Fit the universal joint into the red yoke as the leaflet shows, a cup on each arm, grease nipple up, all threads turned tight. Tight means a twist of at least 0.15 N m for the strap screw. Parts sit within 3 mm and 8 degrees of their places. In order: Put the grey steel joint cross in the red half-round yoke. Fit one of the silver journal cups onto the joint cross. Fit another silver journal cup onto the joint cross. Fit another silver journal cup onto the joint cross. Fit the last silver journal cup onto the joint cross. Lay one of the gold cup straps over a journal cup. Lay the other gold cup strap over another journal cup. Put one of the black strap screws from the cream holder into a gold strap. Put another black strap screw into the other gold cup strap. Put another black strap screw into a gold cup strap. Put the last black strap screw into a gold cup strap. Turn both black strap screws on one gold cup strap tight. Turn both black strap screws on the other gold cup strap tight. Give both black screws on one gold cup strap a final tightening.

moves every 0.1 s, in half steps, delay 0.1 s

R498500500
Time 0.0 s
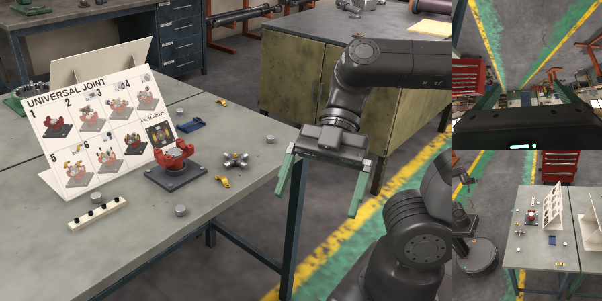C532 R535606379464562430588498453110e643542395

B503501500
B512504500
B524509500
B536514500
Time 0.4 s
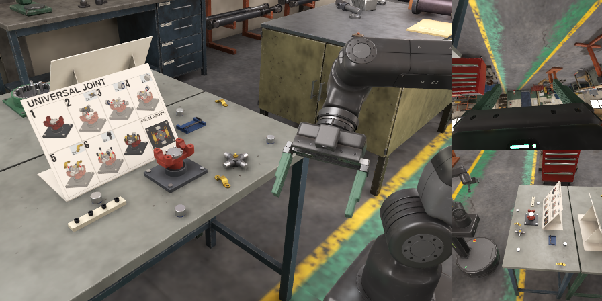C532 R533606380464562431588498453110e641542396

B546517500
B554519500
B558521500
B560522500
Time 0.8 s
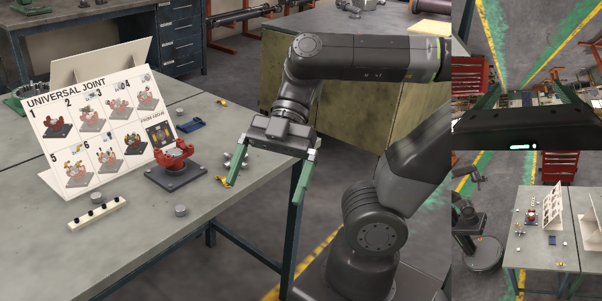C532 R512606388464562431588498453110e622542403

R500500500 B559522500
B556520500
B550518500
B542515500
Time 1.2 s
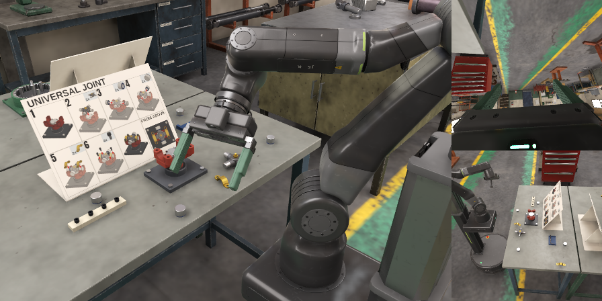C532 R487606398465562430588498453110e597542413

B532512500
B521508500
B510503500
hold
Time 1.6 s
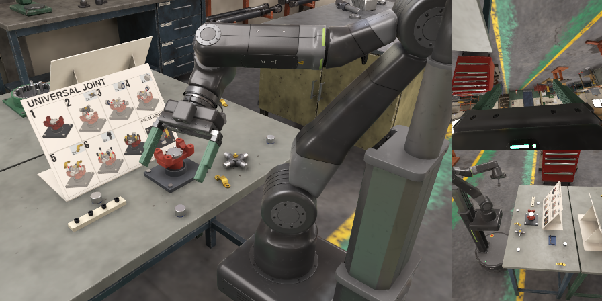C532 R474606403465562430588497453110e583542419

hold
hold
hold
hold
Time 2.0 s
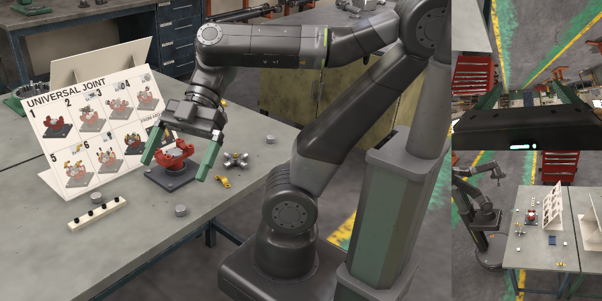C532 R475606403464562430588498453110e582542419

hold
hold
R498504500
R498514500e500514500
R498528502e502532500
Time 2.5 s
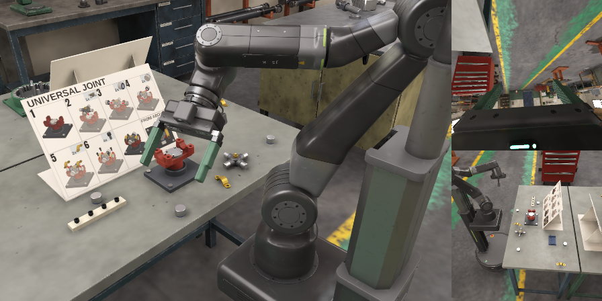C532 R475606403464562430588498453110e582542420

R500542502e500544500
R500552500e498542500
R498552500e496540501
R498546500e498540500
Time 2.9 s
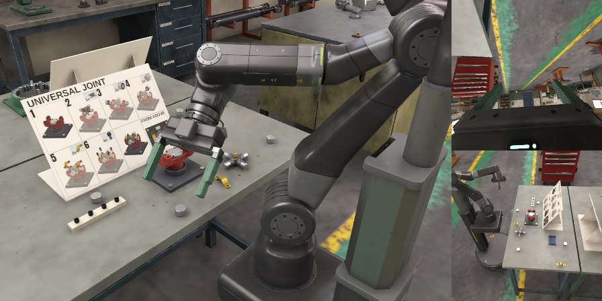C532 R475616403464562430588498453110e582550419

R498540502e500542500
R500540502e500542500
R500542500e500542500
R498540500e500542502
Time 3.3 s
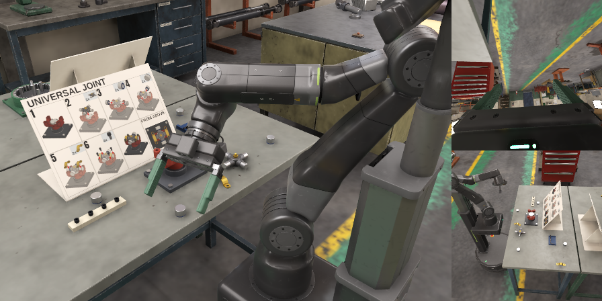C532 R475625403464562430588498453110e582559419

R498530500e504544499
R498516500e506532499
hold
hold
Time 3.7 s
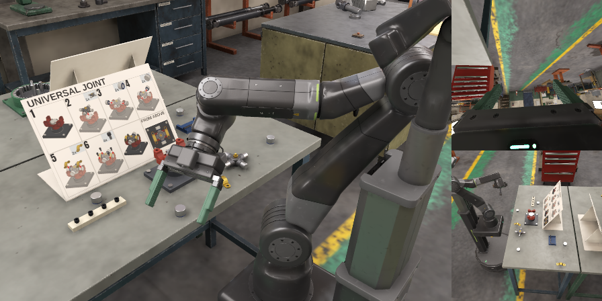C532 R475631403464562430588498453110e582567420

hold
R500502502
hold
R501496504
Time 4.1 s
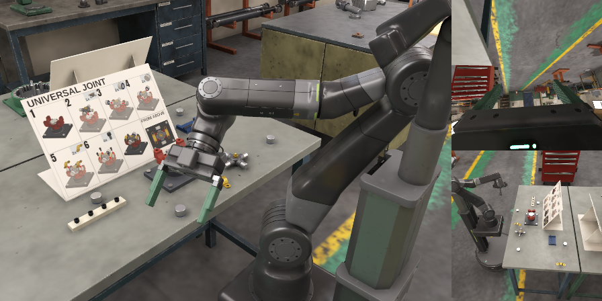C532 R475631403464562430588498453110e582567419

R503488508
R503488508
hold
hold
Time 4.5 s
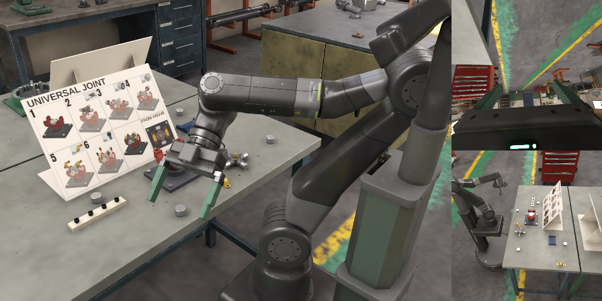C532 R476629404464562431588498453110e583568418

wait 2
R492502499502496502500
R486508498505492505500
R476518500510484511500
R469530499514476514500
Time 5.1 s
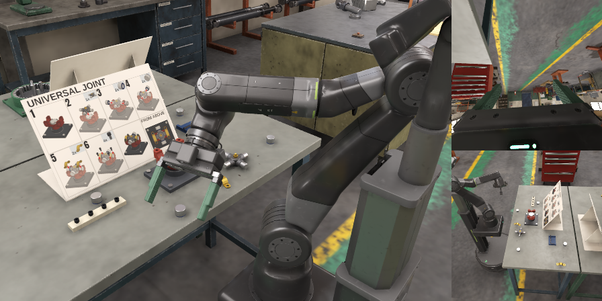C532 R475629404465563431589499455110e581567419

R464542504517474518500
R465550512519474519500
R469554523521476519500
R471554537523480521500
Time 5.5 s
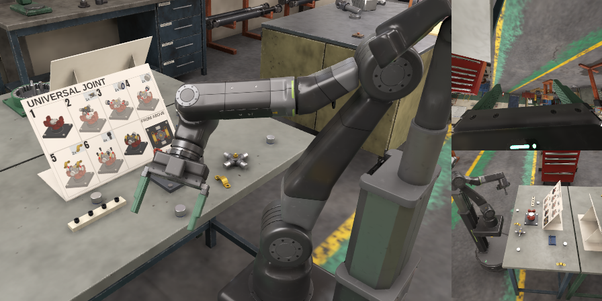C532 R467638405470567433595516474110e569562423

R472550553524486525500
R472542565526490526500
R474532579526494526500
R479522586528496526500
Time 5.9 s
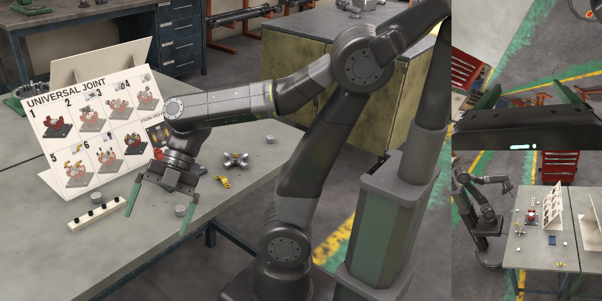C532 R461648415465573441593536490110e558559423

R484516594530498524500
R489512599530500524500
R496508602532500521500
R504506605533500519500
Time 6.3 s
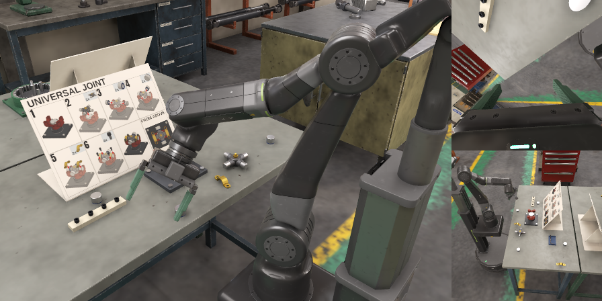C532 R458652435453576456585553501110e554558420

R513502607535502517500
R519500608536502513500
R527496609538502510500
R535494608540502508500
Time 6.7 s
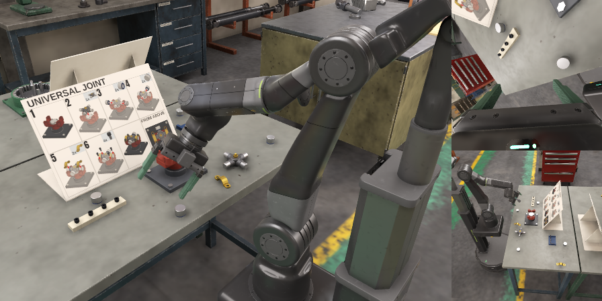C532 R460653458443579476578561516110e550558416

R545494606539500504500
R553494605538498500500
R561492602538498496500
R566492595537498492500
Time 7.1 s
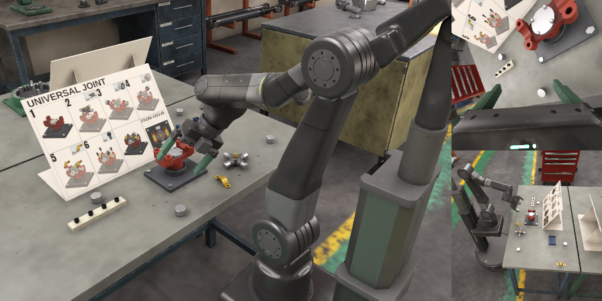C532 R468652478440580495575558531110e547558414

R573494590537498490500
R578494587536496486500
R582496582534494485500
R583500578533494481500
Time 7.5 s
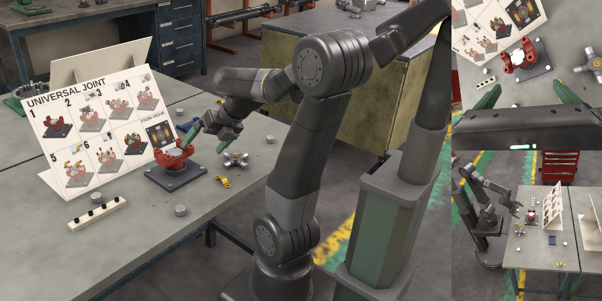C532 R485651500445582518577541549110e543558412

R582508572531492479500
R577516567529490479500
R568532558527488480500
R552546550523490480500
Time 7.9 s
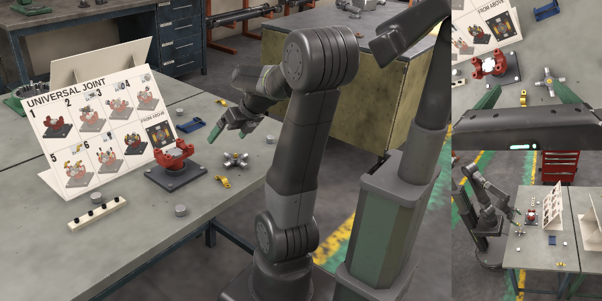C532 R502653516455583533577517561110e538557416

R532554535516492485500
R514554522509496491500
R504542512
R501526504502500498500
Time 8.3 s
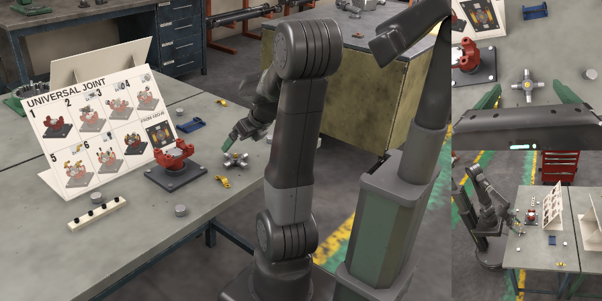C532 R510663524461583541574501567110e535556427

R500512500
R498506500
hold
hold
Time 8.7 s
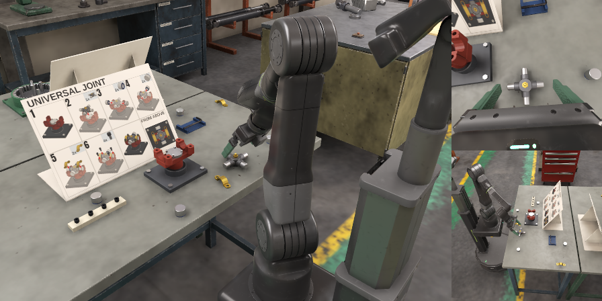C532 R510667525462583541574500567110e534556431

R500498498
hold
hold
hold
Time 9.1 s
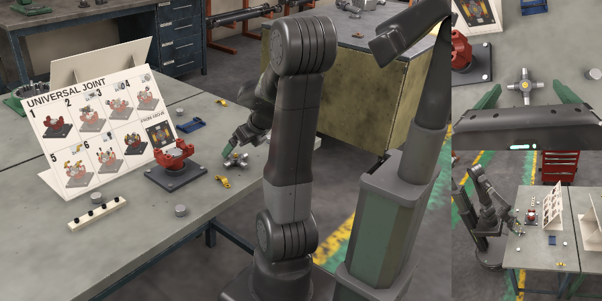C532 R510667525462583541574500567110e534556431

R494520499
R490540498
R488544502
R492536503
R494528503
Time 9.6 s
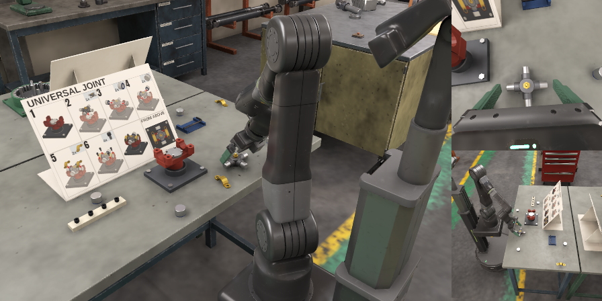C532 R508674525462583541574500567110e533557437

R496520503
hold
R500502500
hold
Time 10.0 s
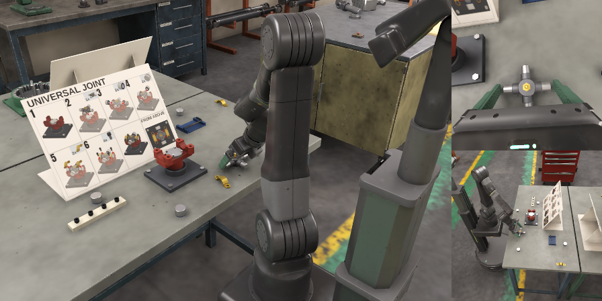C532 R508678526462583541574500567110e531557442

R500500498500500500476
hold
hold
R500498500
hold
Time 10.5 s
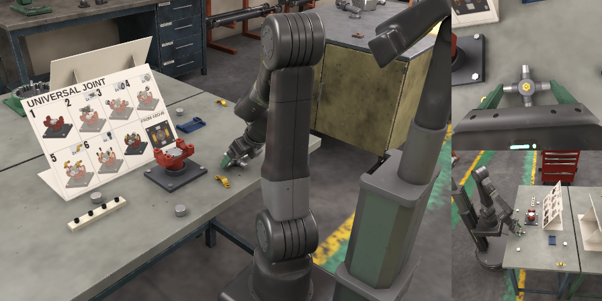C532 R508678526462583541574500567097e531557442

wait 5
R500496498
hold
hold
hold
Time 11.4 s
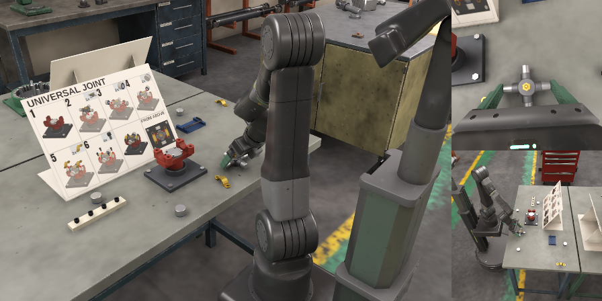C532 R508678526462583541574500567098e531557442

R500488498
R498472498502500500500
R490442498509502503500
R479414495513502506500
R466402489515500506500
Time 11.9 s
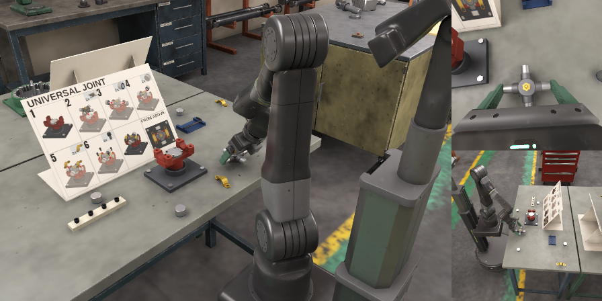C532 R507673526462582543574499567098e533557436

R453404487513500506500
R441412485509500507500
R432420480505498507500
R419442476501496506500
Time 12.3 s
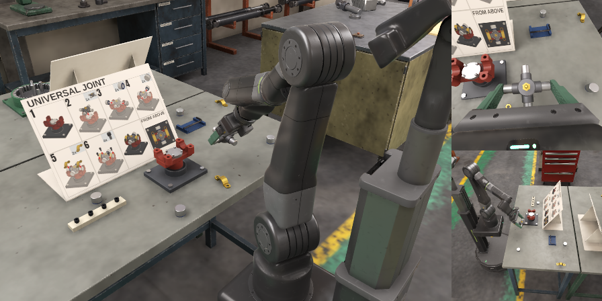C532 R497653523459576550575496566098e539557418

R409466472496494503500
R402488469492492499500
R402500469491494497500
R411508472491494497500
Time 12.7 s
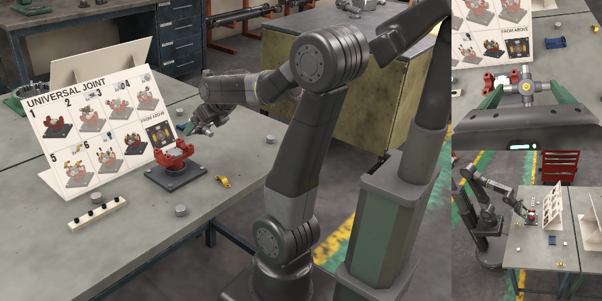C532 R478644517456577547572499569098e543557418

R425514473491494495500
R451524481493498493500
R474530490495500493500
R491528495495500497500
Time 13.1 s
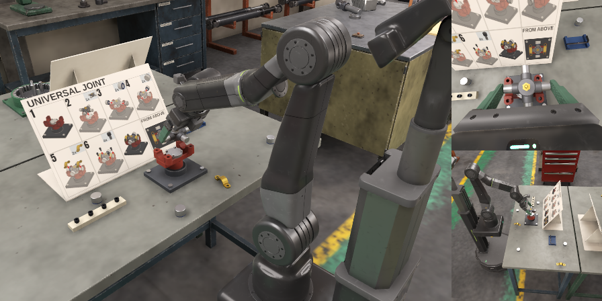C532 R462648512458581541570500571098e538556425

R500520498
R502510500
R502502500
hold
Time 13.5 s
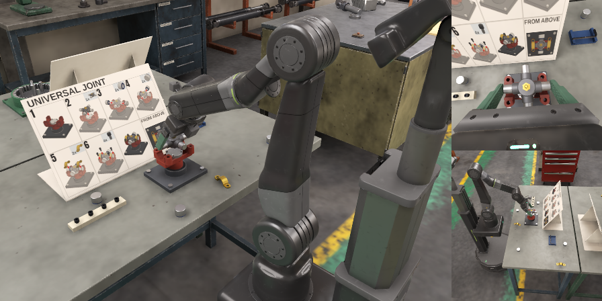C532 R461653512460583539570500571098e534556428

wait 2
R500500498
R499504496
R501508496
R501508494
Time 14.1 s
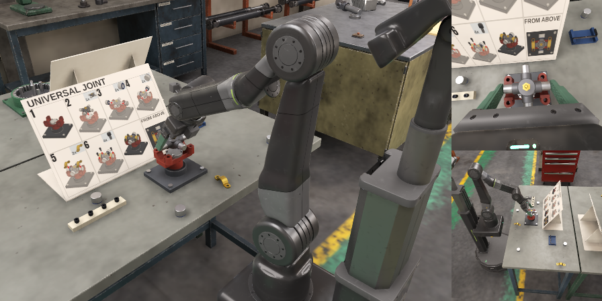C532 R461653512460583539570500571098e534556428

R499508494
R499508496
R500508498
R502508498
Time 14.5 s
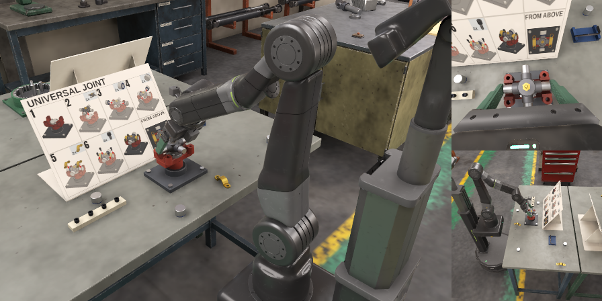C532 R461656511460583539570500571098e533556429

R502508498
R500508500500500500512
R500504500
hold
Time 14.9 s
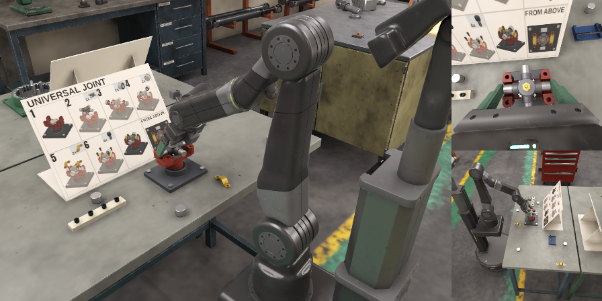C532 R461658511460583539570500571098e532556430

hold
hold
hold
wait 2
R502490498
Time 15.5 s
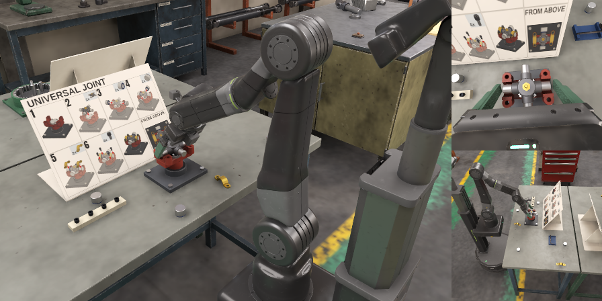C532 R461658511460583539570500571110e532556430

R503476493500500500460
R498444486505494505460
R488416478510488513460
R473404470515482518500
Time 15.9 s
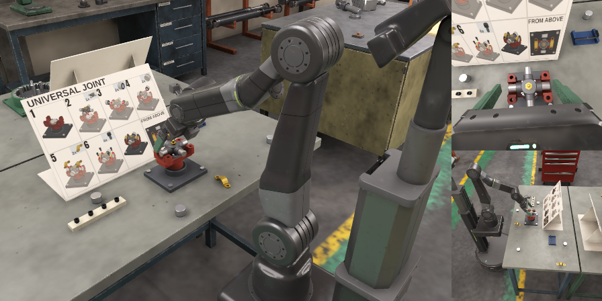C532 R460650509456581540568500573109e536556426

R454408467515476520460
R440420463515470518473
R431432458512468514500
R424454451510466511500
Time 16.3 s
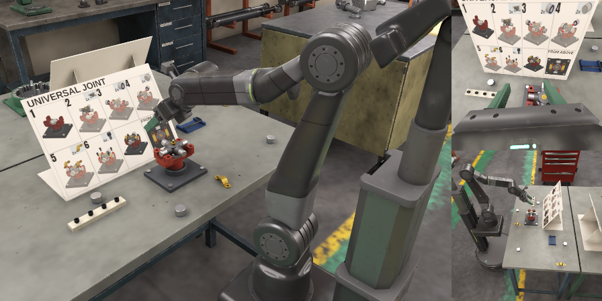C532 R450631501439569538553500585069e547557419

R419478446507464507500
R418510444504464501500
R420540444503464495500
R431568450501466492500
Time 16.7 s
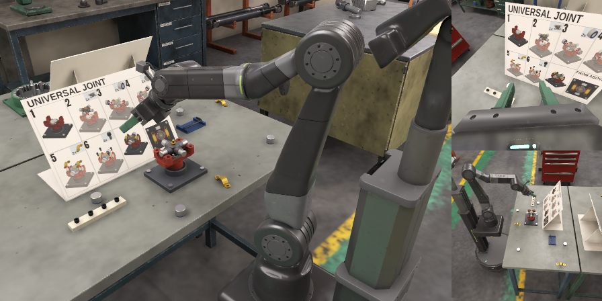C532 R433629490429566525530496595052e545557422

R445586460498470488500
R459598468496474486500
R465602471494478485500
R468598475494482487500
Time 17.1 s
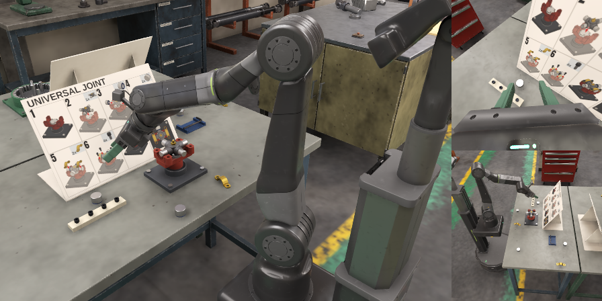C532 R422648482431572509508496600052e529556430

R470590478496484488500
R473576484496486490500
R478560491497490492500
R485540496497496494500
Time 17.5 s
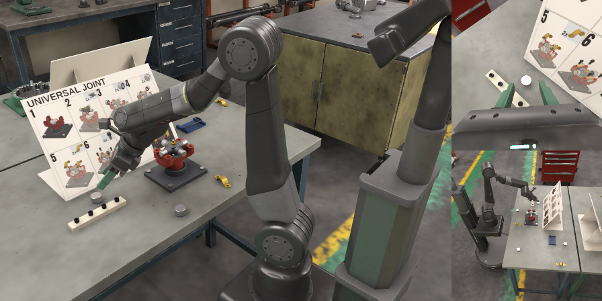C532 R415666477437578499497499600052e512559437

R491522497
R496510499
hold
R502500500
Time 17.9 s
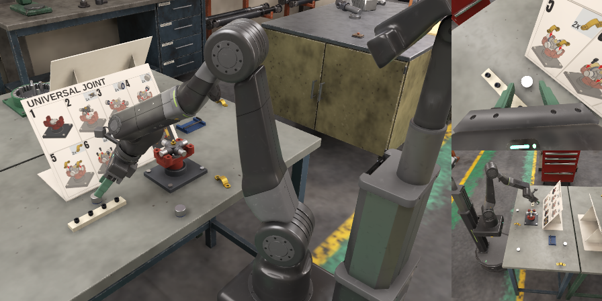C532 R413671477439579498496500600052e506561440

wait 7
R494518501
R486534500
R484536499
R490522500
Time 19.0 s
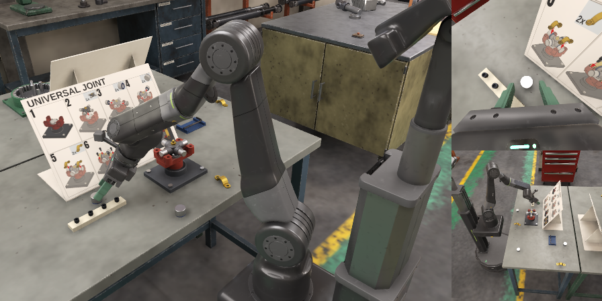C532 R411675477439579498496500600052e502562441

R496510499
R500502500
hold
R502498500500500500466
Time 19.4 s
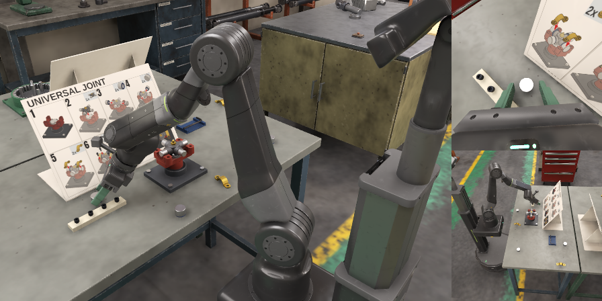C532 R410678477439579498496500600052e499563442

hold
hold
hold
R502500500
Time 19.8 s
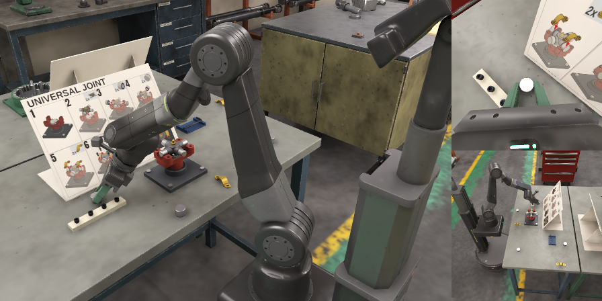C532 R410678477439579498496500600029e499563442

hold
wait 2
R502490500
R504478499502498500500
R510464500505488495500
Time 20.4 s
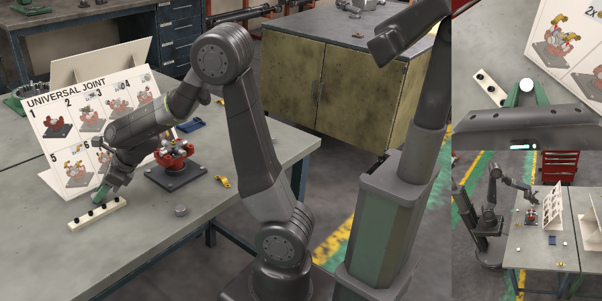C532 R410677477439579497496500600029e499563442

R519456505512478488500
R528460510515474481500
R530468509517476477500
R532476511516478475500
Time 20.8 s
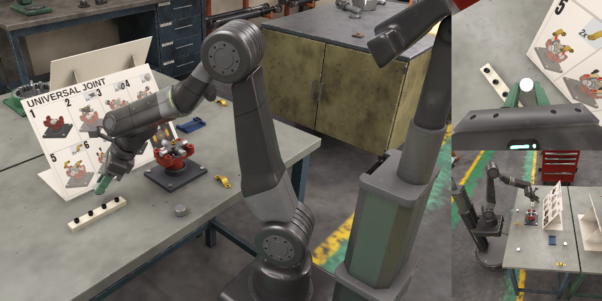C532 R413670478446584496482494598029e505561440

R530478511516478473500
R530482511516478473500
R530482511518480473500
R530484511518482473500
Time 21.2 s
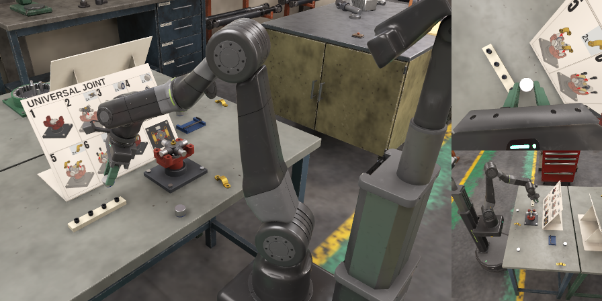C532 R420665481464593499464487593029e507561438

R530484511518484471500
R530486511520486471500
R530486511520486471500
R528486512519488469500
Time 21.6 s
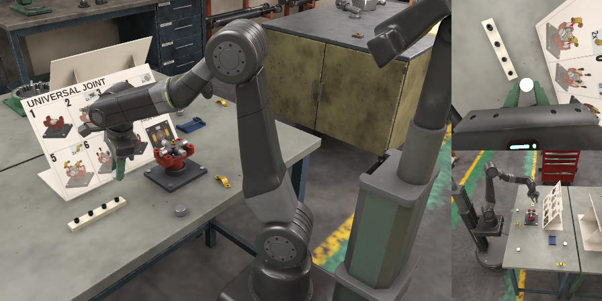C532 R425662483482598507452485586029e506561437

R528486514519490469500
R528486514519490469500
R530486513519490469500
R528486514520492471500
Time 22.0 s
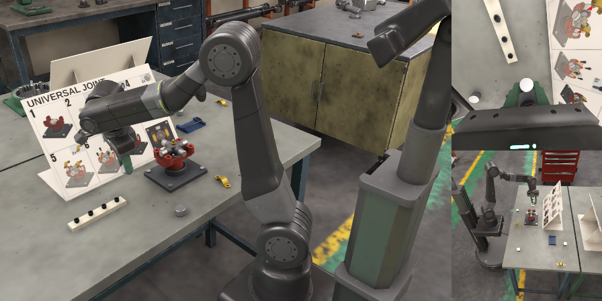C532 R432659486506597523439486578029e503562436

R529484516522494470500
R531484515521494468500
R531486515521494468500
R531488517521496468500
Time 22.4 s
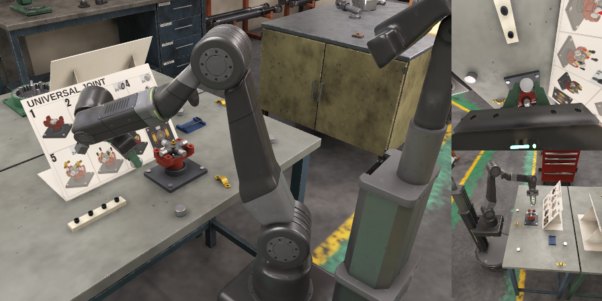C532 R438656489526589538432489573029e498563435

R531488517519498469500
R531490517517500469500
R529494518518500471500
R525500514514500475500
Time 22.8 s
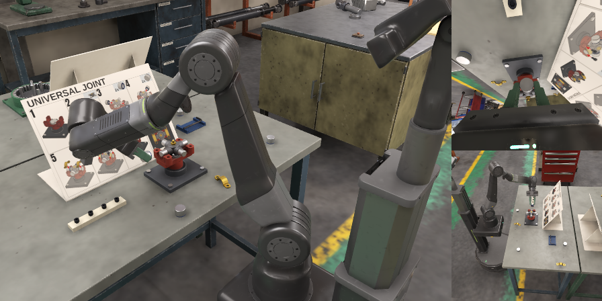C532 R444653493544574550429495570029e493565435

R520502513511500480500
R516506512506500487500
R514508510503500493500
R509504507
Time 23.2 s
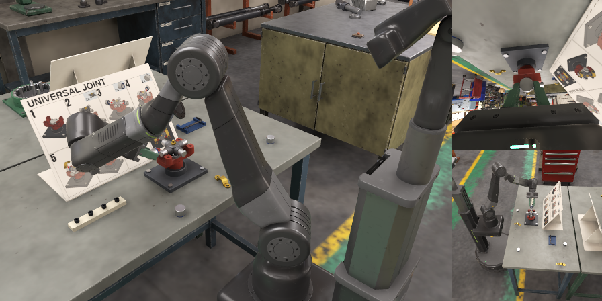C532 R448654496555562556429500570029e488568437

R505502503
hold
hold
hold
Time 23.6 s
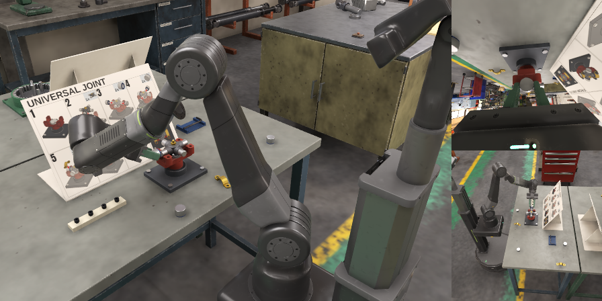C532 R449655497555562556429500570029e487568437

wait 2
R504500501
R507502503
R509504507
R509506507
R507508505
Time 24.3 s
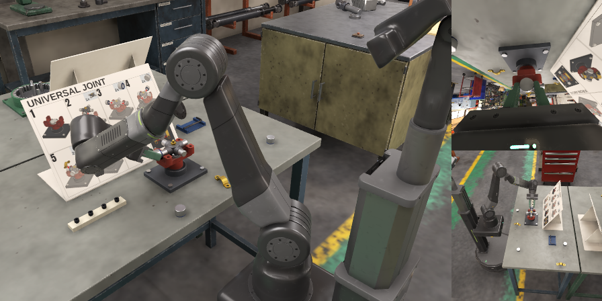C532 R450656498555562556428500570029e487568437

R507506505
R509502507
R511498508
R511498508500500500510
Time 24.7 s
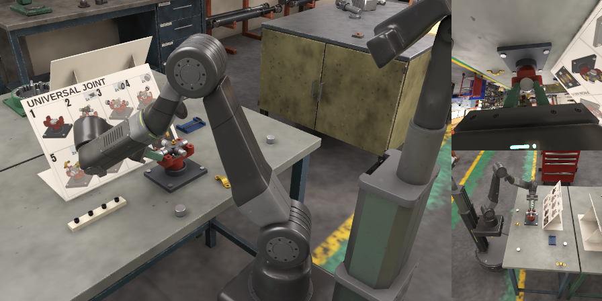C532 R451657499555562556428500570029e487568438

hold
hold
hold
hold
hold
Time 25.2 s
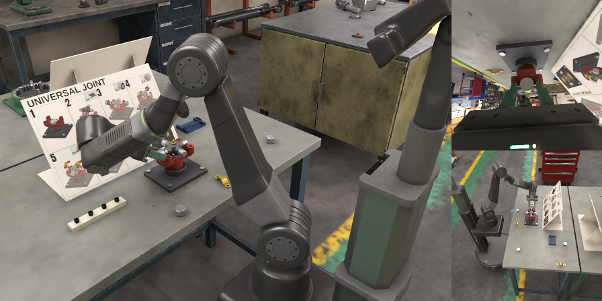C532 R452657500555561556428500570039e488568439

R492500485
R487502470
R503508465
R522512472
R526508488
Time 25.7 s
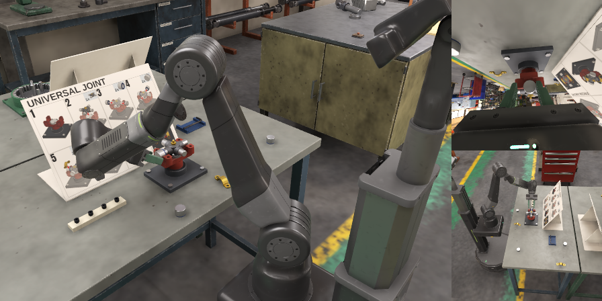C532 R451658495555561556428500570039e487568436

R519502503
R514500510
R512498510
R509498507
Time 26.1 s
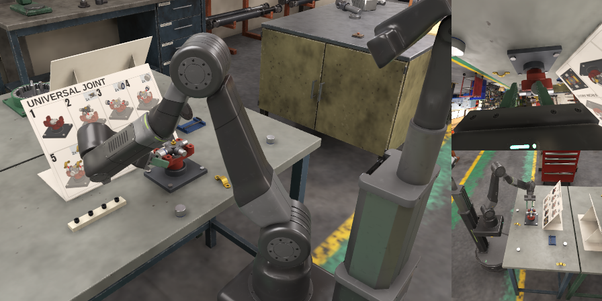C532 R455659495555561556428500570039e489567436

hold
hold
R497494494
R490484489500502502513
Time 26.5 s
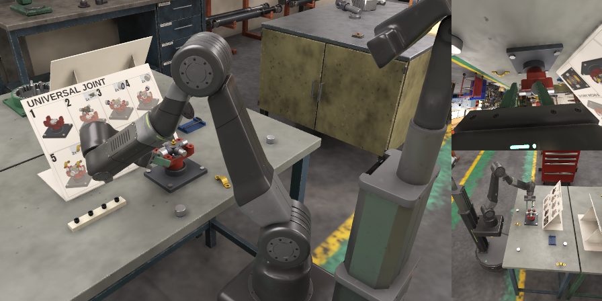C532 R456659496555561556428500570039e490567436

R484466490500502512500
R482450499498504525500
R487440510497508531500
R493438519497510535500
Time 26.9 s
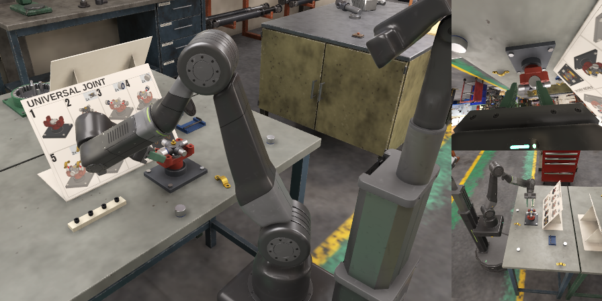C532 R452653494551566555430494571047e495564435

R498440525498512537500
R503444530496514537500
R502448538496514537500
R503452544497516535500
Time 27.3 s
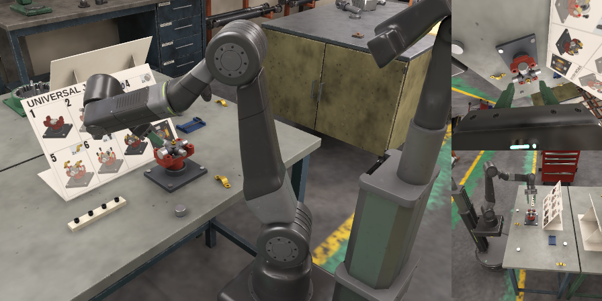C532 R451640499536579549440479577052e507560435

R504458552497518533500
R505464560495520533500
R509472567495522533500
R509480573497522531500
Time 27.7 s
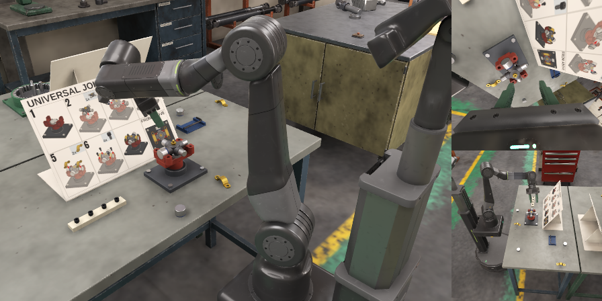C532 R452631510520588543458468585052e514559436

R508490580497522531500
R509496582495524531500
R509498584497524531500
R509498586497522531500
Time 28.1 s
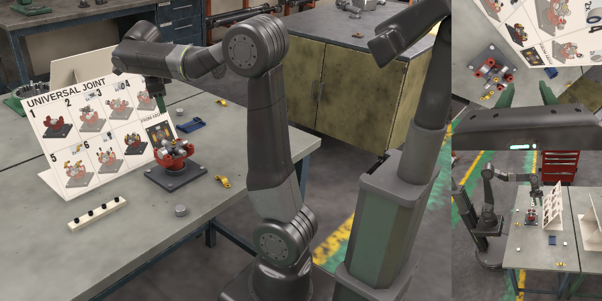C532 R454629527506593537482465592052e514559442

R510498588499522533500
R510498588499522533500
R510498588501522532500
R510496592503520532500
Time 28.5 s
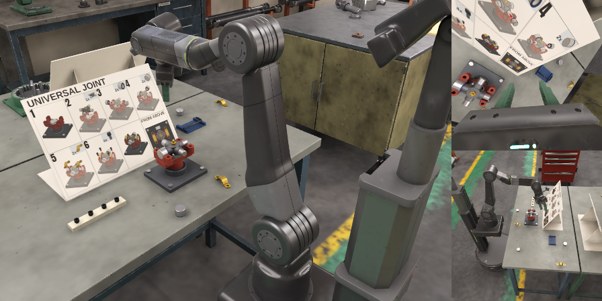C532 R455628546490593535506465593052e513561450

R511496593503520532500
R511496595503520534500
R509500598503520534500
R512504599505520534500
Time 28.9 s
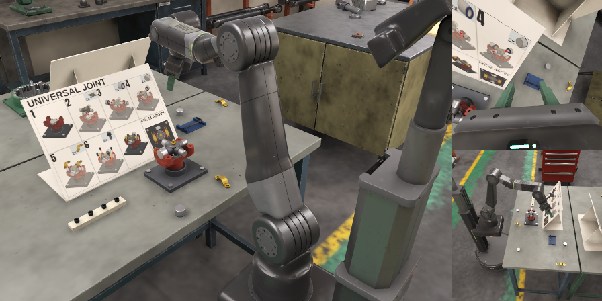C532 R457628564476589539526467591052e512564460

R512518599503522532500
R513534597501522530500
R512556589498520529500
R510574575496518525500
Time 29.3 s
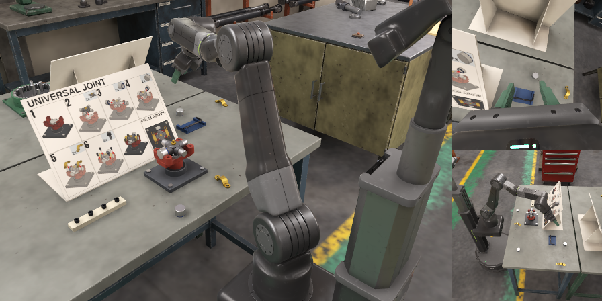C532 R460632589460579546549476584052e511570474

R507588558493516521500
R505596544491514520500
R502594536490514516500
R497588533492512513500
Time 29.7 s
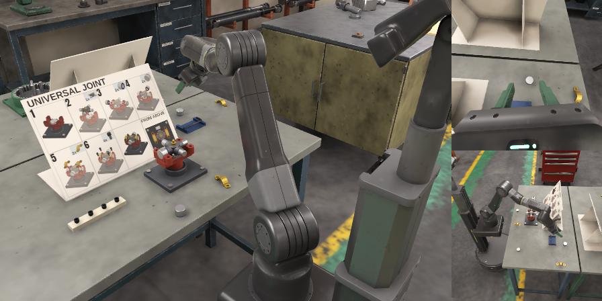C532 R461651603453575547562490578052e509579488

R492574528494508511500
R491558522495506507500
R492538513
R491522506
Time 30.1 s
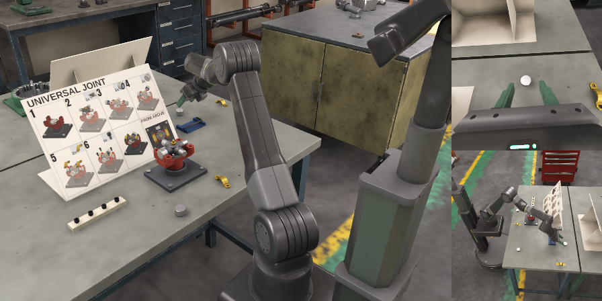C532 R460668610450573546568500573052e507588498

R494508501
R498504498
hold
hold
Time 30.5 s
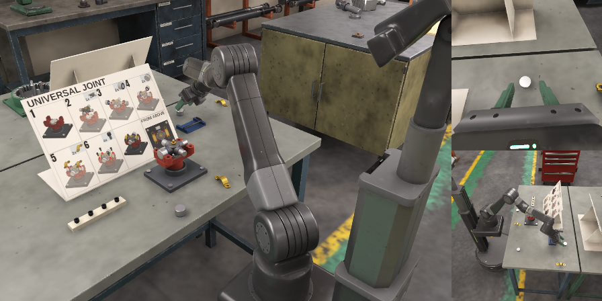C532 R459671611450573546568500573052e506590500

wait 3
R499496496
R499496496500500502500
hold
hold
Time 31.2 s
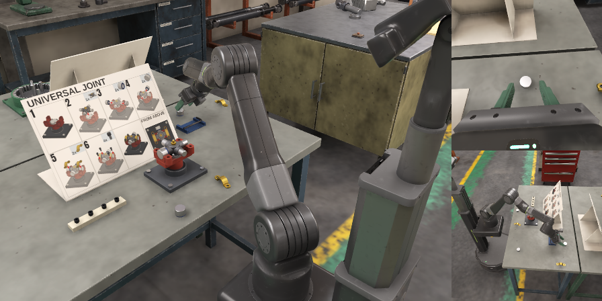C532 R459671611450573546568500573052e506590500

hold
R490514502
R481530505
R481532507
R488518504
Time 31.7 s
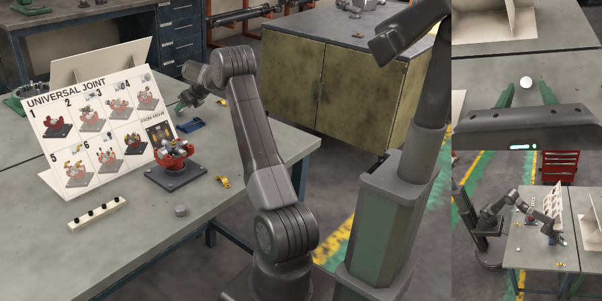C532 R457675612450573546568500573052e504592502

R496508501
hold
hold
R500496498500500500466
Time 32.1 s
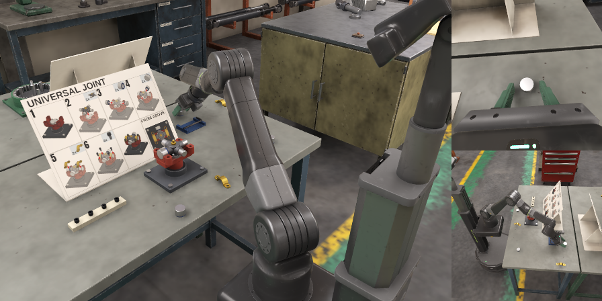C532 R455678613450573546568500573052e503594503

hold
hold
hold
hold
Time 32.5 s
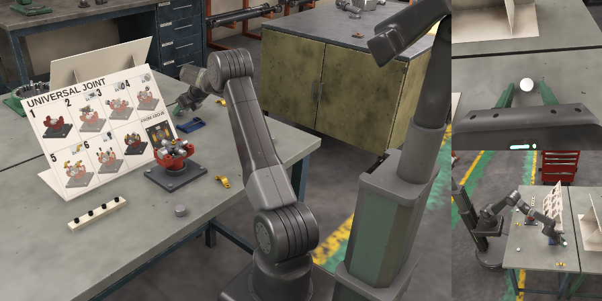C532 R455678613450573546568500573041e503594503

hold
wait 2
R499488496
R501476494498502500500
R506460477491506506500
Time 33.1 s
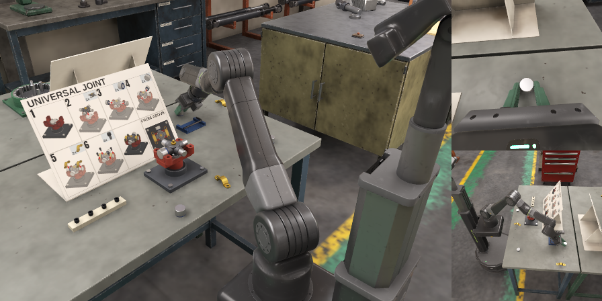C532 R455678613450573546568500573029e503594503

R512452460481512511500
R516456445476516512500
R515470441470518513500
R515478441467518511500
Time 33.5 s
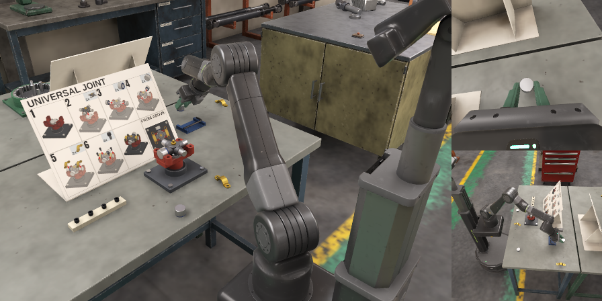C532 R457669606449575541573513567029e506587497

R515482443467516511500
R515484443469518509500
R516486445469518509500
R514486445467518509500
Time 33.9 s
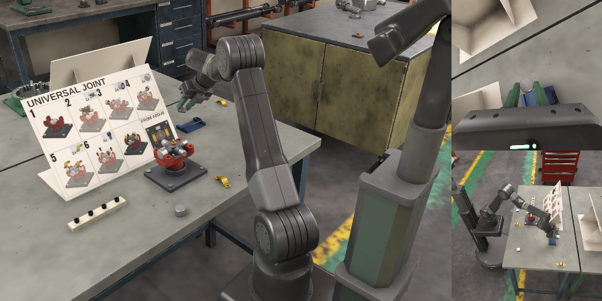C532 R461665594447579530579534551029e510581491

R514488449467518507500
R512488449469518507500
R512488449469518507500
R514488449466518505500
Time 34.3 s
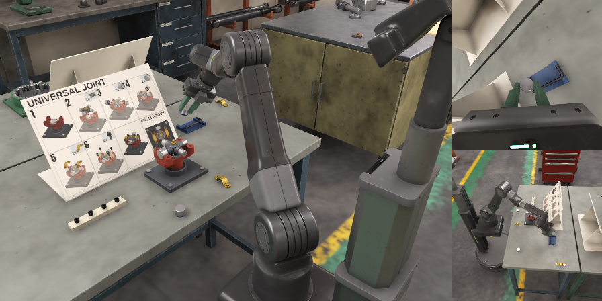C532 R463663583446582518583548529029e512577487

R514488449466518503500
R512488449468518503500
R512486449468518503500
R514488449466518501500
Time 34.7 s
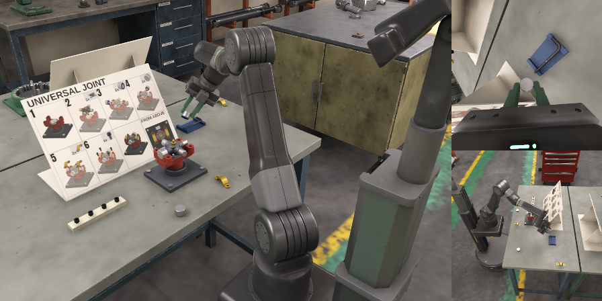C532 R466661572445583506583555505029e515575484

R513488451466518501500
R513486451468518501500
R512486449467518499500
R514488447467518497500
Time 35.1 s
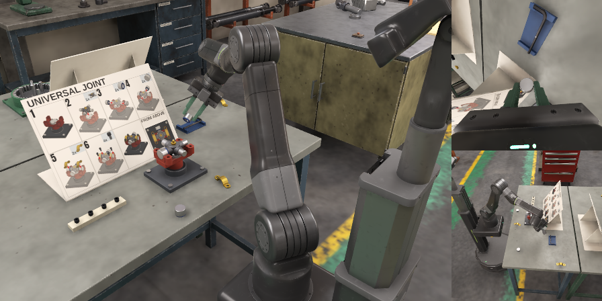C532 R469658562443582493581554479029e517572481

R514486447467516497500
R514486447465516497500
R516486447465516495500
R516486445467516493500
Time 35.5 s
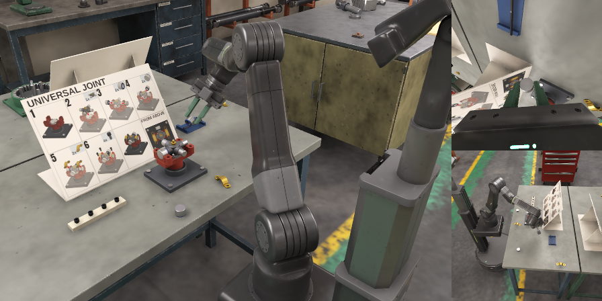C532 R472656551443580480578544456029e519570478

R513486441467514493500
R512488437464514491500
R512488437466512491500
R510490438468510491500
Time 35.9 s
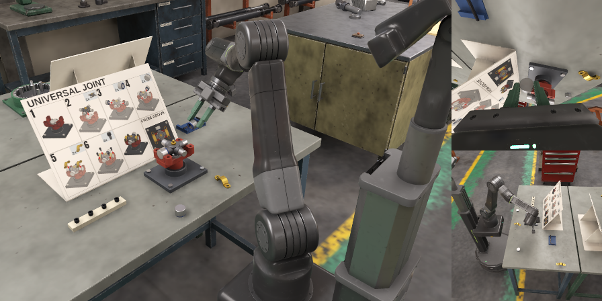C532 R475653539445576466574526438029e520569475

R507494440468508491500
R500502447472504492500
R493506459479500493500
R491510471487500494500
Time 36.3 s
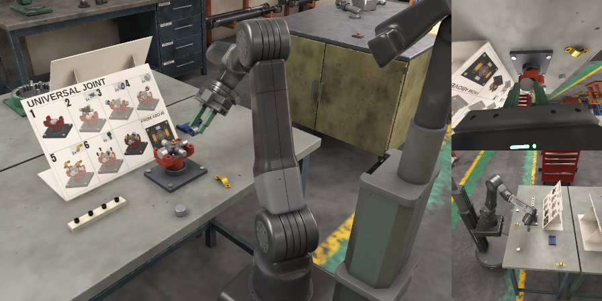C532 R476653527447570453571506430029e521567473

R491510481493500497500
R494506489
R497502494
hold
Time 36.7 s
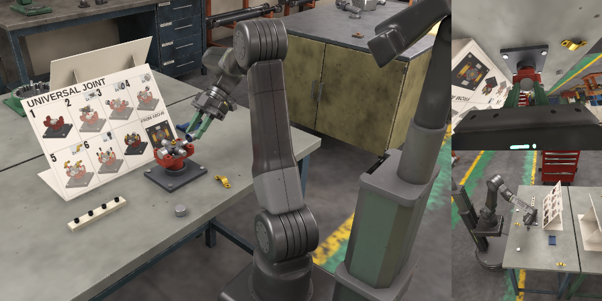C532 R474655523449568448571500430029e519568473

hold
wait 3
R499502496
R497504494
R495506493
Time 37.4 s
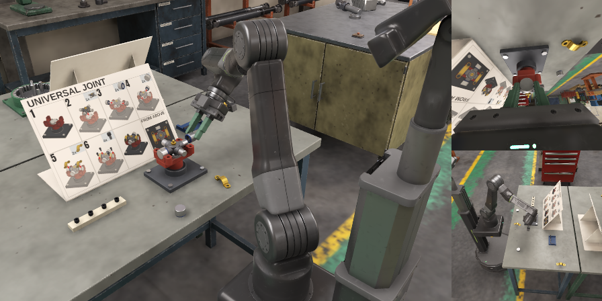C532 R474655523449568448571500430029e519568473

R495508493
R495508493
R495504493
R494500491
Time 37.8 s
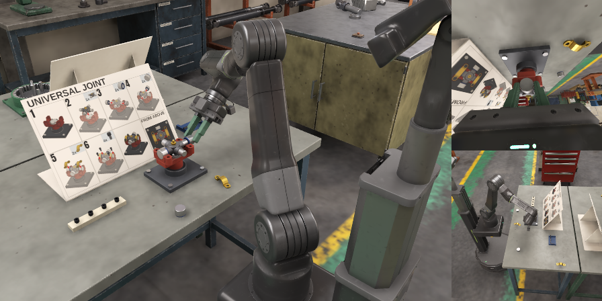C532 R473657522449568448571500430029e518568473

R492498489
R492498489500500500510
R494498491
hold
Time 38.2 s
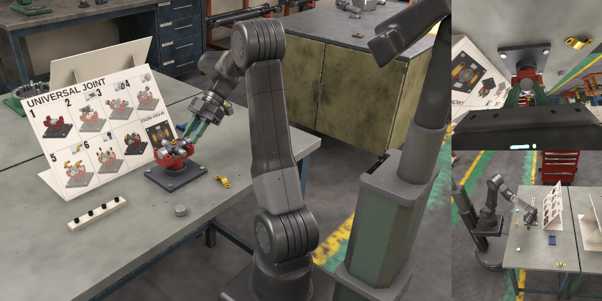C532 R471657520449568448571500430029e518568472

hold
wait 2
R515500508
R530502513
R536508498
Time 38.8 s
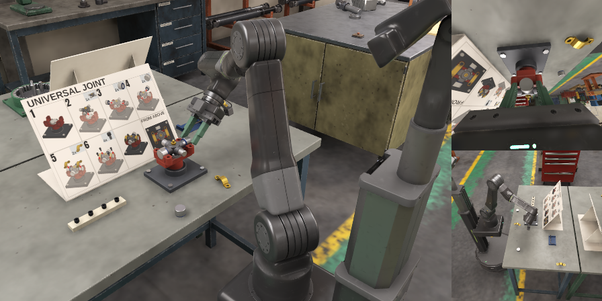C532 R472657520449568448571500430039e518568473

R529510479
R514506475
R499502482
R490500487
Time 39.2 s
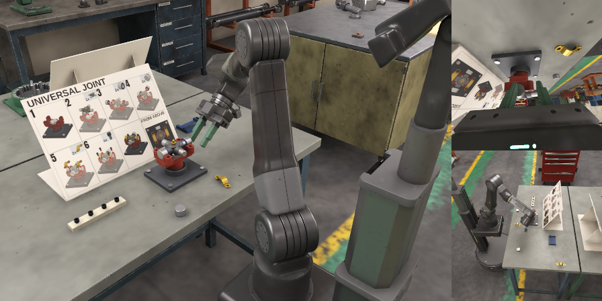C532 R478659518449568448571500430039e520567472

R490498487
R494498491
hold
hold
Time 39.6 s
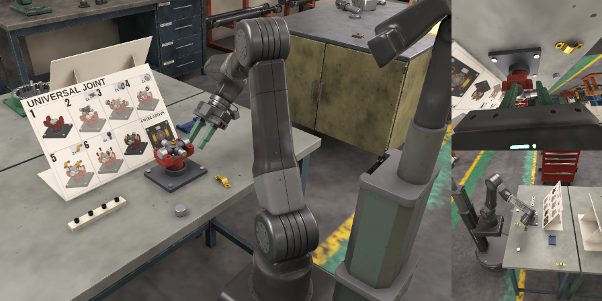C532 R476659517449568448571500430039e520566470

hold
hold
R498500498
hold
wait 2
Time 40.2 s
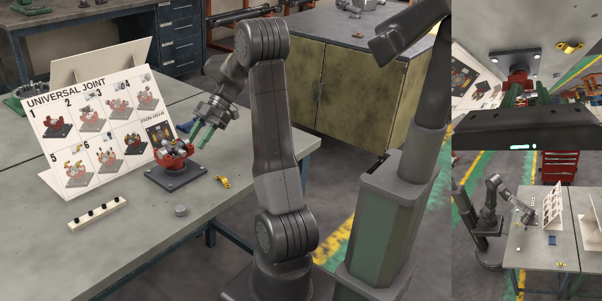C532 R476659517449568448571500430039e520566471

R505492503
R509484509502500500513
R506466515508506501500
R496448515514510502500
R478442491518514501500
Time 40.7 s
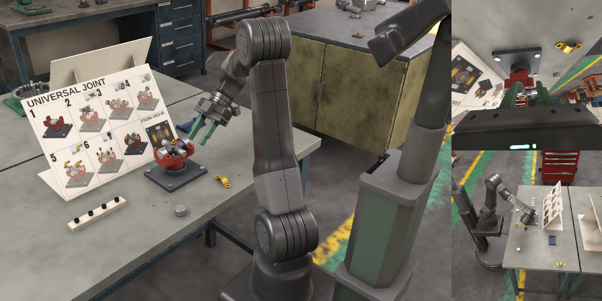C532 R477656519448569450570502429039e521566469

R464450461518518499500
R464464427514524498500
R473480405510528498500
R484496395506532499500
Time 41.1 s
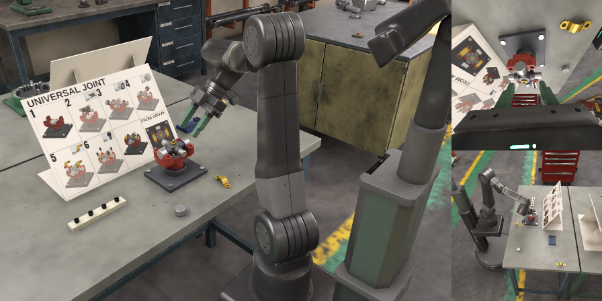C532 R471646512443575467560510421052e525559450

R492508396502534500500
R502522398500536500500
R513532401498534500500
R522544406496532501500
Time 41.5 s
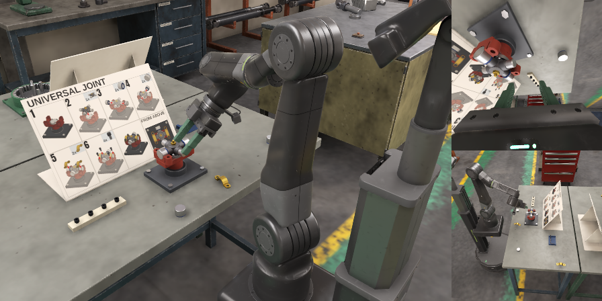C532 R469647490437576484538512408052e537556424

R527554413494530499500
R526560421490524498500
R520562432489516494500
R509558452489508492500
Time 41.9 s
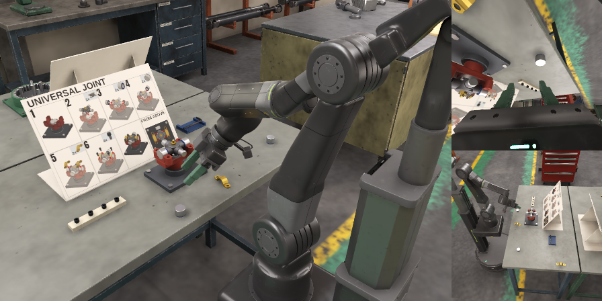C532 R474658471435576495517508402052e550559409

R497550470489504492500
R492536485
R491524495497500496500
R494512499
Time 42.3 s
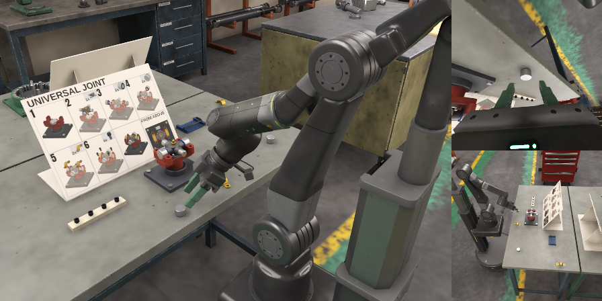C532 R474668463438578492513500401052e550558413

R496504501
hold
hold
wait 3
R498502502
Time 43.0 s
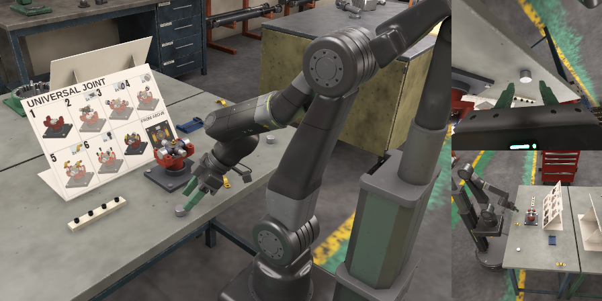C532 R473671463439579492513500401052e548558415

hold
R500500502
hold
hold
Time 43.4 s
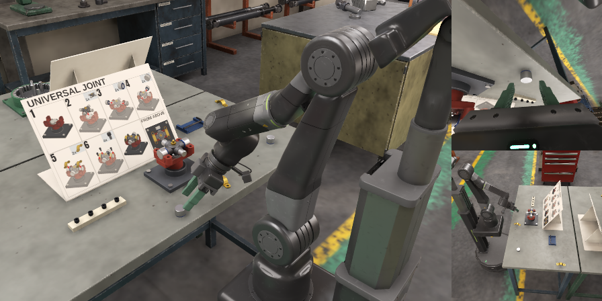C532 R473671463439579492513500401052e548558415

R490520500
R482536501
R482536501
R490524500
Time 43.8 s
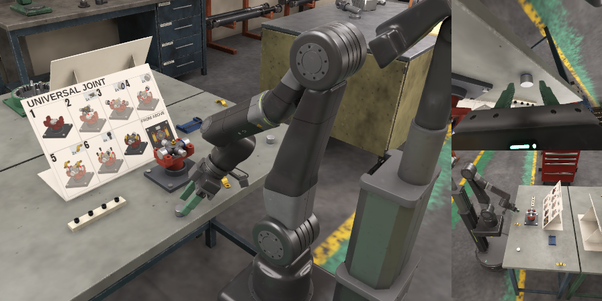C532 R471676464439579492513500401052e543557420

R496512499
hold
hold
R500498500500498500466
hold
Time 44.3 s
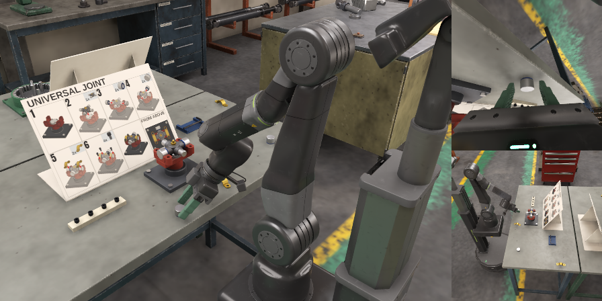C532 R470678463439579492513500401052e539556423

hold
hold
hold
hold
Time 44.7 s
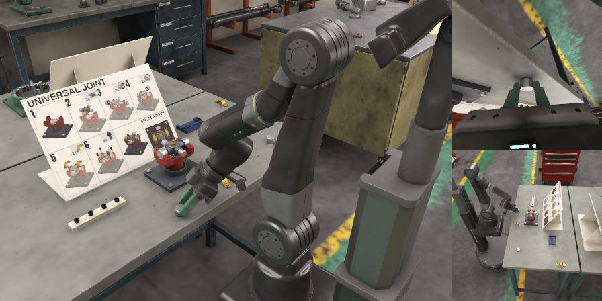C532 R470678463439579491514500401029e539556423

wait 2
R500490500
R500480502502500502500
R501472504511492506500
R499472508522484511500
R502474512528482512500
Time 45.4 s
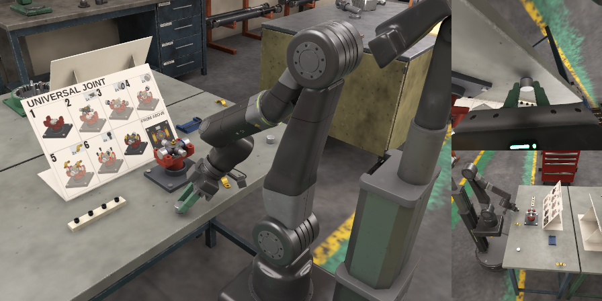C532 R470674464438578493516503401029e543557420

R502478514528482510500
R504480515530480508500
R503482518531480507500
R505484517531480507500
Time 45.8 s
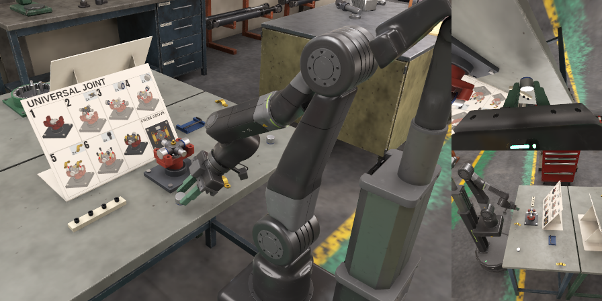C532 R470669467433574499529526408029e548558414

R505486517529480506500
R505486517531482503500
R505488517531482503500
R505488517531480503500
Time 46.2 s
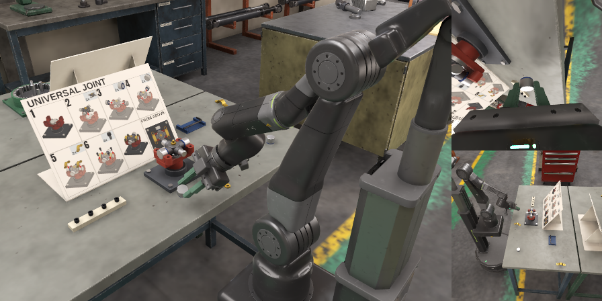C532 R471666470429571506540547421029e550558411

R505490519533480501500
R505490517533482501500
R505490517532482499500
R505490517532482499500
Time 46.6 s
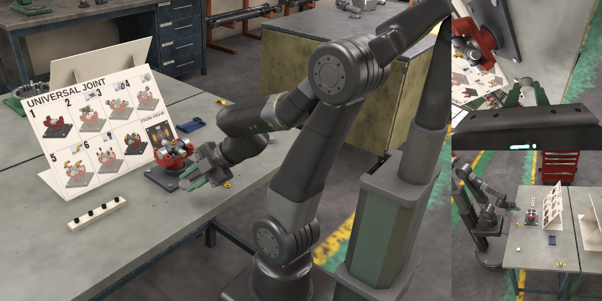C532 R473664474427567512549564441029e550559409

R505490517532482499500
R507492517532482497500
R507492517532482497500
R505492517532482495500
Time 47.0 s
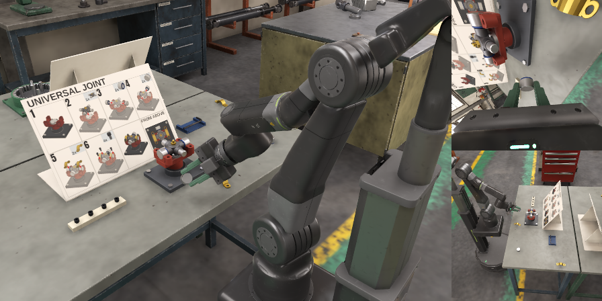C532 R474662478426565518557575466029e550559407

R505490517532484495500
R505490517532484495500
R505492519534484495500
R505492519533484493500
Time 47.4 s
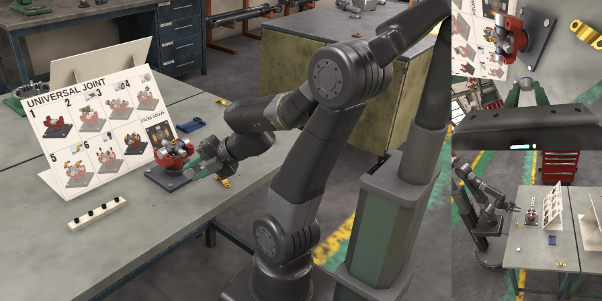C532 R475660481425562524562578492029e549559405

R505492519531484493500
R505492519531484493500
R503492520533484491500
R503492520533484491500
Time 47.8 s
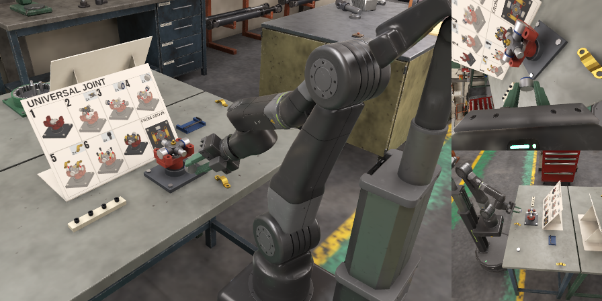C532 R476658486425559530565573518029e548559405

R503492522531484491500
R504492524531484489500
R502494524531484489500
R500496524531484489500
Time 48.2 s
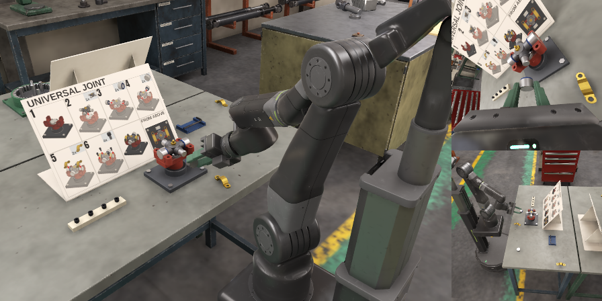C532 R477657490426557535567561542029e546559405

R498498525526486488500
R493500521522486488500
R491504518517488491500
R490506514509492494500
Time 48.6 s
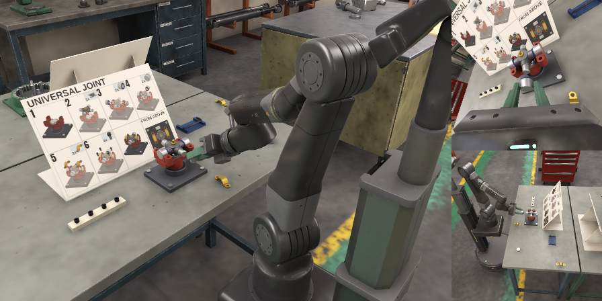C532 R477656495426556538565545561029e544558409

R490506512
R491504507502498500500
hold
hold
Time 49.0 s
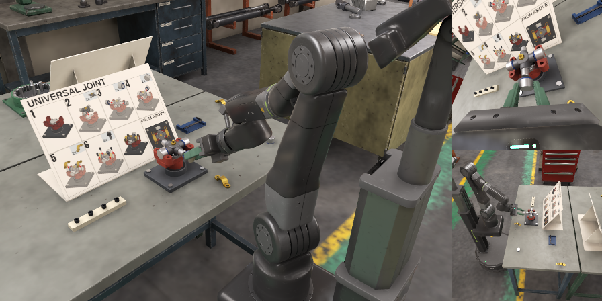C532 R475657498426557537564540565029e542557414

hold
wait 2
R496500503
R493500507
R489498508
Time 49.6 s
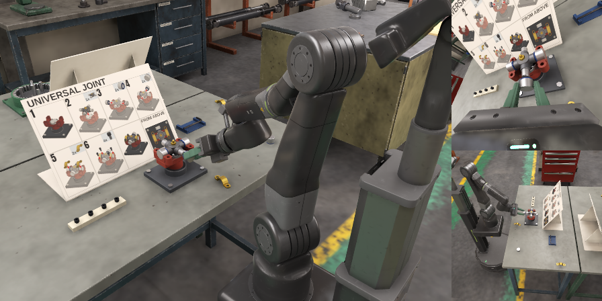C532 R474657498426556537564540566029e541557414

R489498508
R491500507
R493500509
R493498507
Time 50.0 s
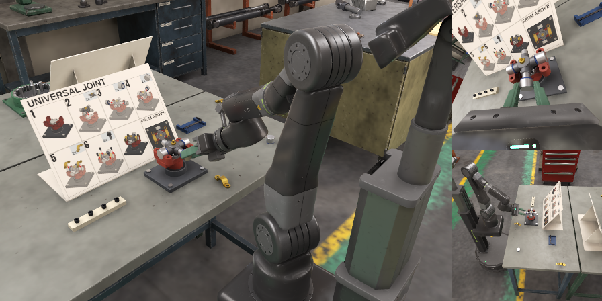C532 R472657500426556537564540566029e540557417

R491500507
R491500507
R491500507
R491500507500498500513
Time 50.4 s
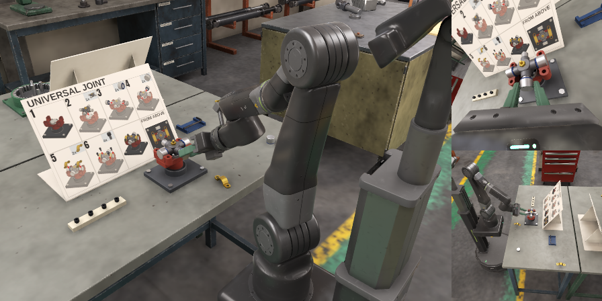C532 R470657502426556537564540566029e539557419

hold
hold
hold
hold
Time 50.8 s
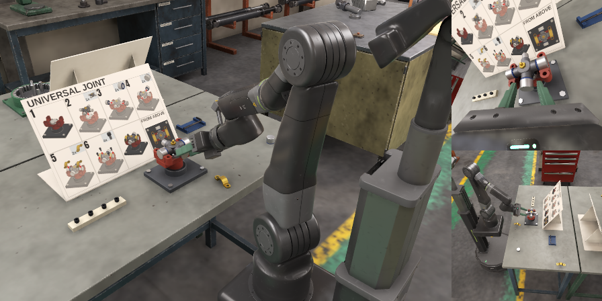C532 R470657502426557537563540566042e539556420

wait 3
R508496497
R517492493500502500510
R540490500504508499500
R565490512508514499500
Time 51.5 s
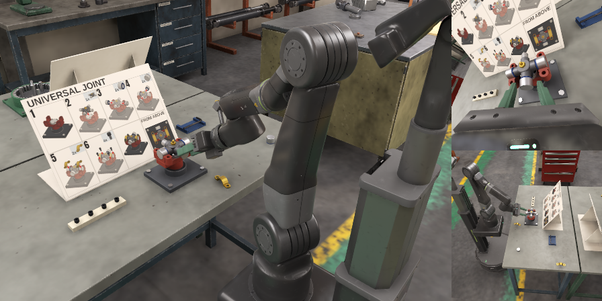C532 R471657502426556537564540566042e540557418

R580498530510520498500
R587508549512524496500
R589514561511524494500
R589516563511522492500
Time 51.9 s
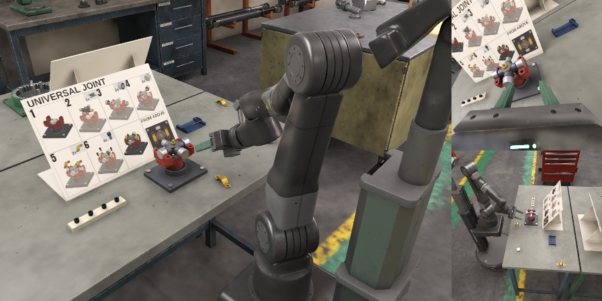C532 R487656508433554550573535559052e539557413

R587516563513522490500
R585516564515520490500
R585516564515518490500
R587516563514516488500
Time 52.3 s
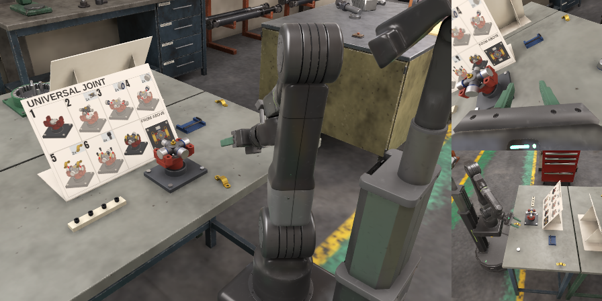C532 R506659521445553565583525550052e535556422

R587516563514516486500
R585516562512514486500
R583516562512514486500
R581518562512512486500
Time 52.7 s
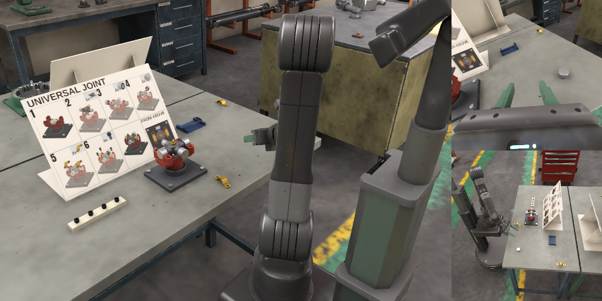C532 R525663535458550575590512542052e537557437

R572522562508508489500
R560524557507506491500
R536526547503504493500
R515524534501500496500
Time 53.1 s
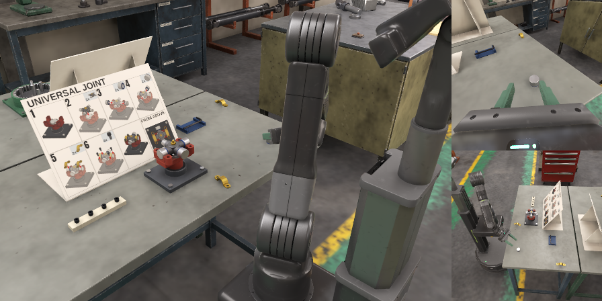C532 R541668548467548581593502537052e544560452

R499520522
R496514513
R495508505
R496502503
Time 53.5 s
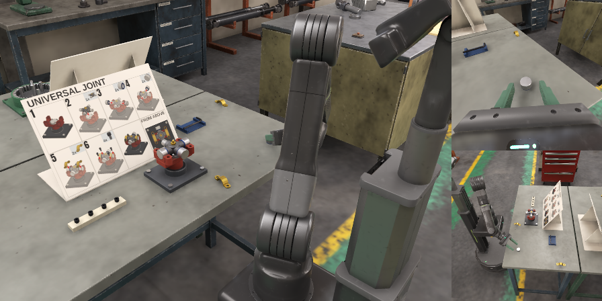C532 R543672554467549581593500537052e547562461

hold
hold
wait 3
R497498496
hold
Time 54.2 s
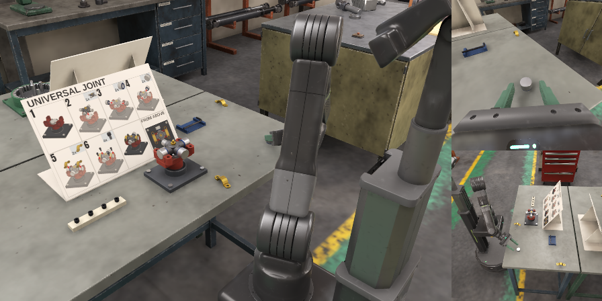C532 R542673555467549581593500537052e547562461

R499498496
hold
hold
R491512509
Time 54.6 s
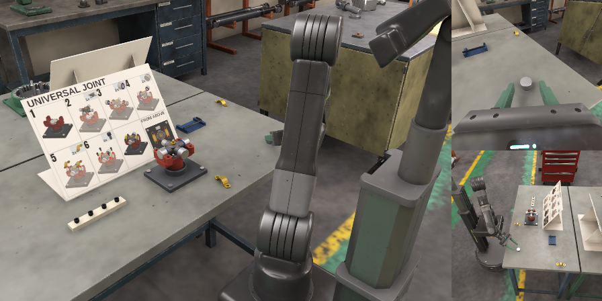C532 R542673554467549581593500537052e547562461

R485526521
R487526520
R492516513
R495506507
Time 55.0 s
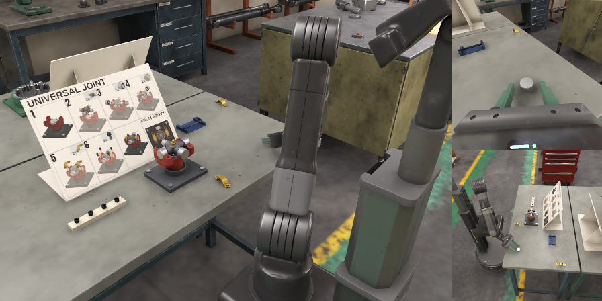C532 R540677558468549581593500537052e548565467

hold
R500500498
R499500496500500500466
hold
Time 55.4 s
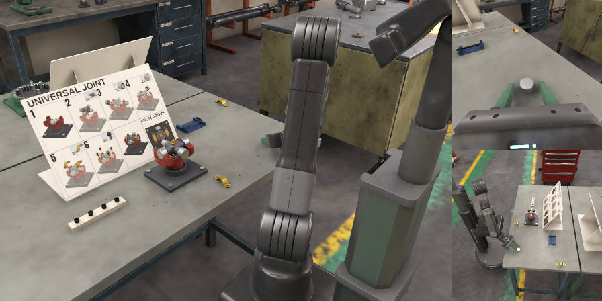C532 R540678559468549581593500537052e549565469

hold
hold
hold
hold
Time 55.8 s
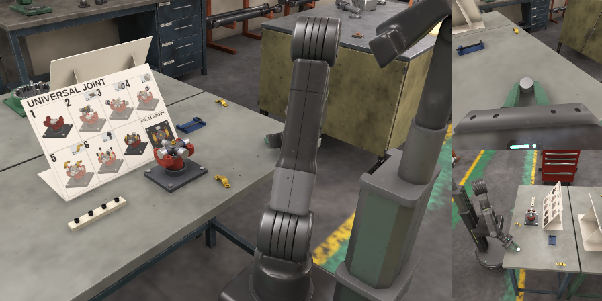C532 R540678558467549581593500537029e549565469

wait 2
R500488500
R498472498502498500500
R487440496507492505500
R475410494511486508500
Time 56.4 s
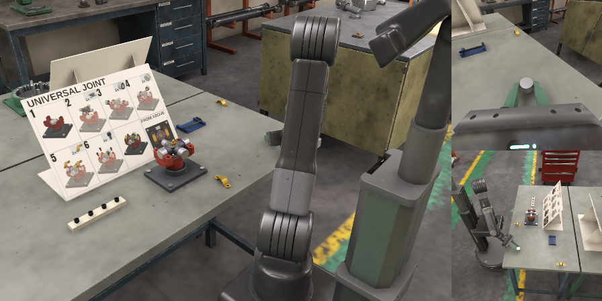C532 R539674558466548581592500538029e548564466

R464394489510480513500
R455394487506474513500
R447402484502468512500
R438410481496466511500
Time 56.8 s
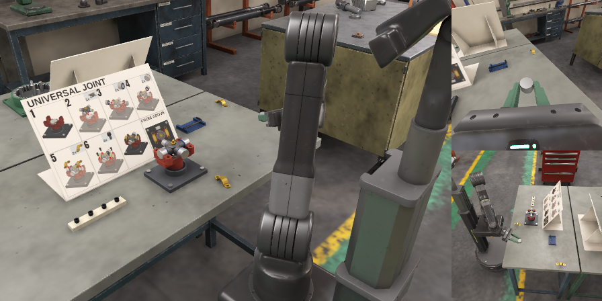C532 R531652556449539577585505553029e543559452

R434428478489466508500
R432446476485466504500
R431464474480468501500
R433476474478470499500
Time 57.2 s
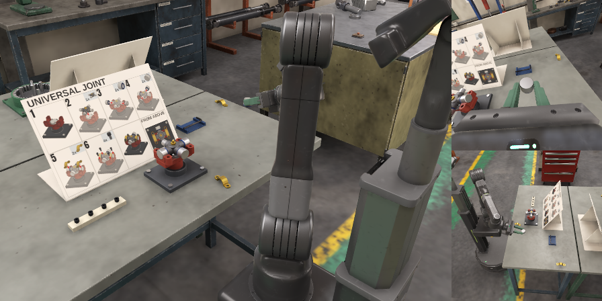C532 R517638552430543557568515571029e539558444

R435486476475470496500
R439492475475472494500
R441496475474476490500
R443500474474478488500
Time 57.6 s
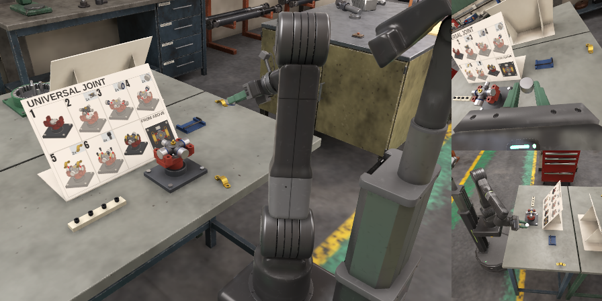C532 R504636546423554533553527580029e536558446

R444502476474478486500
R446504476473480484500
R448504476473480480500
R448502476474482478500
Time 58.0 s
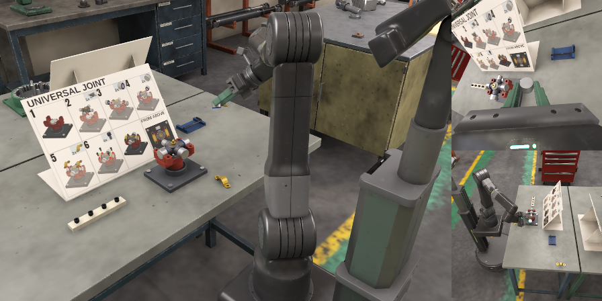C532 R492637541427568508544538581029e533559450

R448502476476484475500
R450502476478486475500
R450504477480488473500
R450504477481490471500
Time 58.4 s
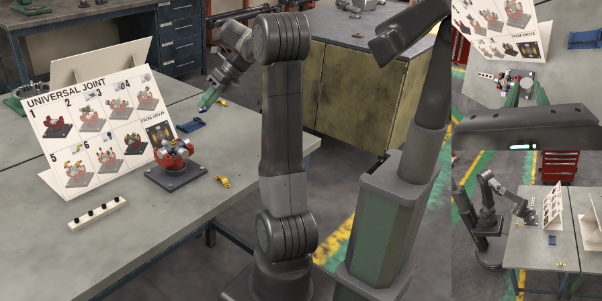C532 R481637537441580487543544579029e528560455

R450504477483490468500
R450502477485492466500
R450504479488494465500
R450506479490496465500
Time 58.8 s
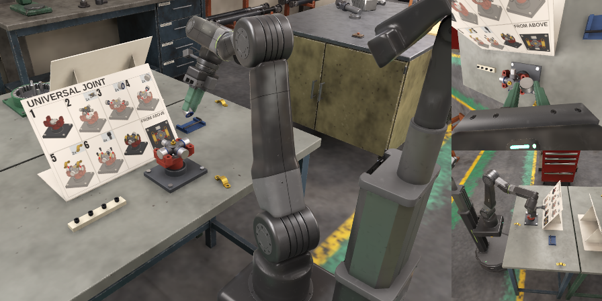C532 R470638533464589474549543576029e520563461

R450508479492498463500
R448510480494498462500
R449514482496500462500
R451520481498500464500
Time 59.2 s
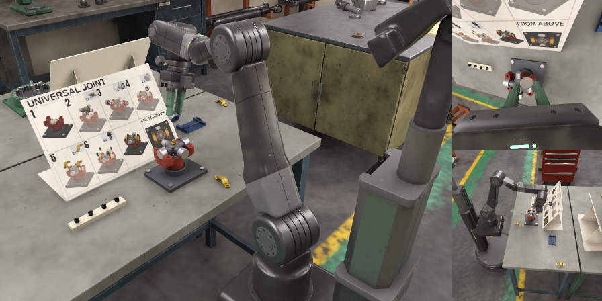C532 R459641529490594468558531575029e508567465

R455528483500502464500
R461534484500504464500
R469538485501504465500
R479540485501504467500
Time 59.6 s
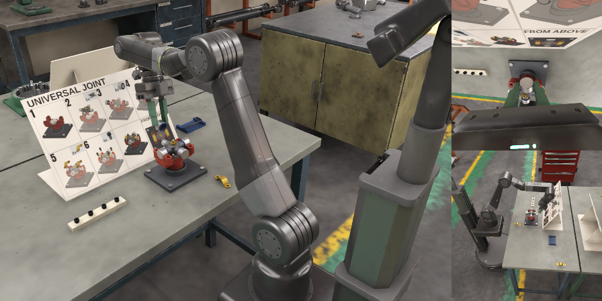C532 R450647526516593468566514574029e494573469

R492538485500504472500
R502532488498504476500
R506524489498502484500
R507518493
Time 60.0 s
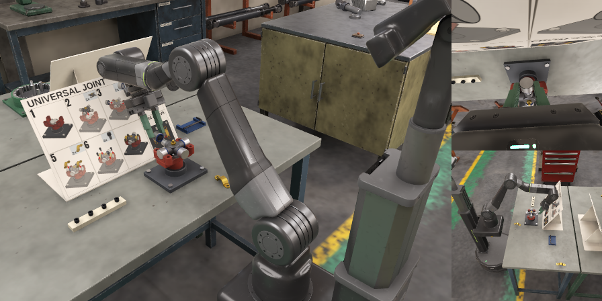C532 R448655523533588467570501572029e485580472

R507510495500500498500
R504504497
R502500498
hold
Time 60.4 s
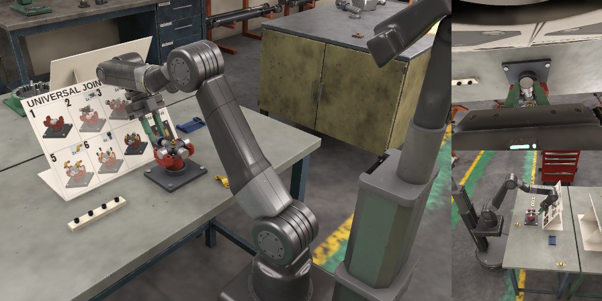C532 R449657522535588466570500572029e484580472

hold
hold
hold
R504498499
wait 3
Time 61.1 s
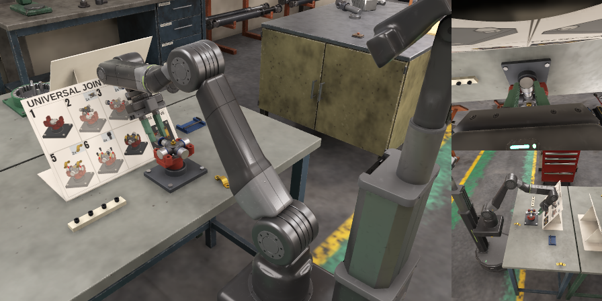C532 R449657522535588466570500572029e484580472

R504498497
R507498495498502498500
R511496494
R511496492
R511496490
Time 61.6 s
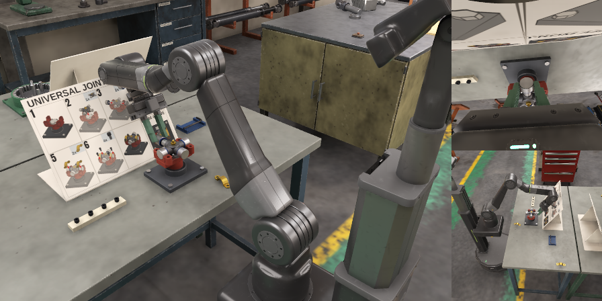C532 R450657522535587465570500571029e484580472

R509498491
R511500490
R511500490
R511498490
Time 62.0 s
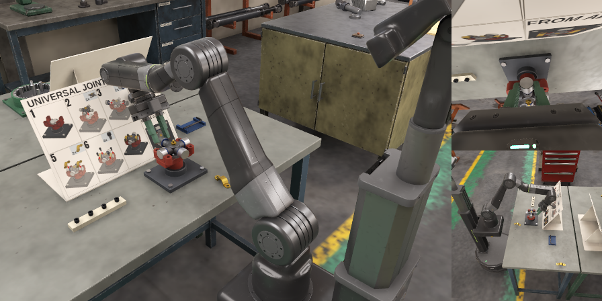C532 R452657520535587465570500571029e486578471

R511498490
R509498493
R507500493500500500513
hold
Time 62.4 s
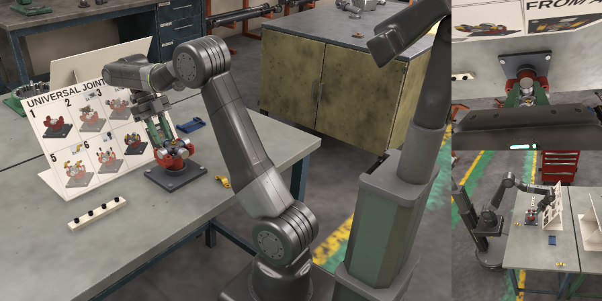C532 R454657518535587465570500571029e487577469

R504500497
hold
hold
hold
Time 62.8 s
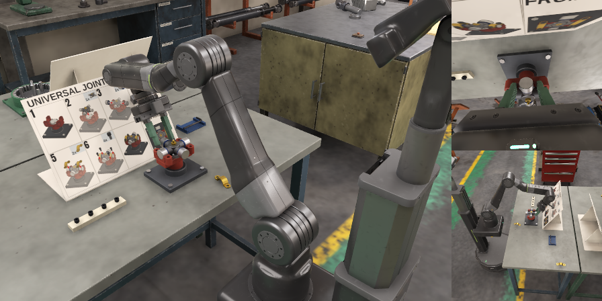C532 R454657518535587465570500571042e488577469

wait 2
R496492503
R494486511502500502494
R497482533503502508500
R505482556504506514500
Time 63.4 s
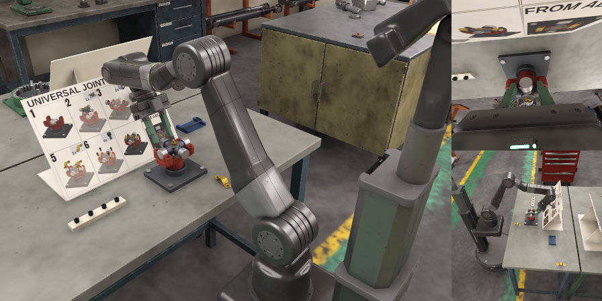C532 R453655520534588466570500571042e487577469

R518492578507510521500
R532502590510510527500
R541508595511510531500
R543510594513508530500
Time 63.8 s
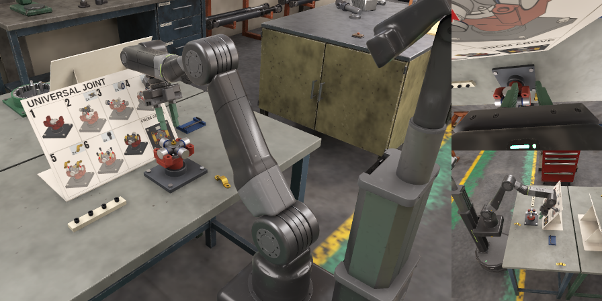C532 R458654537517594469574509566036e492578476

R545512594515508530500
R545512594517506530500
R545512596521506531500
R545512596523504529500
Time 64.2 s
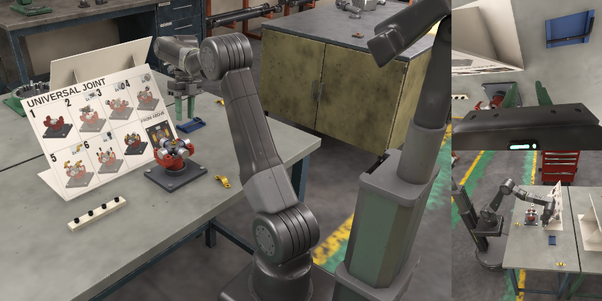C532 R467657558494598479575519564036e501579484

R545510596524504527500
R543510596526504526500
R545508596528504524500
R547508596530504522500
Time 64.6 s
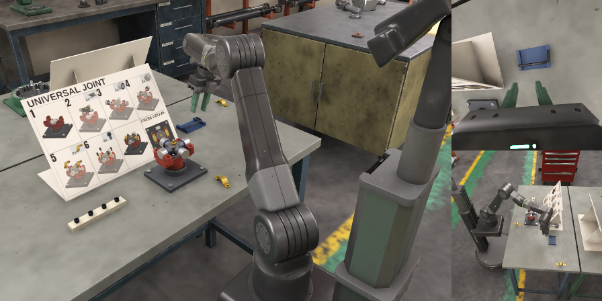C532 R477660580473596497572522565036e509581491

R547508596531504519500
R547508596533504515500
R548508598532504513500
R547508596532504511500
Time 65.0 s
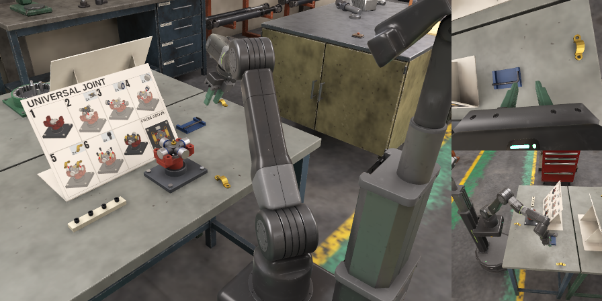C532 R487662601461590519572516568036e516585498

R547510596532504509500
R545510594530506508500
R541516591527506506500
R533522582523504504500
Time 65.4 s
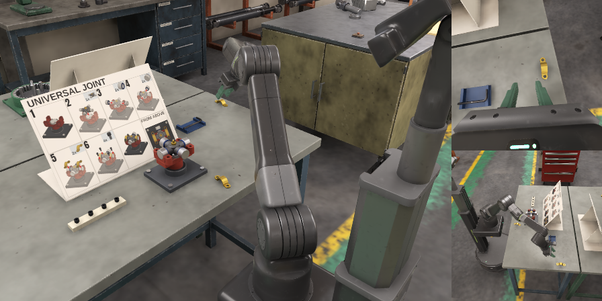C532 R498665622457581539573506568036e522593507

R518526560517502503500
R504526538510500502500
R497520519
R495516507
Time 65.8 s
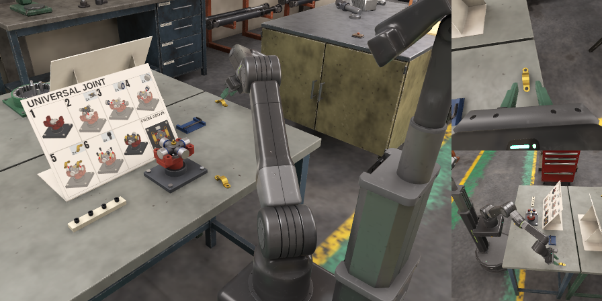C532 R501671634455576548574501568036e524602515

R494510501
R496504499
hold
hold
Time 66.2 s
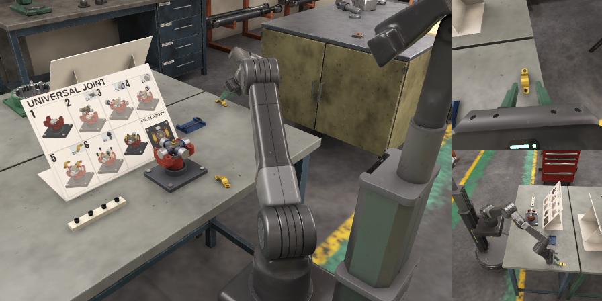C532 R501673635455576548574501568036e524604516

hold
hold
hold
R499496496
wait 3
R492512499
R484524501502500500500
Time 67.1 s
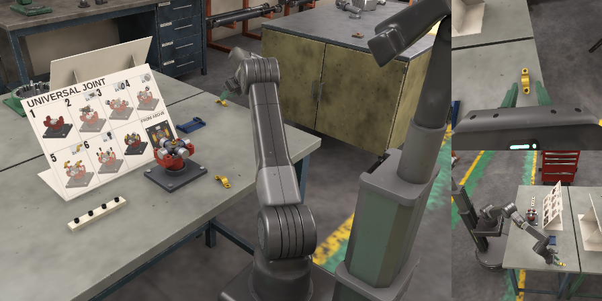C532 R500673635455576548574501568036e524604516

R484526502
R492516503
R498508502
hold
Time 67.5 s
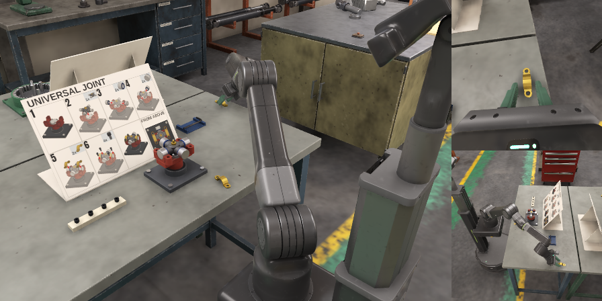C532 R498678636456575548574500568036e522606518

hold
R499498496500500500472
hold
hold
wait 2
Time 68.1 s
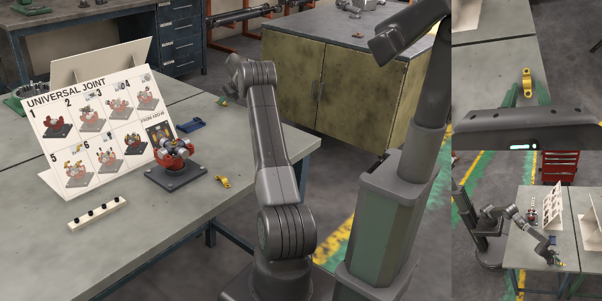C532 R498678636456575548574500568027e522607518

hold
R500496498
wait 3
R499488496
R499476492
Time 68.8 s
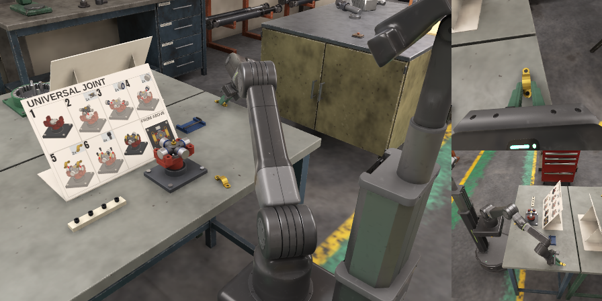C532 R498678636456575548574500568018e522607518

R496458474500502498500
R490448449498504498500
R484448422496506499500
R483458403491506497500
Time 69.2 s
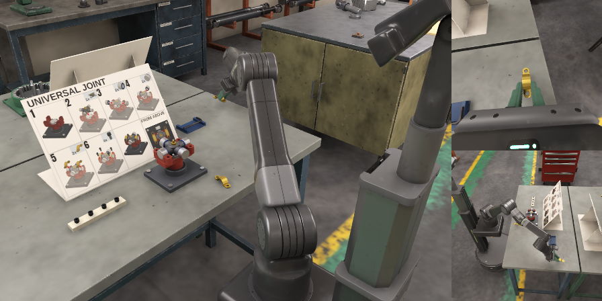C532 R496669629457576548575500566018e521599513

R479468394489506496500
R479472390491506495500
R479474390493506495500
R479474392493506497500
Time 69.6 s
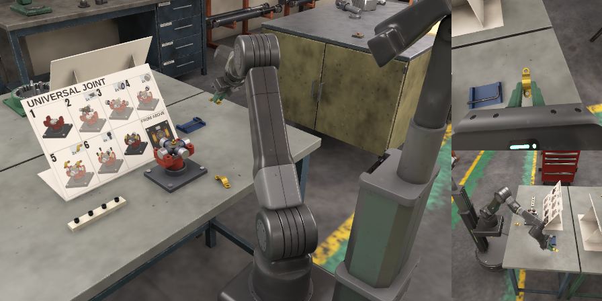C532 R492663607462580546578502562018e519582496

R477476392495504497500
R479476392497504496500
R479474392
R477474394500502498500
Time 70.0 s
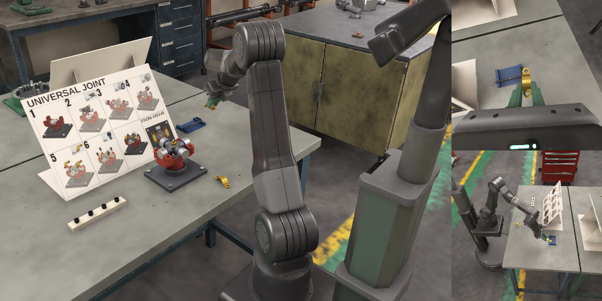C532 R487658584465582545581502559018e519570477

R477474394502500500500
R477472392504500501500
R477472392504498501500
R475474395504496501500
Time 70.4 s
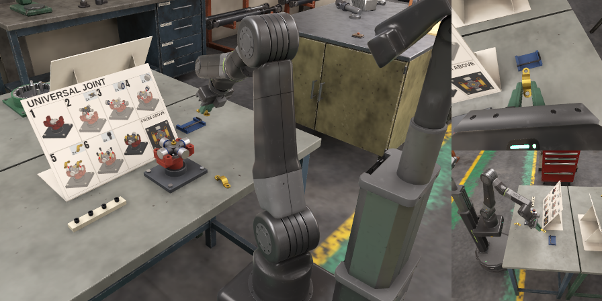C532 R482652561465581547581500559018e522561457

R475474395507494503500
R475472393507492505500
R475474393507488507500
R476478397507486507500
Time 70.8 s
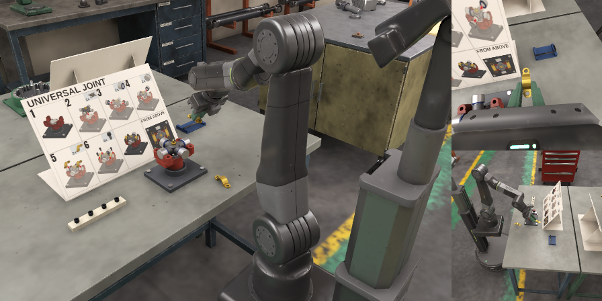C532 R476647538461578549578499563018e529557437

R477484402505486505500
R478492414503486504500
R484506440500490502500
R490516465498494500500
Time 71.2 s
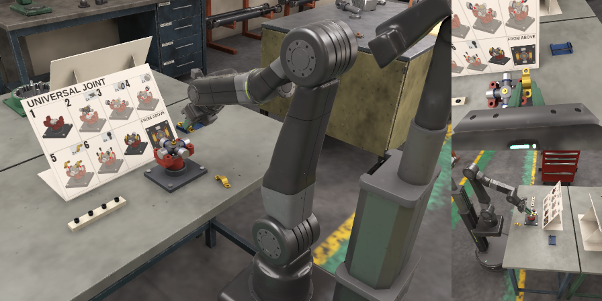C532 R472644519454574548571499570018e540556422

R496520485
R499518494498498498500
R500510500
R500504502
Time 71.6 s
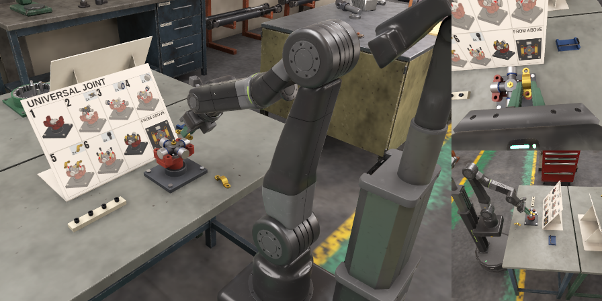C532 R471648516453575546570500572018e541557421

hold
hold
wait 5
R498502502
hold
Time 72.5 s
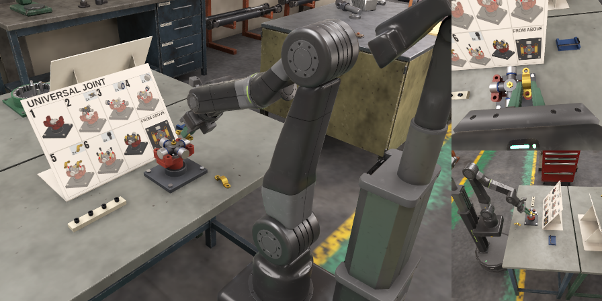C532 R471649516453575546570500572018e540556422

hold
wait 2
R500504500
R500510500
R500512498
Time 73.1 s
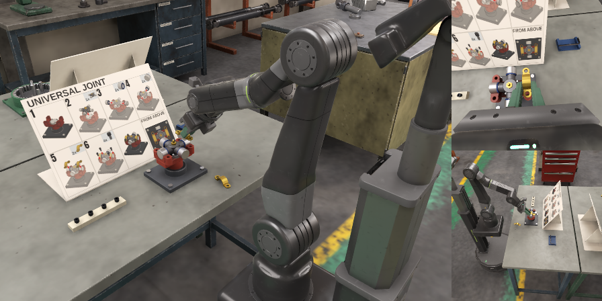C532 R471649516453575546570500572018e540556422

R500510498
R500510500
R500512500
R500512498
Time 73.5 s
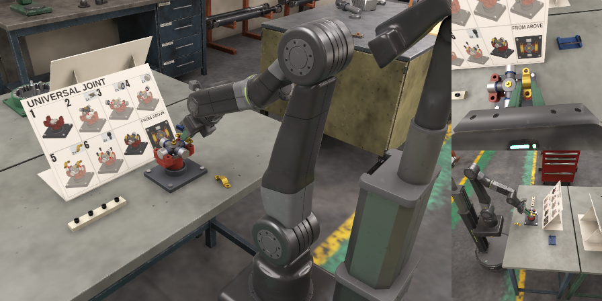C532 R471652516453575546570500572018e539556423

R500510498
R500510500
R500510502500500502510
R500506500500500502508
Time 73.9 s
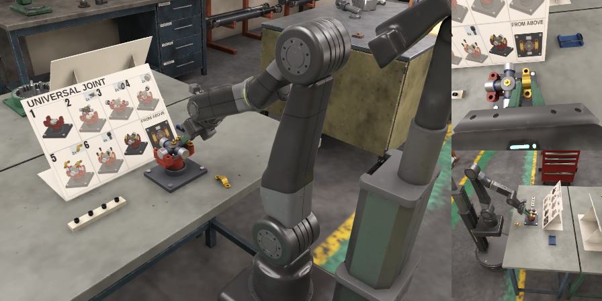C532 R471654516453575546570500572018e538556425

hold
hold
hold
hold
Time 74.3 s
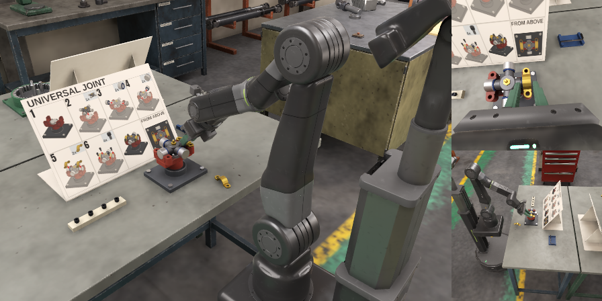C532 R471655516452575546570500572026e537556425

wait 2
R502492498
R509486493500500500511
R525482480500502500500
R542486469500504500500
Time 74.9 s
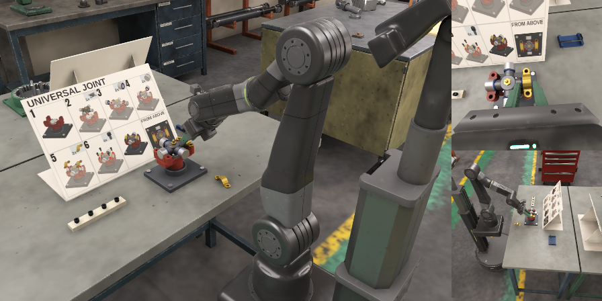C532 R472653515452575546570500572026e539556423

R558502458498508498500
R570520453493514495500
R575534450491516493500
R573542452489516492500
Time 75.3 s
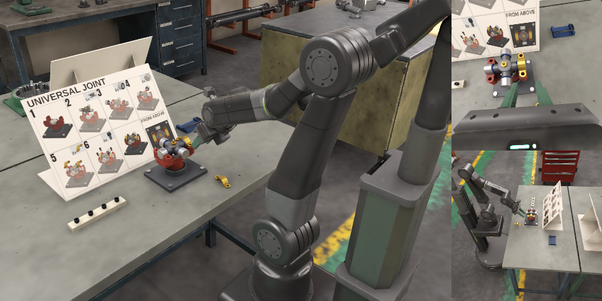C532 R483654507456577547574501567037e548558413

R566548457488514490500
R557550463488512488500
R538548474488510488500
R522544486488506490500
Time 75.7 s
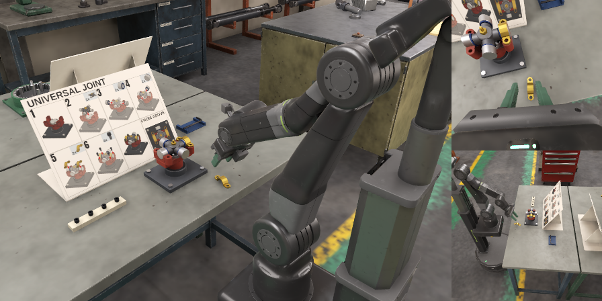C532 R496662498465582545580501560037e553560407

R507534495
R502522500
R500512500
hold
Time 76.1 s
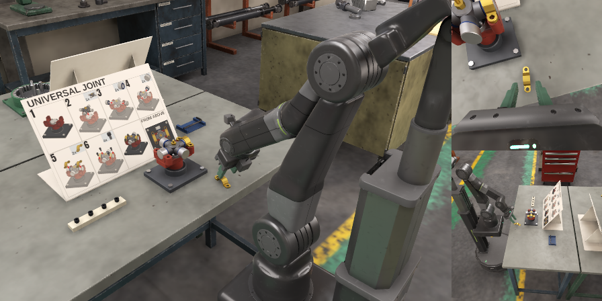C532 R501671496472587541582500557037e549558411

hold
hold
hold
R495518505
R489534510
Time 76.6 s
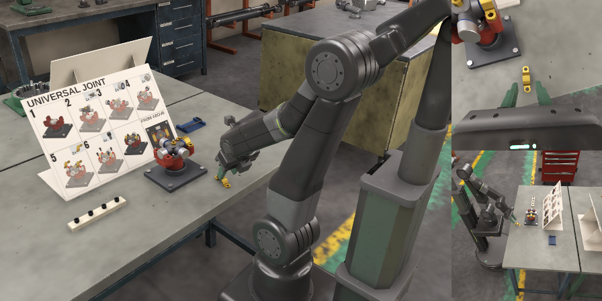C532 R501672496472586541582500557037e549558412

R490534512
R493524507
R498512502
hold
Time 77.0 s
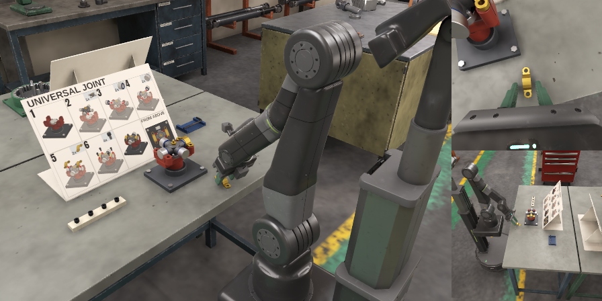C532 R499678497472587541582500557037e541557420

hold
R498500500500500500472
R498500500
hold
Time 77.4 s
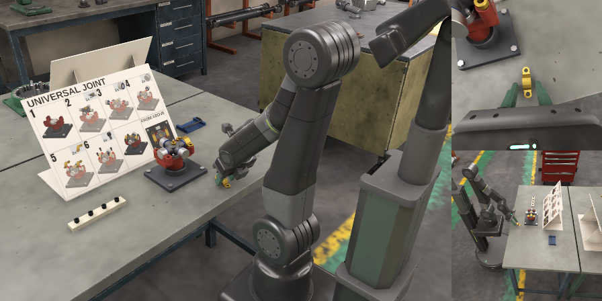C532 R499678497472587541582500557037e541557421

hold
hold
hold
hold
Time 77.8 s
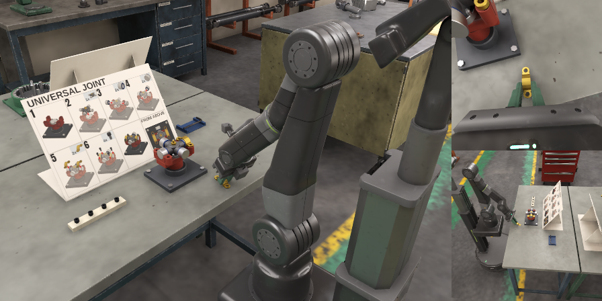C532 R499678497472587541582500557018e541557421

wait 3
R500490500
R498476502502500502500
R489446508509500507500
R478422516516498514500
R467408521517498516500
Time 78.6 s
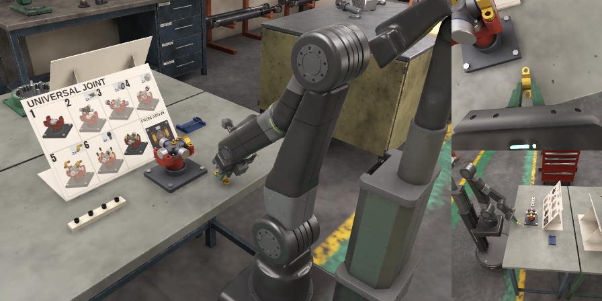C532 R498673498470585544582500557018e546557416

R460406527515498516500
R454408529512498512500
R452410530512498510500
R450412530510498511500
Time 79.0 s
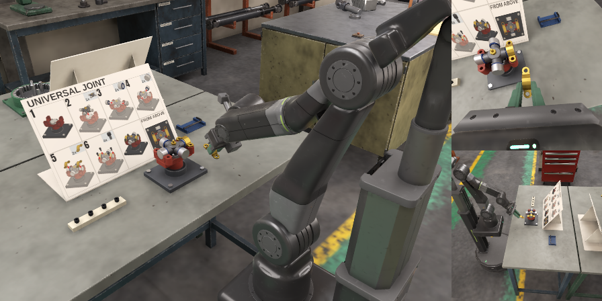C532 R490653504461576552581503558018e555560407

R448416530507498509500
R442420527505496505500
R431430523503494504500
R420450517498492502500
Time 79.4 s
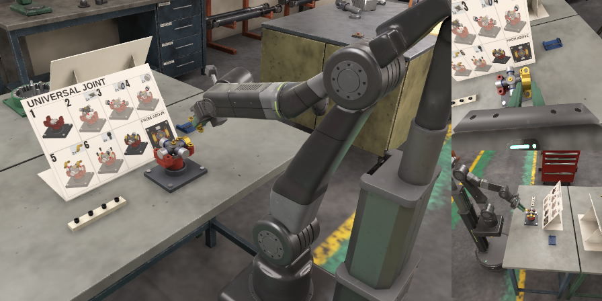C532 R479634510455570555580504560018e555560408

R414476507495490497500
R420508490491486491500
R433536472488486488500
R457558460487488484500
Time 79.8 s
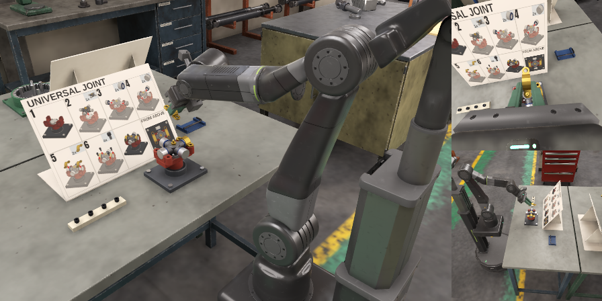C532 R462629511454574549576504565018e548557418

R479570455487488480500
R494568464487492482500
R501558478489496483500
R500542488492498489500
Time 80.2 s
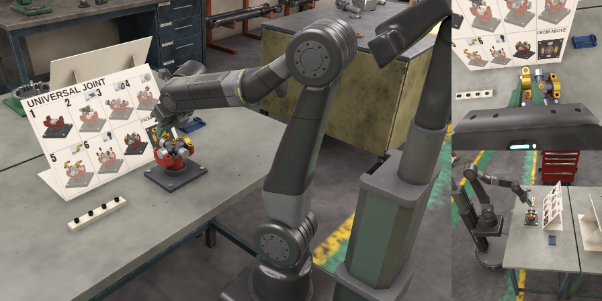C532 R455642503460583539571501571018e541556424

R499524496
R502512500
R502504500500500500500
hold
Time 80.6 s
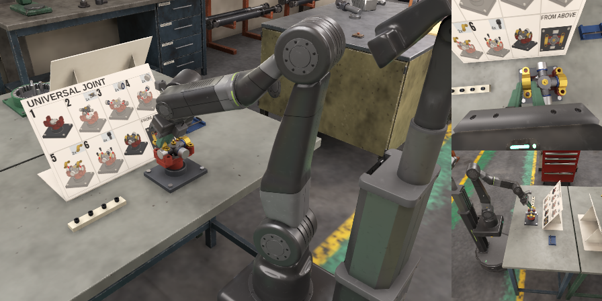C532 R455649501464586535570500571018e537556426

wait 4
R502502500
R502508500
R502510498
R502510498
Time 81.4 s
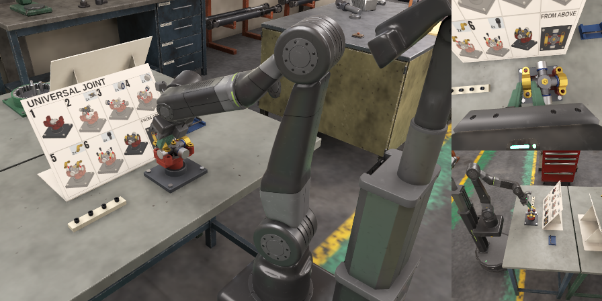C532 R456650501464587535570500571018e537556426

R502510498498500500500
R502512500
R500512500
R500510500
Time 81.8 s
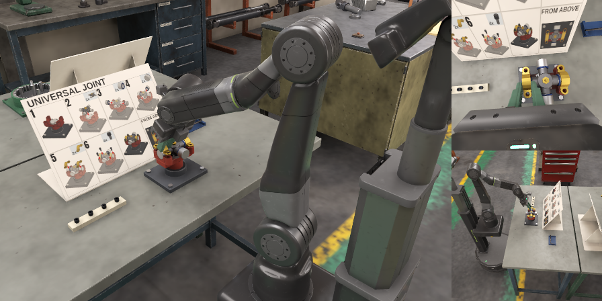C532 R456652501464587534570501571018e536556427

R500510500
R502508500500500500510
R502504500500500500508
hold
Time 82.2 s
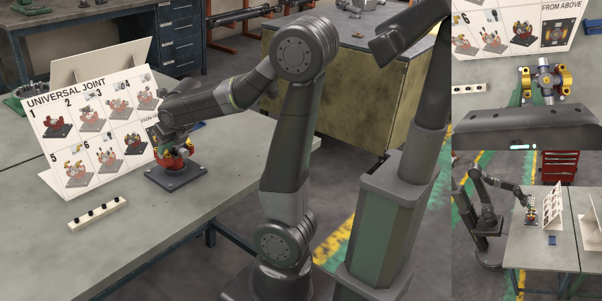C532 R456654501464587534570500571018e535556427

hold
hold
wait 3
R501492496
R501484492
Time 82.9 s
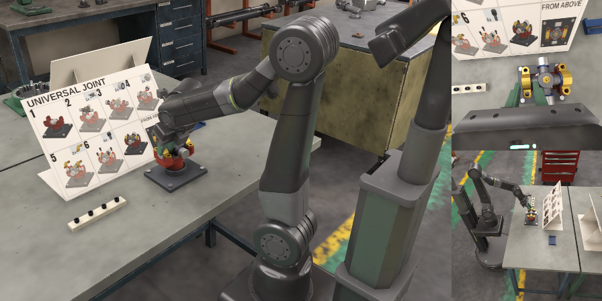C532 R456654501464587534570500571026e535556427

R490478477498498500500
R474482462496494499500
R449496443489494494500
R429514432480496487500
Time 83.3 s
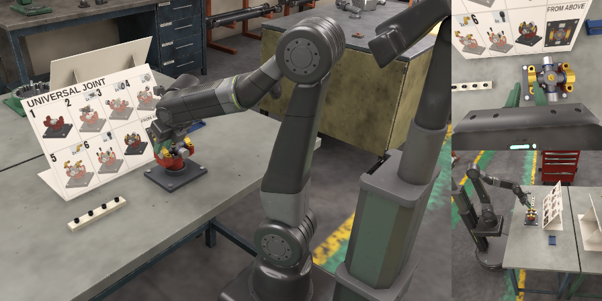C532 R453651496464587532569501573026e538556426

R418526428475500482500
R418530428472504478500
R420532430474506476500
R422536431476508475500
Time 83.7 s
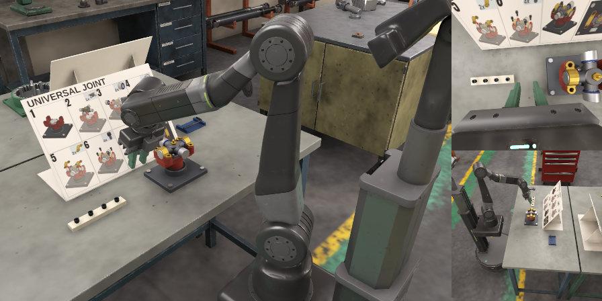C532 R437655481476595517569505572026e523557431

R429540436480508477500
R439542445482506478500
R457540460487504482500
R476538477492502487500
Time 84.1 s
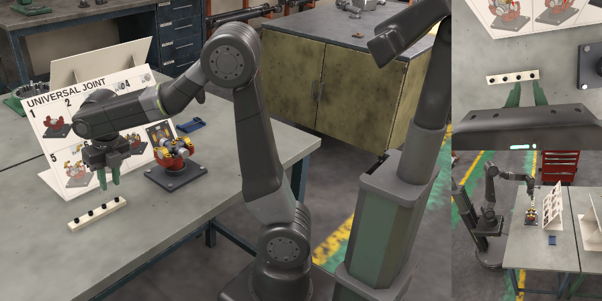C532 R422663468494600504574502567026e501562434

R493530491
R502522498498500498500
R504512499
hold
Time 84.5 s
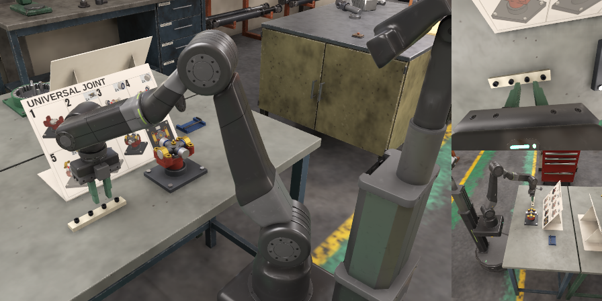C532 R418670465500600500574500567026e492565435

R502500500
hold
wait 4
R504496501
hold
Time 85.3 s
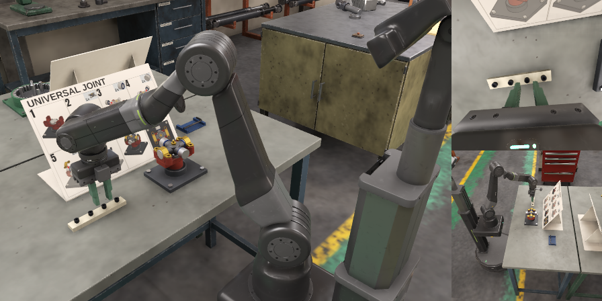C532 R418671465500600500574500567026e492565435

R504498499
hold
hold
R502512500
R502526500502500500500
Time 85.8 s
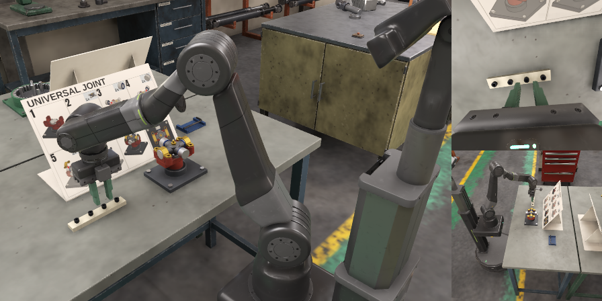C532 R419671465500600500574500567026e492565435

R502528500
R502520500
hold
R502502500
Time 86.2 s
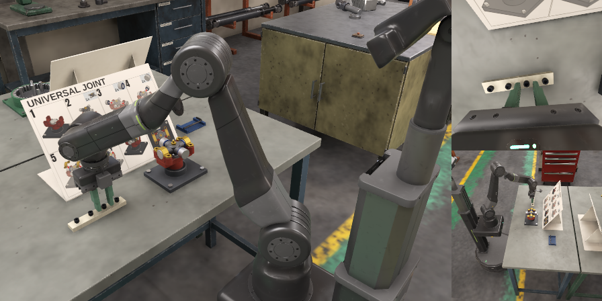C532 R419677465501600500574499567026e490566435

hold
R502500500500500500475
hold
hold
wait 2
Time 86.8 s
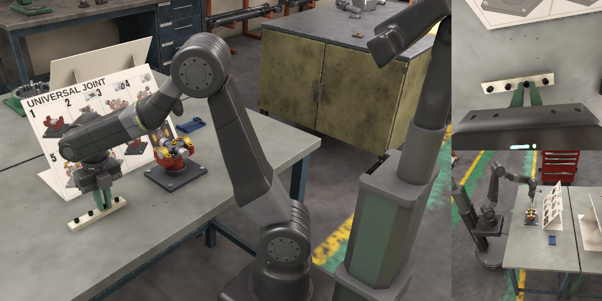C532 R419677465501600500574499567012e489567435

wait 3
R502494500
R502490500
R502484502
R504476501
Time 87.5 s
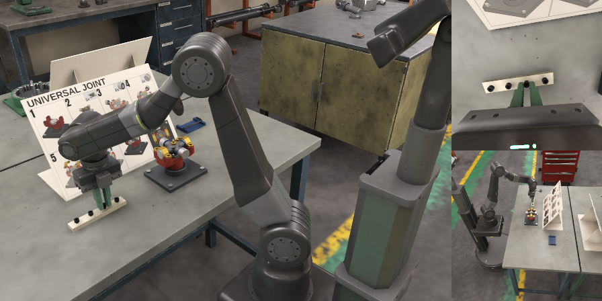C532 R419676465501600500574499567012e490566435

R511462506500498502500
R519450515501496506500
R539442530501490506500
R557440544501484504500
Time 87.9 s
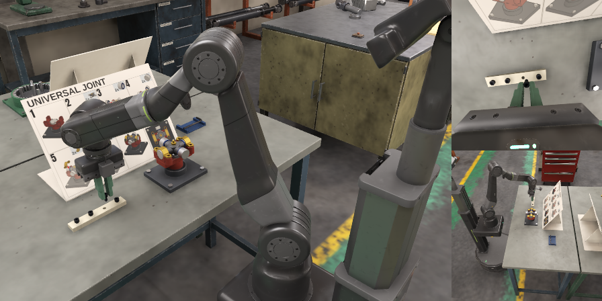C532 R421667467498600501573501569012e495564435

R569444554502478502500
R574450557502476500500
R576454559502474498500
R578456561502474498500
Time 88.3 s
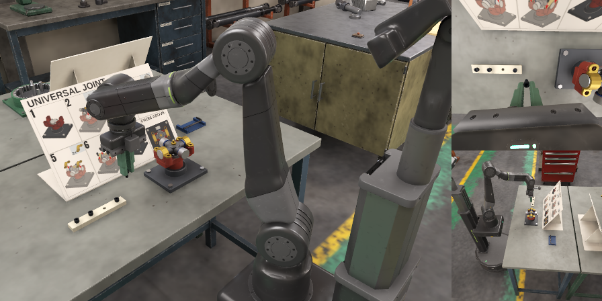C532 R434657477496600501563501578012e510560435

R578458561502478498500
R576462559502482500500
R569472554502486498500
R560482545502492498500
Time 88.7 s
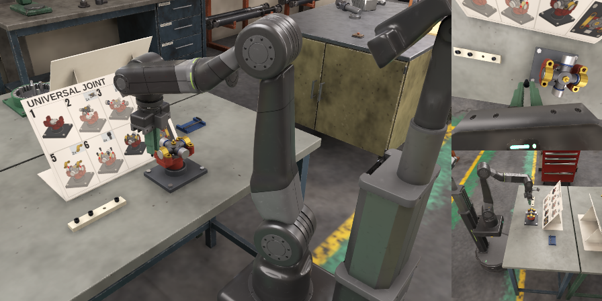C532 R452647491496600501547501588012e520558435

R539498530499496496500
R525510516497498494500
R511516506
R504514501500500498500
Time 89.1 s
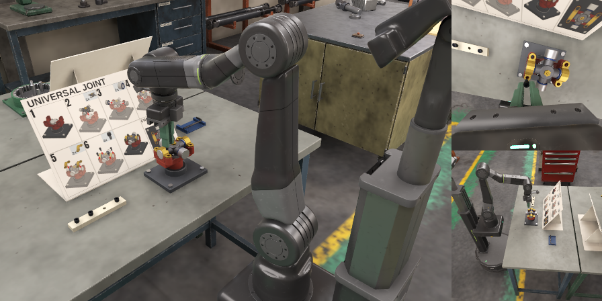C532 R460647497499600500544500590012e522557436

R500508500
R500504500
hold
hold
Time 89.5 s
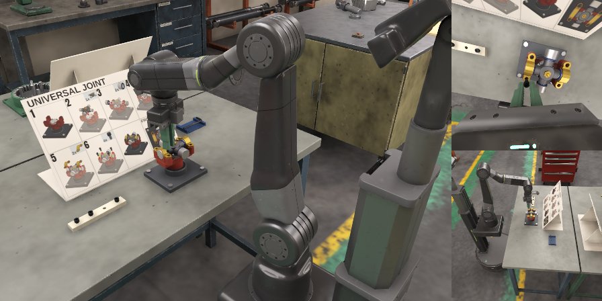C532 R460649497500600500544500590012e521557436

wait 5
R500500498
hold
hold
hold
R500502500
R500506500
R502510498
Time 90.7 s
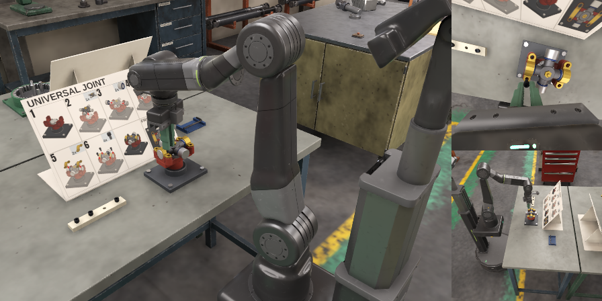C532 R460650497500600500545500590012e521557437

R502512498
R502510498
R500510500
R500510500
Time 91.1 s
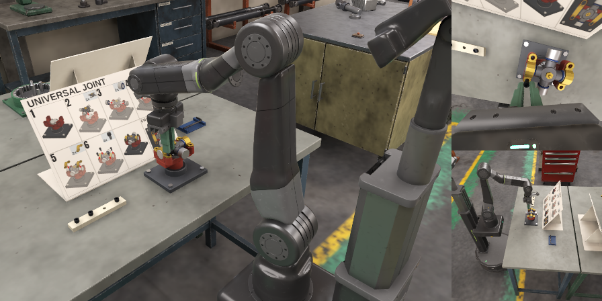C532 R460652497500600500545500590012e520558437

R502512500
R502510500
R502508500
R502504498500500500500
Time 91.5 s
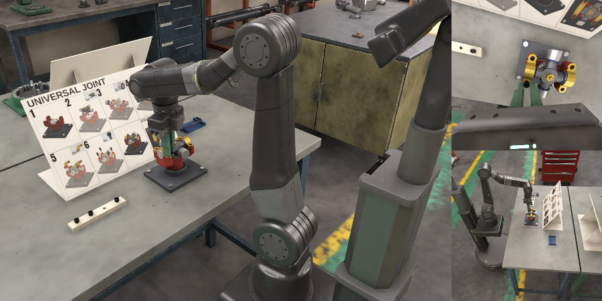C532 R460654497500600500545500590012e520558438

hold
hold
R500504498500524500500
R499504496500546500500
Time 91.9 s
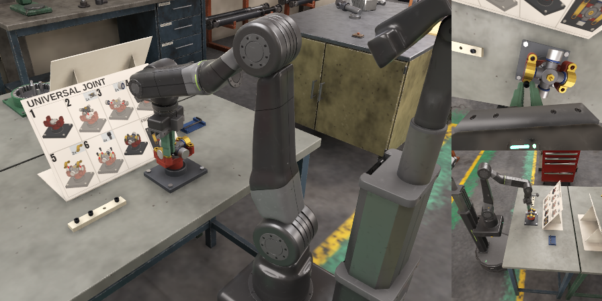C532 R460654497500600501546499589012e520558437

R499504496500556500500
R499504496500556500500
R499504496498556500500
R499504496498554500510
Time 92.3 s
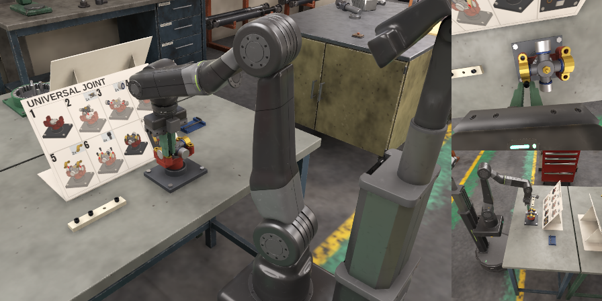C532 R460654497500600501577499563012e520558437

R499504496500534500507
hold
R500504498498502500500
hold
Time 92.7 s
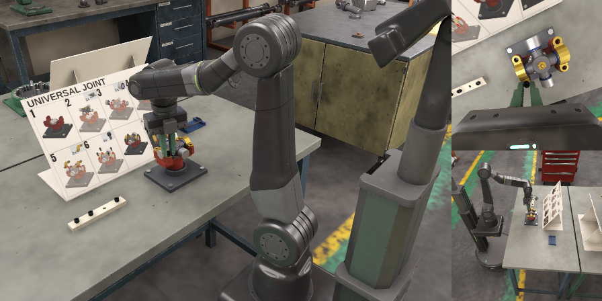C532 R460655497500600501588499547019e520558437

hold
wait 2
R502492498
R500486498500500500507
R486482490502498500500
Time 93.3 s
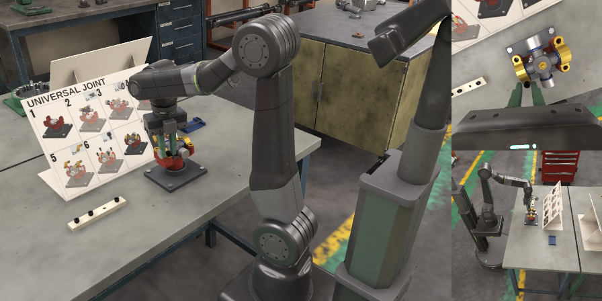C532 R459655497500600500589500546019e520558437

R471486480502494502500
R450496465500490502500
R434510456500488502500
R425520449500488502500
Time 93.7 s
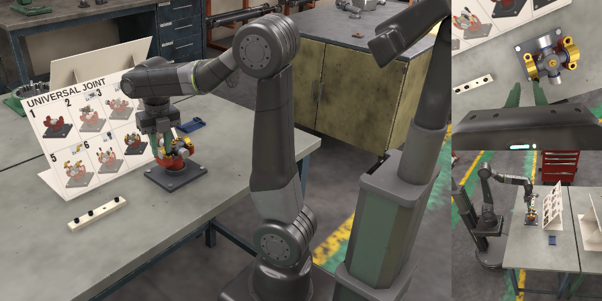C532 R453652493499600501587500550026e518558437

R425526449501488504500
R427530449501490504500
R429532450500492502500
R436536455498492500500
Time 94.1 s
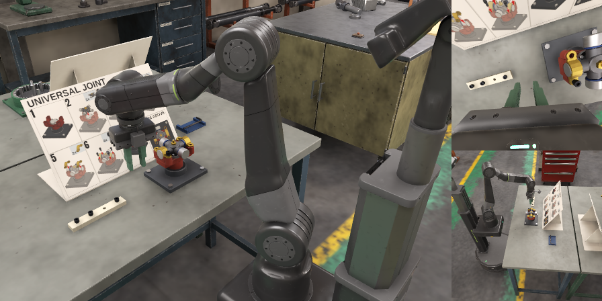C532 R437658482498600502582501557026e510560437

R447540462498494498500
R466540475498496498500
R482534487498498498500
R495526495
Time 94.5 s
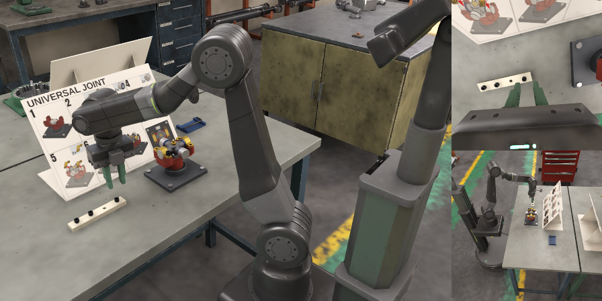C532 R425666474499600501579500561026e499563437

R500520498500500500500
R502510500
R504504499
R504500499
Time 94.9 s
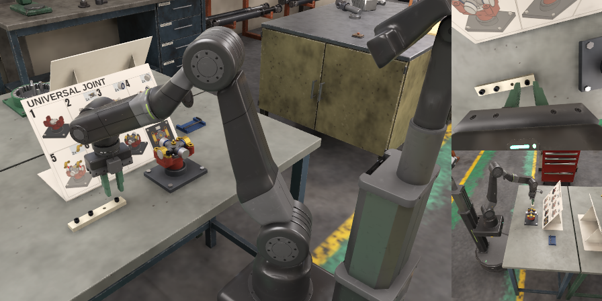C532 R424671473500600500579500561026e495564438

hold
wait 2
R502512500
R500526502
R500528502
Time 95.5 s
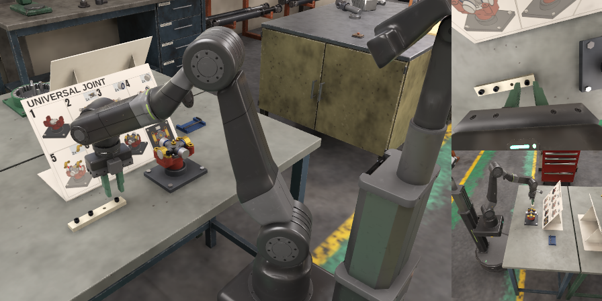C532 R424672473500600500579500561026e495564438

R502520500
R502510500500500500500
hold
hold
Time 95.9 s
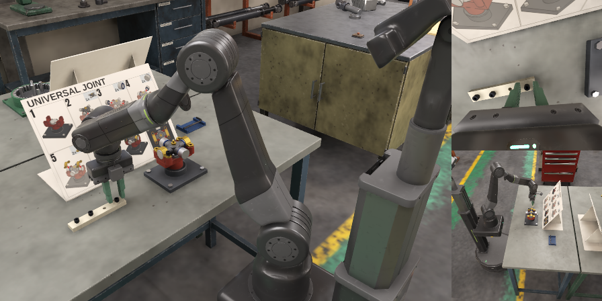C532 R424677473500600500579500561026e492566438

R502498500500500500474
hold
hold
hold
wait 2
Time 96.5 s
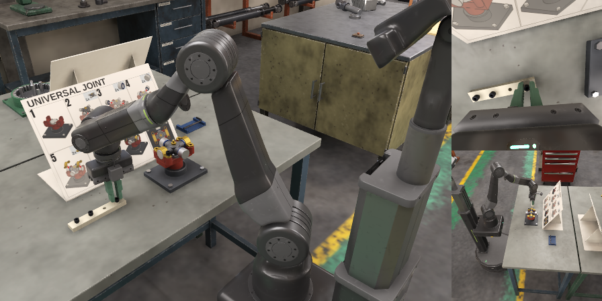C532 R424676473500600500579500561011e492566438

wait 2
R502496500
R502492500
R502484500
R502476500
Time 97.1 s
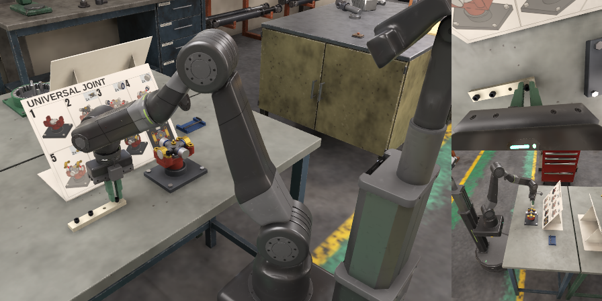C532 R424676473500600500579500561011e493566438

R504462501500498502500
R507450505501496506500
R510432515504490510500
R516416526506484513500
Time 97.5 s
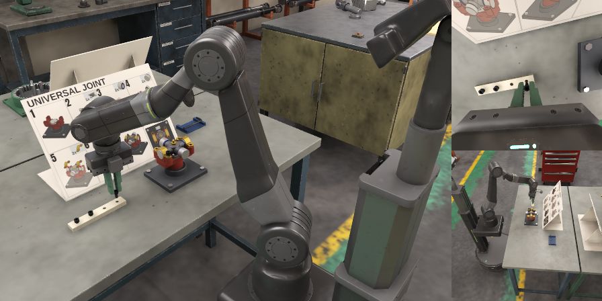C532 R425669474498600500578501562011e497564437

R524408535506480515500
R531410542508478513500
R541420552509478509500
R548432561509480505500
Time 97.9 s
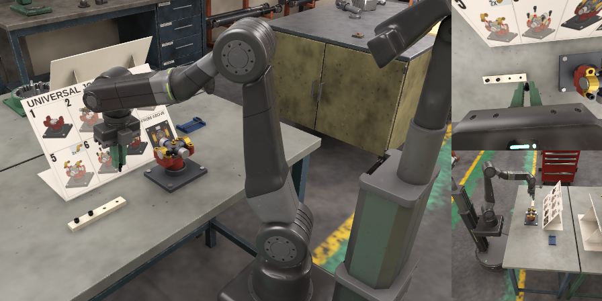C532 R429650481488599504568505573011e511559435

R556452570506482501500
R561470578506482497500
R565488581505484491500
R567498581502486490500
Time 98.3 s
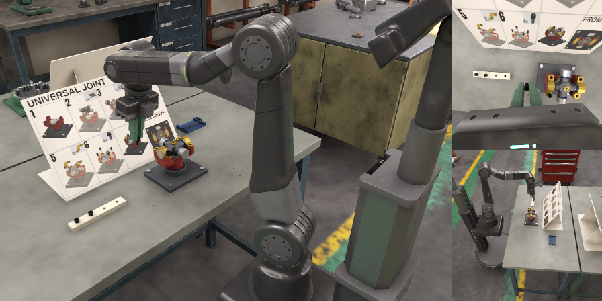C532 R439640493485599507558503581011e519558436

R567504581500488490500
R567510579498490490500
R560518572496492488500
R552524561496494488500
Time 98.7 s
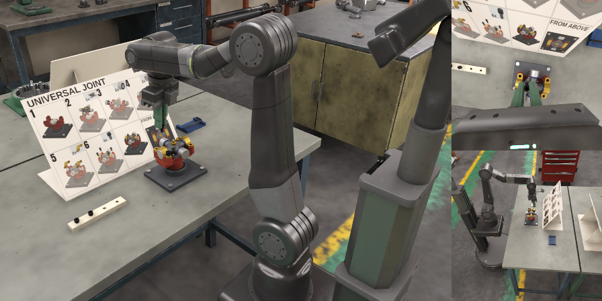C532 R455640513492599506549499587011e518558441

R537530541494496491500
R522532521495496493500
R509528507495496495500
R504522499497498496500
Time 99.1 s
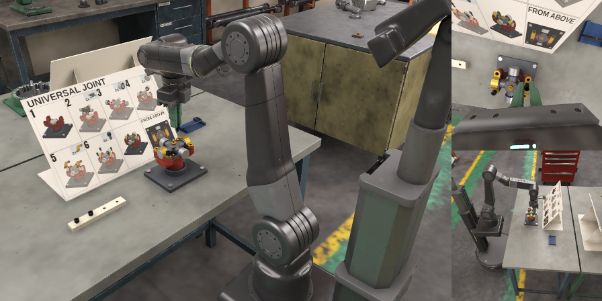C532 R463646523498600501545500589011e514560449

R502512498
hold
hold
hold
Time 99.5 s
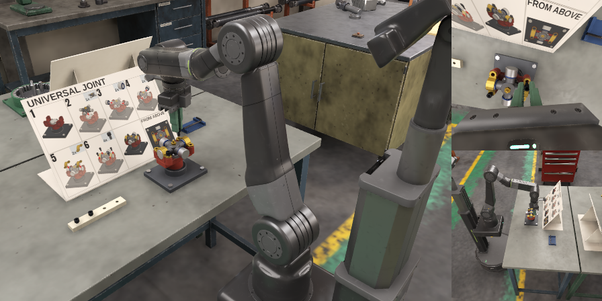C532 R463649523500600500544500590011e513561450

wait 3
R500502498
R500506498
R500510500
R502512500
R502512500
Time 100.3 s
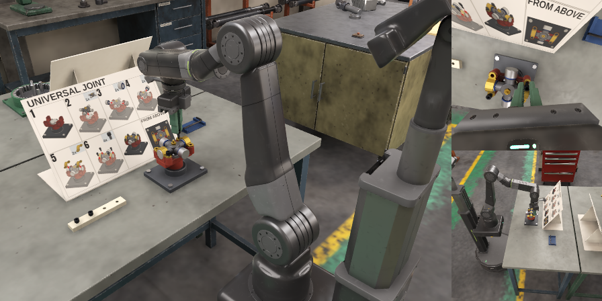C532 R463651523500600500544500590011e512561450

R500510498
R500510498
R502510498
R502508500
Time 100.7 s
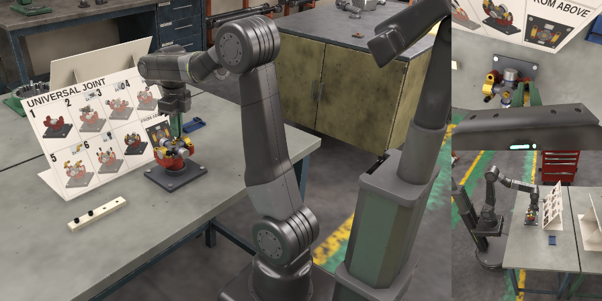C532 R463654523500600500544500590011e511562451

hold
hold
R502502500500524500500
R502502500500546500500
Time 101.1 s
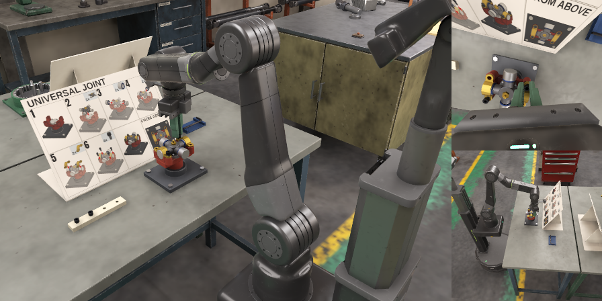C532 R463654523500600500546500589011e511562451

R502502500500556500500
R502502500500556500500
R502502500500556500500
R502502500500554500510
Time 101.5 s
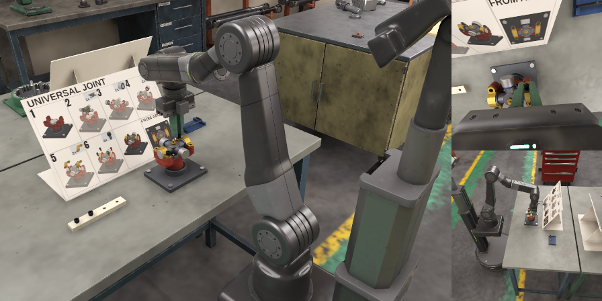C532 R464654523500600500577500564011e511562452

R502502500500534500508
hold
R502502498500502500500
R502498498
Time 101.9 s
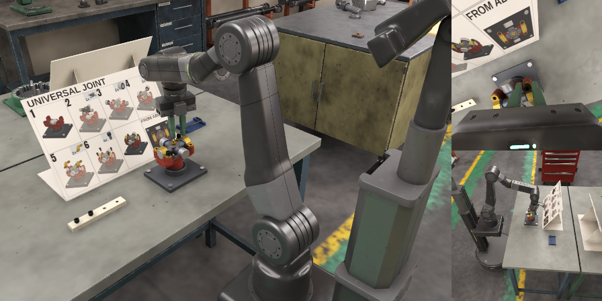C532 R464655524500600500588500547021e511562452

hold
hold
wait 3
R500490498
R497480496500500500507
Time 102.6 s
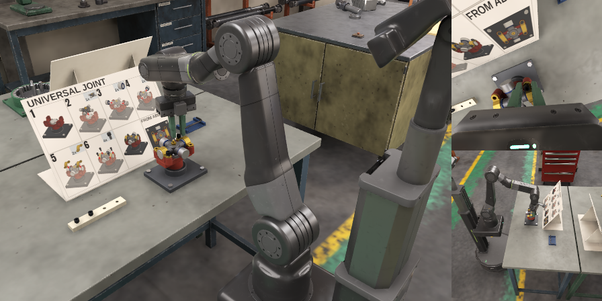C532 R464654523500600500588500547019e511562452

R485468482503492504500
R472464464505482505500
R457472446505474505500
R447484435505468503500
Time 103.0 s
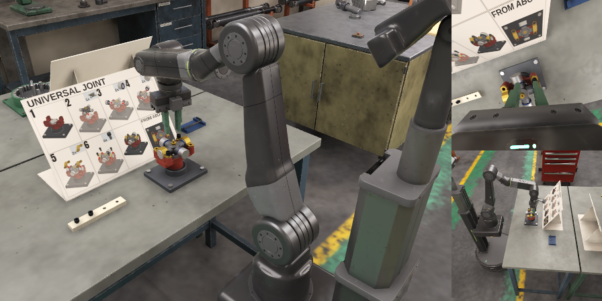C532 R459648518498600502584501554026e513560448

R445492432502464502500
R447494433502462502500
R447498435502462502500
R448500437500464502500
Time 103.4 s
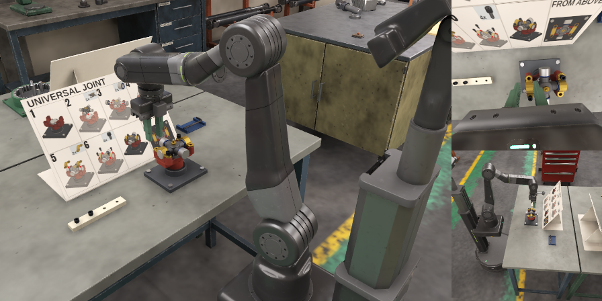C532 R447646504496600504566500575026e514559442

R450498439500464502500
R450498439503464504500
R450498439503464504500
R450500439500464502500
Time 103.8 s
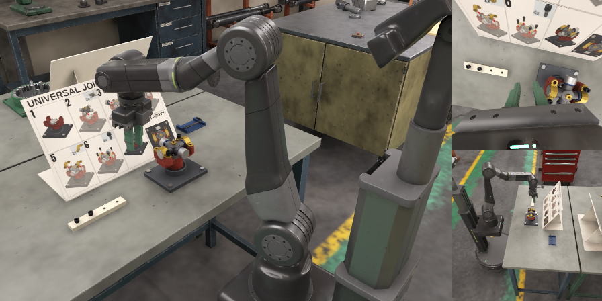C532 R436646491493600504544499590026e512559438

R450500439500464502500
R450500437503464504500
R449500435503464504500
R447504435503464504500
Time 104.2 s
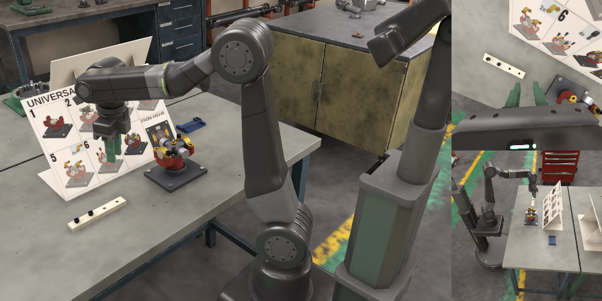C532 R425647478491600503518498598026e509560436

R447510435500464502500
R447516433500464500500
R447528431502464498500
R449542433501466496500
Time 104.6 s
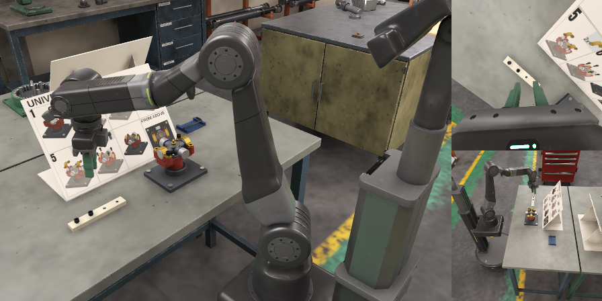C532 R413649463490599502491497600026e502561433

R457558444499470492500
R467566457498474490500
R481566471498482490500
R491556483498488490500
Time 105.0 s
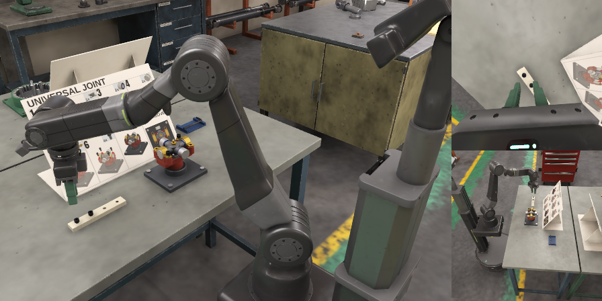C532 R404662452497600500470499595026e490566430

R499540494
R502524500
R504510499
R502504500
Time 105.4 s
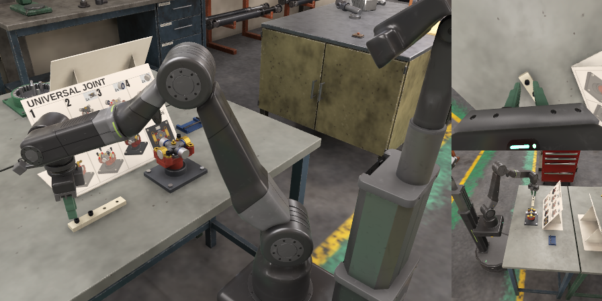C532 R403670451500600500466500594026e483570430

hold
R504498501
hold
hold
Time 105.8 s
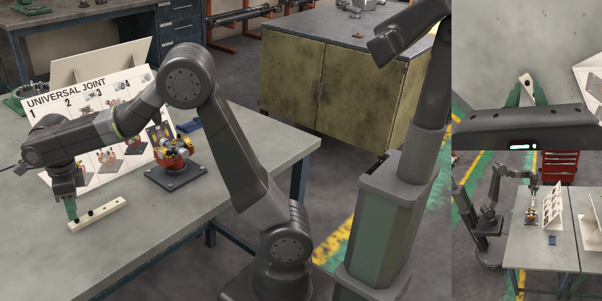C532 R403671451500600500466500594026e483570430

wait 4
R504498501
hold
hold
hold
R502512502
R502526502
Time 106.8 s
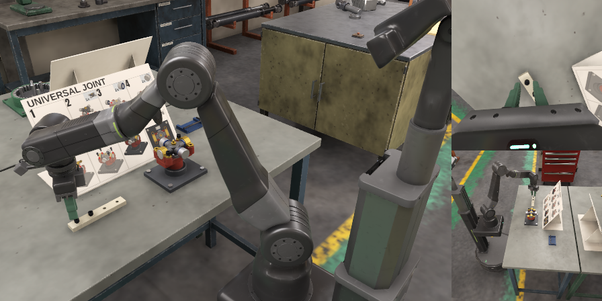C532 R403671451500600500466500594026e483570430

R504528501
R502520500
hold
R502502500
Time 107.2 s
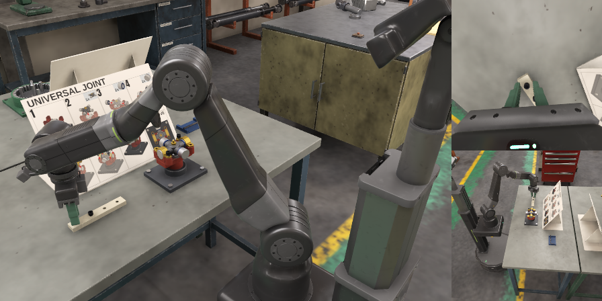C532 R403676451500600500466500594026e481571430

hold
R504498501500500500474
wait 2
R502498500
hold
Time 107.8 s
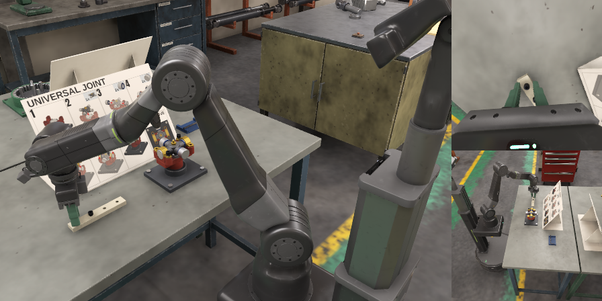C532 R403677451500600500466500594023e481571430

hold
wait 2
R502496500
R502490500
R502482502
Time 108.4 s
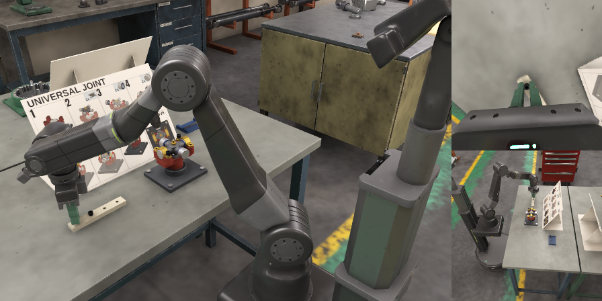C532 R403676451500600500466500594011e481571430

R505472503
R512460512500502502500
R522448525501508504500
R540442548501516504500
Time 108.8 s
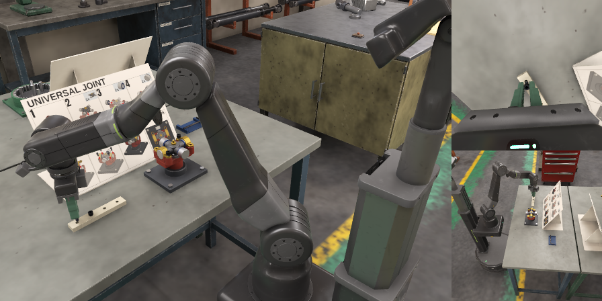C532 R404671452500600500467500594011e484569431

R555444566500524502500
R565452579500530502500
R568460583500532500500
R570464584500534498500
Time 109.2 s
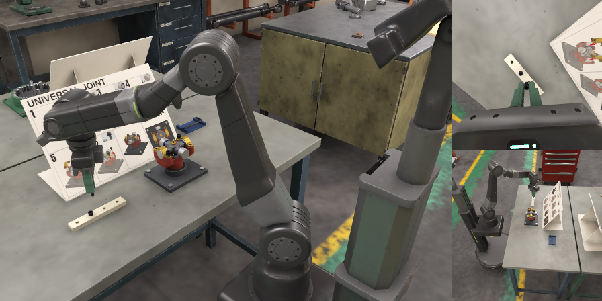C532 R412661463497600500480499598011e495564434

R570464584502536498500
R570464584502536500500
R568464583500536500500
R568466585500538500500
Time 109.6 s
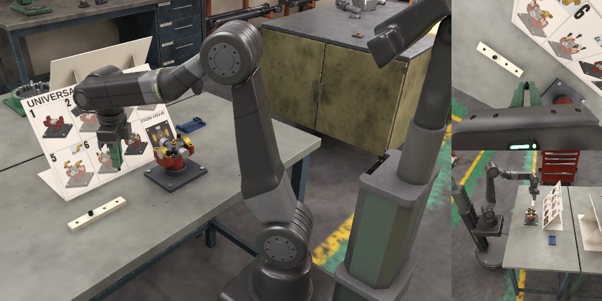C532 R429652483498600501509499600011e505561438

R566468583502536500500
R562476575502532500500
R555486564500528500500
R540500546500520498500
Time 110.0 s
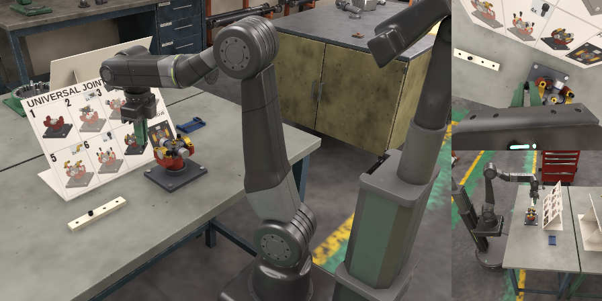C532 R443646501498600501535500594011e511560442

R524512527499512496500
R510518511497504496500
R504516501497500496500
R502510498500500498500
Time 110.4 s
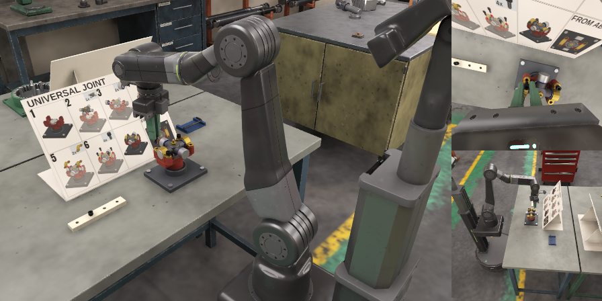C532 R449648508499600500544500590011e511560445

hold
R502500498
hold
hold
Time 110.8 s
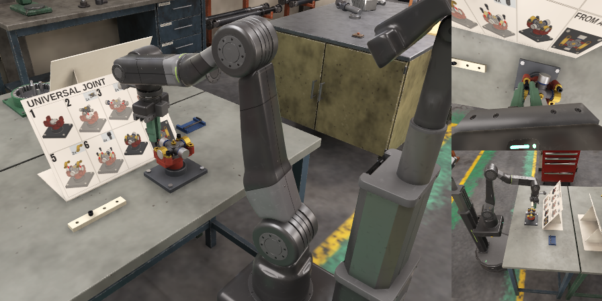C532 R449649508500600500544500590011e510561445

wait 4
R500500498
hold
hold
hold
R502500498
R502506498
R502510498
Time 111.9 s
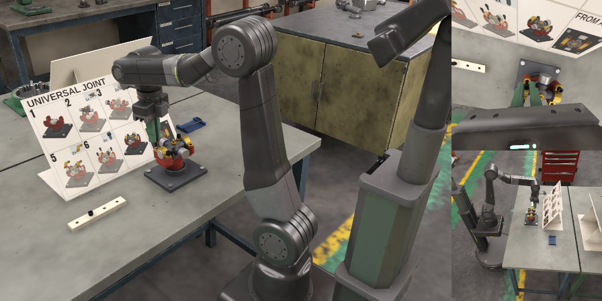C532 R449649507500600500544500590011e510561445

R502510500
R502508500
R502510498
R502510498
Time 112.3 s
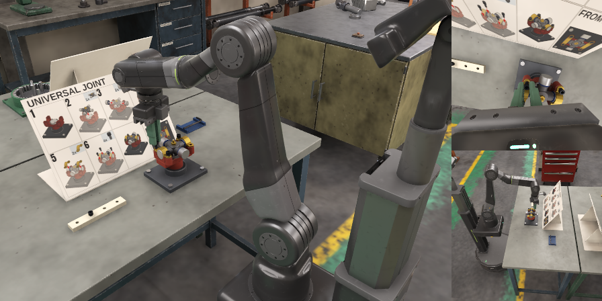C532 R449652507500600500544500590011e509561445

R500510498
R500510500
R502508500
hold
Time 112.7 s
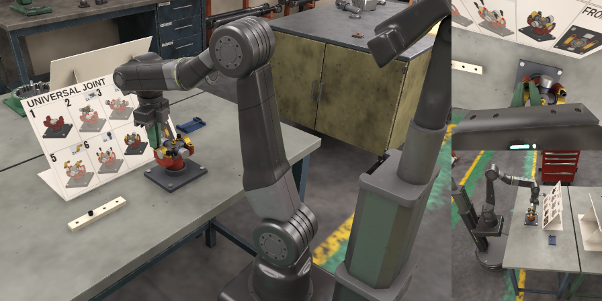C532 R449654508500600500544500590011e509561446

hold
R500504498500524500500
R502504498500546500500
R502504498500556500500
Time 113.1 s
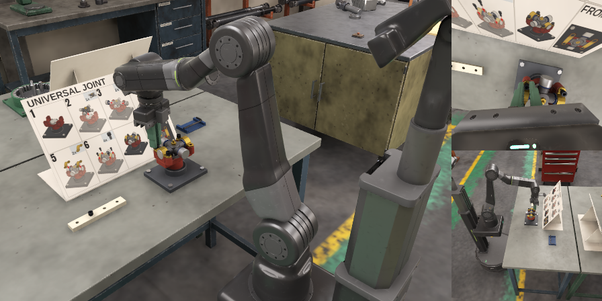C532 R449654508500600500550500587011e509561446

R502504498500558500500
R502504498500558500500
R502504498500552500510
R502504498500534500508
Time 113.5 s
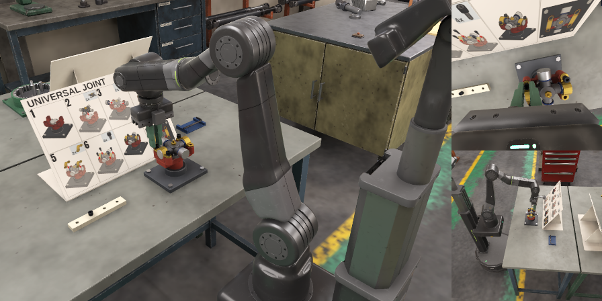C532 R449654508500600501578499563011e509561446

hold
hold
hold
hold
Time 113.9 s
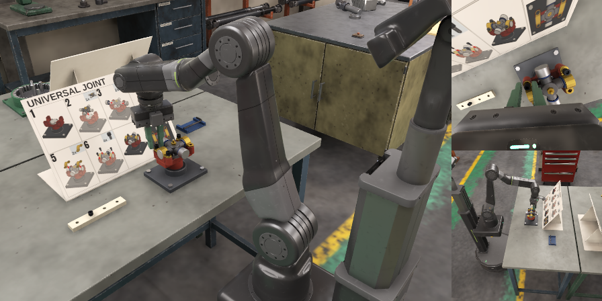C532 R449655508501600501589499546021e508561446

hold
hold
R500492500
R497486496500500500507
R487482480500494502500
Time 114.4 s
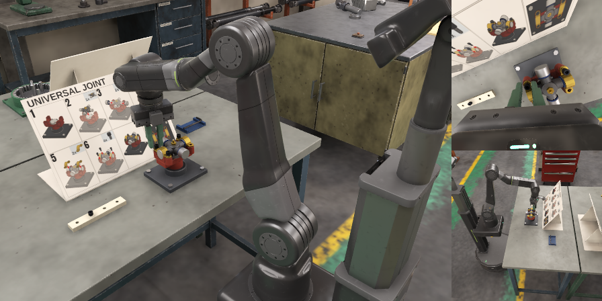C532 R449654508501600500589499546019e509561446

R474484462500488502500
R458494440500480502500
R445506424500474502500
R440514414500470502500
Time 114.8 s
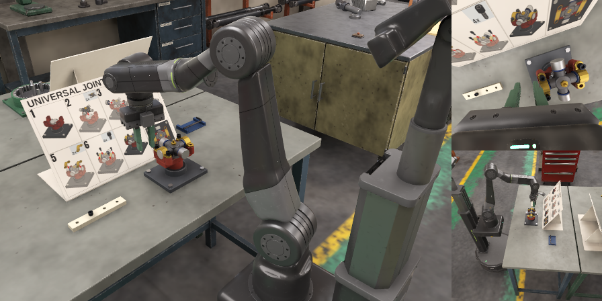C532 R442652498499600501583500556026e509561443

R438520415500470502500
R438522415500470502500
R438522415500470502500
R440522416500472502500
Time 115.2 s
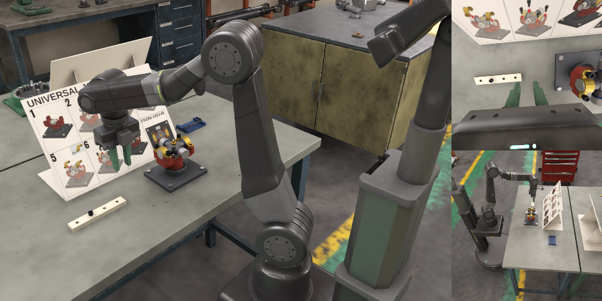C532 R428656480498600501568500573026e504561438

R441526418498474502500
R446530425498476502500
R454534436498480498500
R471536454499486496500
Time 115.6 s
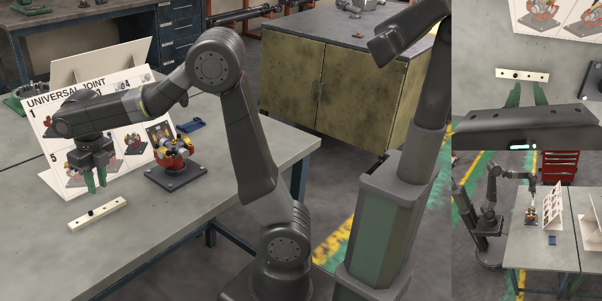C532 R415662463498600501553500585026e496564434

R484536474499492496500
R494528491
R500520498
R504510499
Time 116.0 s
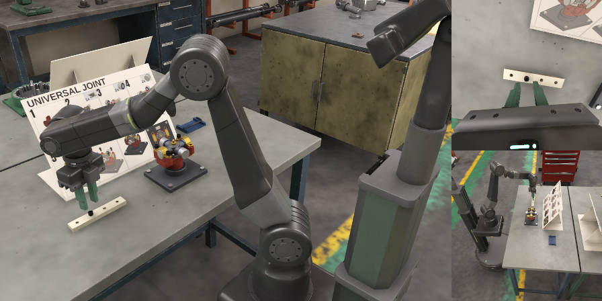C532 R412669458500600500549499587026e489567432

R504504499
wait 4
R502498502
hold
R504498501
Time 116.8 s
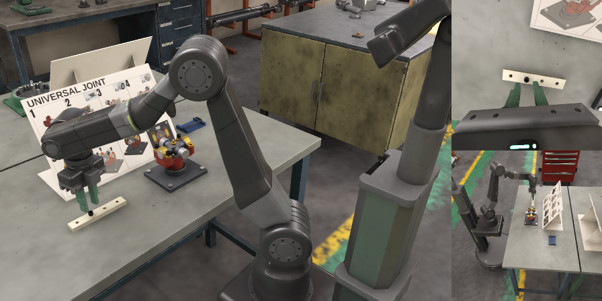C532 R412671458500600500549500587026e489567433

hold
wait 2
R502514500
R502528500
R502530500
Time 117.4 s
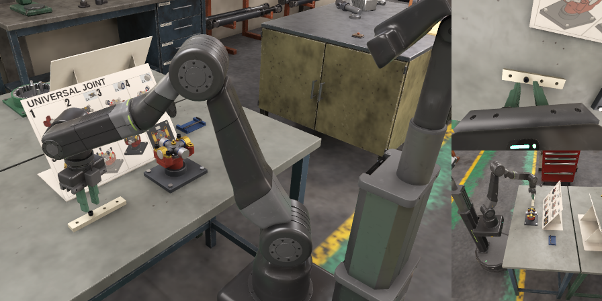C532 R412672458500600500549500587026e488567433

R502520500
R502510500
hold
hold
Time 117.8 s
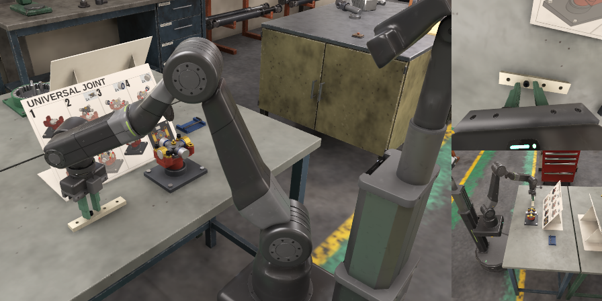C532 R412677458500600500549500587026e486568433

R502498502498500500474
hold
hold
hold
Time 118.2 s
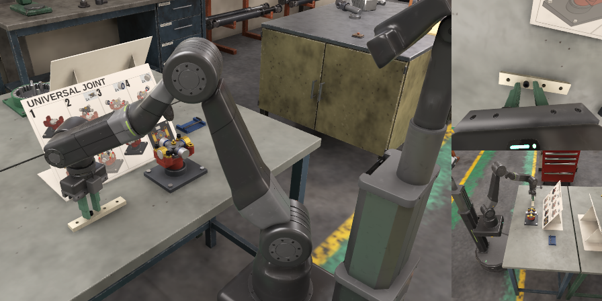C532 R412677458500600499549500587026e486568433

hold
hold
hold
hold
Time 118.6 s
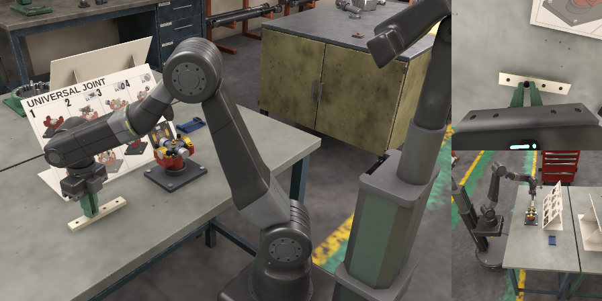C532 R412677458500600499549500587011e486568433

hold
hold
R502496500
R502490500
R502482500
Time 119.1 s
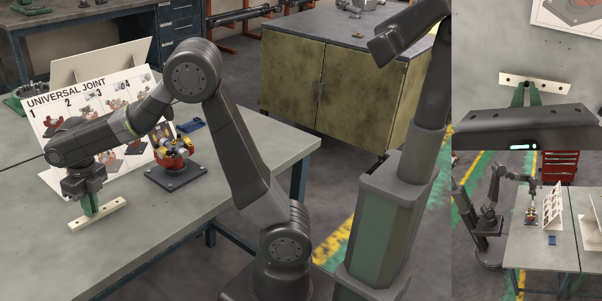C532 R412677458500600499549500587011e486568433

R504474499500500502500
R505456503501498504500
R509438509501496508500
R517418518502494514500
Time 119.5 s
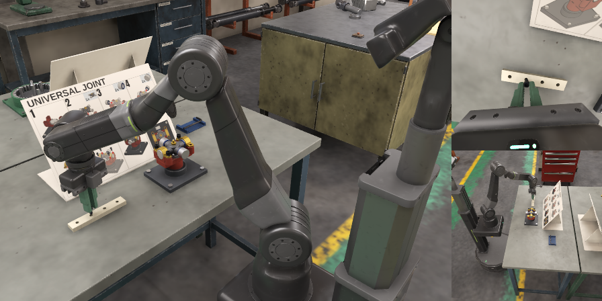C532 R412671458499600500548501588011e489567433

R528406526504492515500
R538402535504490515500
R545410544504490515500
R559428554506492511500
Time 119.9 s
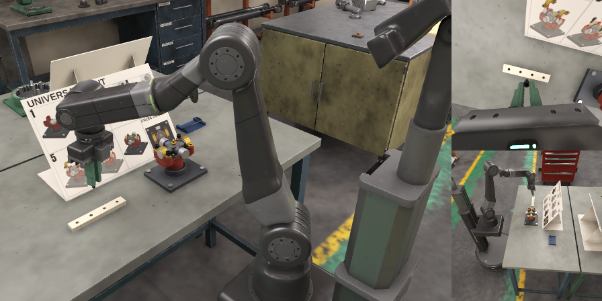C532 R417652463488599502543503590011e505561432

R570446562507494505500
R580466569506496499500
R582480572503498495500
R584492574503500493500
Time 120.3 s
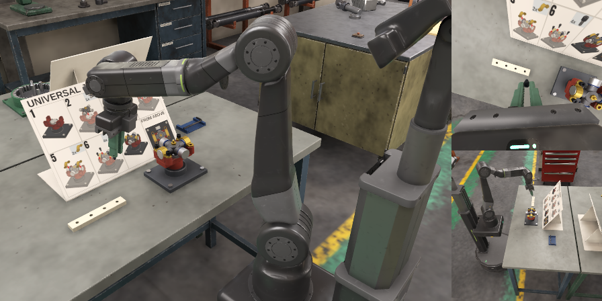C532 R431640476483598505538502592011e520557432

R586498573503500491500
R586500573503502491500
R586502573501504492500
R586504572499506492500
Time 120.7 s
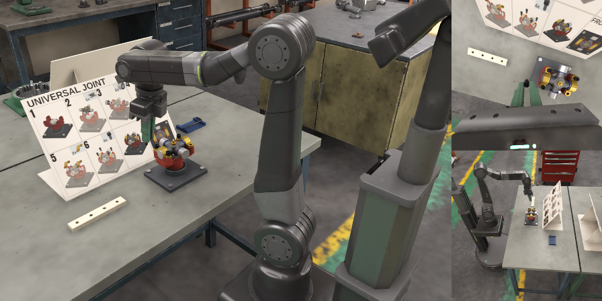C532 R450639492487599506538499592011e526557432

R584508572499508492500
R577516567498508490500
R568526556496508488500
R548532537492506489500
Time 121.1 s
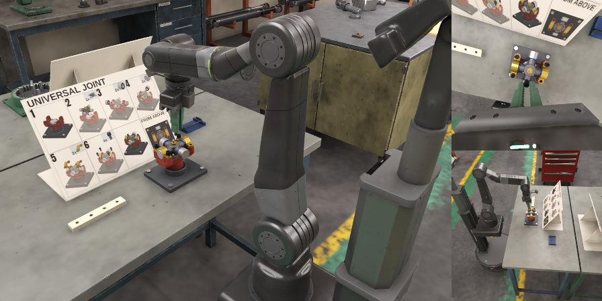C532 R468640507493600505543498591011e527557434

R527534520493502491500
R511530508495500495500
R504524501497500496500
R502514498
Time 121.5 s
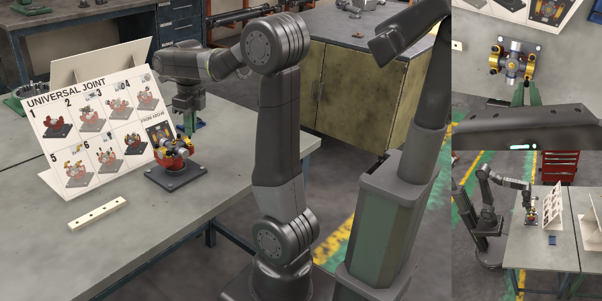C532 R475647513499600500545500590011e523558440

R500506498
hold
hold
hold
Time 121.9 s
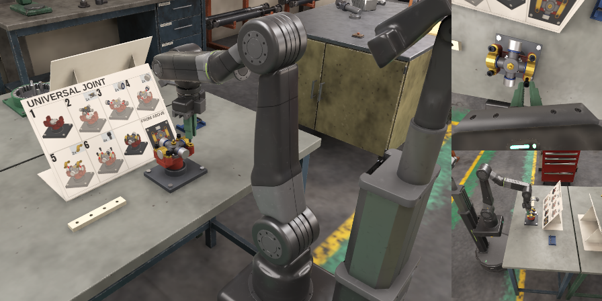C532 R475649513500600500545500589011e522558441

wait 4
R500500498
hold
hold
hold
R500502498
R502506498
R502510498
R502510500
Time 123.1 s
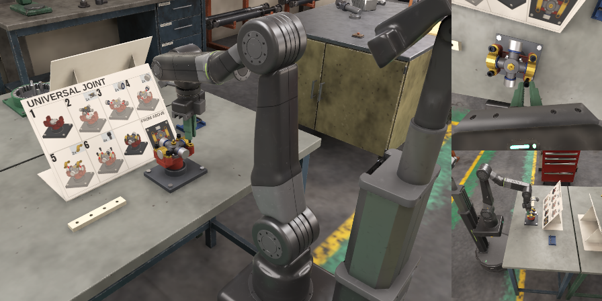C532 R474650512500600500545500590011e522558441

R502510500
R502510498
R500510498
R500510498
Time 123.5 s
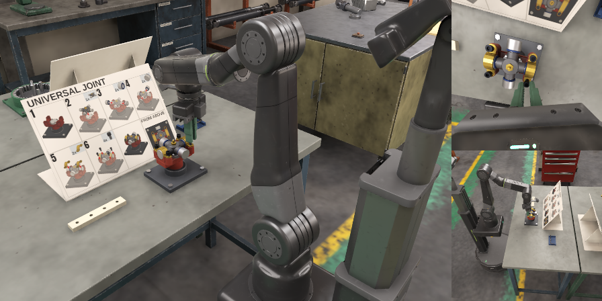C532 R475653512500600500545500589011e522558441

R500510500
R500508498
hold
hold
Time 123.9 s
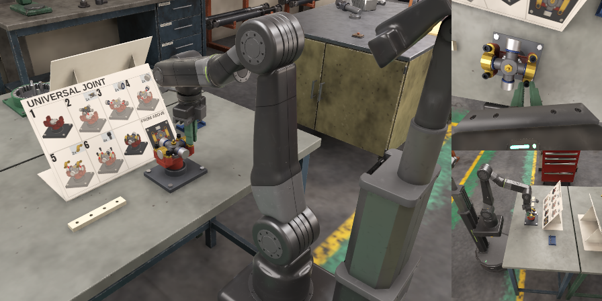C532 R475654512500600500545500589011e521558442

R499504496500522500500
R497504496500546500500
R497504496498556500500
R497504496498558500500
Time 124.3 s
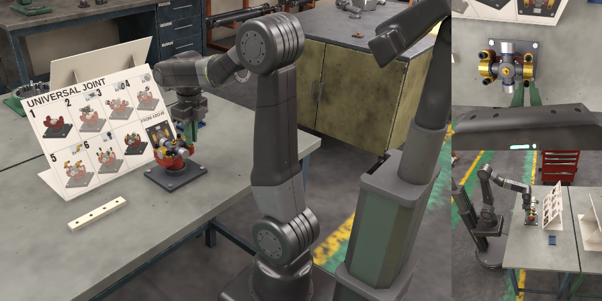C532 R475654512500600500563500578011e521558441

R497504496500558500500
R497504496500552500510
R497504496498534500508
hold
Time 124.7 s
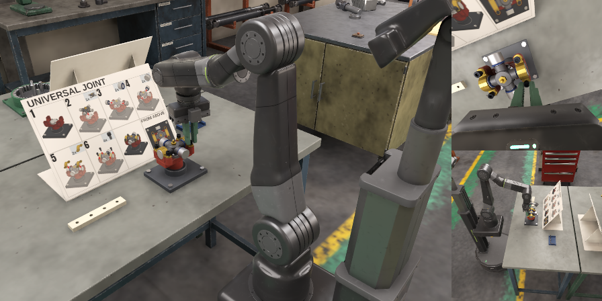C532 R474654512500600500587500549011e521558441

hold
hold
hold
R502478500502506502540
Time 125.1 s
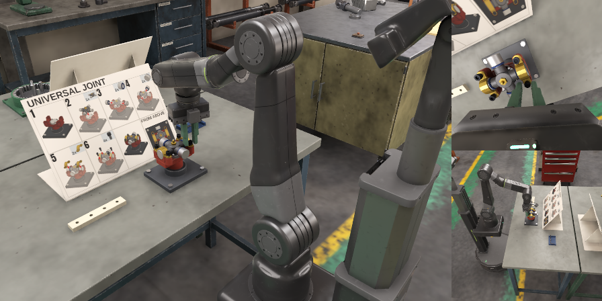C532 R474655512500600499589500546019e521558442

R500462500502512502540
R498466500502522502540
R494482503500532502540
R493492505500536502540
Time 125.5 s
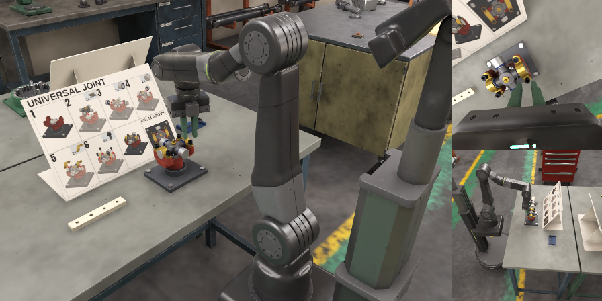C532 R474649512499600501594501535024e523558440

R493496505500538500537
R492498503500538500500
R492500503500536502500
R492500503500536502500
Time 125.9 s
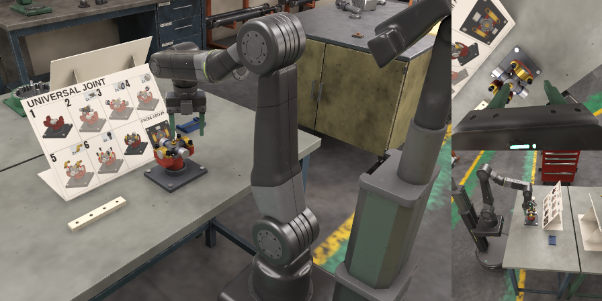C532 R472648513499600501600501508072e522558441

R494500503500538500500
R494500503500538500500
R492500503500536500500
R492498503500536500500
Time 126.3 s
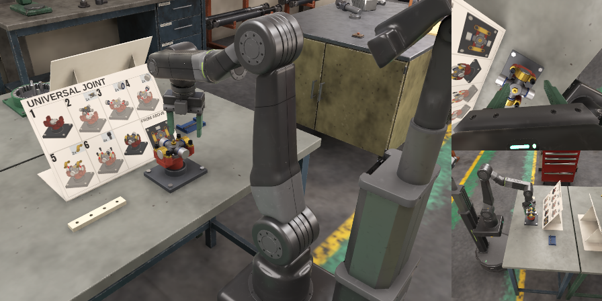C532 R470648514499600502598502480072e521558441

R494498503498536500500
R494500503498536500500
R492500503500538500500
R492502503500538500500
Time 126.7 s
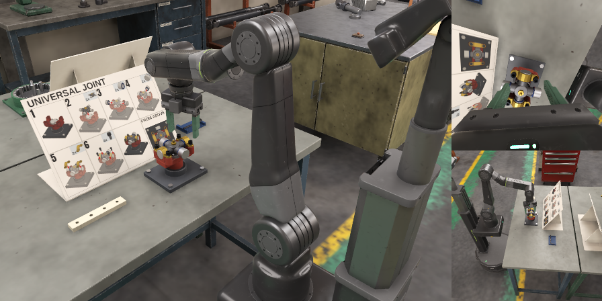C532 R469648515499600501589501454072e519559443

R494506503500536500500
R496516503498530498500
R498524500498524498500
R500530500500514500500
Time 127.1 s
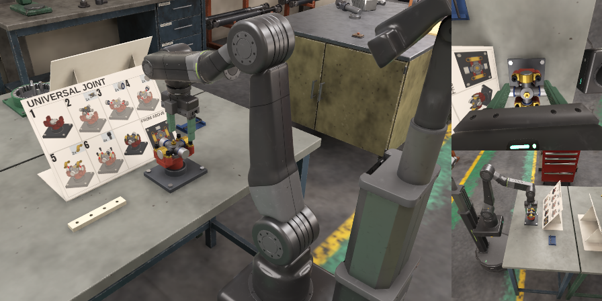C532 R467651516500600500574500433072e517559445

R502530498
R502518498500500500500
hold
hold
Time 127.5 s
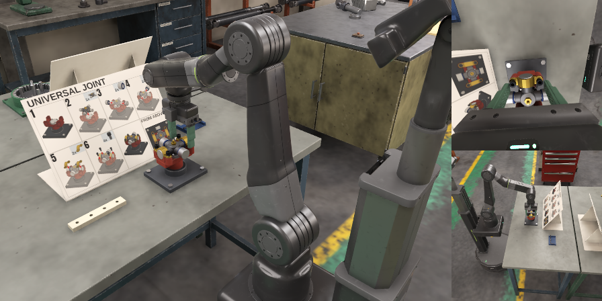C532 R467656516500600500572500430072e515560446

hold
R502498490
R508498485
R523498504
R537500529
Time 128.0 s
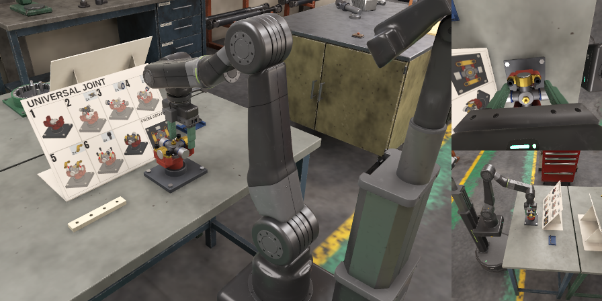C532 R468656515500600500572500431074e516559445

R526500536
R496498525
R469498497
R463500469
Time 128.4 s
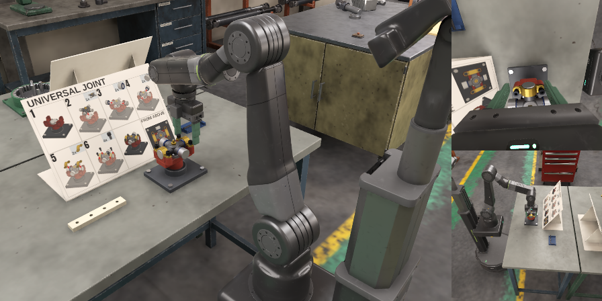C532 R471656520500600500572500430072e515560448

R478498463
R506498473
R533498501
R539498528
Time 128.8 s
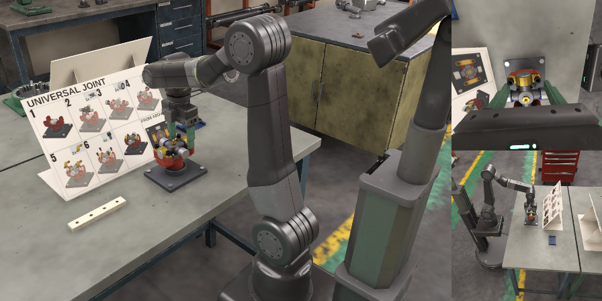C532 R468656514500600500572500431074e516559445

R527498540
R498498527
R471500496
R463500469
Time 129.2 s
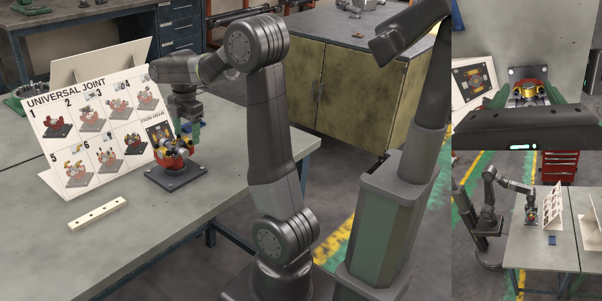C532 R470656521500600500572499430074e515560448

R476498463
R506500475
R533500501
R539498528
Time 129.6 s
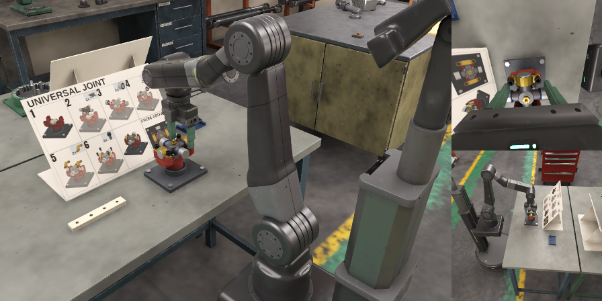C532 R468656514500600500572500431074e516559445

R526498536
R496498525
R469498497
R463500469
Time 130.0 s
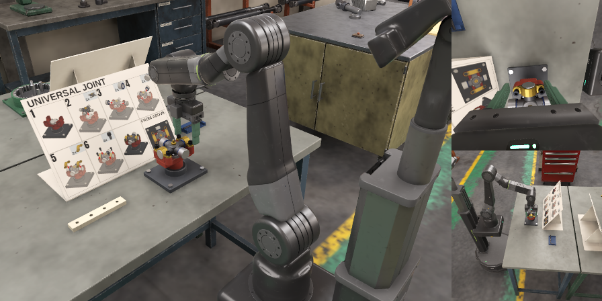C532 R470656521501600500572499430075e515560448

R478498463
R506498473
R531498501
R539500528
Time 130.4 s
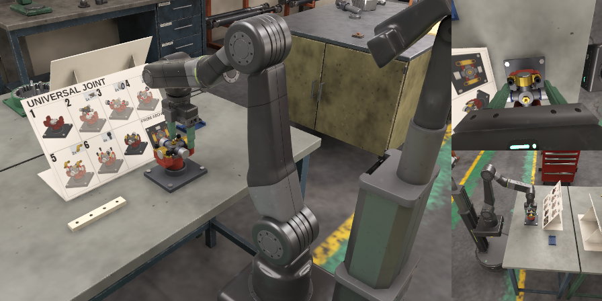C532 R468656514500600500572500431074e516559445

R526500538
R498498525
R471498496
R463498469
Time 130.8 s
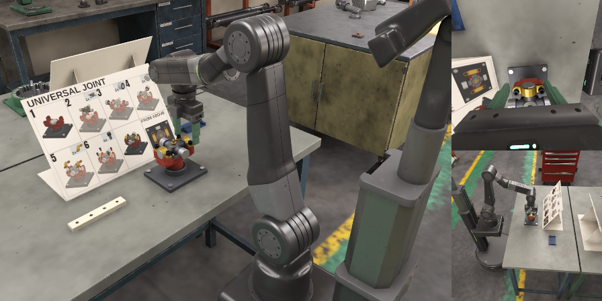C532 R470656520500600500572499430075e515560448

R478498463
R506500475
R531500501
R539498528
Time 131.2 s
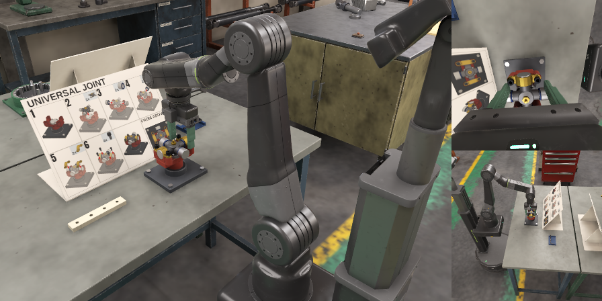C532 R468656514500600500572500431074e516559445

R526498536
R498498525
R469500497
R461500470
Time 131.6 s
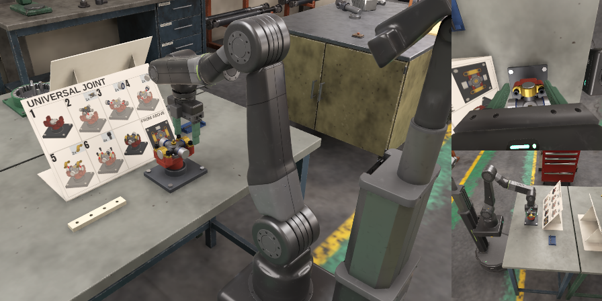C532 R470656520500600500572499430074e515560448

R478498463
R506498475
R533500501
R539500528
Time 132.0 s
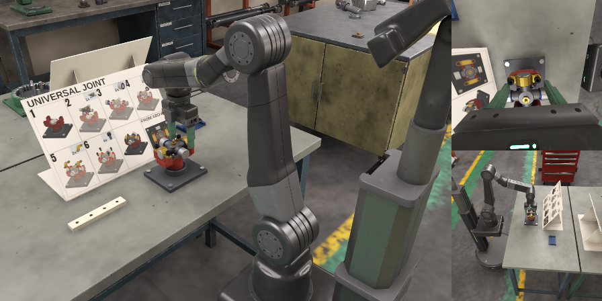C532 R468656514500600500572500431074e516559445

R526498536
R496498525
R469498497
R463500469
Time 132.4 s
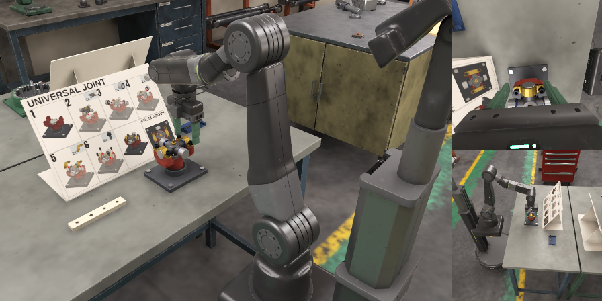C532 R470656520501600500572499430075e515560448

R478500463
R506500473
R533498501
R539498528
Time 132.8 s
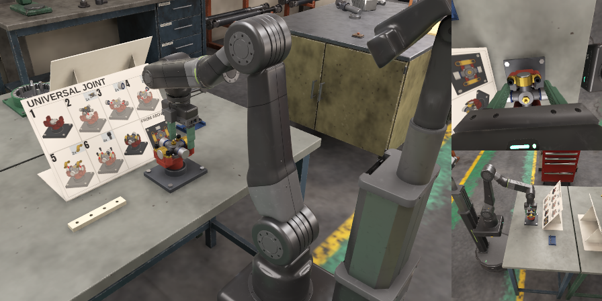C532 R468656514500600500572500431074e516559445

R526496538
R498498525
R471498496
R461500470
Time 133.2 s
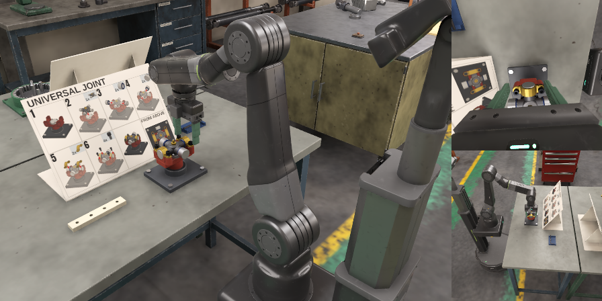C532 R470656520500600500572499430074e515560448

R478498463
R506500475
R533500503
R539498528
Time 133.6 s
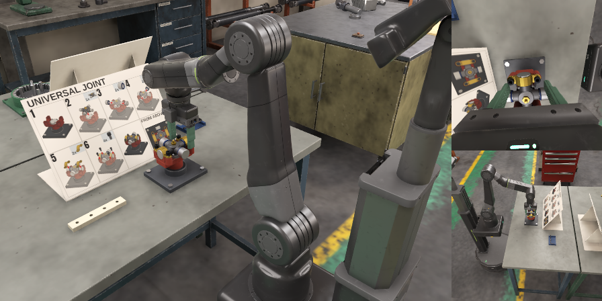C532 R468656514500600500572500431074e516559445

R526498536
R496498523
R469500495
R463500469
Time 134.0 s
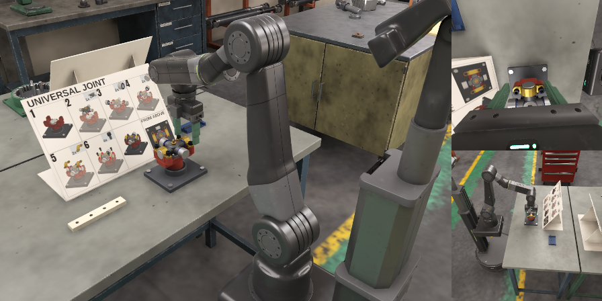C532 R470656520501600500572499430075e515560448

R478498465
R506498475
R533498501
R539500528
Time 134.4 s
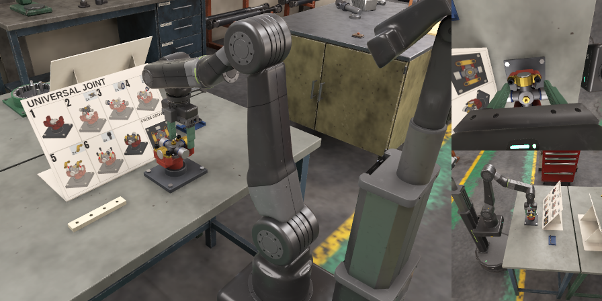C532 R468656514500600500572500431074e516559445

R526498536
R496498525
R469500497
R461500472
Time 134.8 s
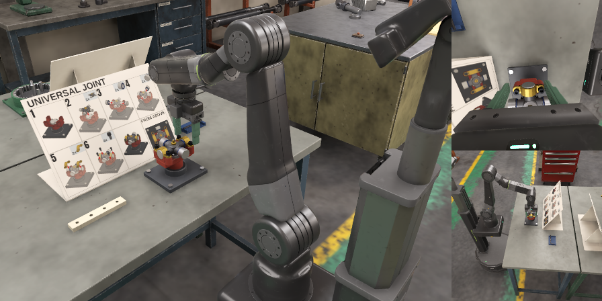C532 R470656521501600500572499430075e515560448

R475500471
R498500486
R508500497
hold
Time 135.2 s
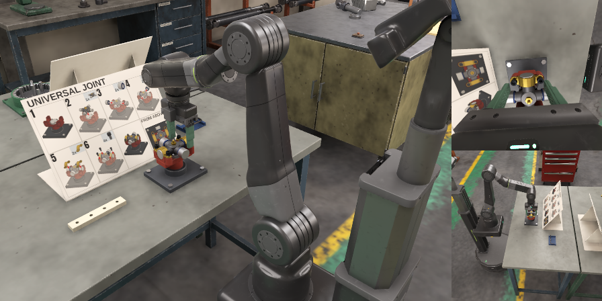C532 R467656516500600500572500430072e515560447

hold
hold
R506498489
R514498486
R527498506
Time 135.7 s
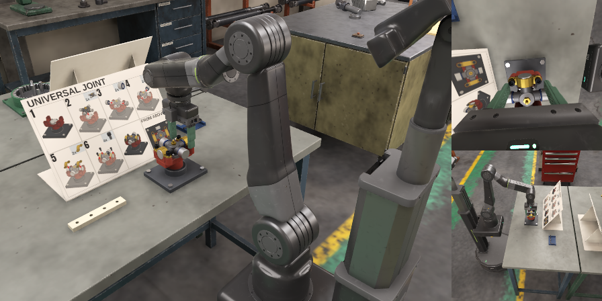C532 R468656515500600500572500430074e516560446

R541498526
R527498532
R497498523
R471500496500502498500
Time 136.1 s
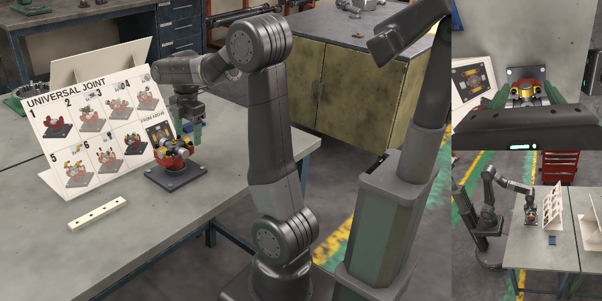C532 R472656520499600500572501430072e517560447

R463500469
R480500463
R508498472
R535498501
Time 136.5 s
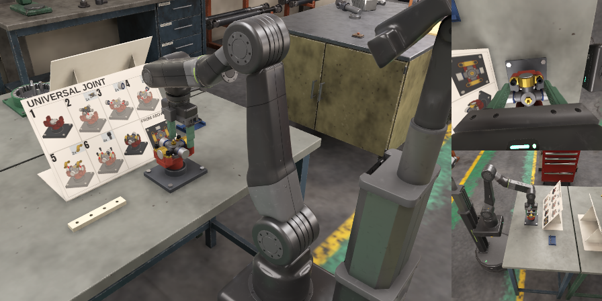C532 R467656515501600500571500430072e515560446

R543498528
R528498534
R500498526
R473500498
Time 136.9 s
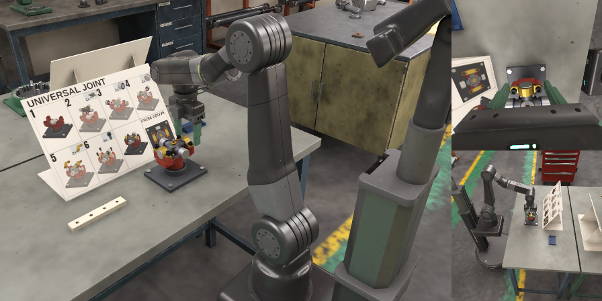C532 R472656520499600500572501430072e517560447

R463500469
R478500461
R508498470
R535498501
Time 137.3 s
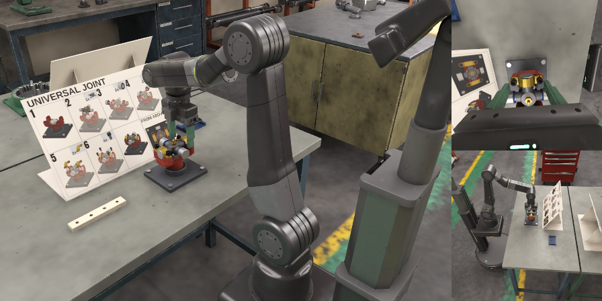C532 R467656515500600500571500430072e515560446

R541498528
R528500534
R500500524
R473500498
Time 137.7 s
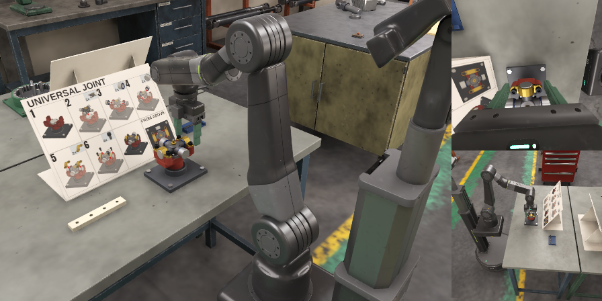C532 R472656520499600500572501430072e517560447

R463498471
R474498466
R490498475
R507500493
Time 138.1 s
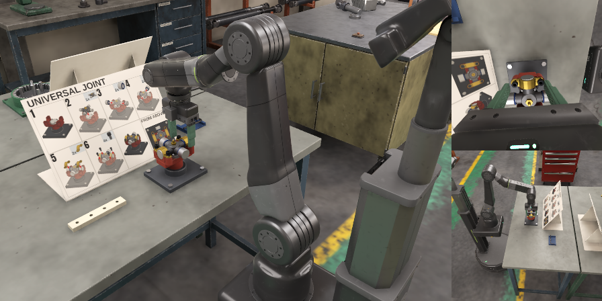C532 R467656516501600500572500431072e515560447

hold
hold
R500498498
hold
hold
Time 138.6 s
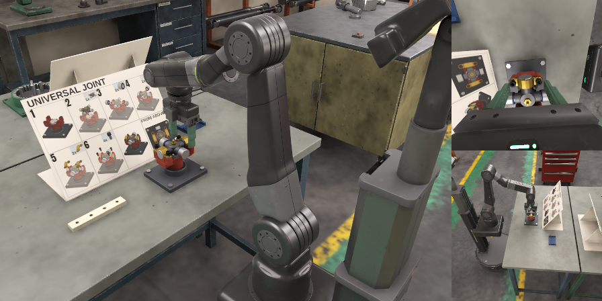C532 R468656516500600500571500430072e516560446

R497482494502500502500
R488468486
R473474472
R459492460500500502500
R454498455
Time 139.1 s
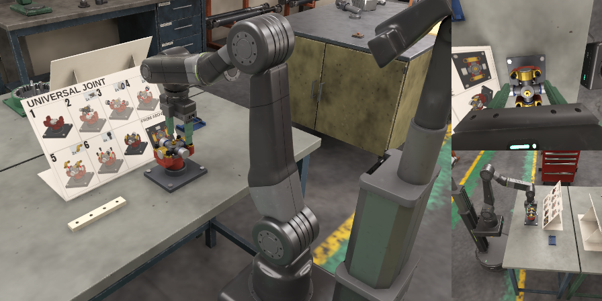C532 R465651513500600501571501430072e517559444

R454500453
R459504456
R466510463498500498500
R480518479
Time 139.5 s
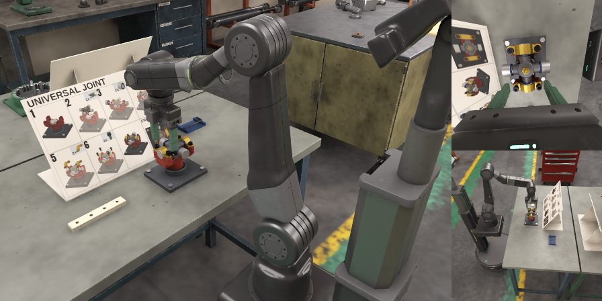C532 R455652504499600501571502430072e515559441

R493522493498500498500
R500516498
hold
hold
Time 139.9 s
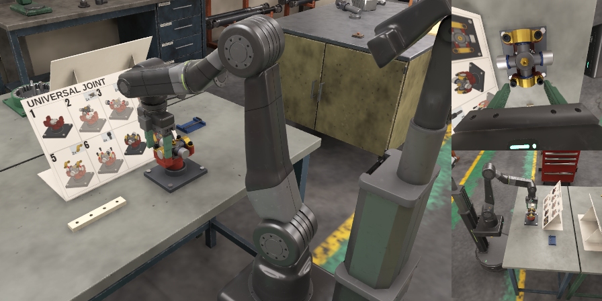C532 R452656501501600500571500430072e513560442

hold
R504498489
R510498486
R525498506
R537500529
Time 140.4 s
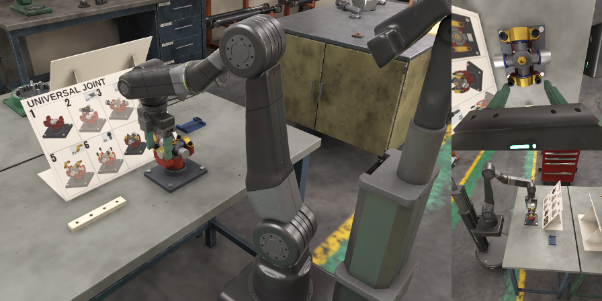C532 R453656499500600500571500430074e514559441

R524500535
R496498525
R471498496
R463500471
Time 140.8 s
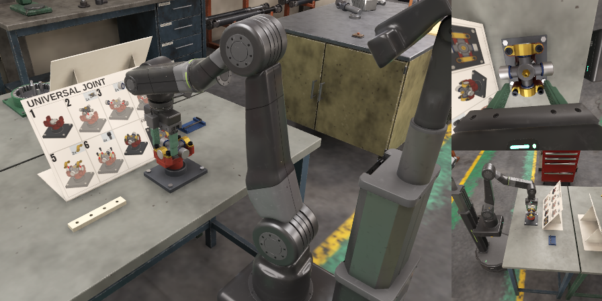C532 R456656505500600500572500430072e513560443

R476498465
R506498475
R533498503
R539498528
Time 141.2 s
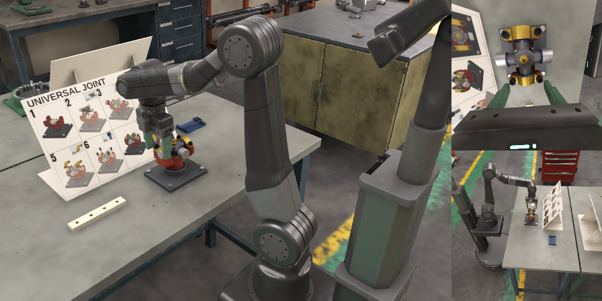C532 R452656499501600500572499430072e513559441

R526498536
R496498525
R469500499
R463500471
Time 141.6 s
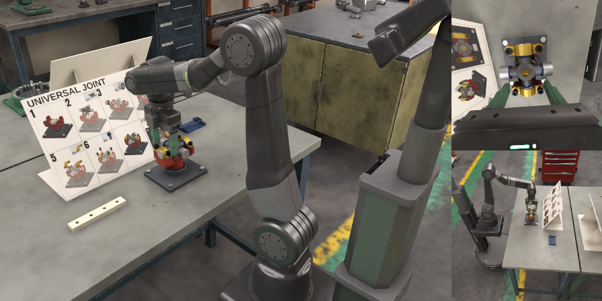C532 R456656505500600500572500430073e513560443

R476500465
R504500475
R533498501
R539498528
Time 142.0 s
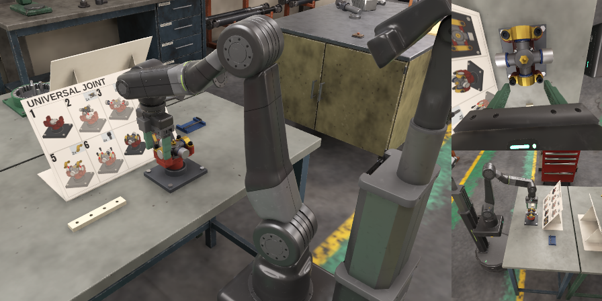C532 R452656499501600500571499430072e513559441

R524498537
R496498525
R471498496
R463500469
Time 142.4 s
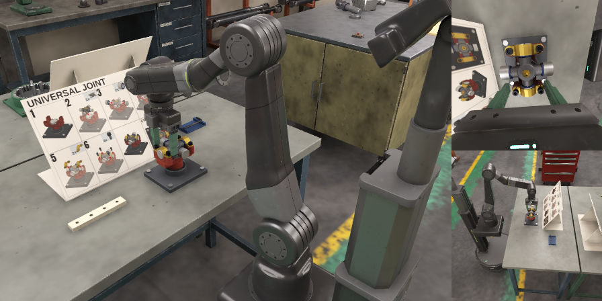C532 R456656505500600500571500430074e513560443

R476500463
R504498475
R533498503
R539498530
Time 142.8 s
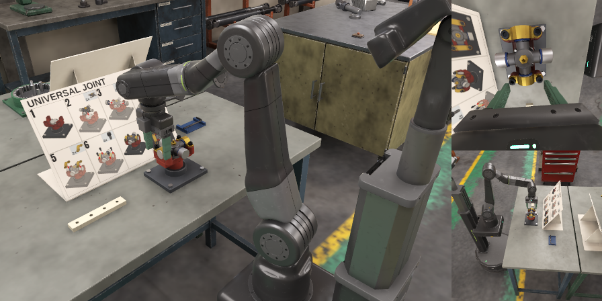C532 R452656499501600500572499430072e513559441

R526498536
R496498525
R469500497
R461500470
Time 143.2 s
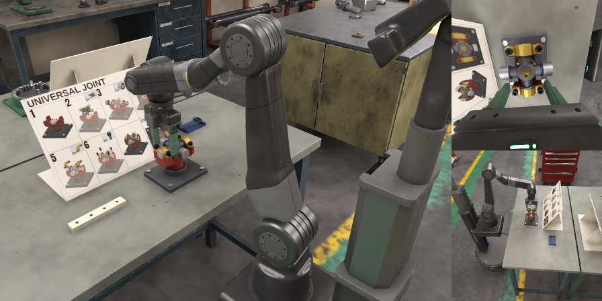C532 R456656505500600500571500430073e513560443

R476500463
R506500475
R533498503
R539498528
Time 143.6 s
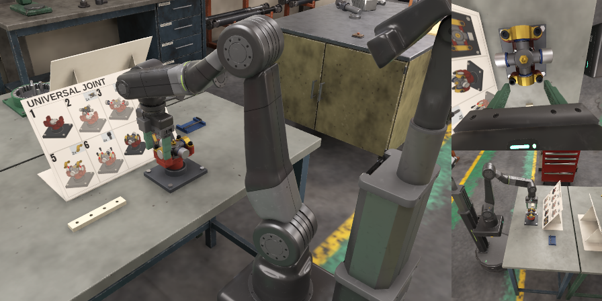C532 R452656499501600500571499430072e513559441

R526498536
R496498525
R469498497
R461500470
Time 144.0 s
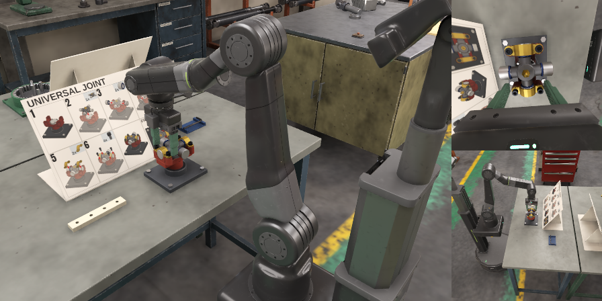C532 R456656505500600500571500430073e513560443

R476498465
R506498475
R533498503
R539498528
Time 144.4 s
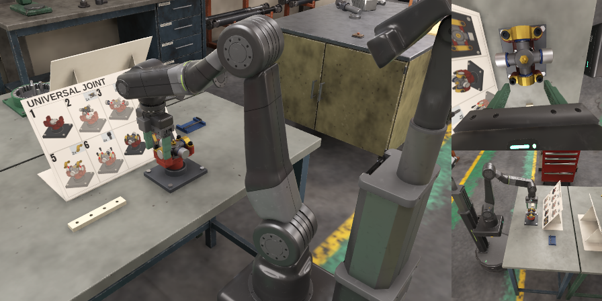C532 R452656499501600500571499430072e513559441

R526498536
R496498525
R469500497
R463500471
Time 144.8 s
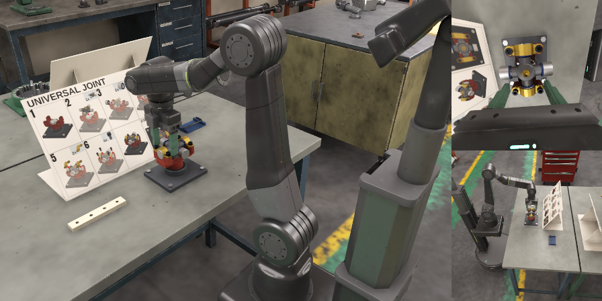C532 R456656505500600500571500430073e513560443

R476500465
R506500475
R533498501
R539498528
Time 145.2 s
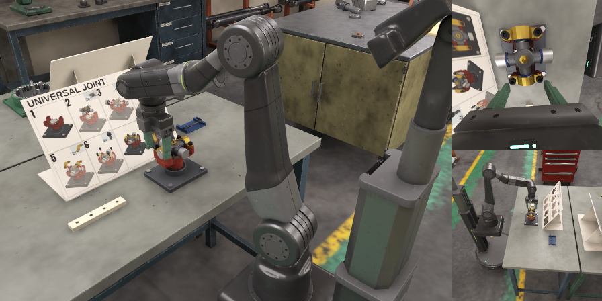C532 R452656499501600500571499430072e513559441

R526498538
R496498525
R469498497
R461500470
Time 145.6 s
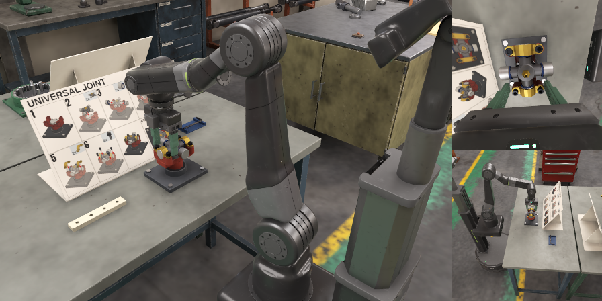C532 R456656505500600500571500430073e513560443

R476498463
R506498475
R533498503
R539498530
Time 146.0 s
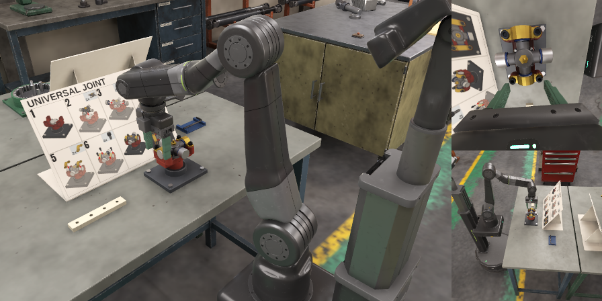C532 R452656499501600500571499430072e513559441

R526500536
R496498525
R469498497
R461500470
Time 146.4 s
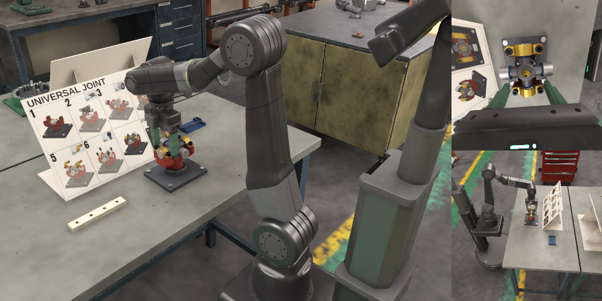C532 R456656505500600500572500430072e513560443

R476498465
R506500475
R533500503
R539498528
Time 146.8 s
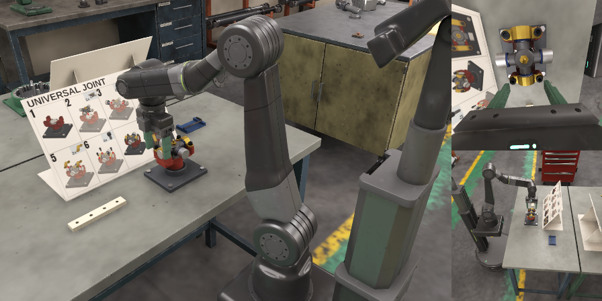C532 R452656499501600500571499430072e513559441

R526498536
R496498525
R469498497
R461500472
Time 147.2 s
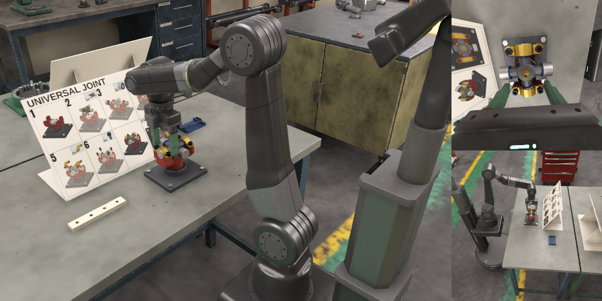C532 R456656505500600500571500430073e513560443

R474498474
R498500488
R508498497
R506498499
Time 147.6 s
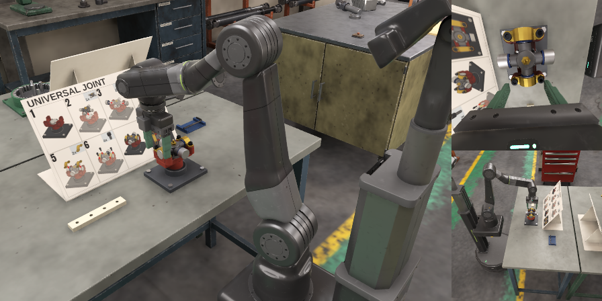C532 R452656501501600500571499430072e512560442

hold
hold
R504498489
R512498486
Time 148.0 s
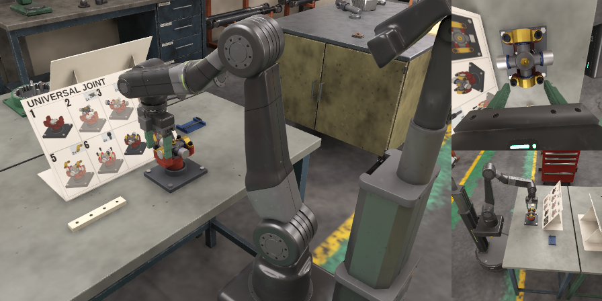C532 R452656501500600500571500430072e513560442

R527498506
R539498528
R526498534
R497498523
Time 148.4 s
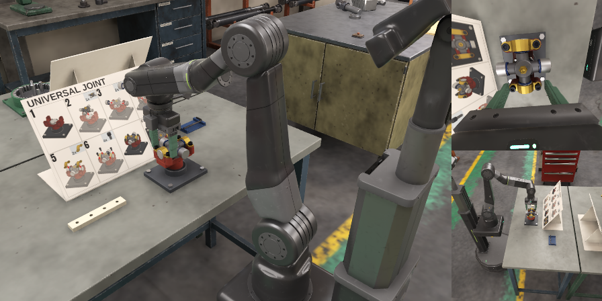C532 R456656504499600500572500430074e515559441

R471498496
R463500469
R480500463
R506498475
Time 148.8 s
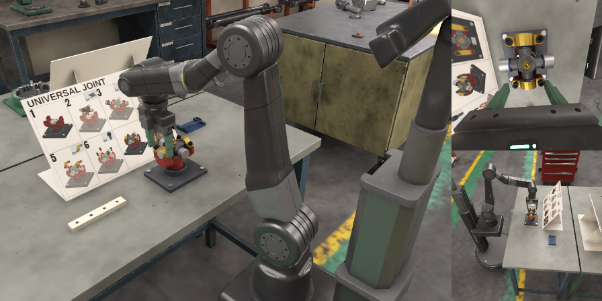C532 R452656501501600500572499430073e512560443

R533498503
R541498528
R526500536
R498500527
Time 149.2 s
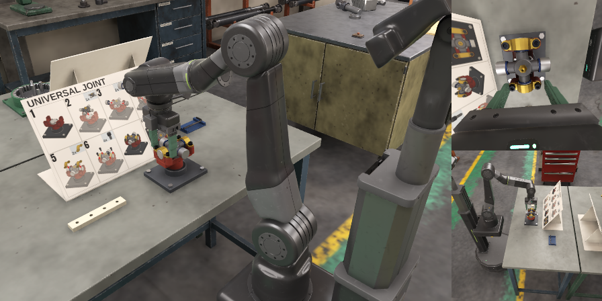C532 R456655503500600500572500431073e515559441

R471498498
R463498471
R475498471
R498500484
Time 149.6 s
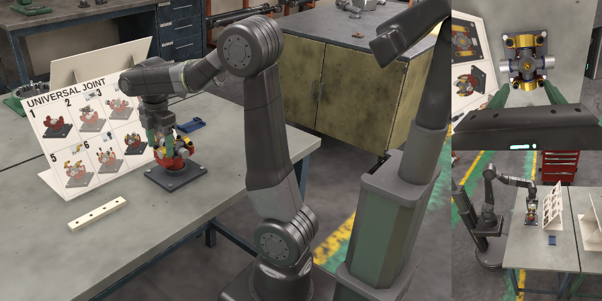C532 R452655502501600500572499430073e512560443

hold
R506498497
hold
hold
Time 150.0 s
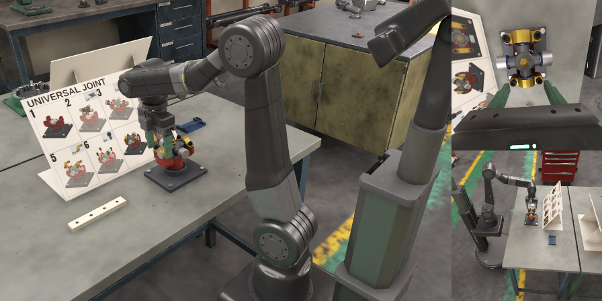C532 R453655501500600500571500430072e513559442

hold
R502500490
R508500485
R525498504
R539498526
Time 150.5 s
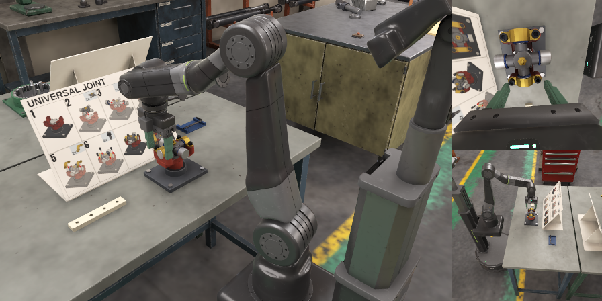C532 R453656500500600500571500430074e514559441

R526500534
R498500525
R471500498
R463500469
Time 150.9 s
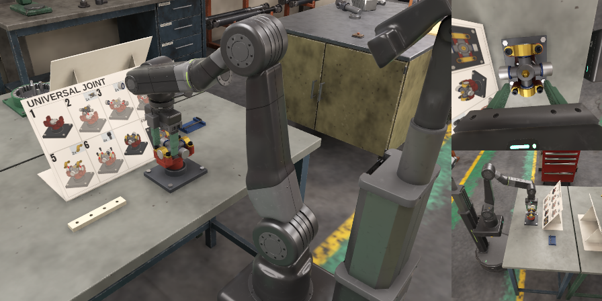C532 R456655505500600500572500430072e513560443

R480498463
R508498472
R533500501
R541500530
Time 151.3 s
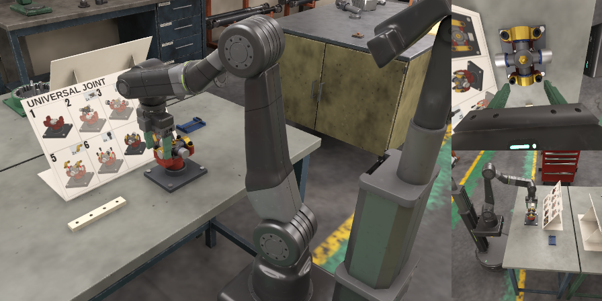C532 R453655499501600500572500430073e514559441

R531500542
R513500543
R485500510
R463498471
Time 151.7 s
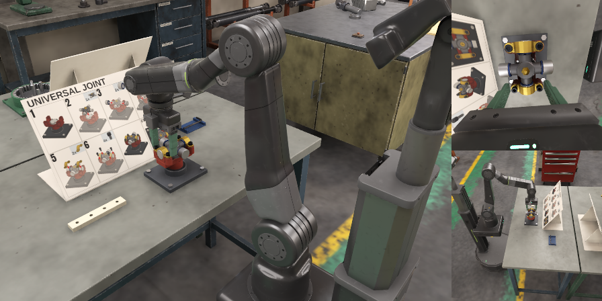C532 R456656505499600499572500431072e513560443

R470498464
R483498466
R502500490
hold
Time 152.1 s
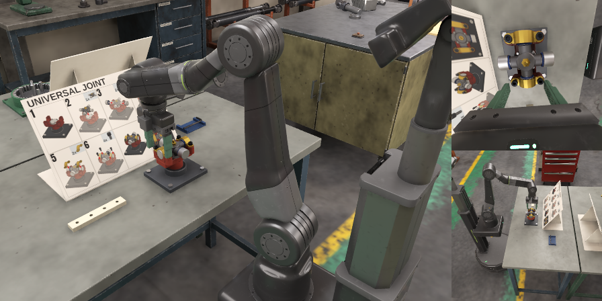C532 R452656501501600500572499431072e513560442

hold
hold
R500490498
R502480498498500498460
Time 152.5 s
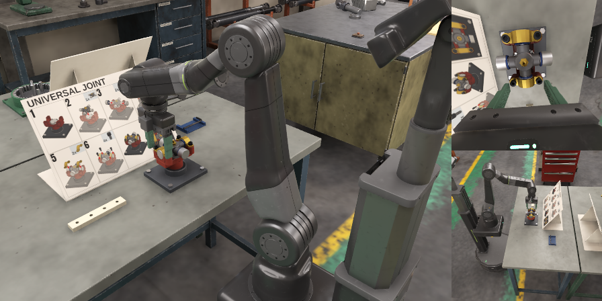C532 R453656501500600500571500430072e513559442

R502476498498500498460
R502478500500496500460
R504482499500478502500
R508488497500458500460
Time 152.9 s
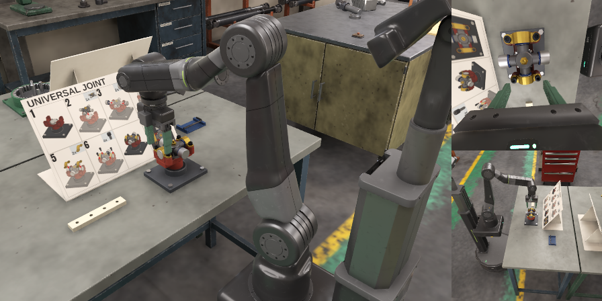C532 R453651501501600499572499431058e514559441

R511494494500448500464
R513496492500446500500
R517496491500446500500
R519500491500446500500
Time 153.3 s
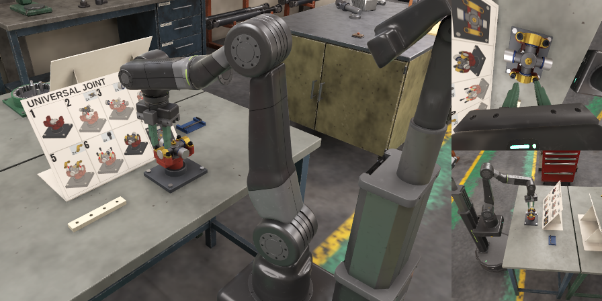C532 R455650500501600499592499460031e516559440

R519506493498446500500
R517510493498446500500
R511514494500446500500
R508516497500450500500
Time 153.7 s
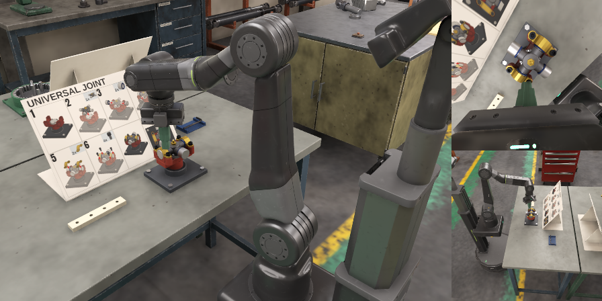C532 R458651498501600499600499499000e519558438

R504518499500468502500
R502522500
R502522498500498500500
R502526498
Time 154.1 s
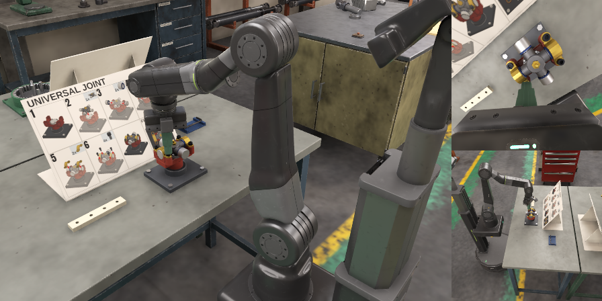C532 R459654498500600500597500524000e519558438

R502528498
hold
hold
R500534498
R500538500498508498500
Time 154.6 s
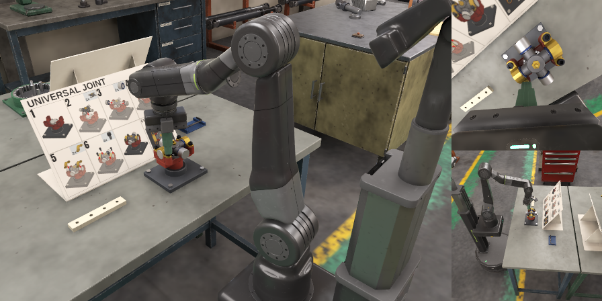C532 R459654498500600500597500524000e519558438

R500540500498546498500
R500540500497588496500
R500540498497610496500
R500540498498614498500
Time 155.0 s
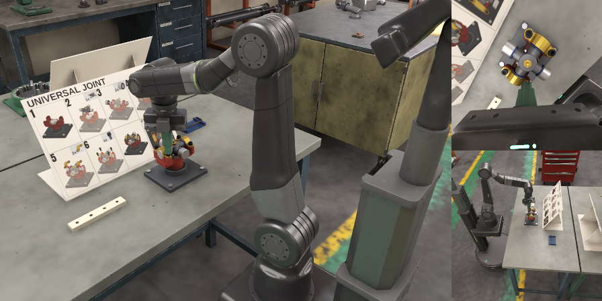C532 R459654498500600500599500483000e518558439

R500540500498614498500
R500540498499614496500
R500540498499614496500
R500540498498616498500
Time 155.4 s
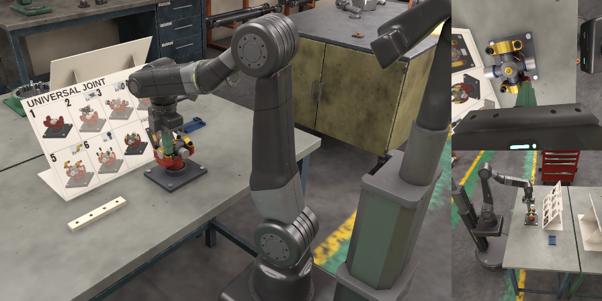C532 R459654498500600500555500416000e518558439

R498540500498616498500
R500540502497606496500
R502540500497568496500
R502540500498528498500
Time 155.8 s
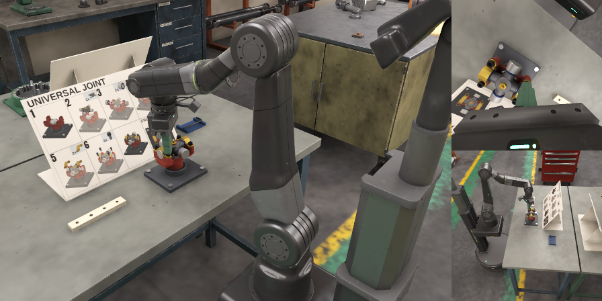C532 R459654498500600500482500402000e518558439

hold
hold
R504526499
R504512499
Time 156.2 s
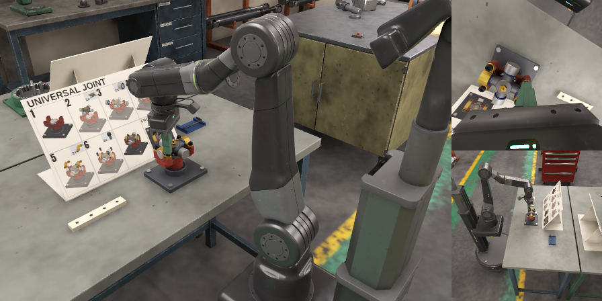C532 R459654498500600500477500403000e518558439

R504498499
R502486500500496498500
R498480502500456500500
R493486507500414500500
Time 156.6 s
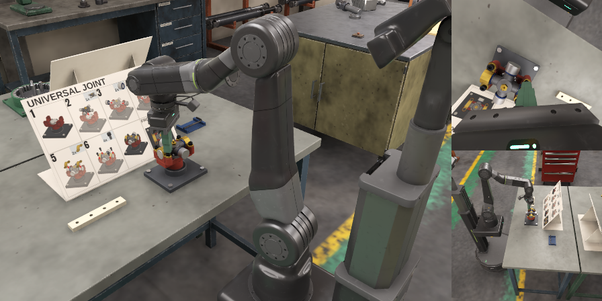C532 R459652498501600499482499402000e519558438

R486494514500396500500
R481496519500390500500
R477498524498390502500
R476500526498390502500
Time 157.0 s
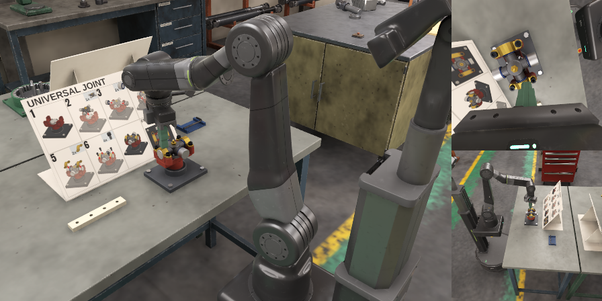C532 R456651501501600500556499417000e516559440

R475502524498390500500
R477502522500390500500
R484506517500390502500
R491512509498396502500
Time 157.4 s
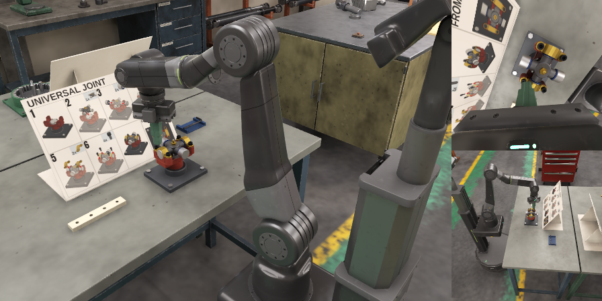C532 R450651507501600499599499484000e511560444

R498522502500434502500
R500530500500476500500
R502534498
R502542498
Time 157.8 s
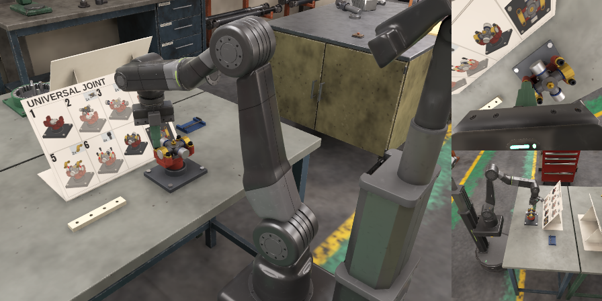C532 R450654508501600500597500524000e509561446

R502544498
R502544498498508498500
R502544498497546496500
R500546498497588496500
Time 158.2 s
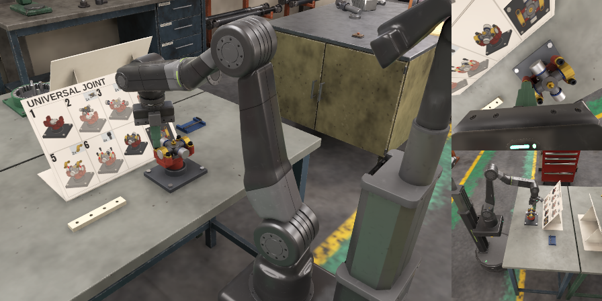C532 R450654508499600501598501519000e509561446

R500546498497610496500
R498546498498614498500
R497546496500616498500
R498546498499616496500
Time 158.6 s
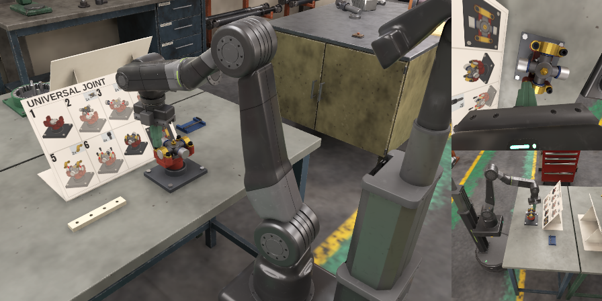C532 R450654508500600500584500446000e508561446

R496546499498616498500
R496546501500616498500
R496546499497616496500
R495546497498608498500
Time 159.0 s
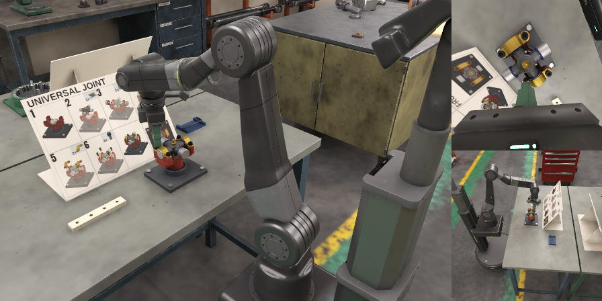C532 R450654508500600500517500402000e508561446

R495546497500572498500
hold
hold
hold
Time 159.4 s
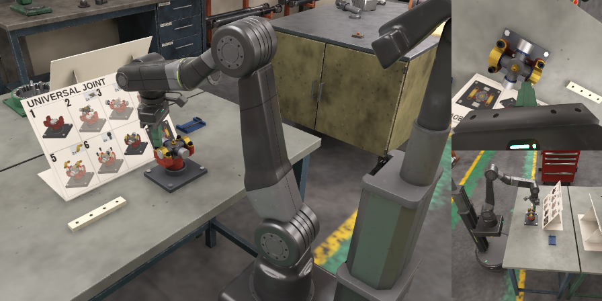C532 R451654508501600500478500402000e508561446

R493530495
R493514495
R493500495
R495486497498496502500
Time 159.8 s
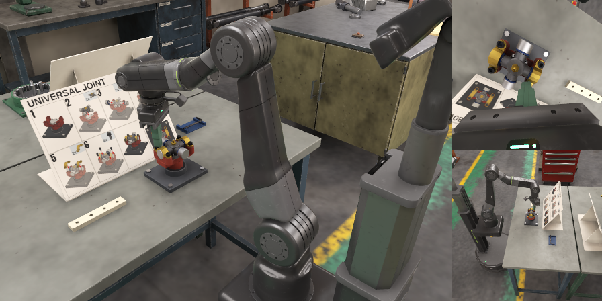C532 R451654508502600499477500403000e508561446

R502482502498458502500
R514484512500414502500
R526492522500394502500
R535496531500390500500
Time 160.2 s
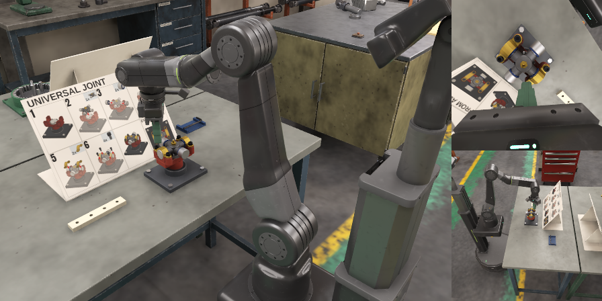C532 R451651509501600499519499402000e510561446

R540498538498390500500
R541500540498390500500
R540500538500390502500
R536502535500390502500
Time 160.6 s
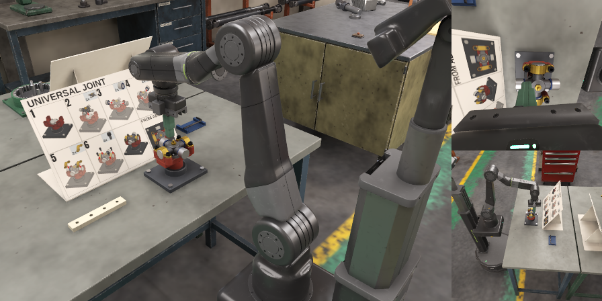C532 R460651518501600499584499446000e511561448

R526506524500390500500
R516514514500396500500
R509522505500434500500
R504530501500476500500
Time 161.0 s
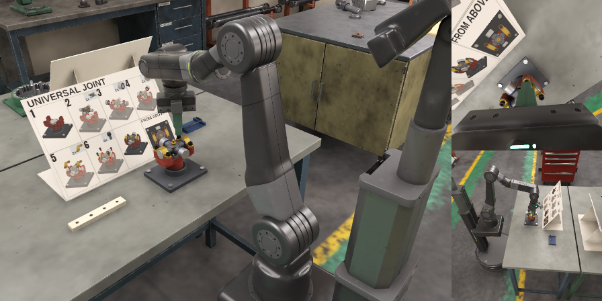C532 R465653522501600499598500519000e512561451

R500534498
R500542498
R500544498
R500544498498508498500
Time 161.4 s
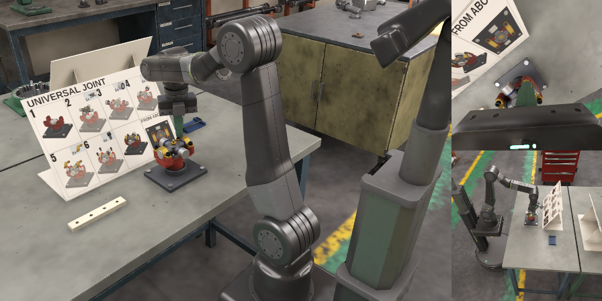C532 R465654523500600501597500524000e512561451

R500544498498546498500
R500544498497588496500
R500544498497610496500
R498544498498614498500
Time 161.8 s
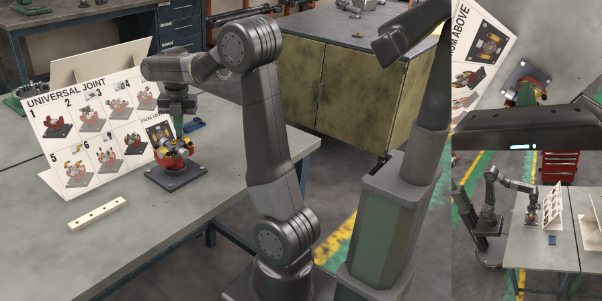C532 R465654523500600501600500493000e511562451

R495544497498616500500
R493544497500616498500
R493544497500616498500
R496544499500616498500
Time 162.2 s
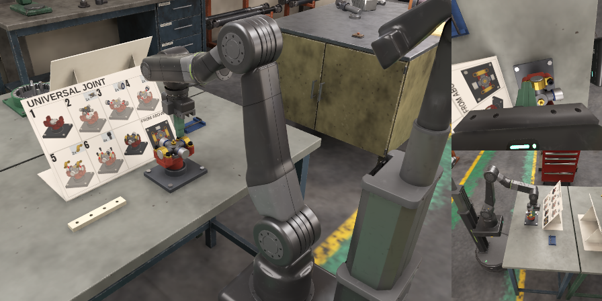C532 R465654522500600500555500417000e511562452

R496544499498616498500
R495544497498608498500
R493544495498572498500
R493544493
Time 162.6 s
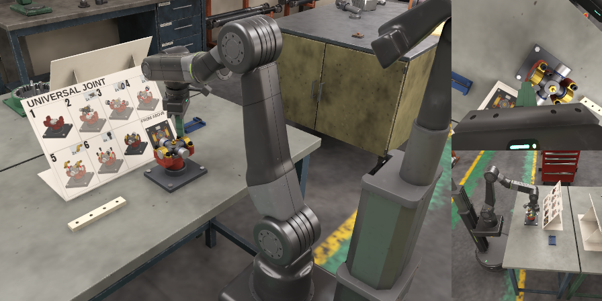C532 R466654523500600500483500401000e511562452

hold
hold
R493530493
R493514493
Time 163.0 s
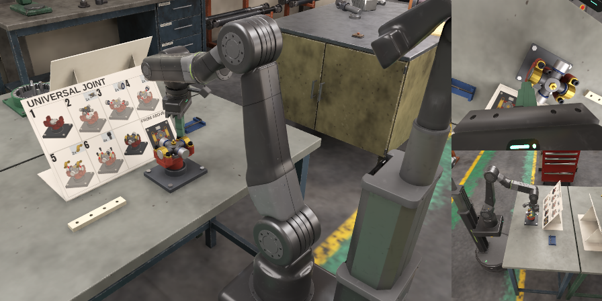C532 R466654523501600500478500403000e511562452

R493500493
R493486493500496500500
R498482490500458502500
R508484489500416502500
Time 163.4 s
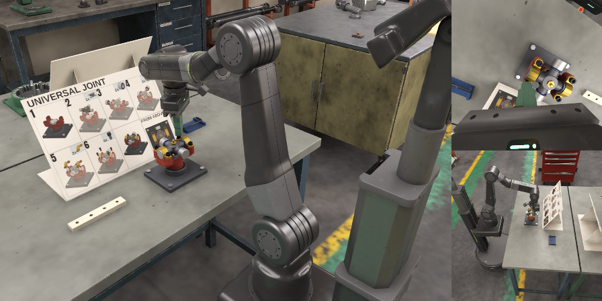C532 R465653523502600499479499402000e512562451

R518492483498394502500
R521496478498390500500
R525498476500390500500
R526500474500390502500
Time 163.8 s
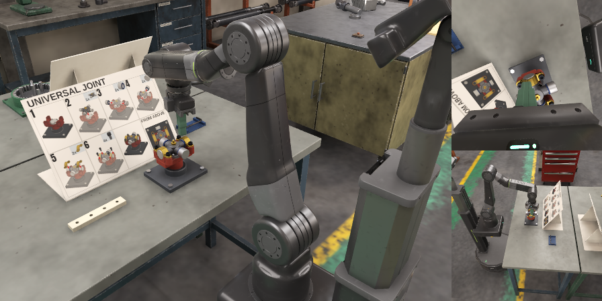C532 R468651519501600499556499417000e515560448

R528500473498390502500
R525502476498390500500
R516508483498390500500
R510514488500396500500
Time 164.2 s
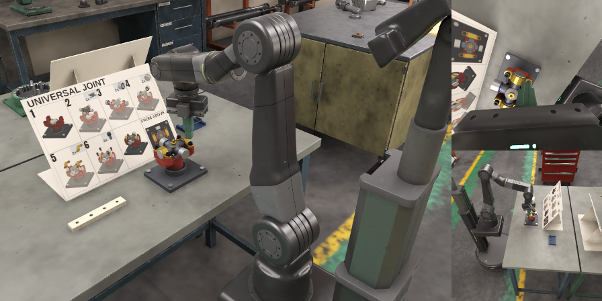C532 R473651514501600499599499484000e520558443

R505520495500434500500
R502526498
R500532500
R500538498
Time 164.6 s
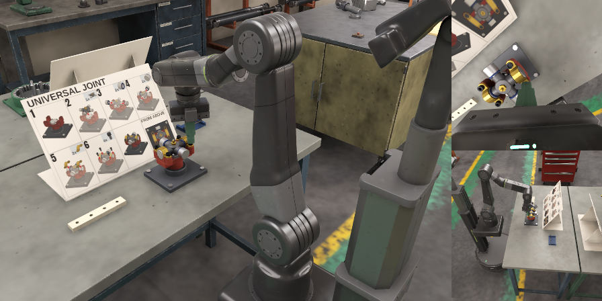C532 R474654513501600500597500524000e520558443

R500540498
R500540498498508498500
R500540498498546498500
R500540498498588498500
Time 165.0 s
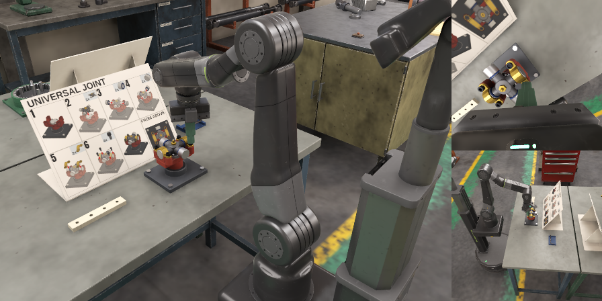C532 R474654513500600501598500518000e520558443

R500540500498608498500
R498540500498614498500
R498540500498614498500
R496540503500614498500
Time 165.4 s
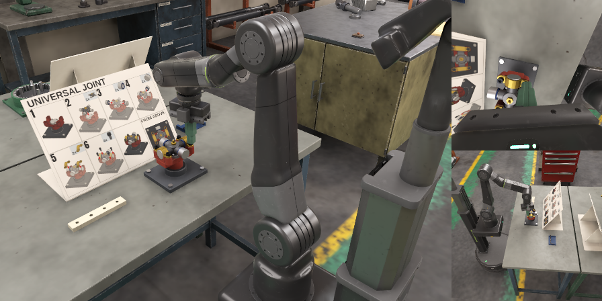C532 R475654513500600500584500445000e520558443

R498540502498616498500
R499540504498616498500
R501540504497616496500
R502540502499606496500
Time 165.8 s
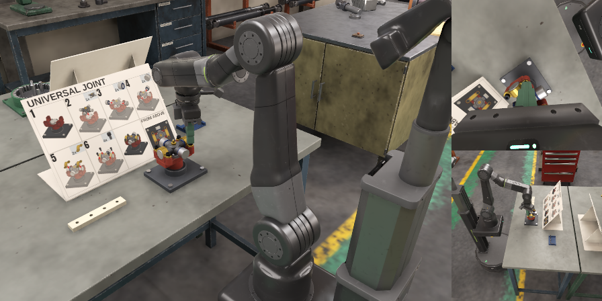C532 R474654513500600500527500404000e520558443

R504540501498568498500
R504540501498528498500
hold
hold
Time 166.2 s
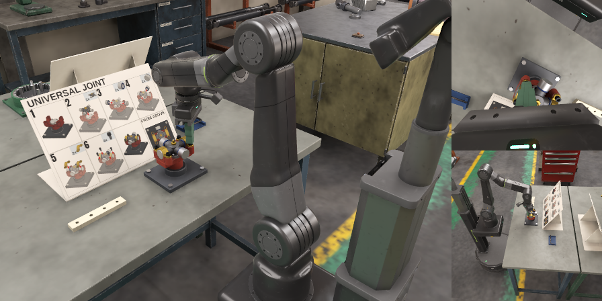C532 R474654513500600500478500403000e520558443

R504526501
R504506501500504498540
R506472501504500501540
R508438499513496506540
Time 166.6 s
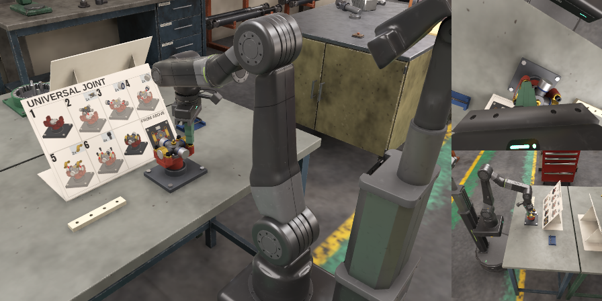C532 R474654513500600500477500403000e520558442

R512430486524490512540
R516446475529488516540
R521464468531486515540
R521472468533484517530
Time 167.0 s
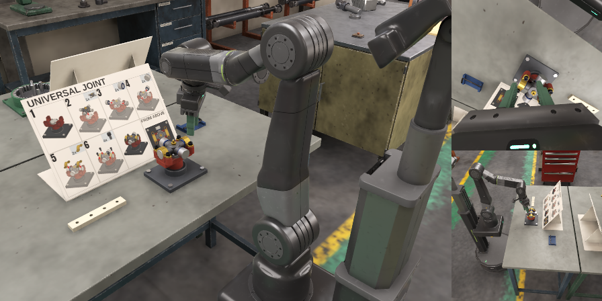C532 R477641510490598517484515403050e532556430

R523474466531484517500
R523474464531486517500
R523476466529488516500
R521478466525488514500
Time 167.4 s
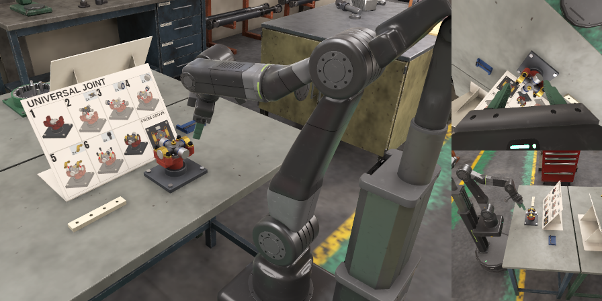C532 R482635502475589538491537407070e551558414

R516482473518490509500
R511488482511494506500
R505494491
hold
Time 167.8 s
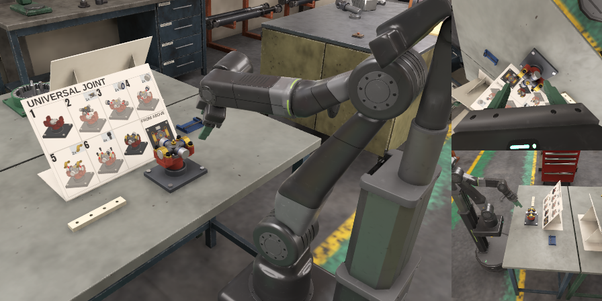C532 R485632497467582546494547412070e565563405

hold
hold
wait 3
R498502502
hold
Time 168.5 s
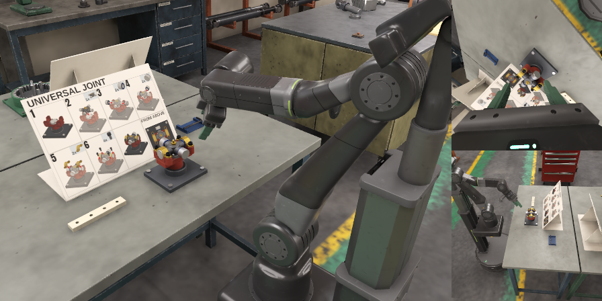C532 R485632497467582546494547412070e566563405

hold
hold
hold
hold
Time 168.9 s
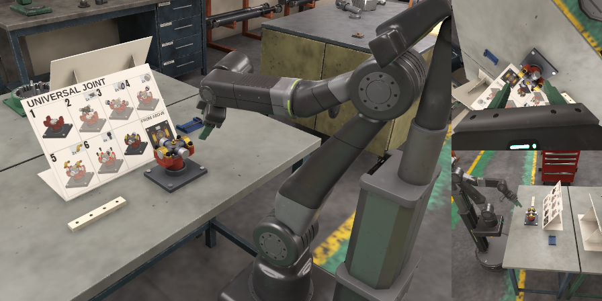C532 R485632497467582546494547412070e565563405

hold
hold
hold
hold
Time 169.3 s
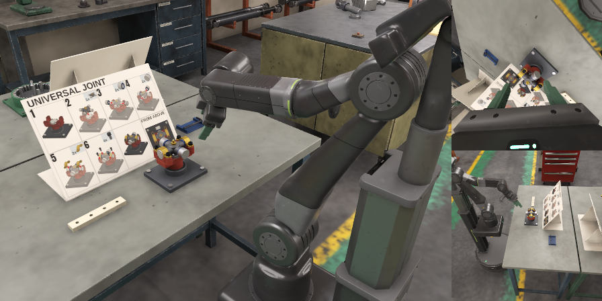C532 R485632497467582546494547412070e565563405

done
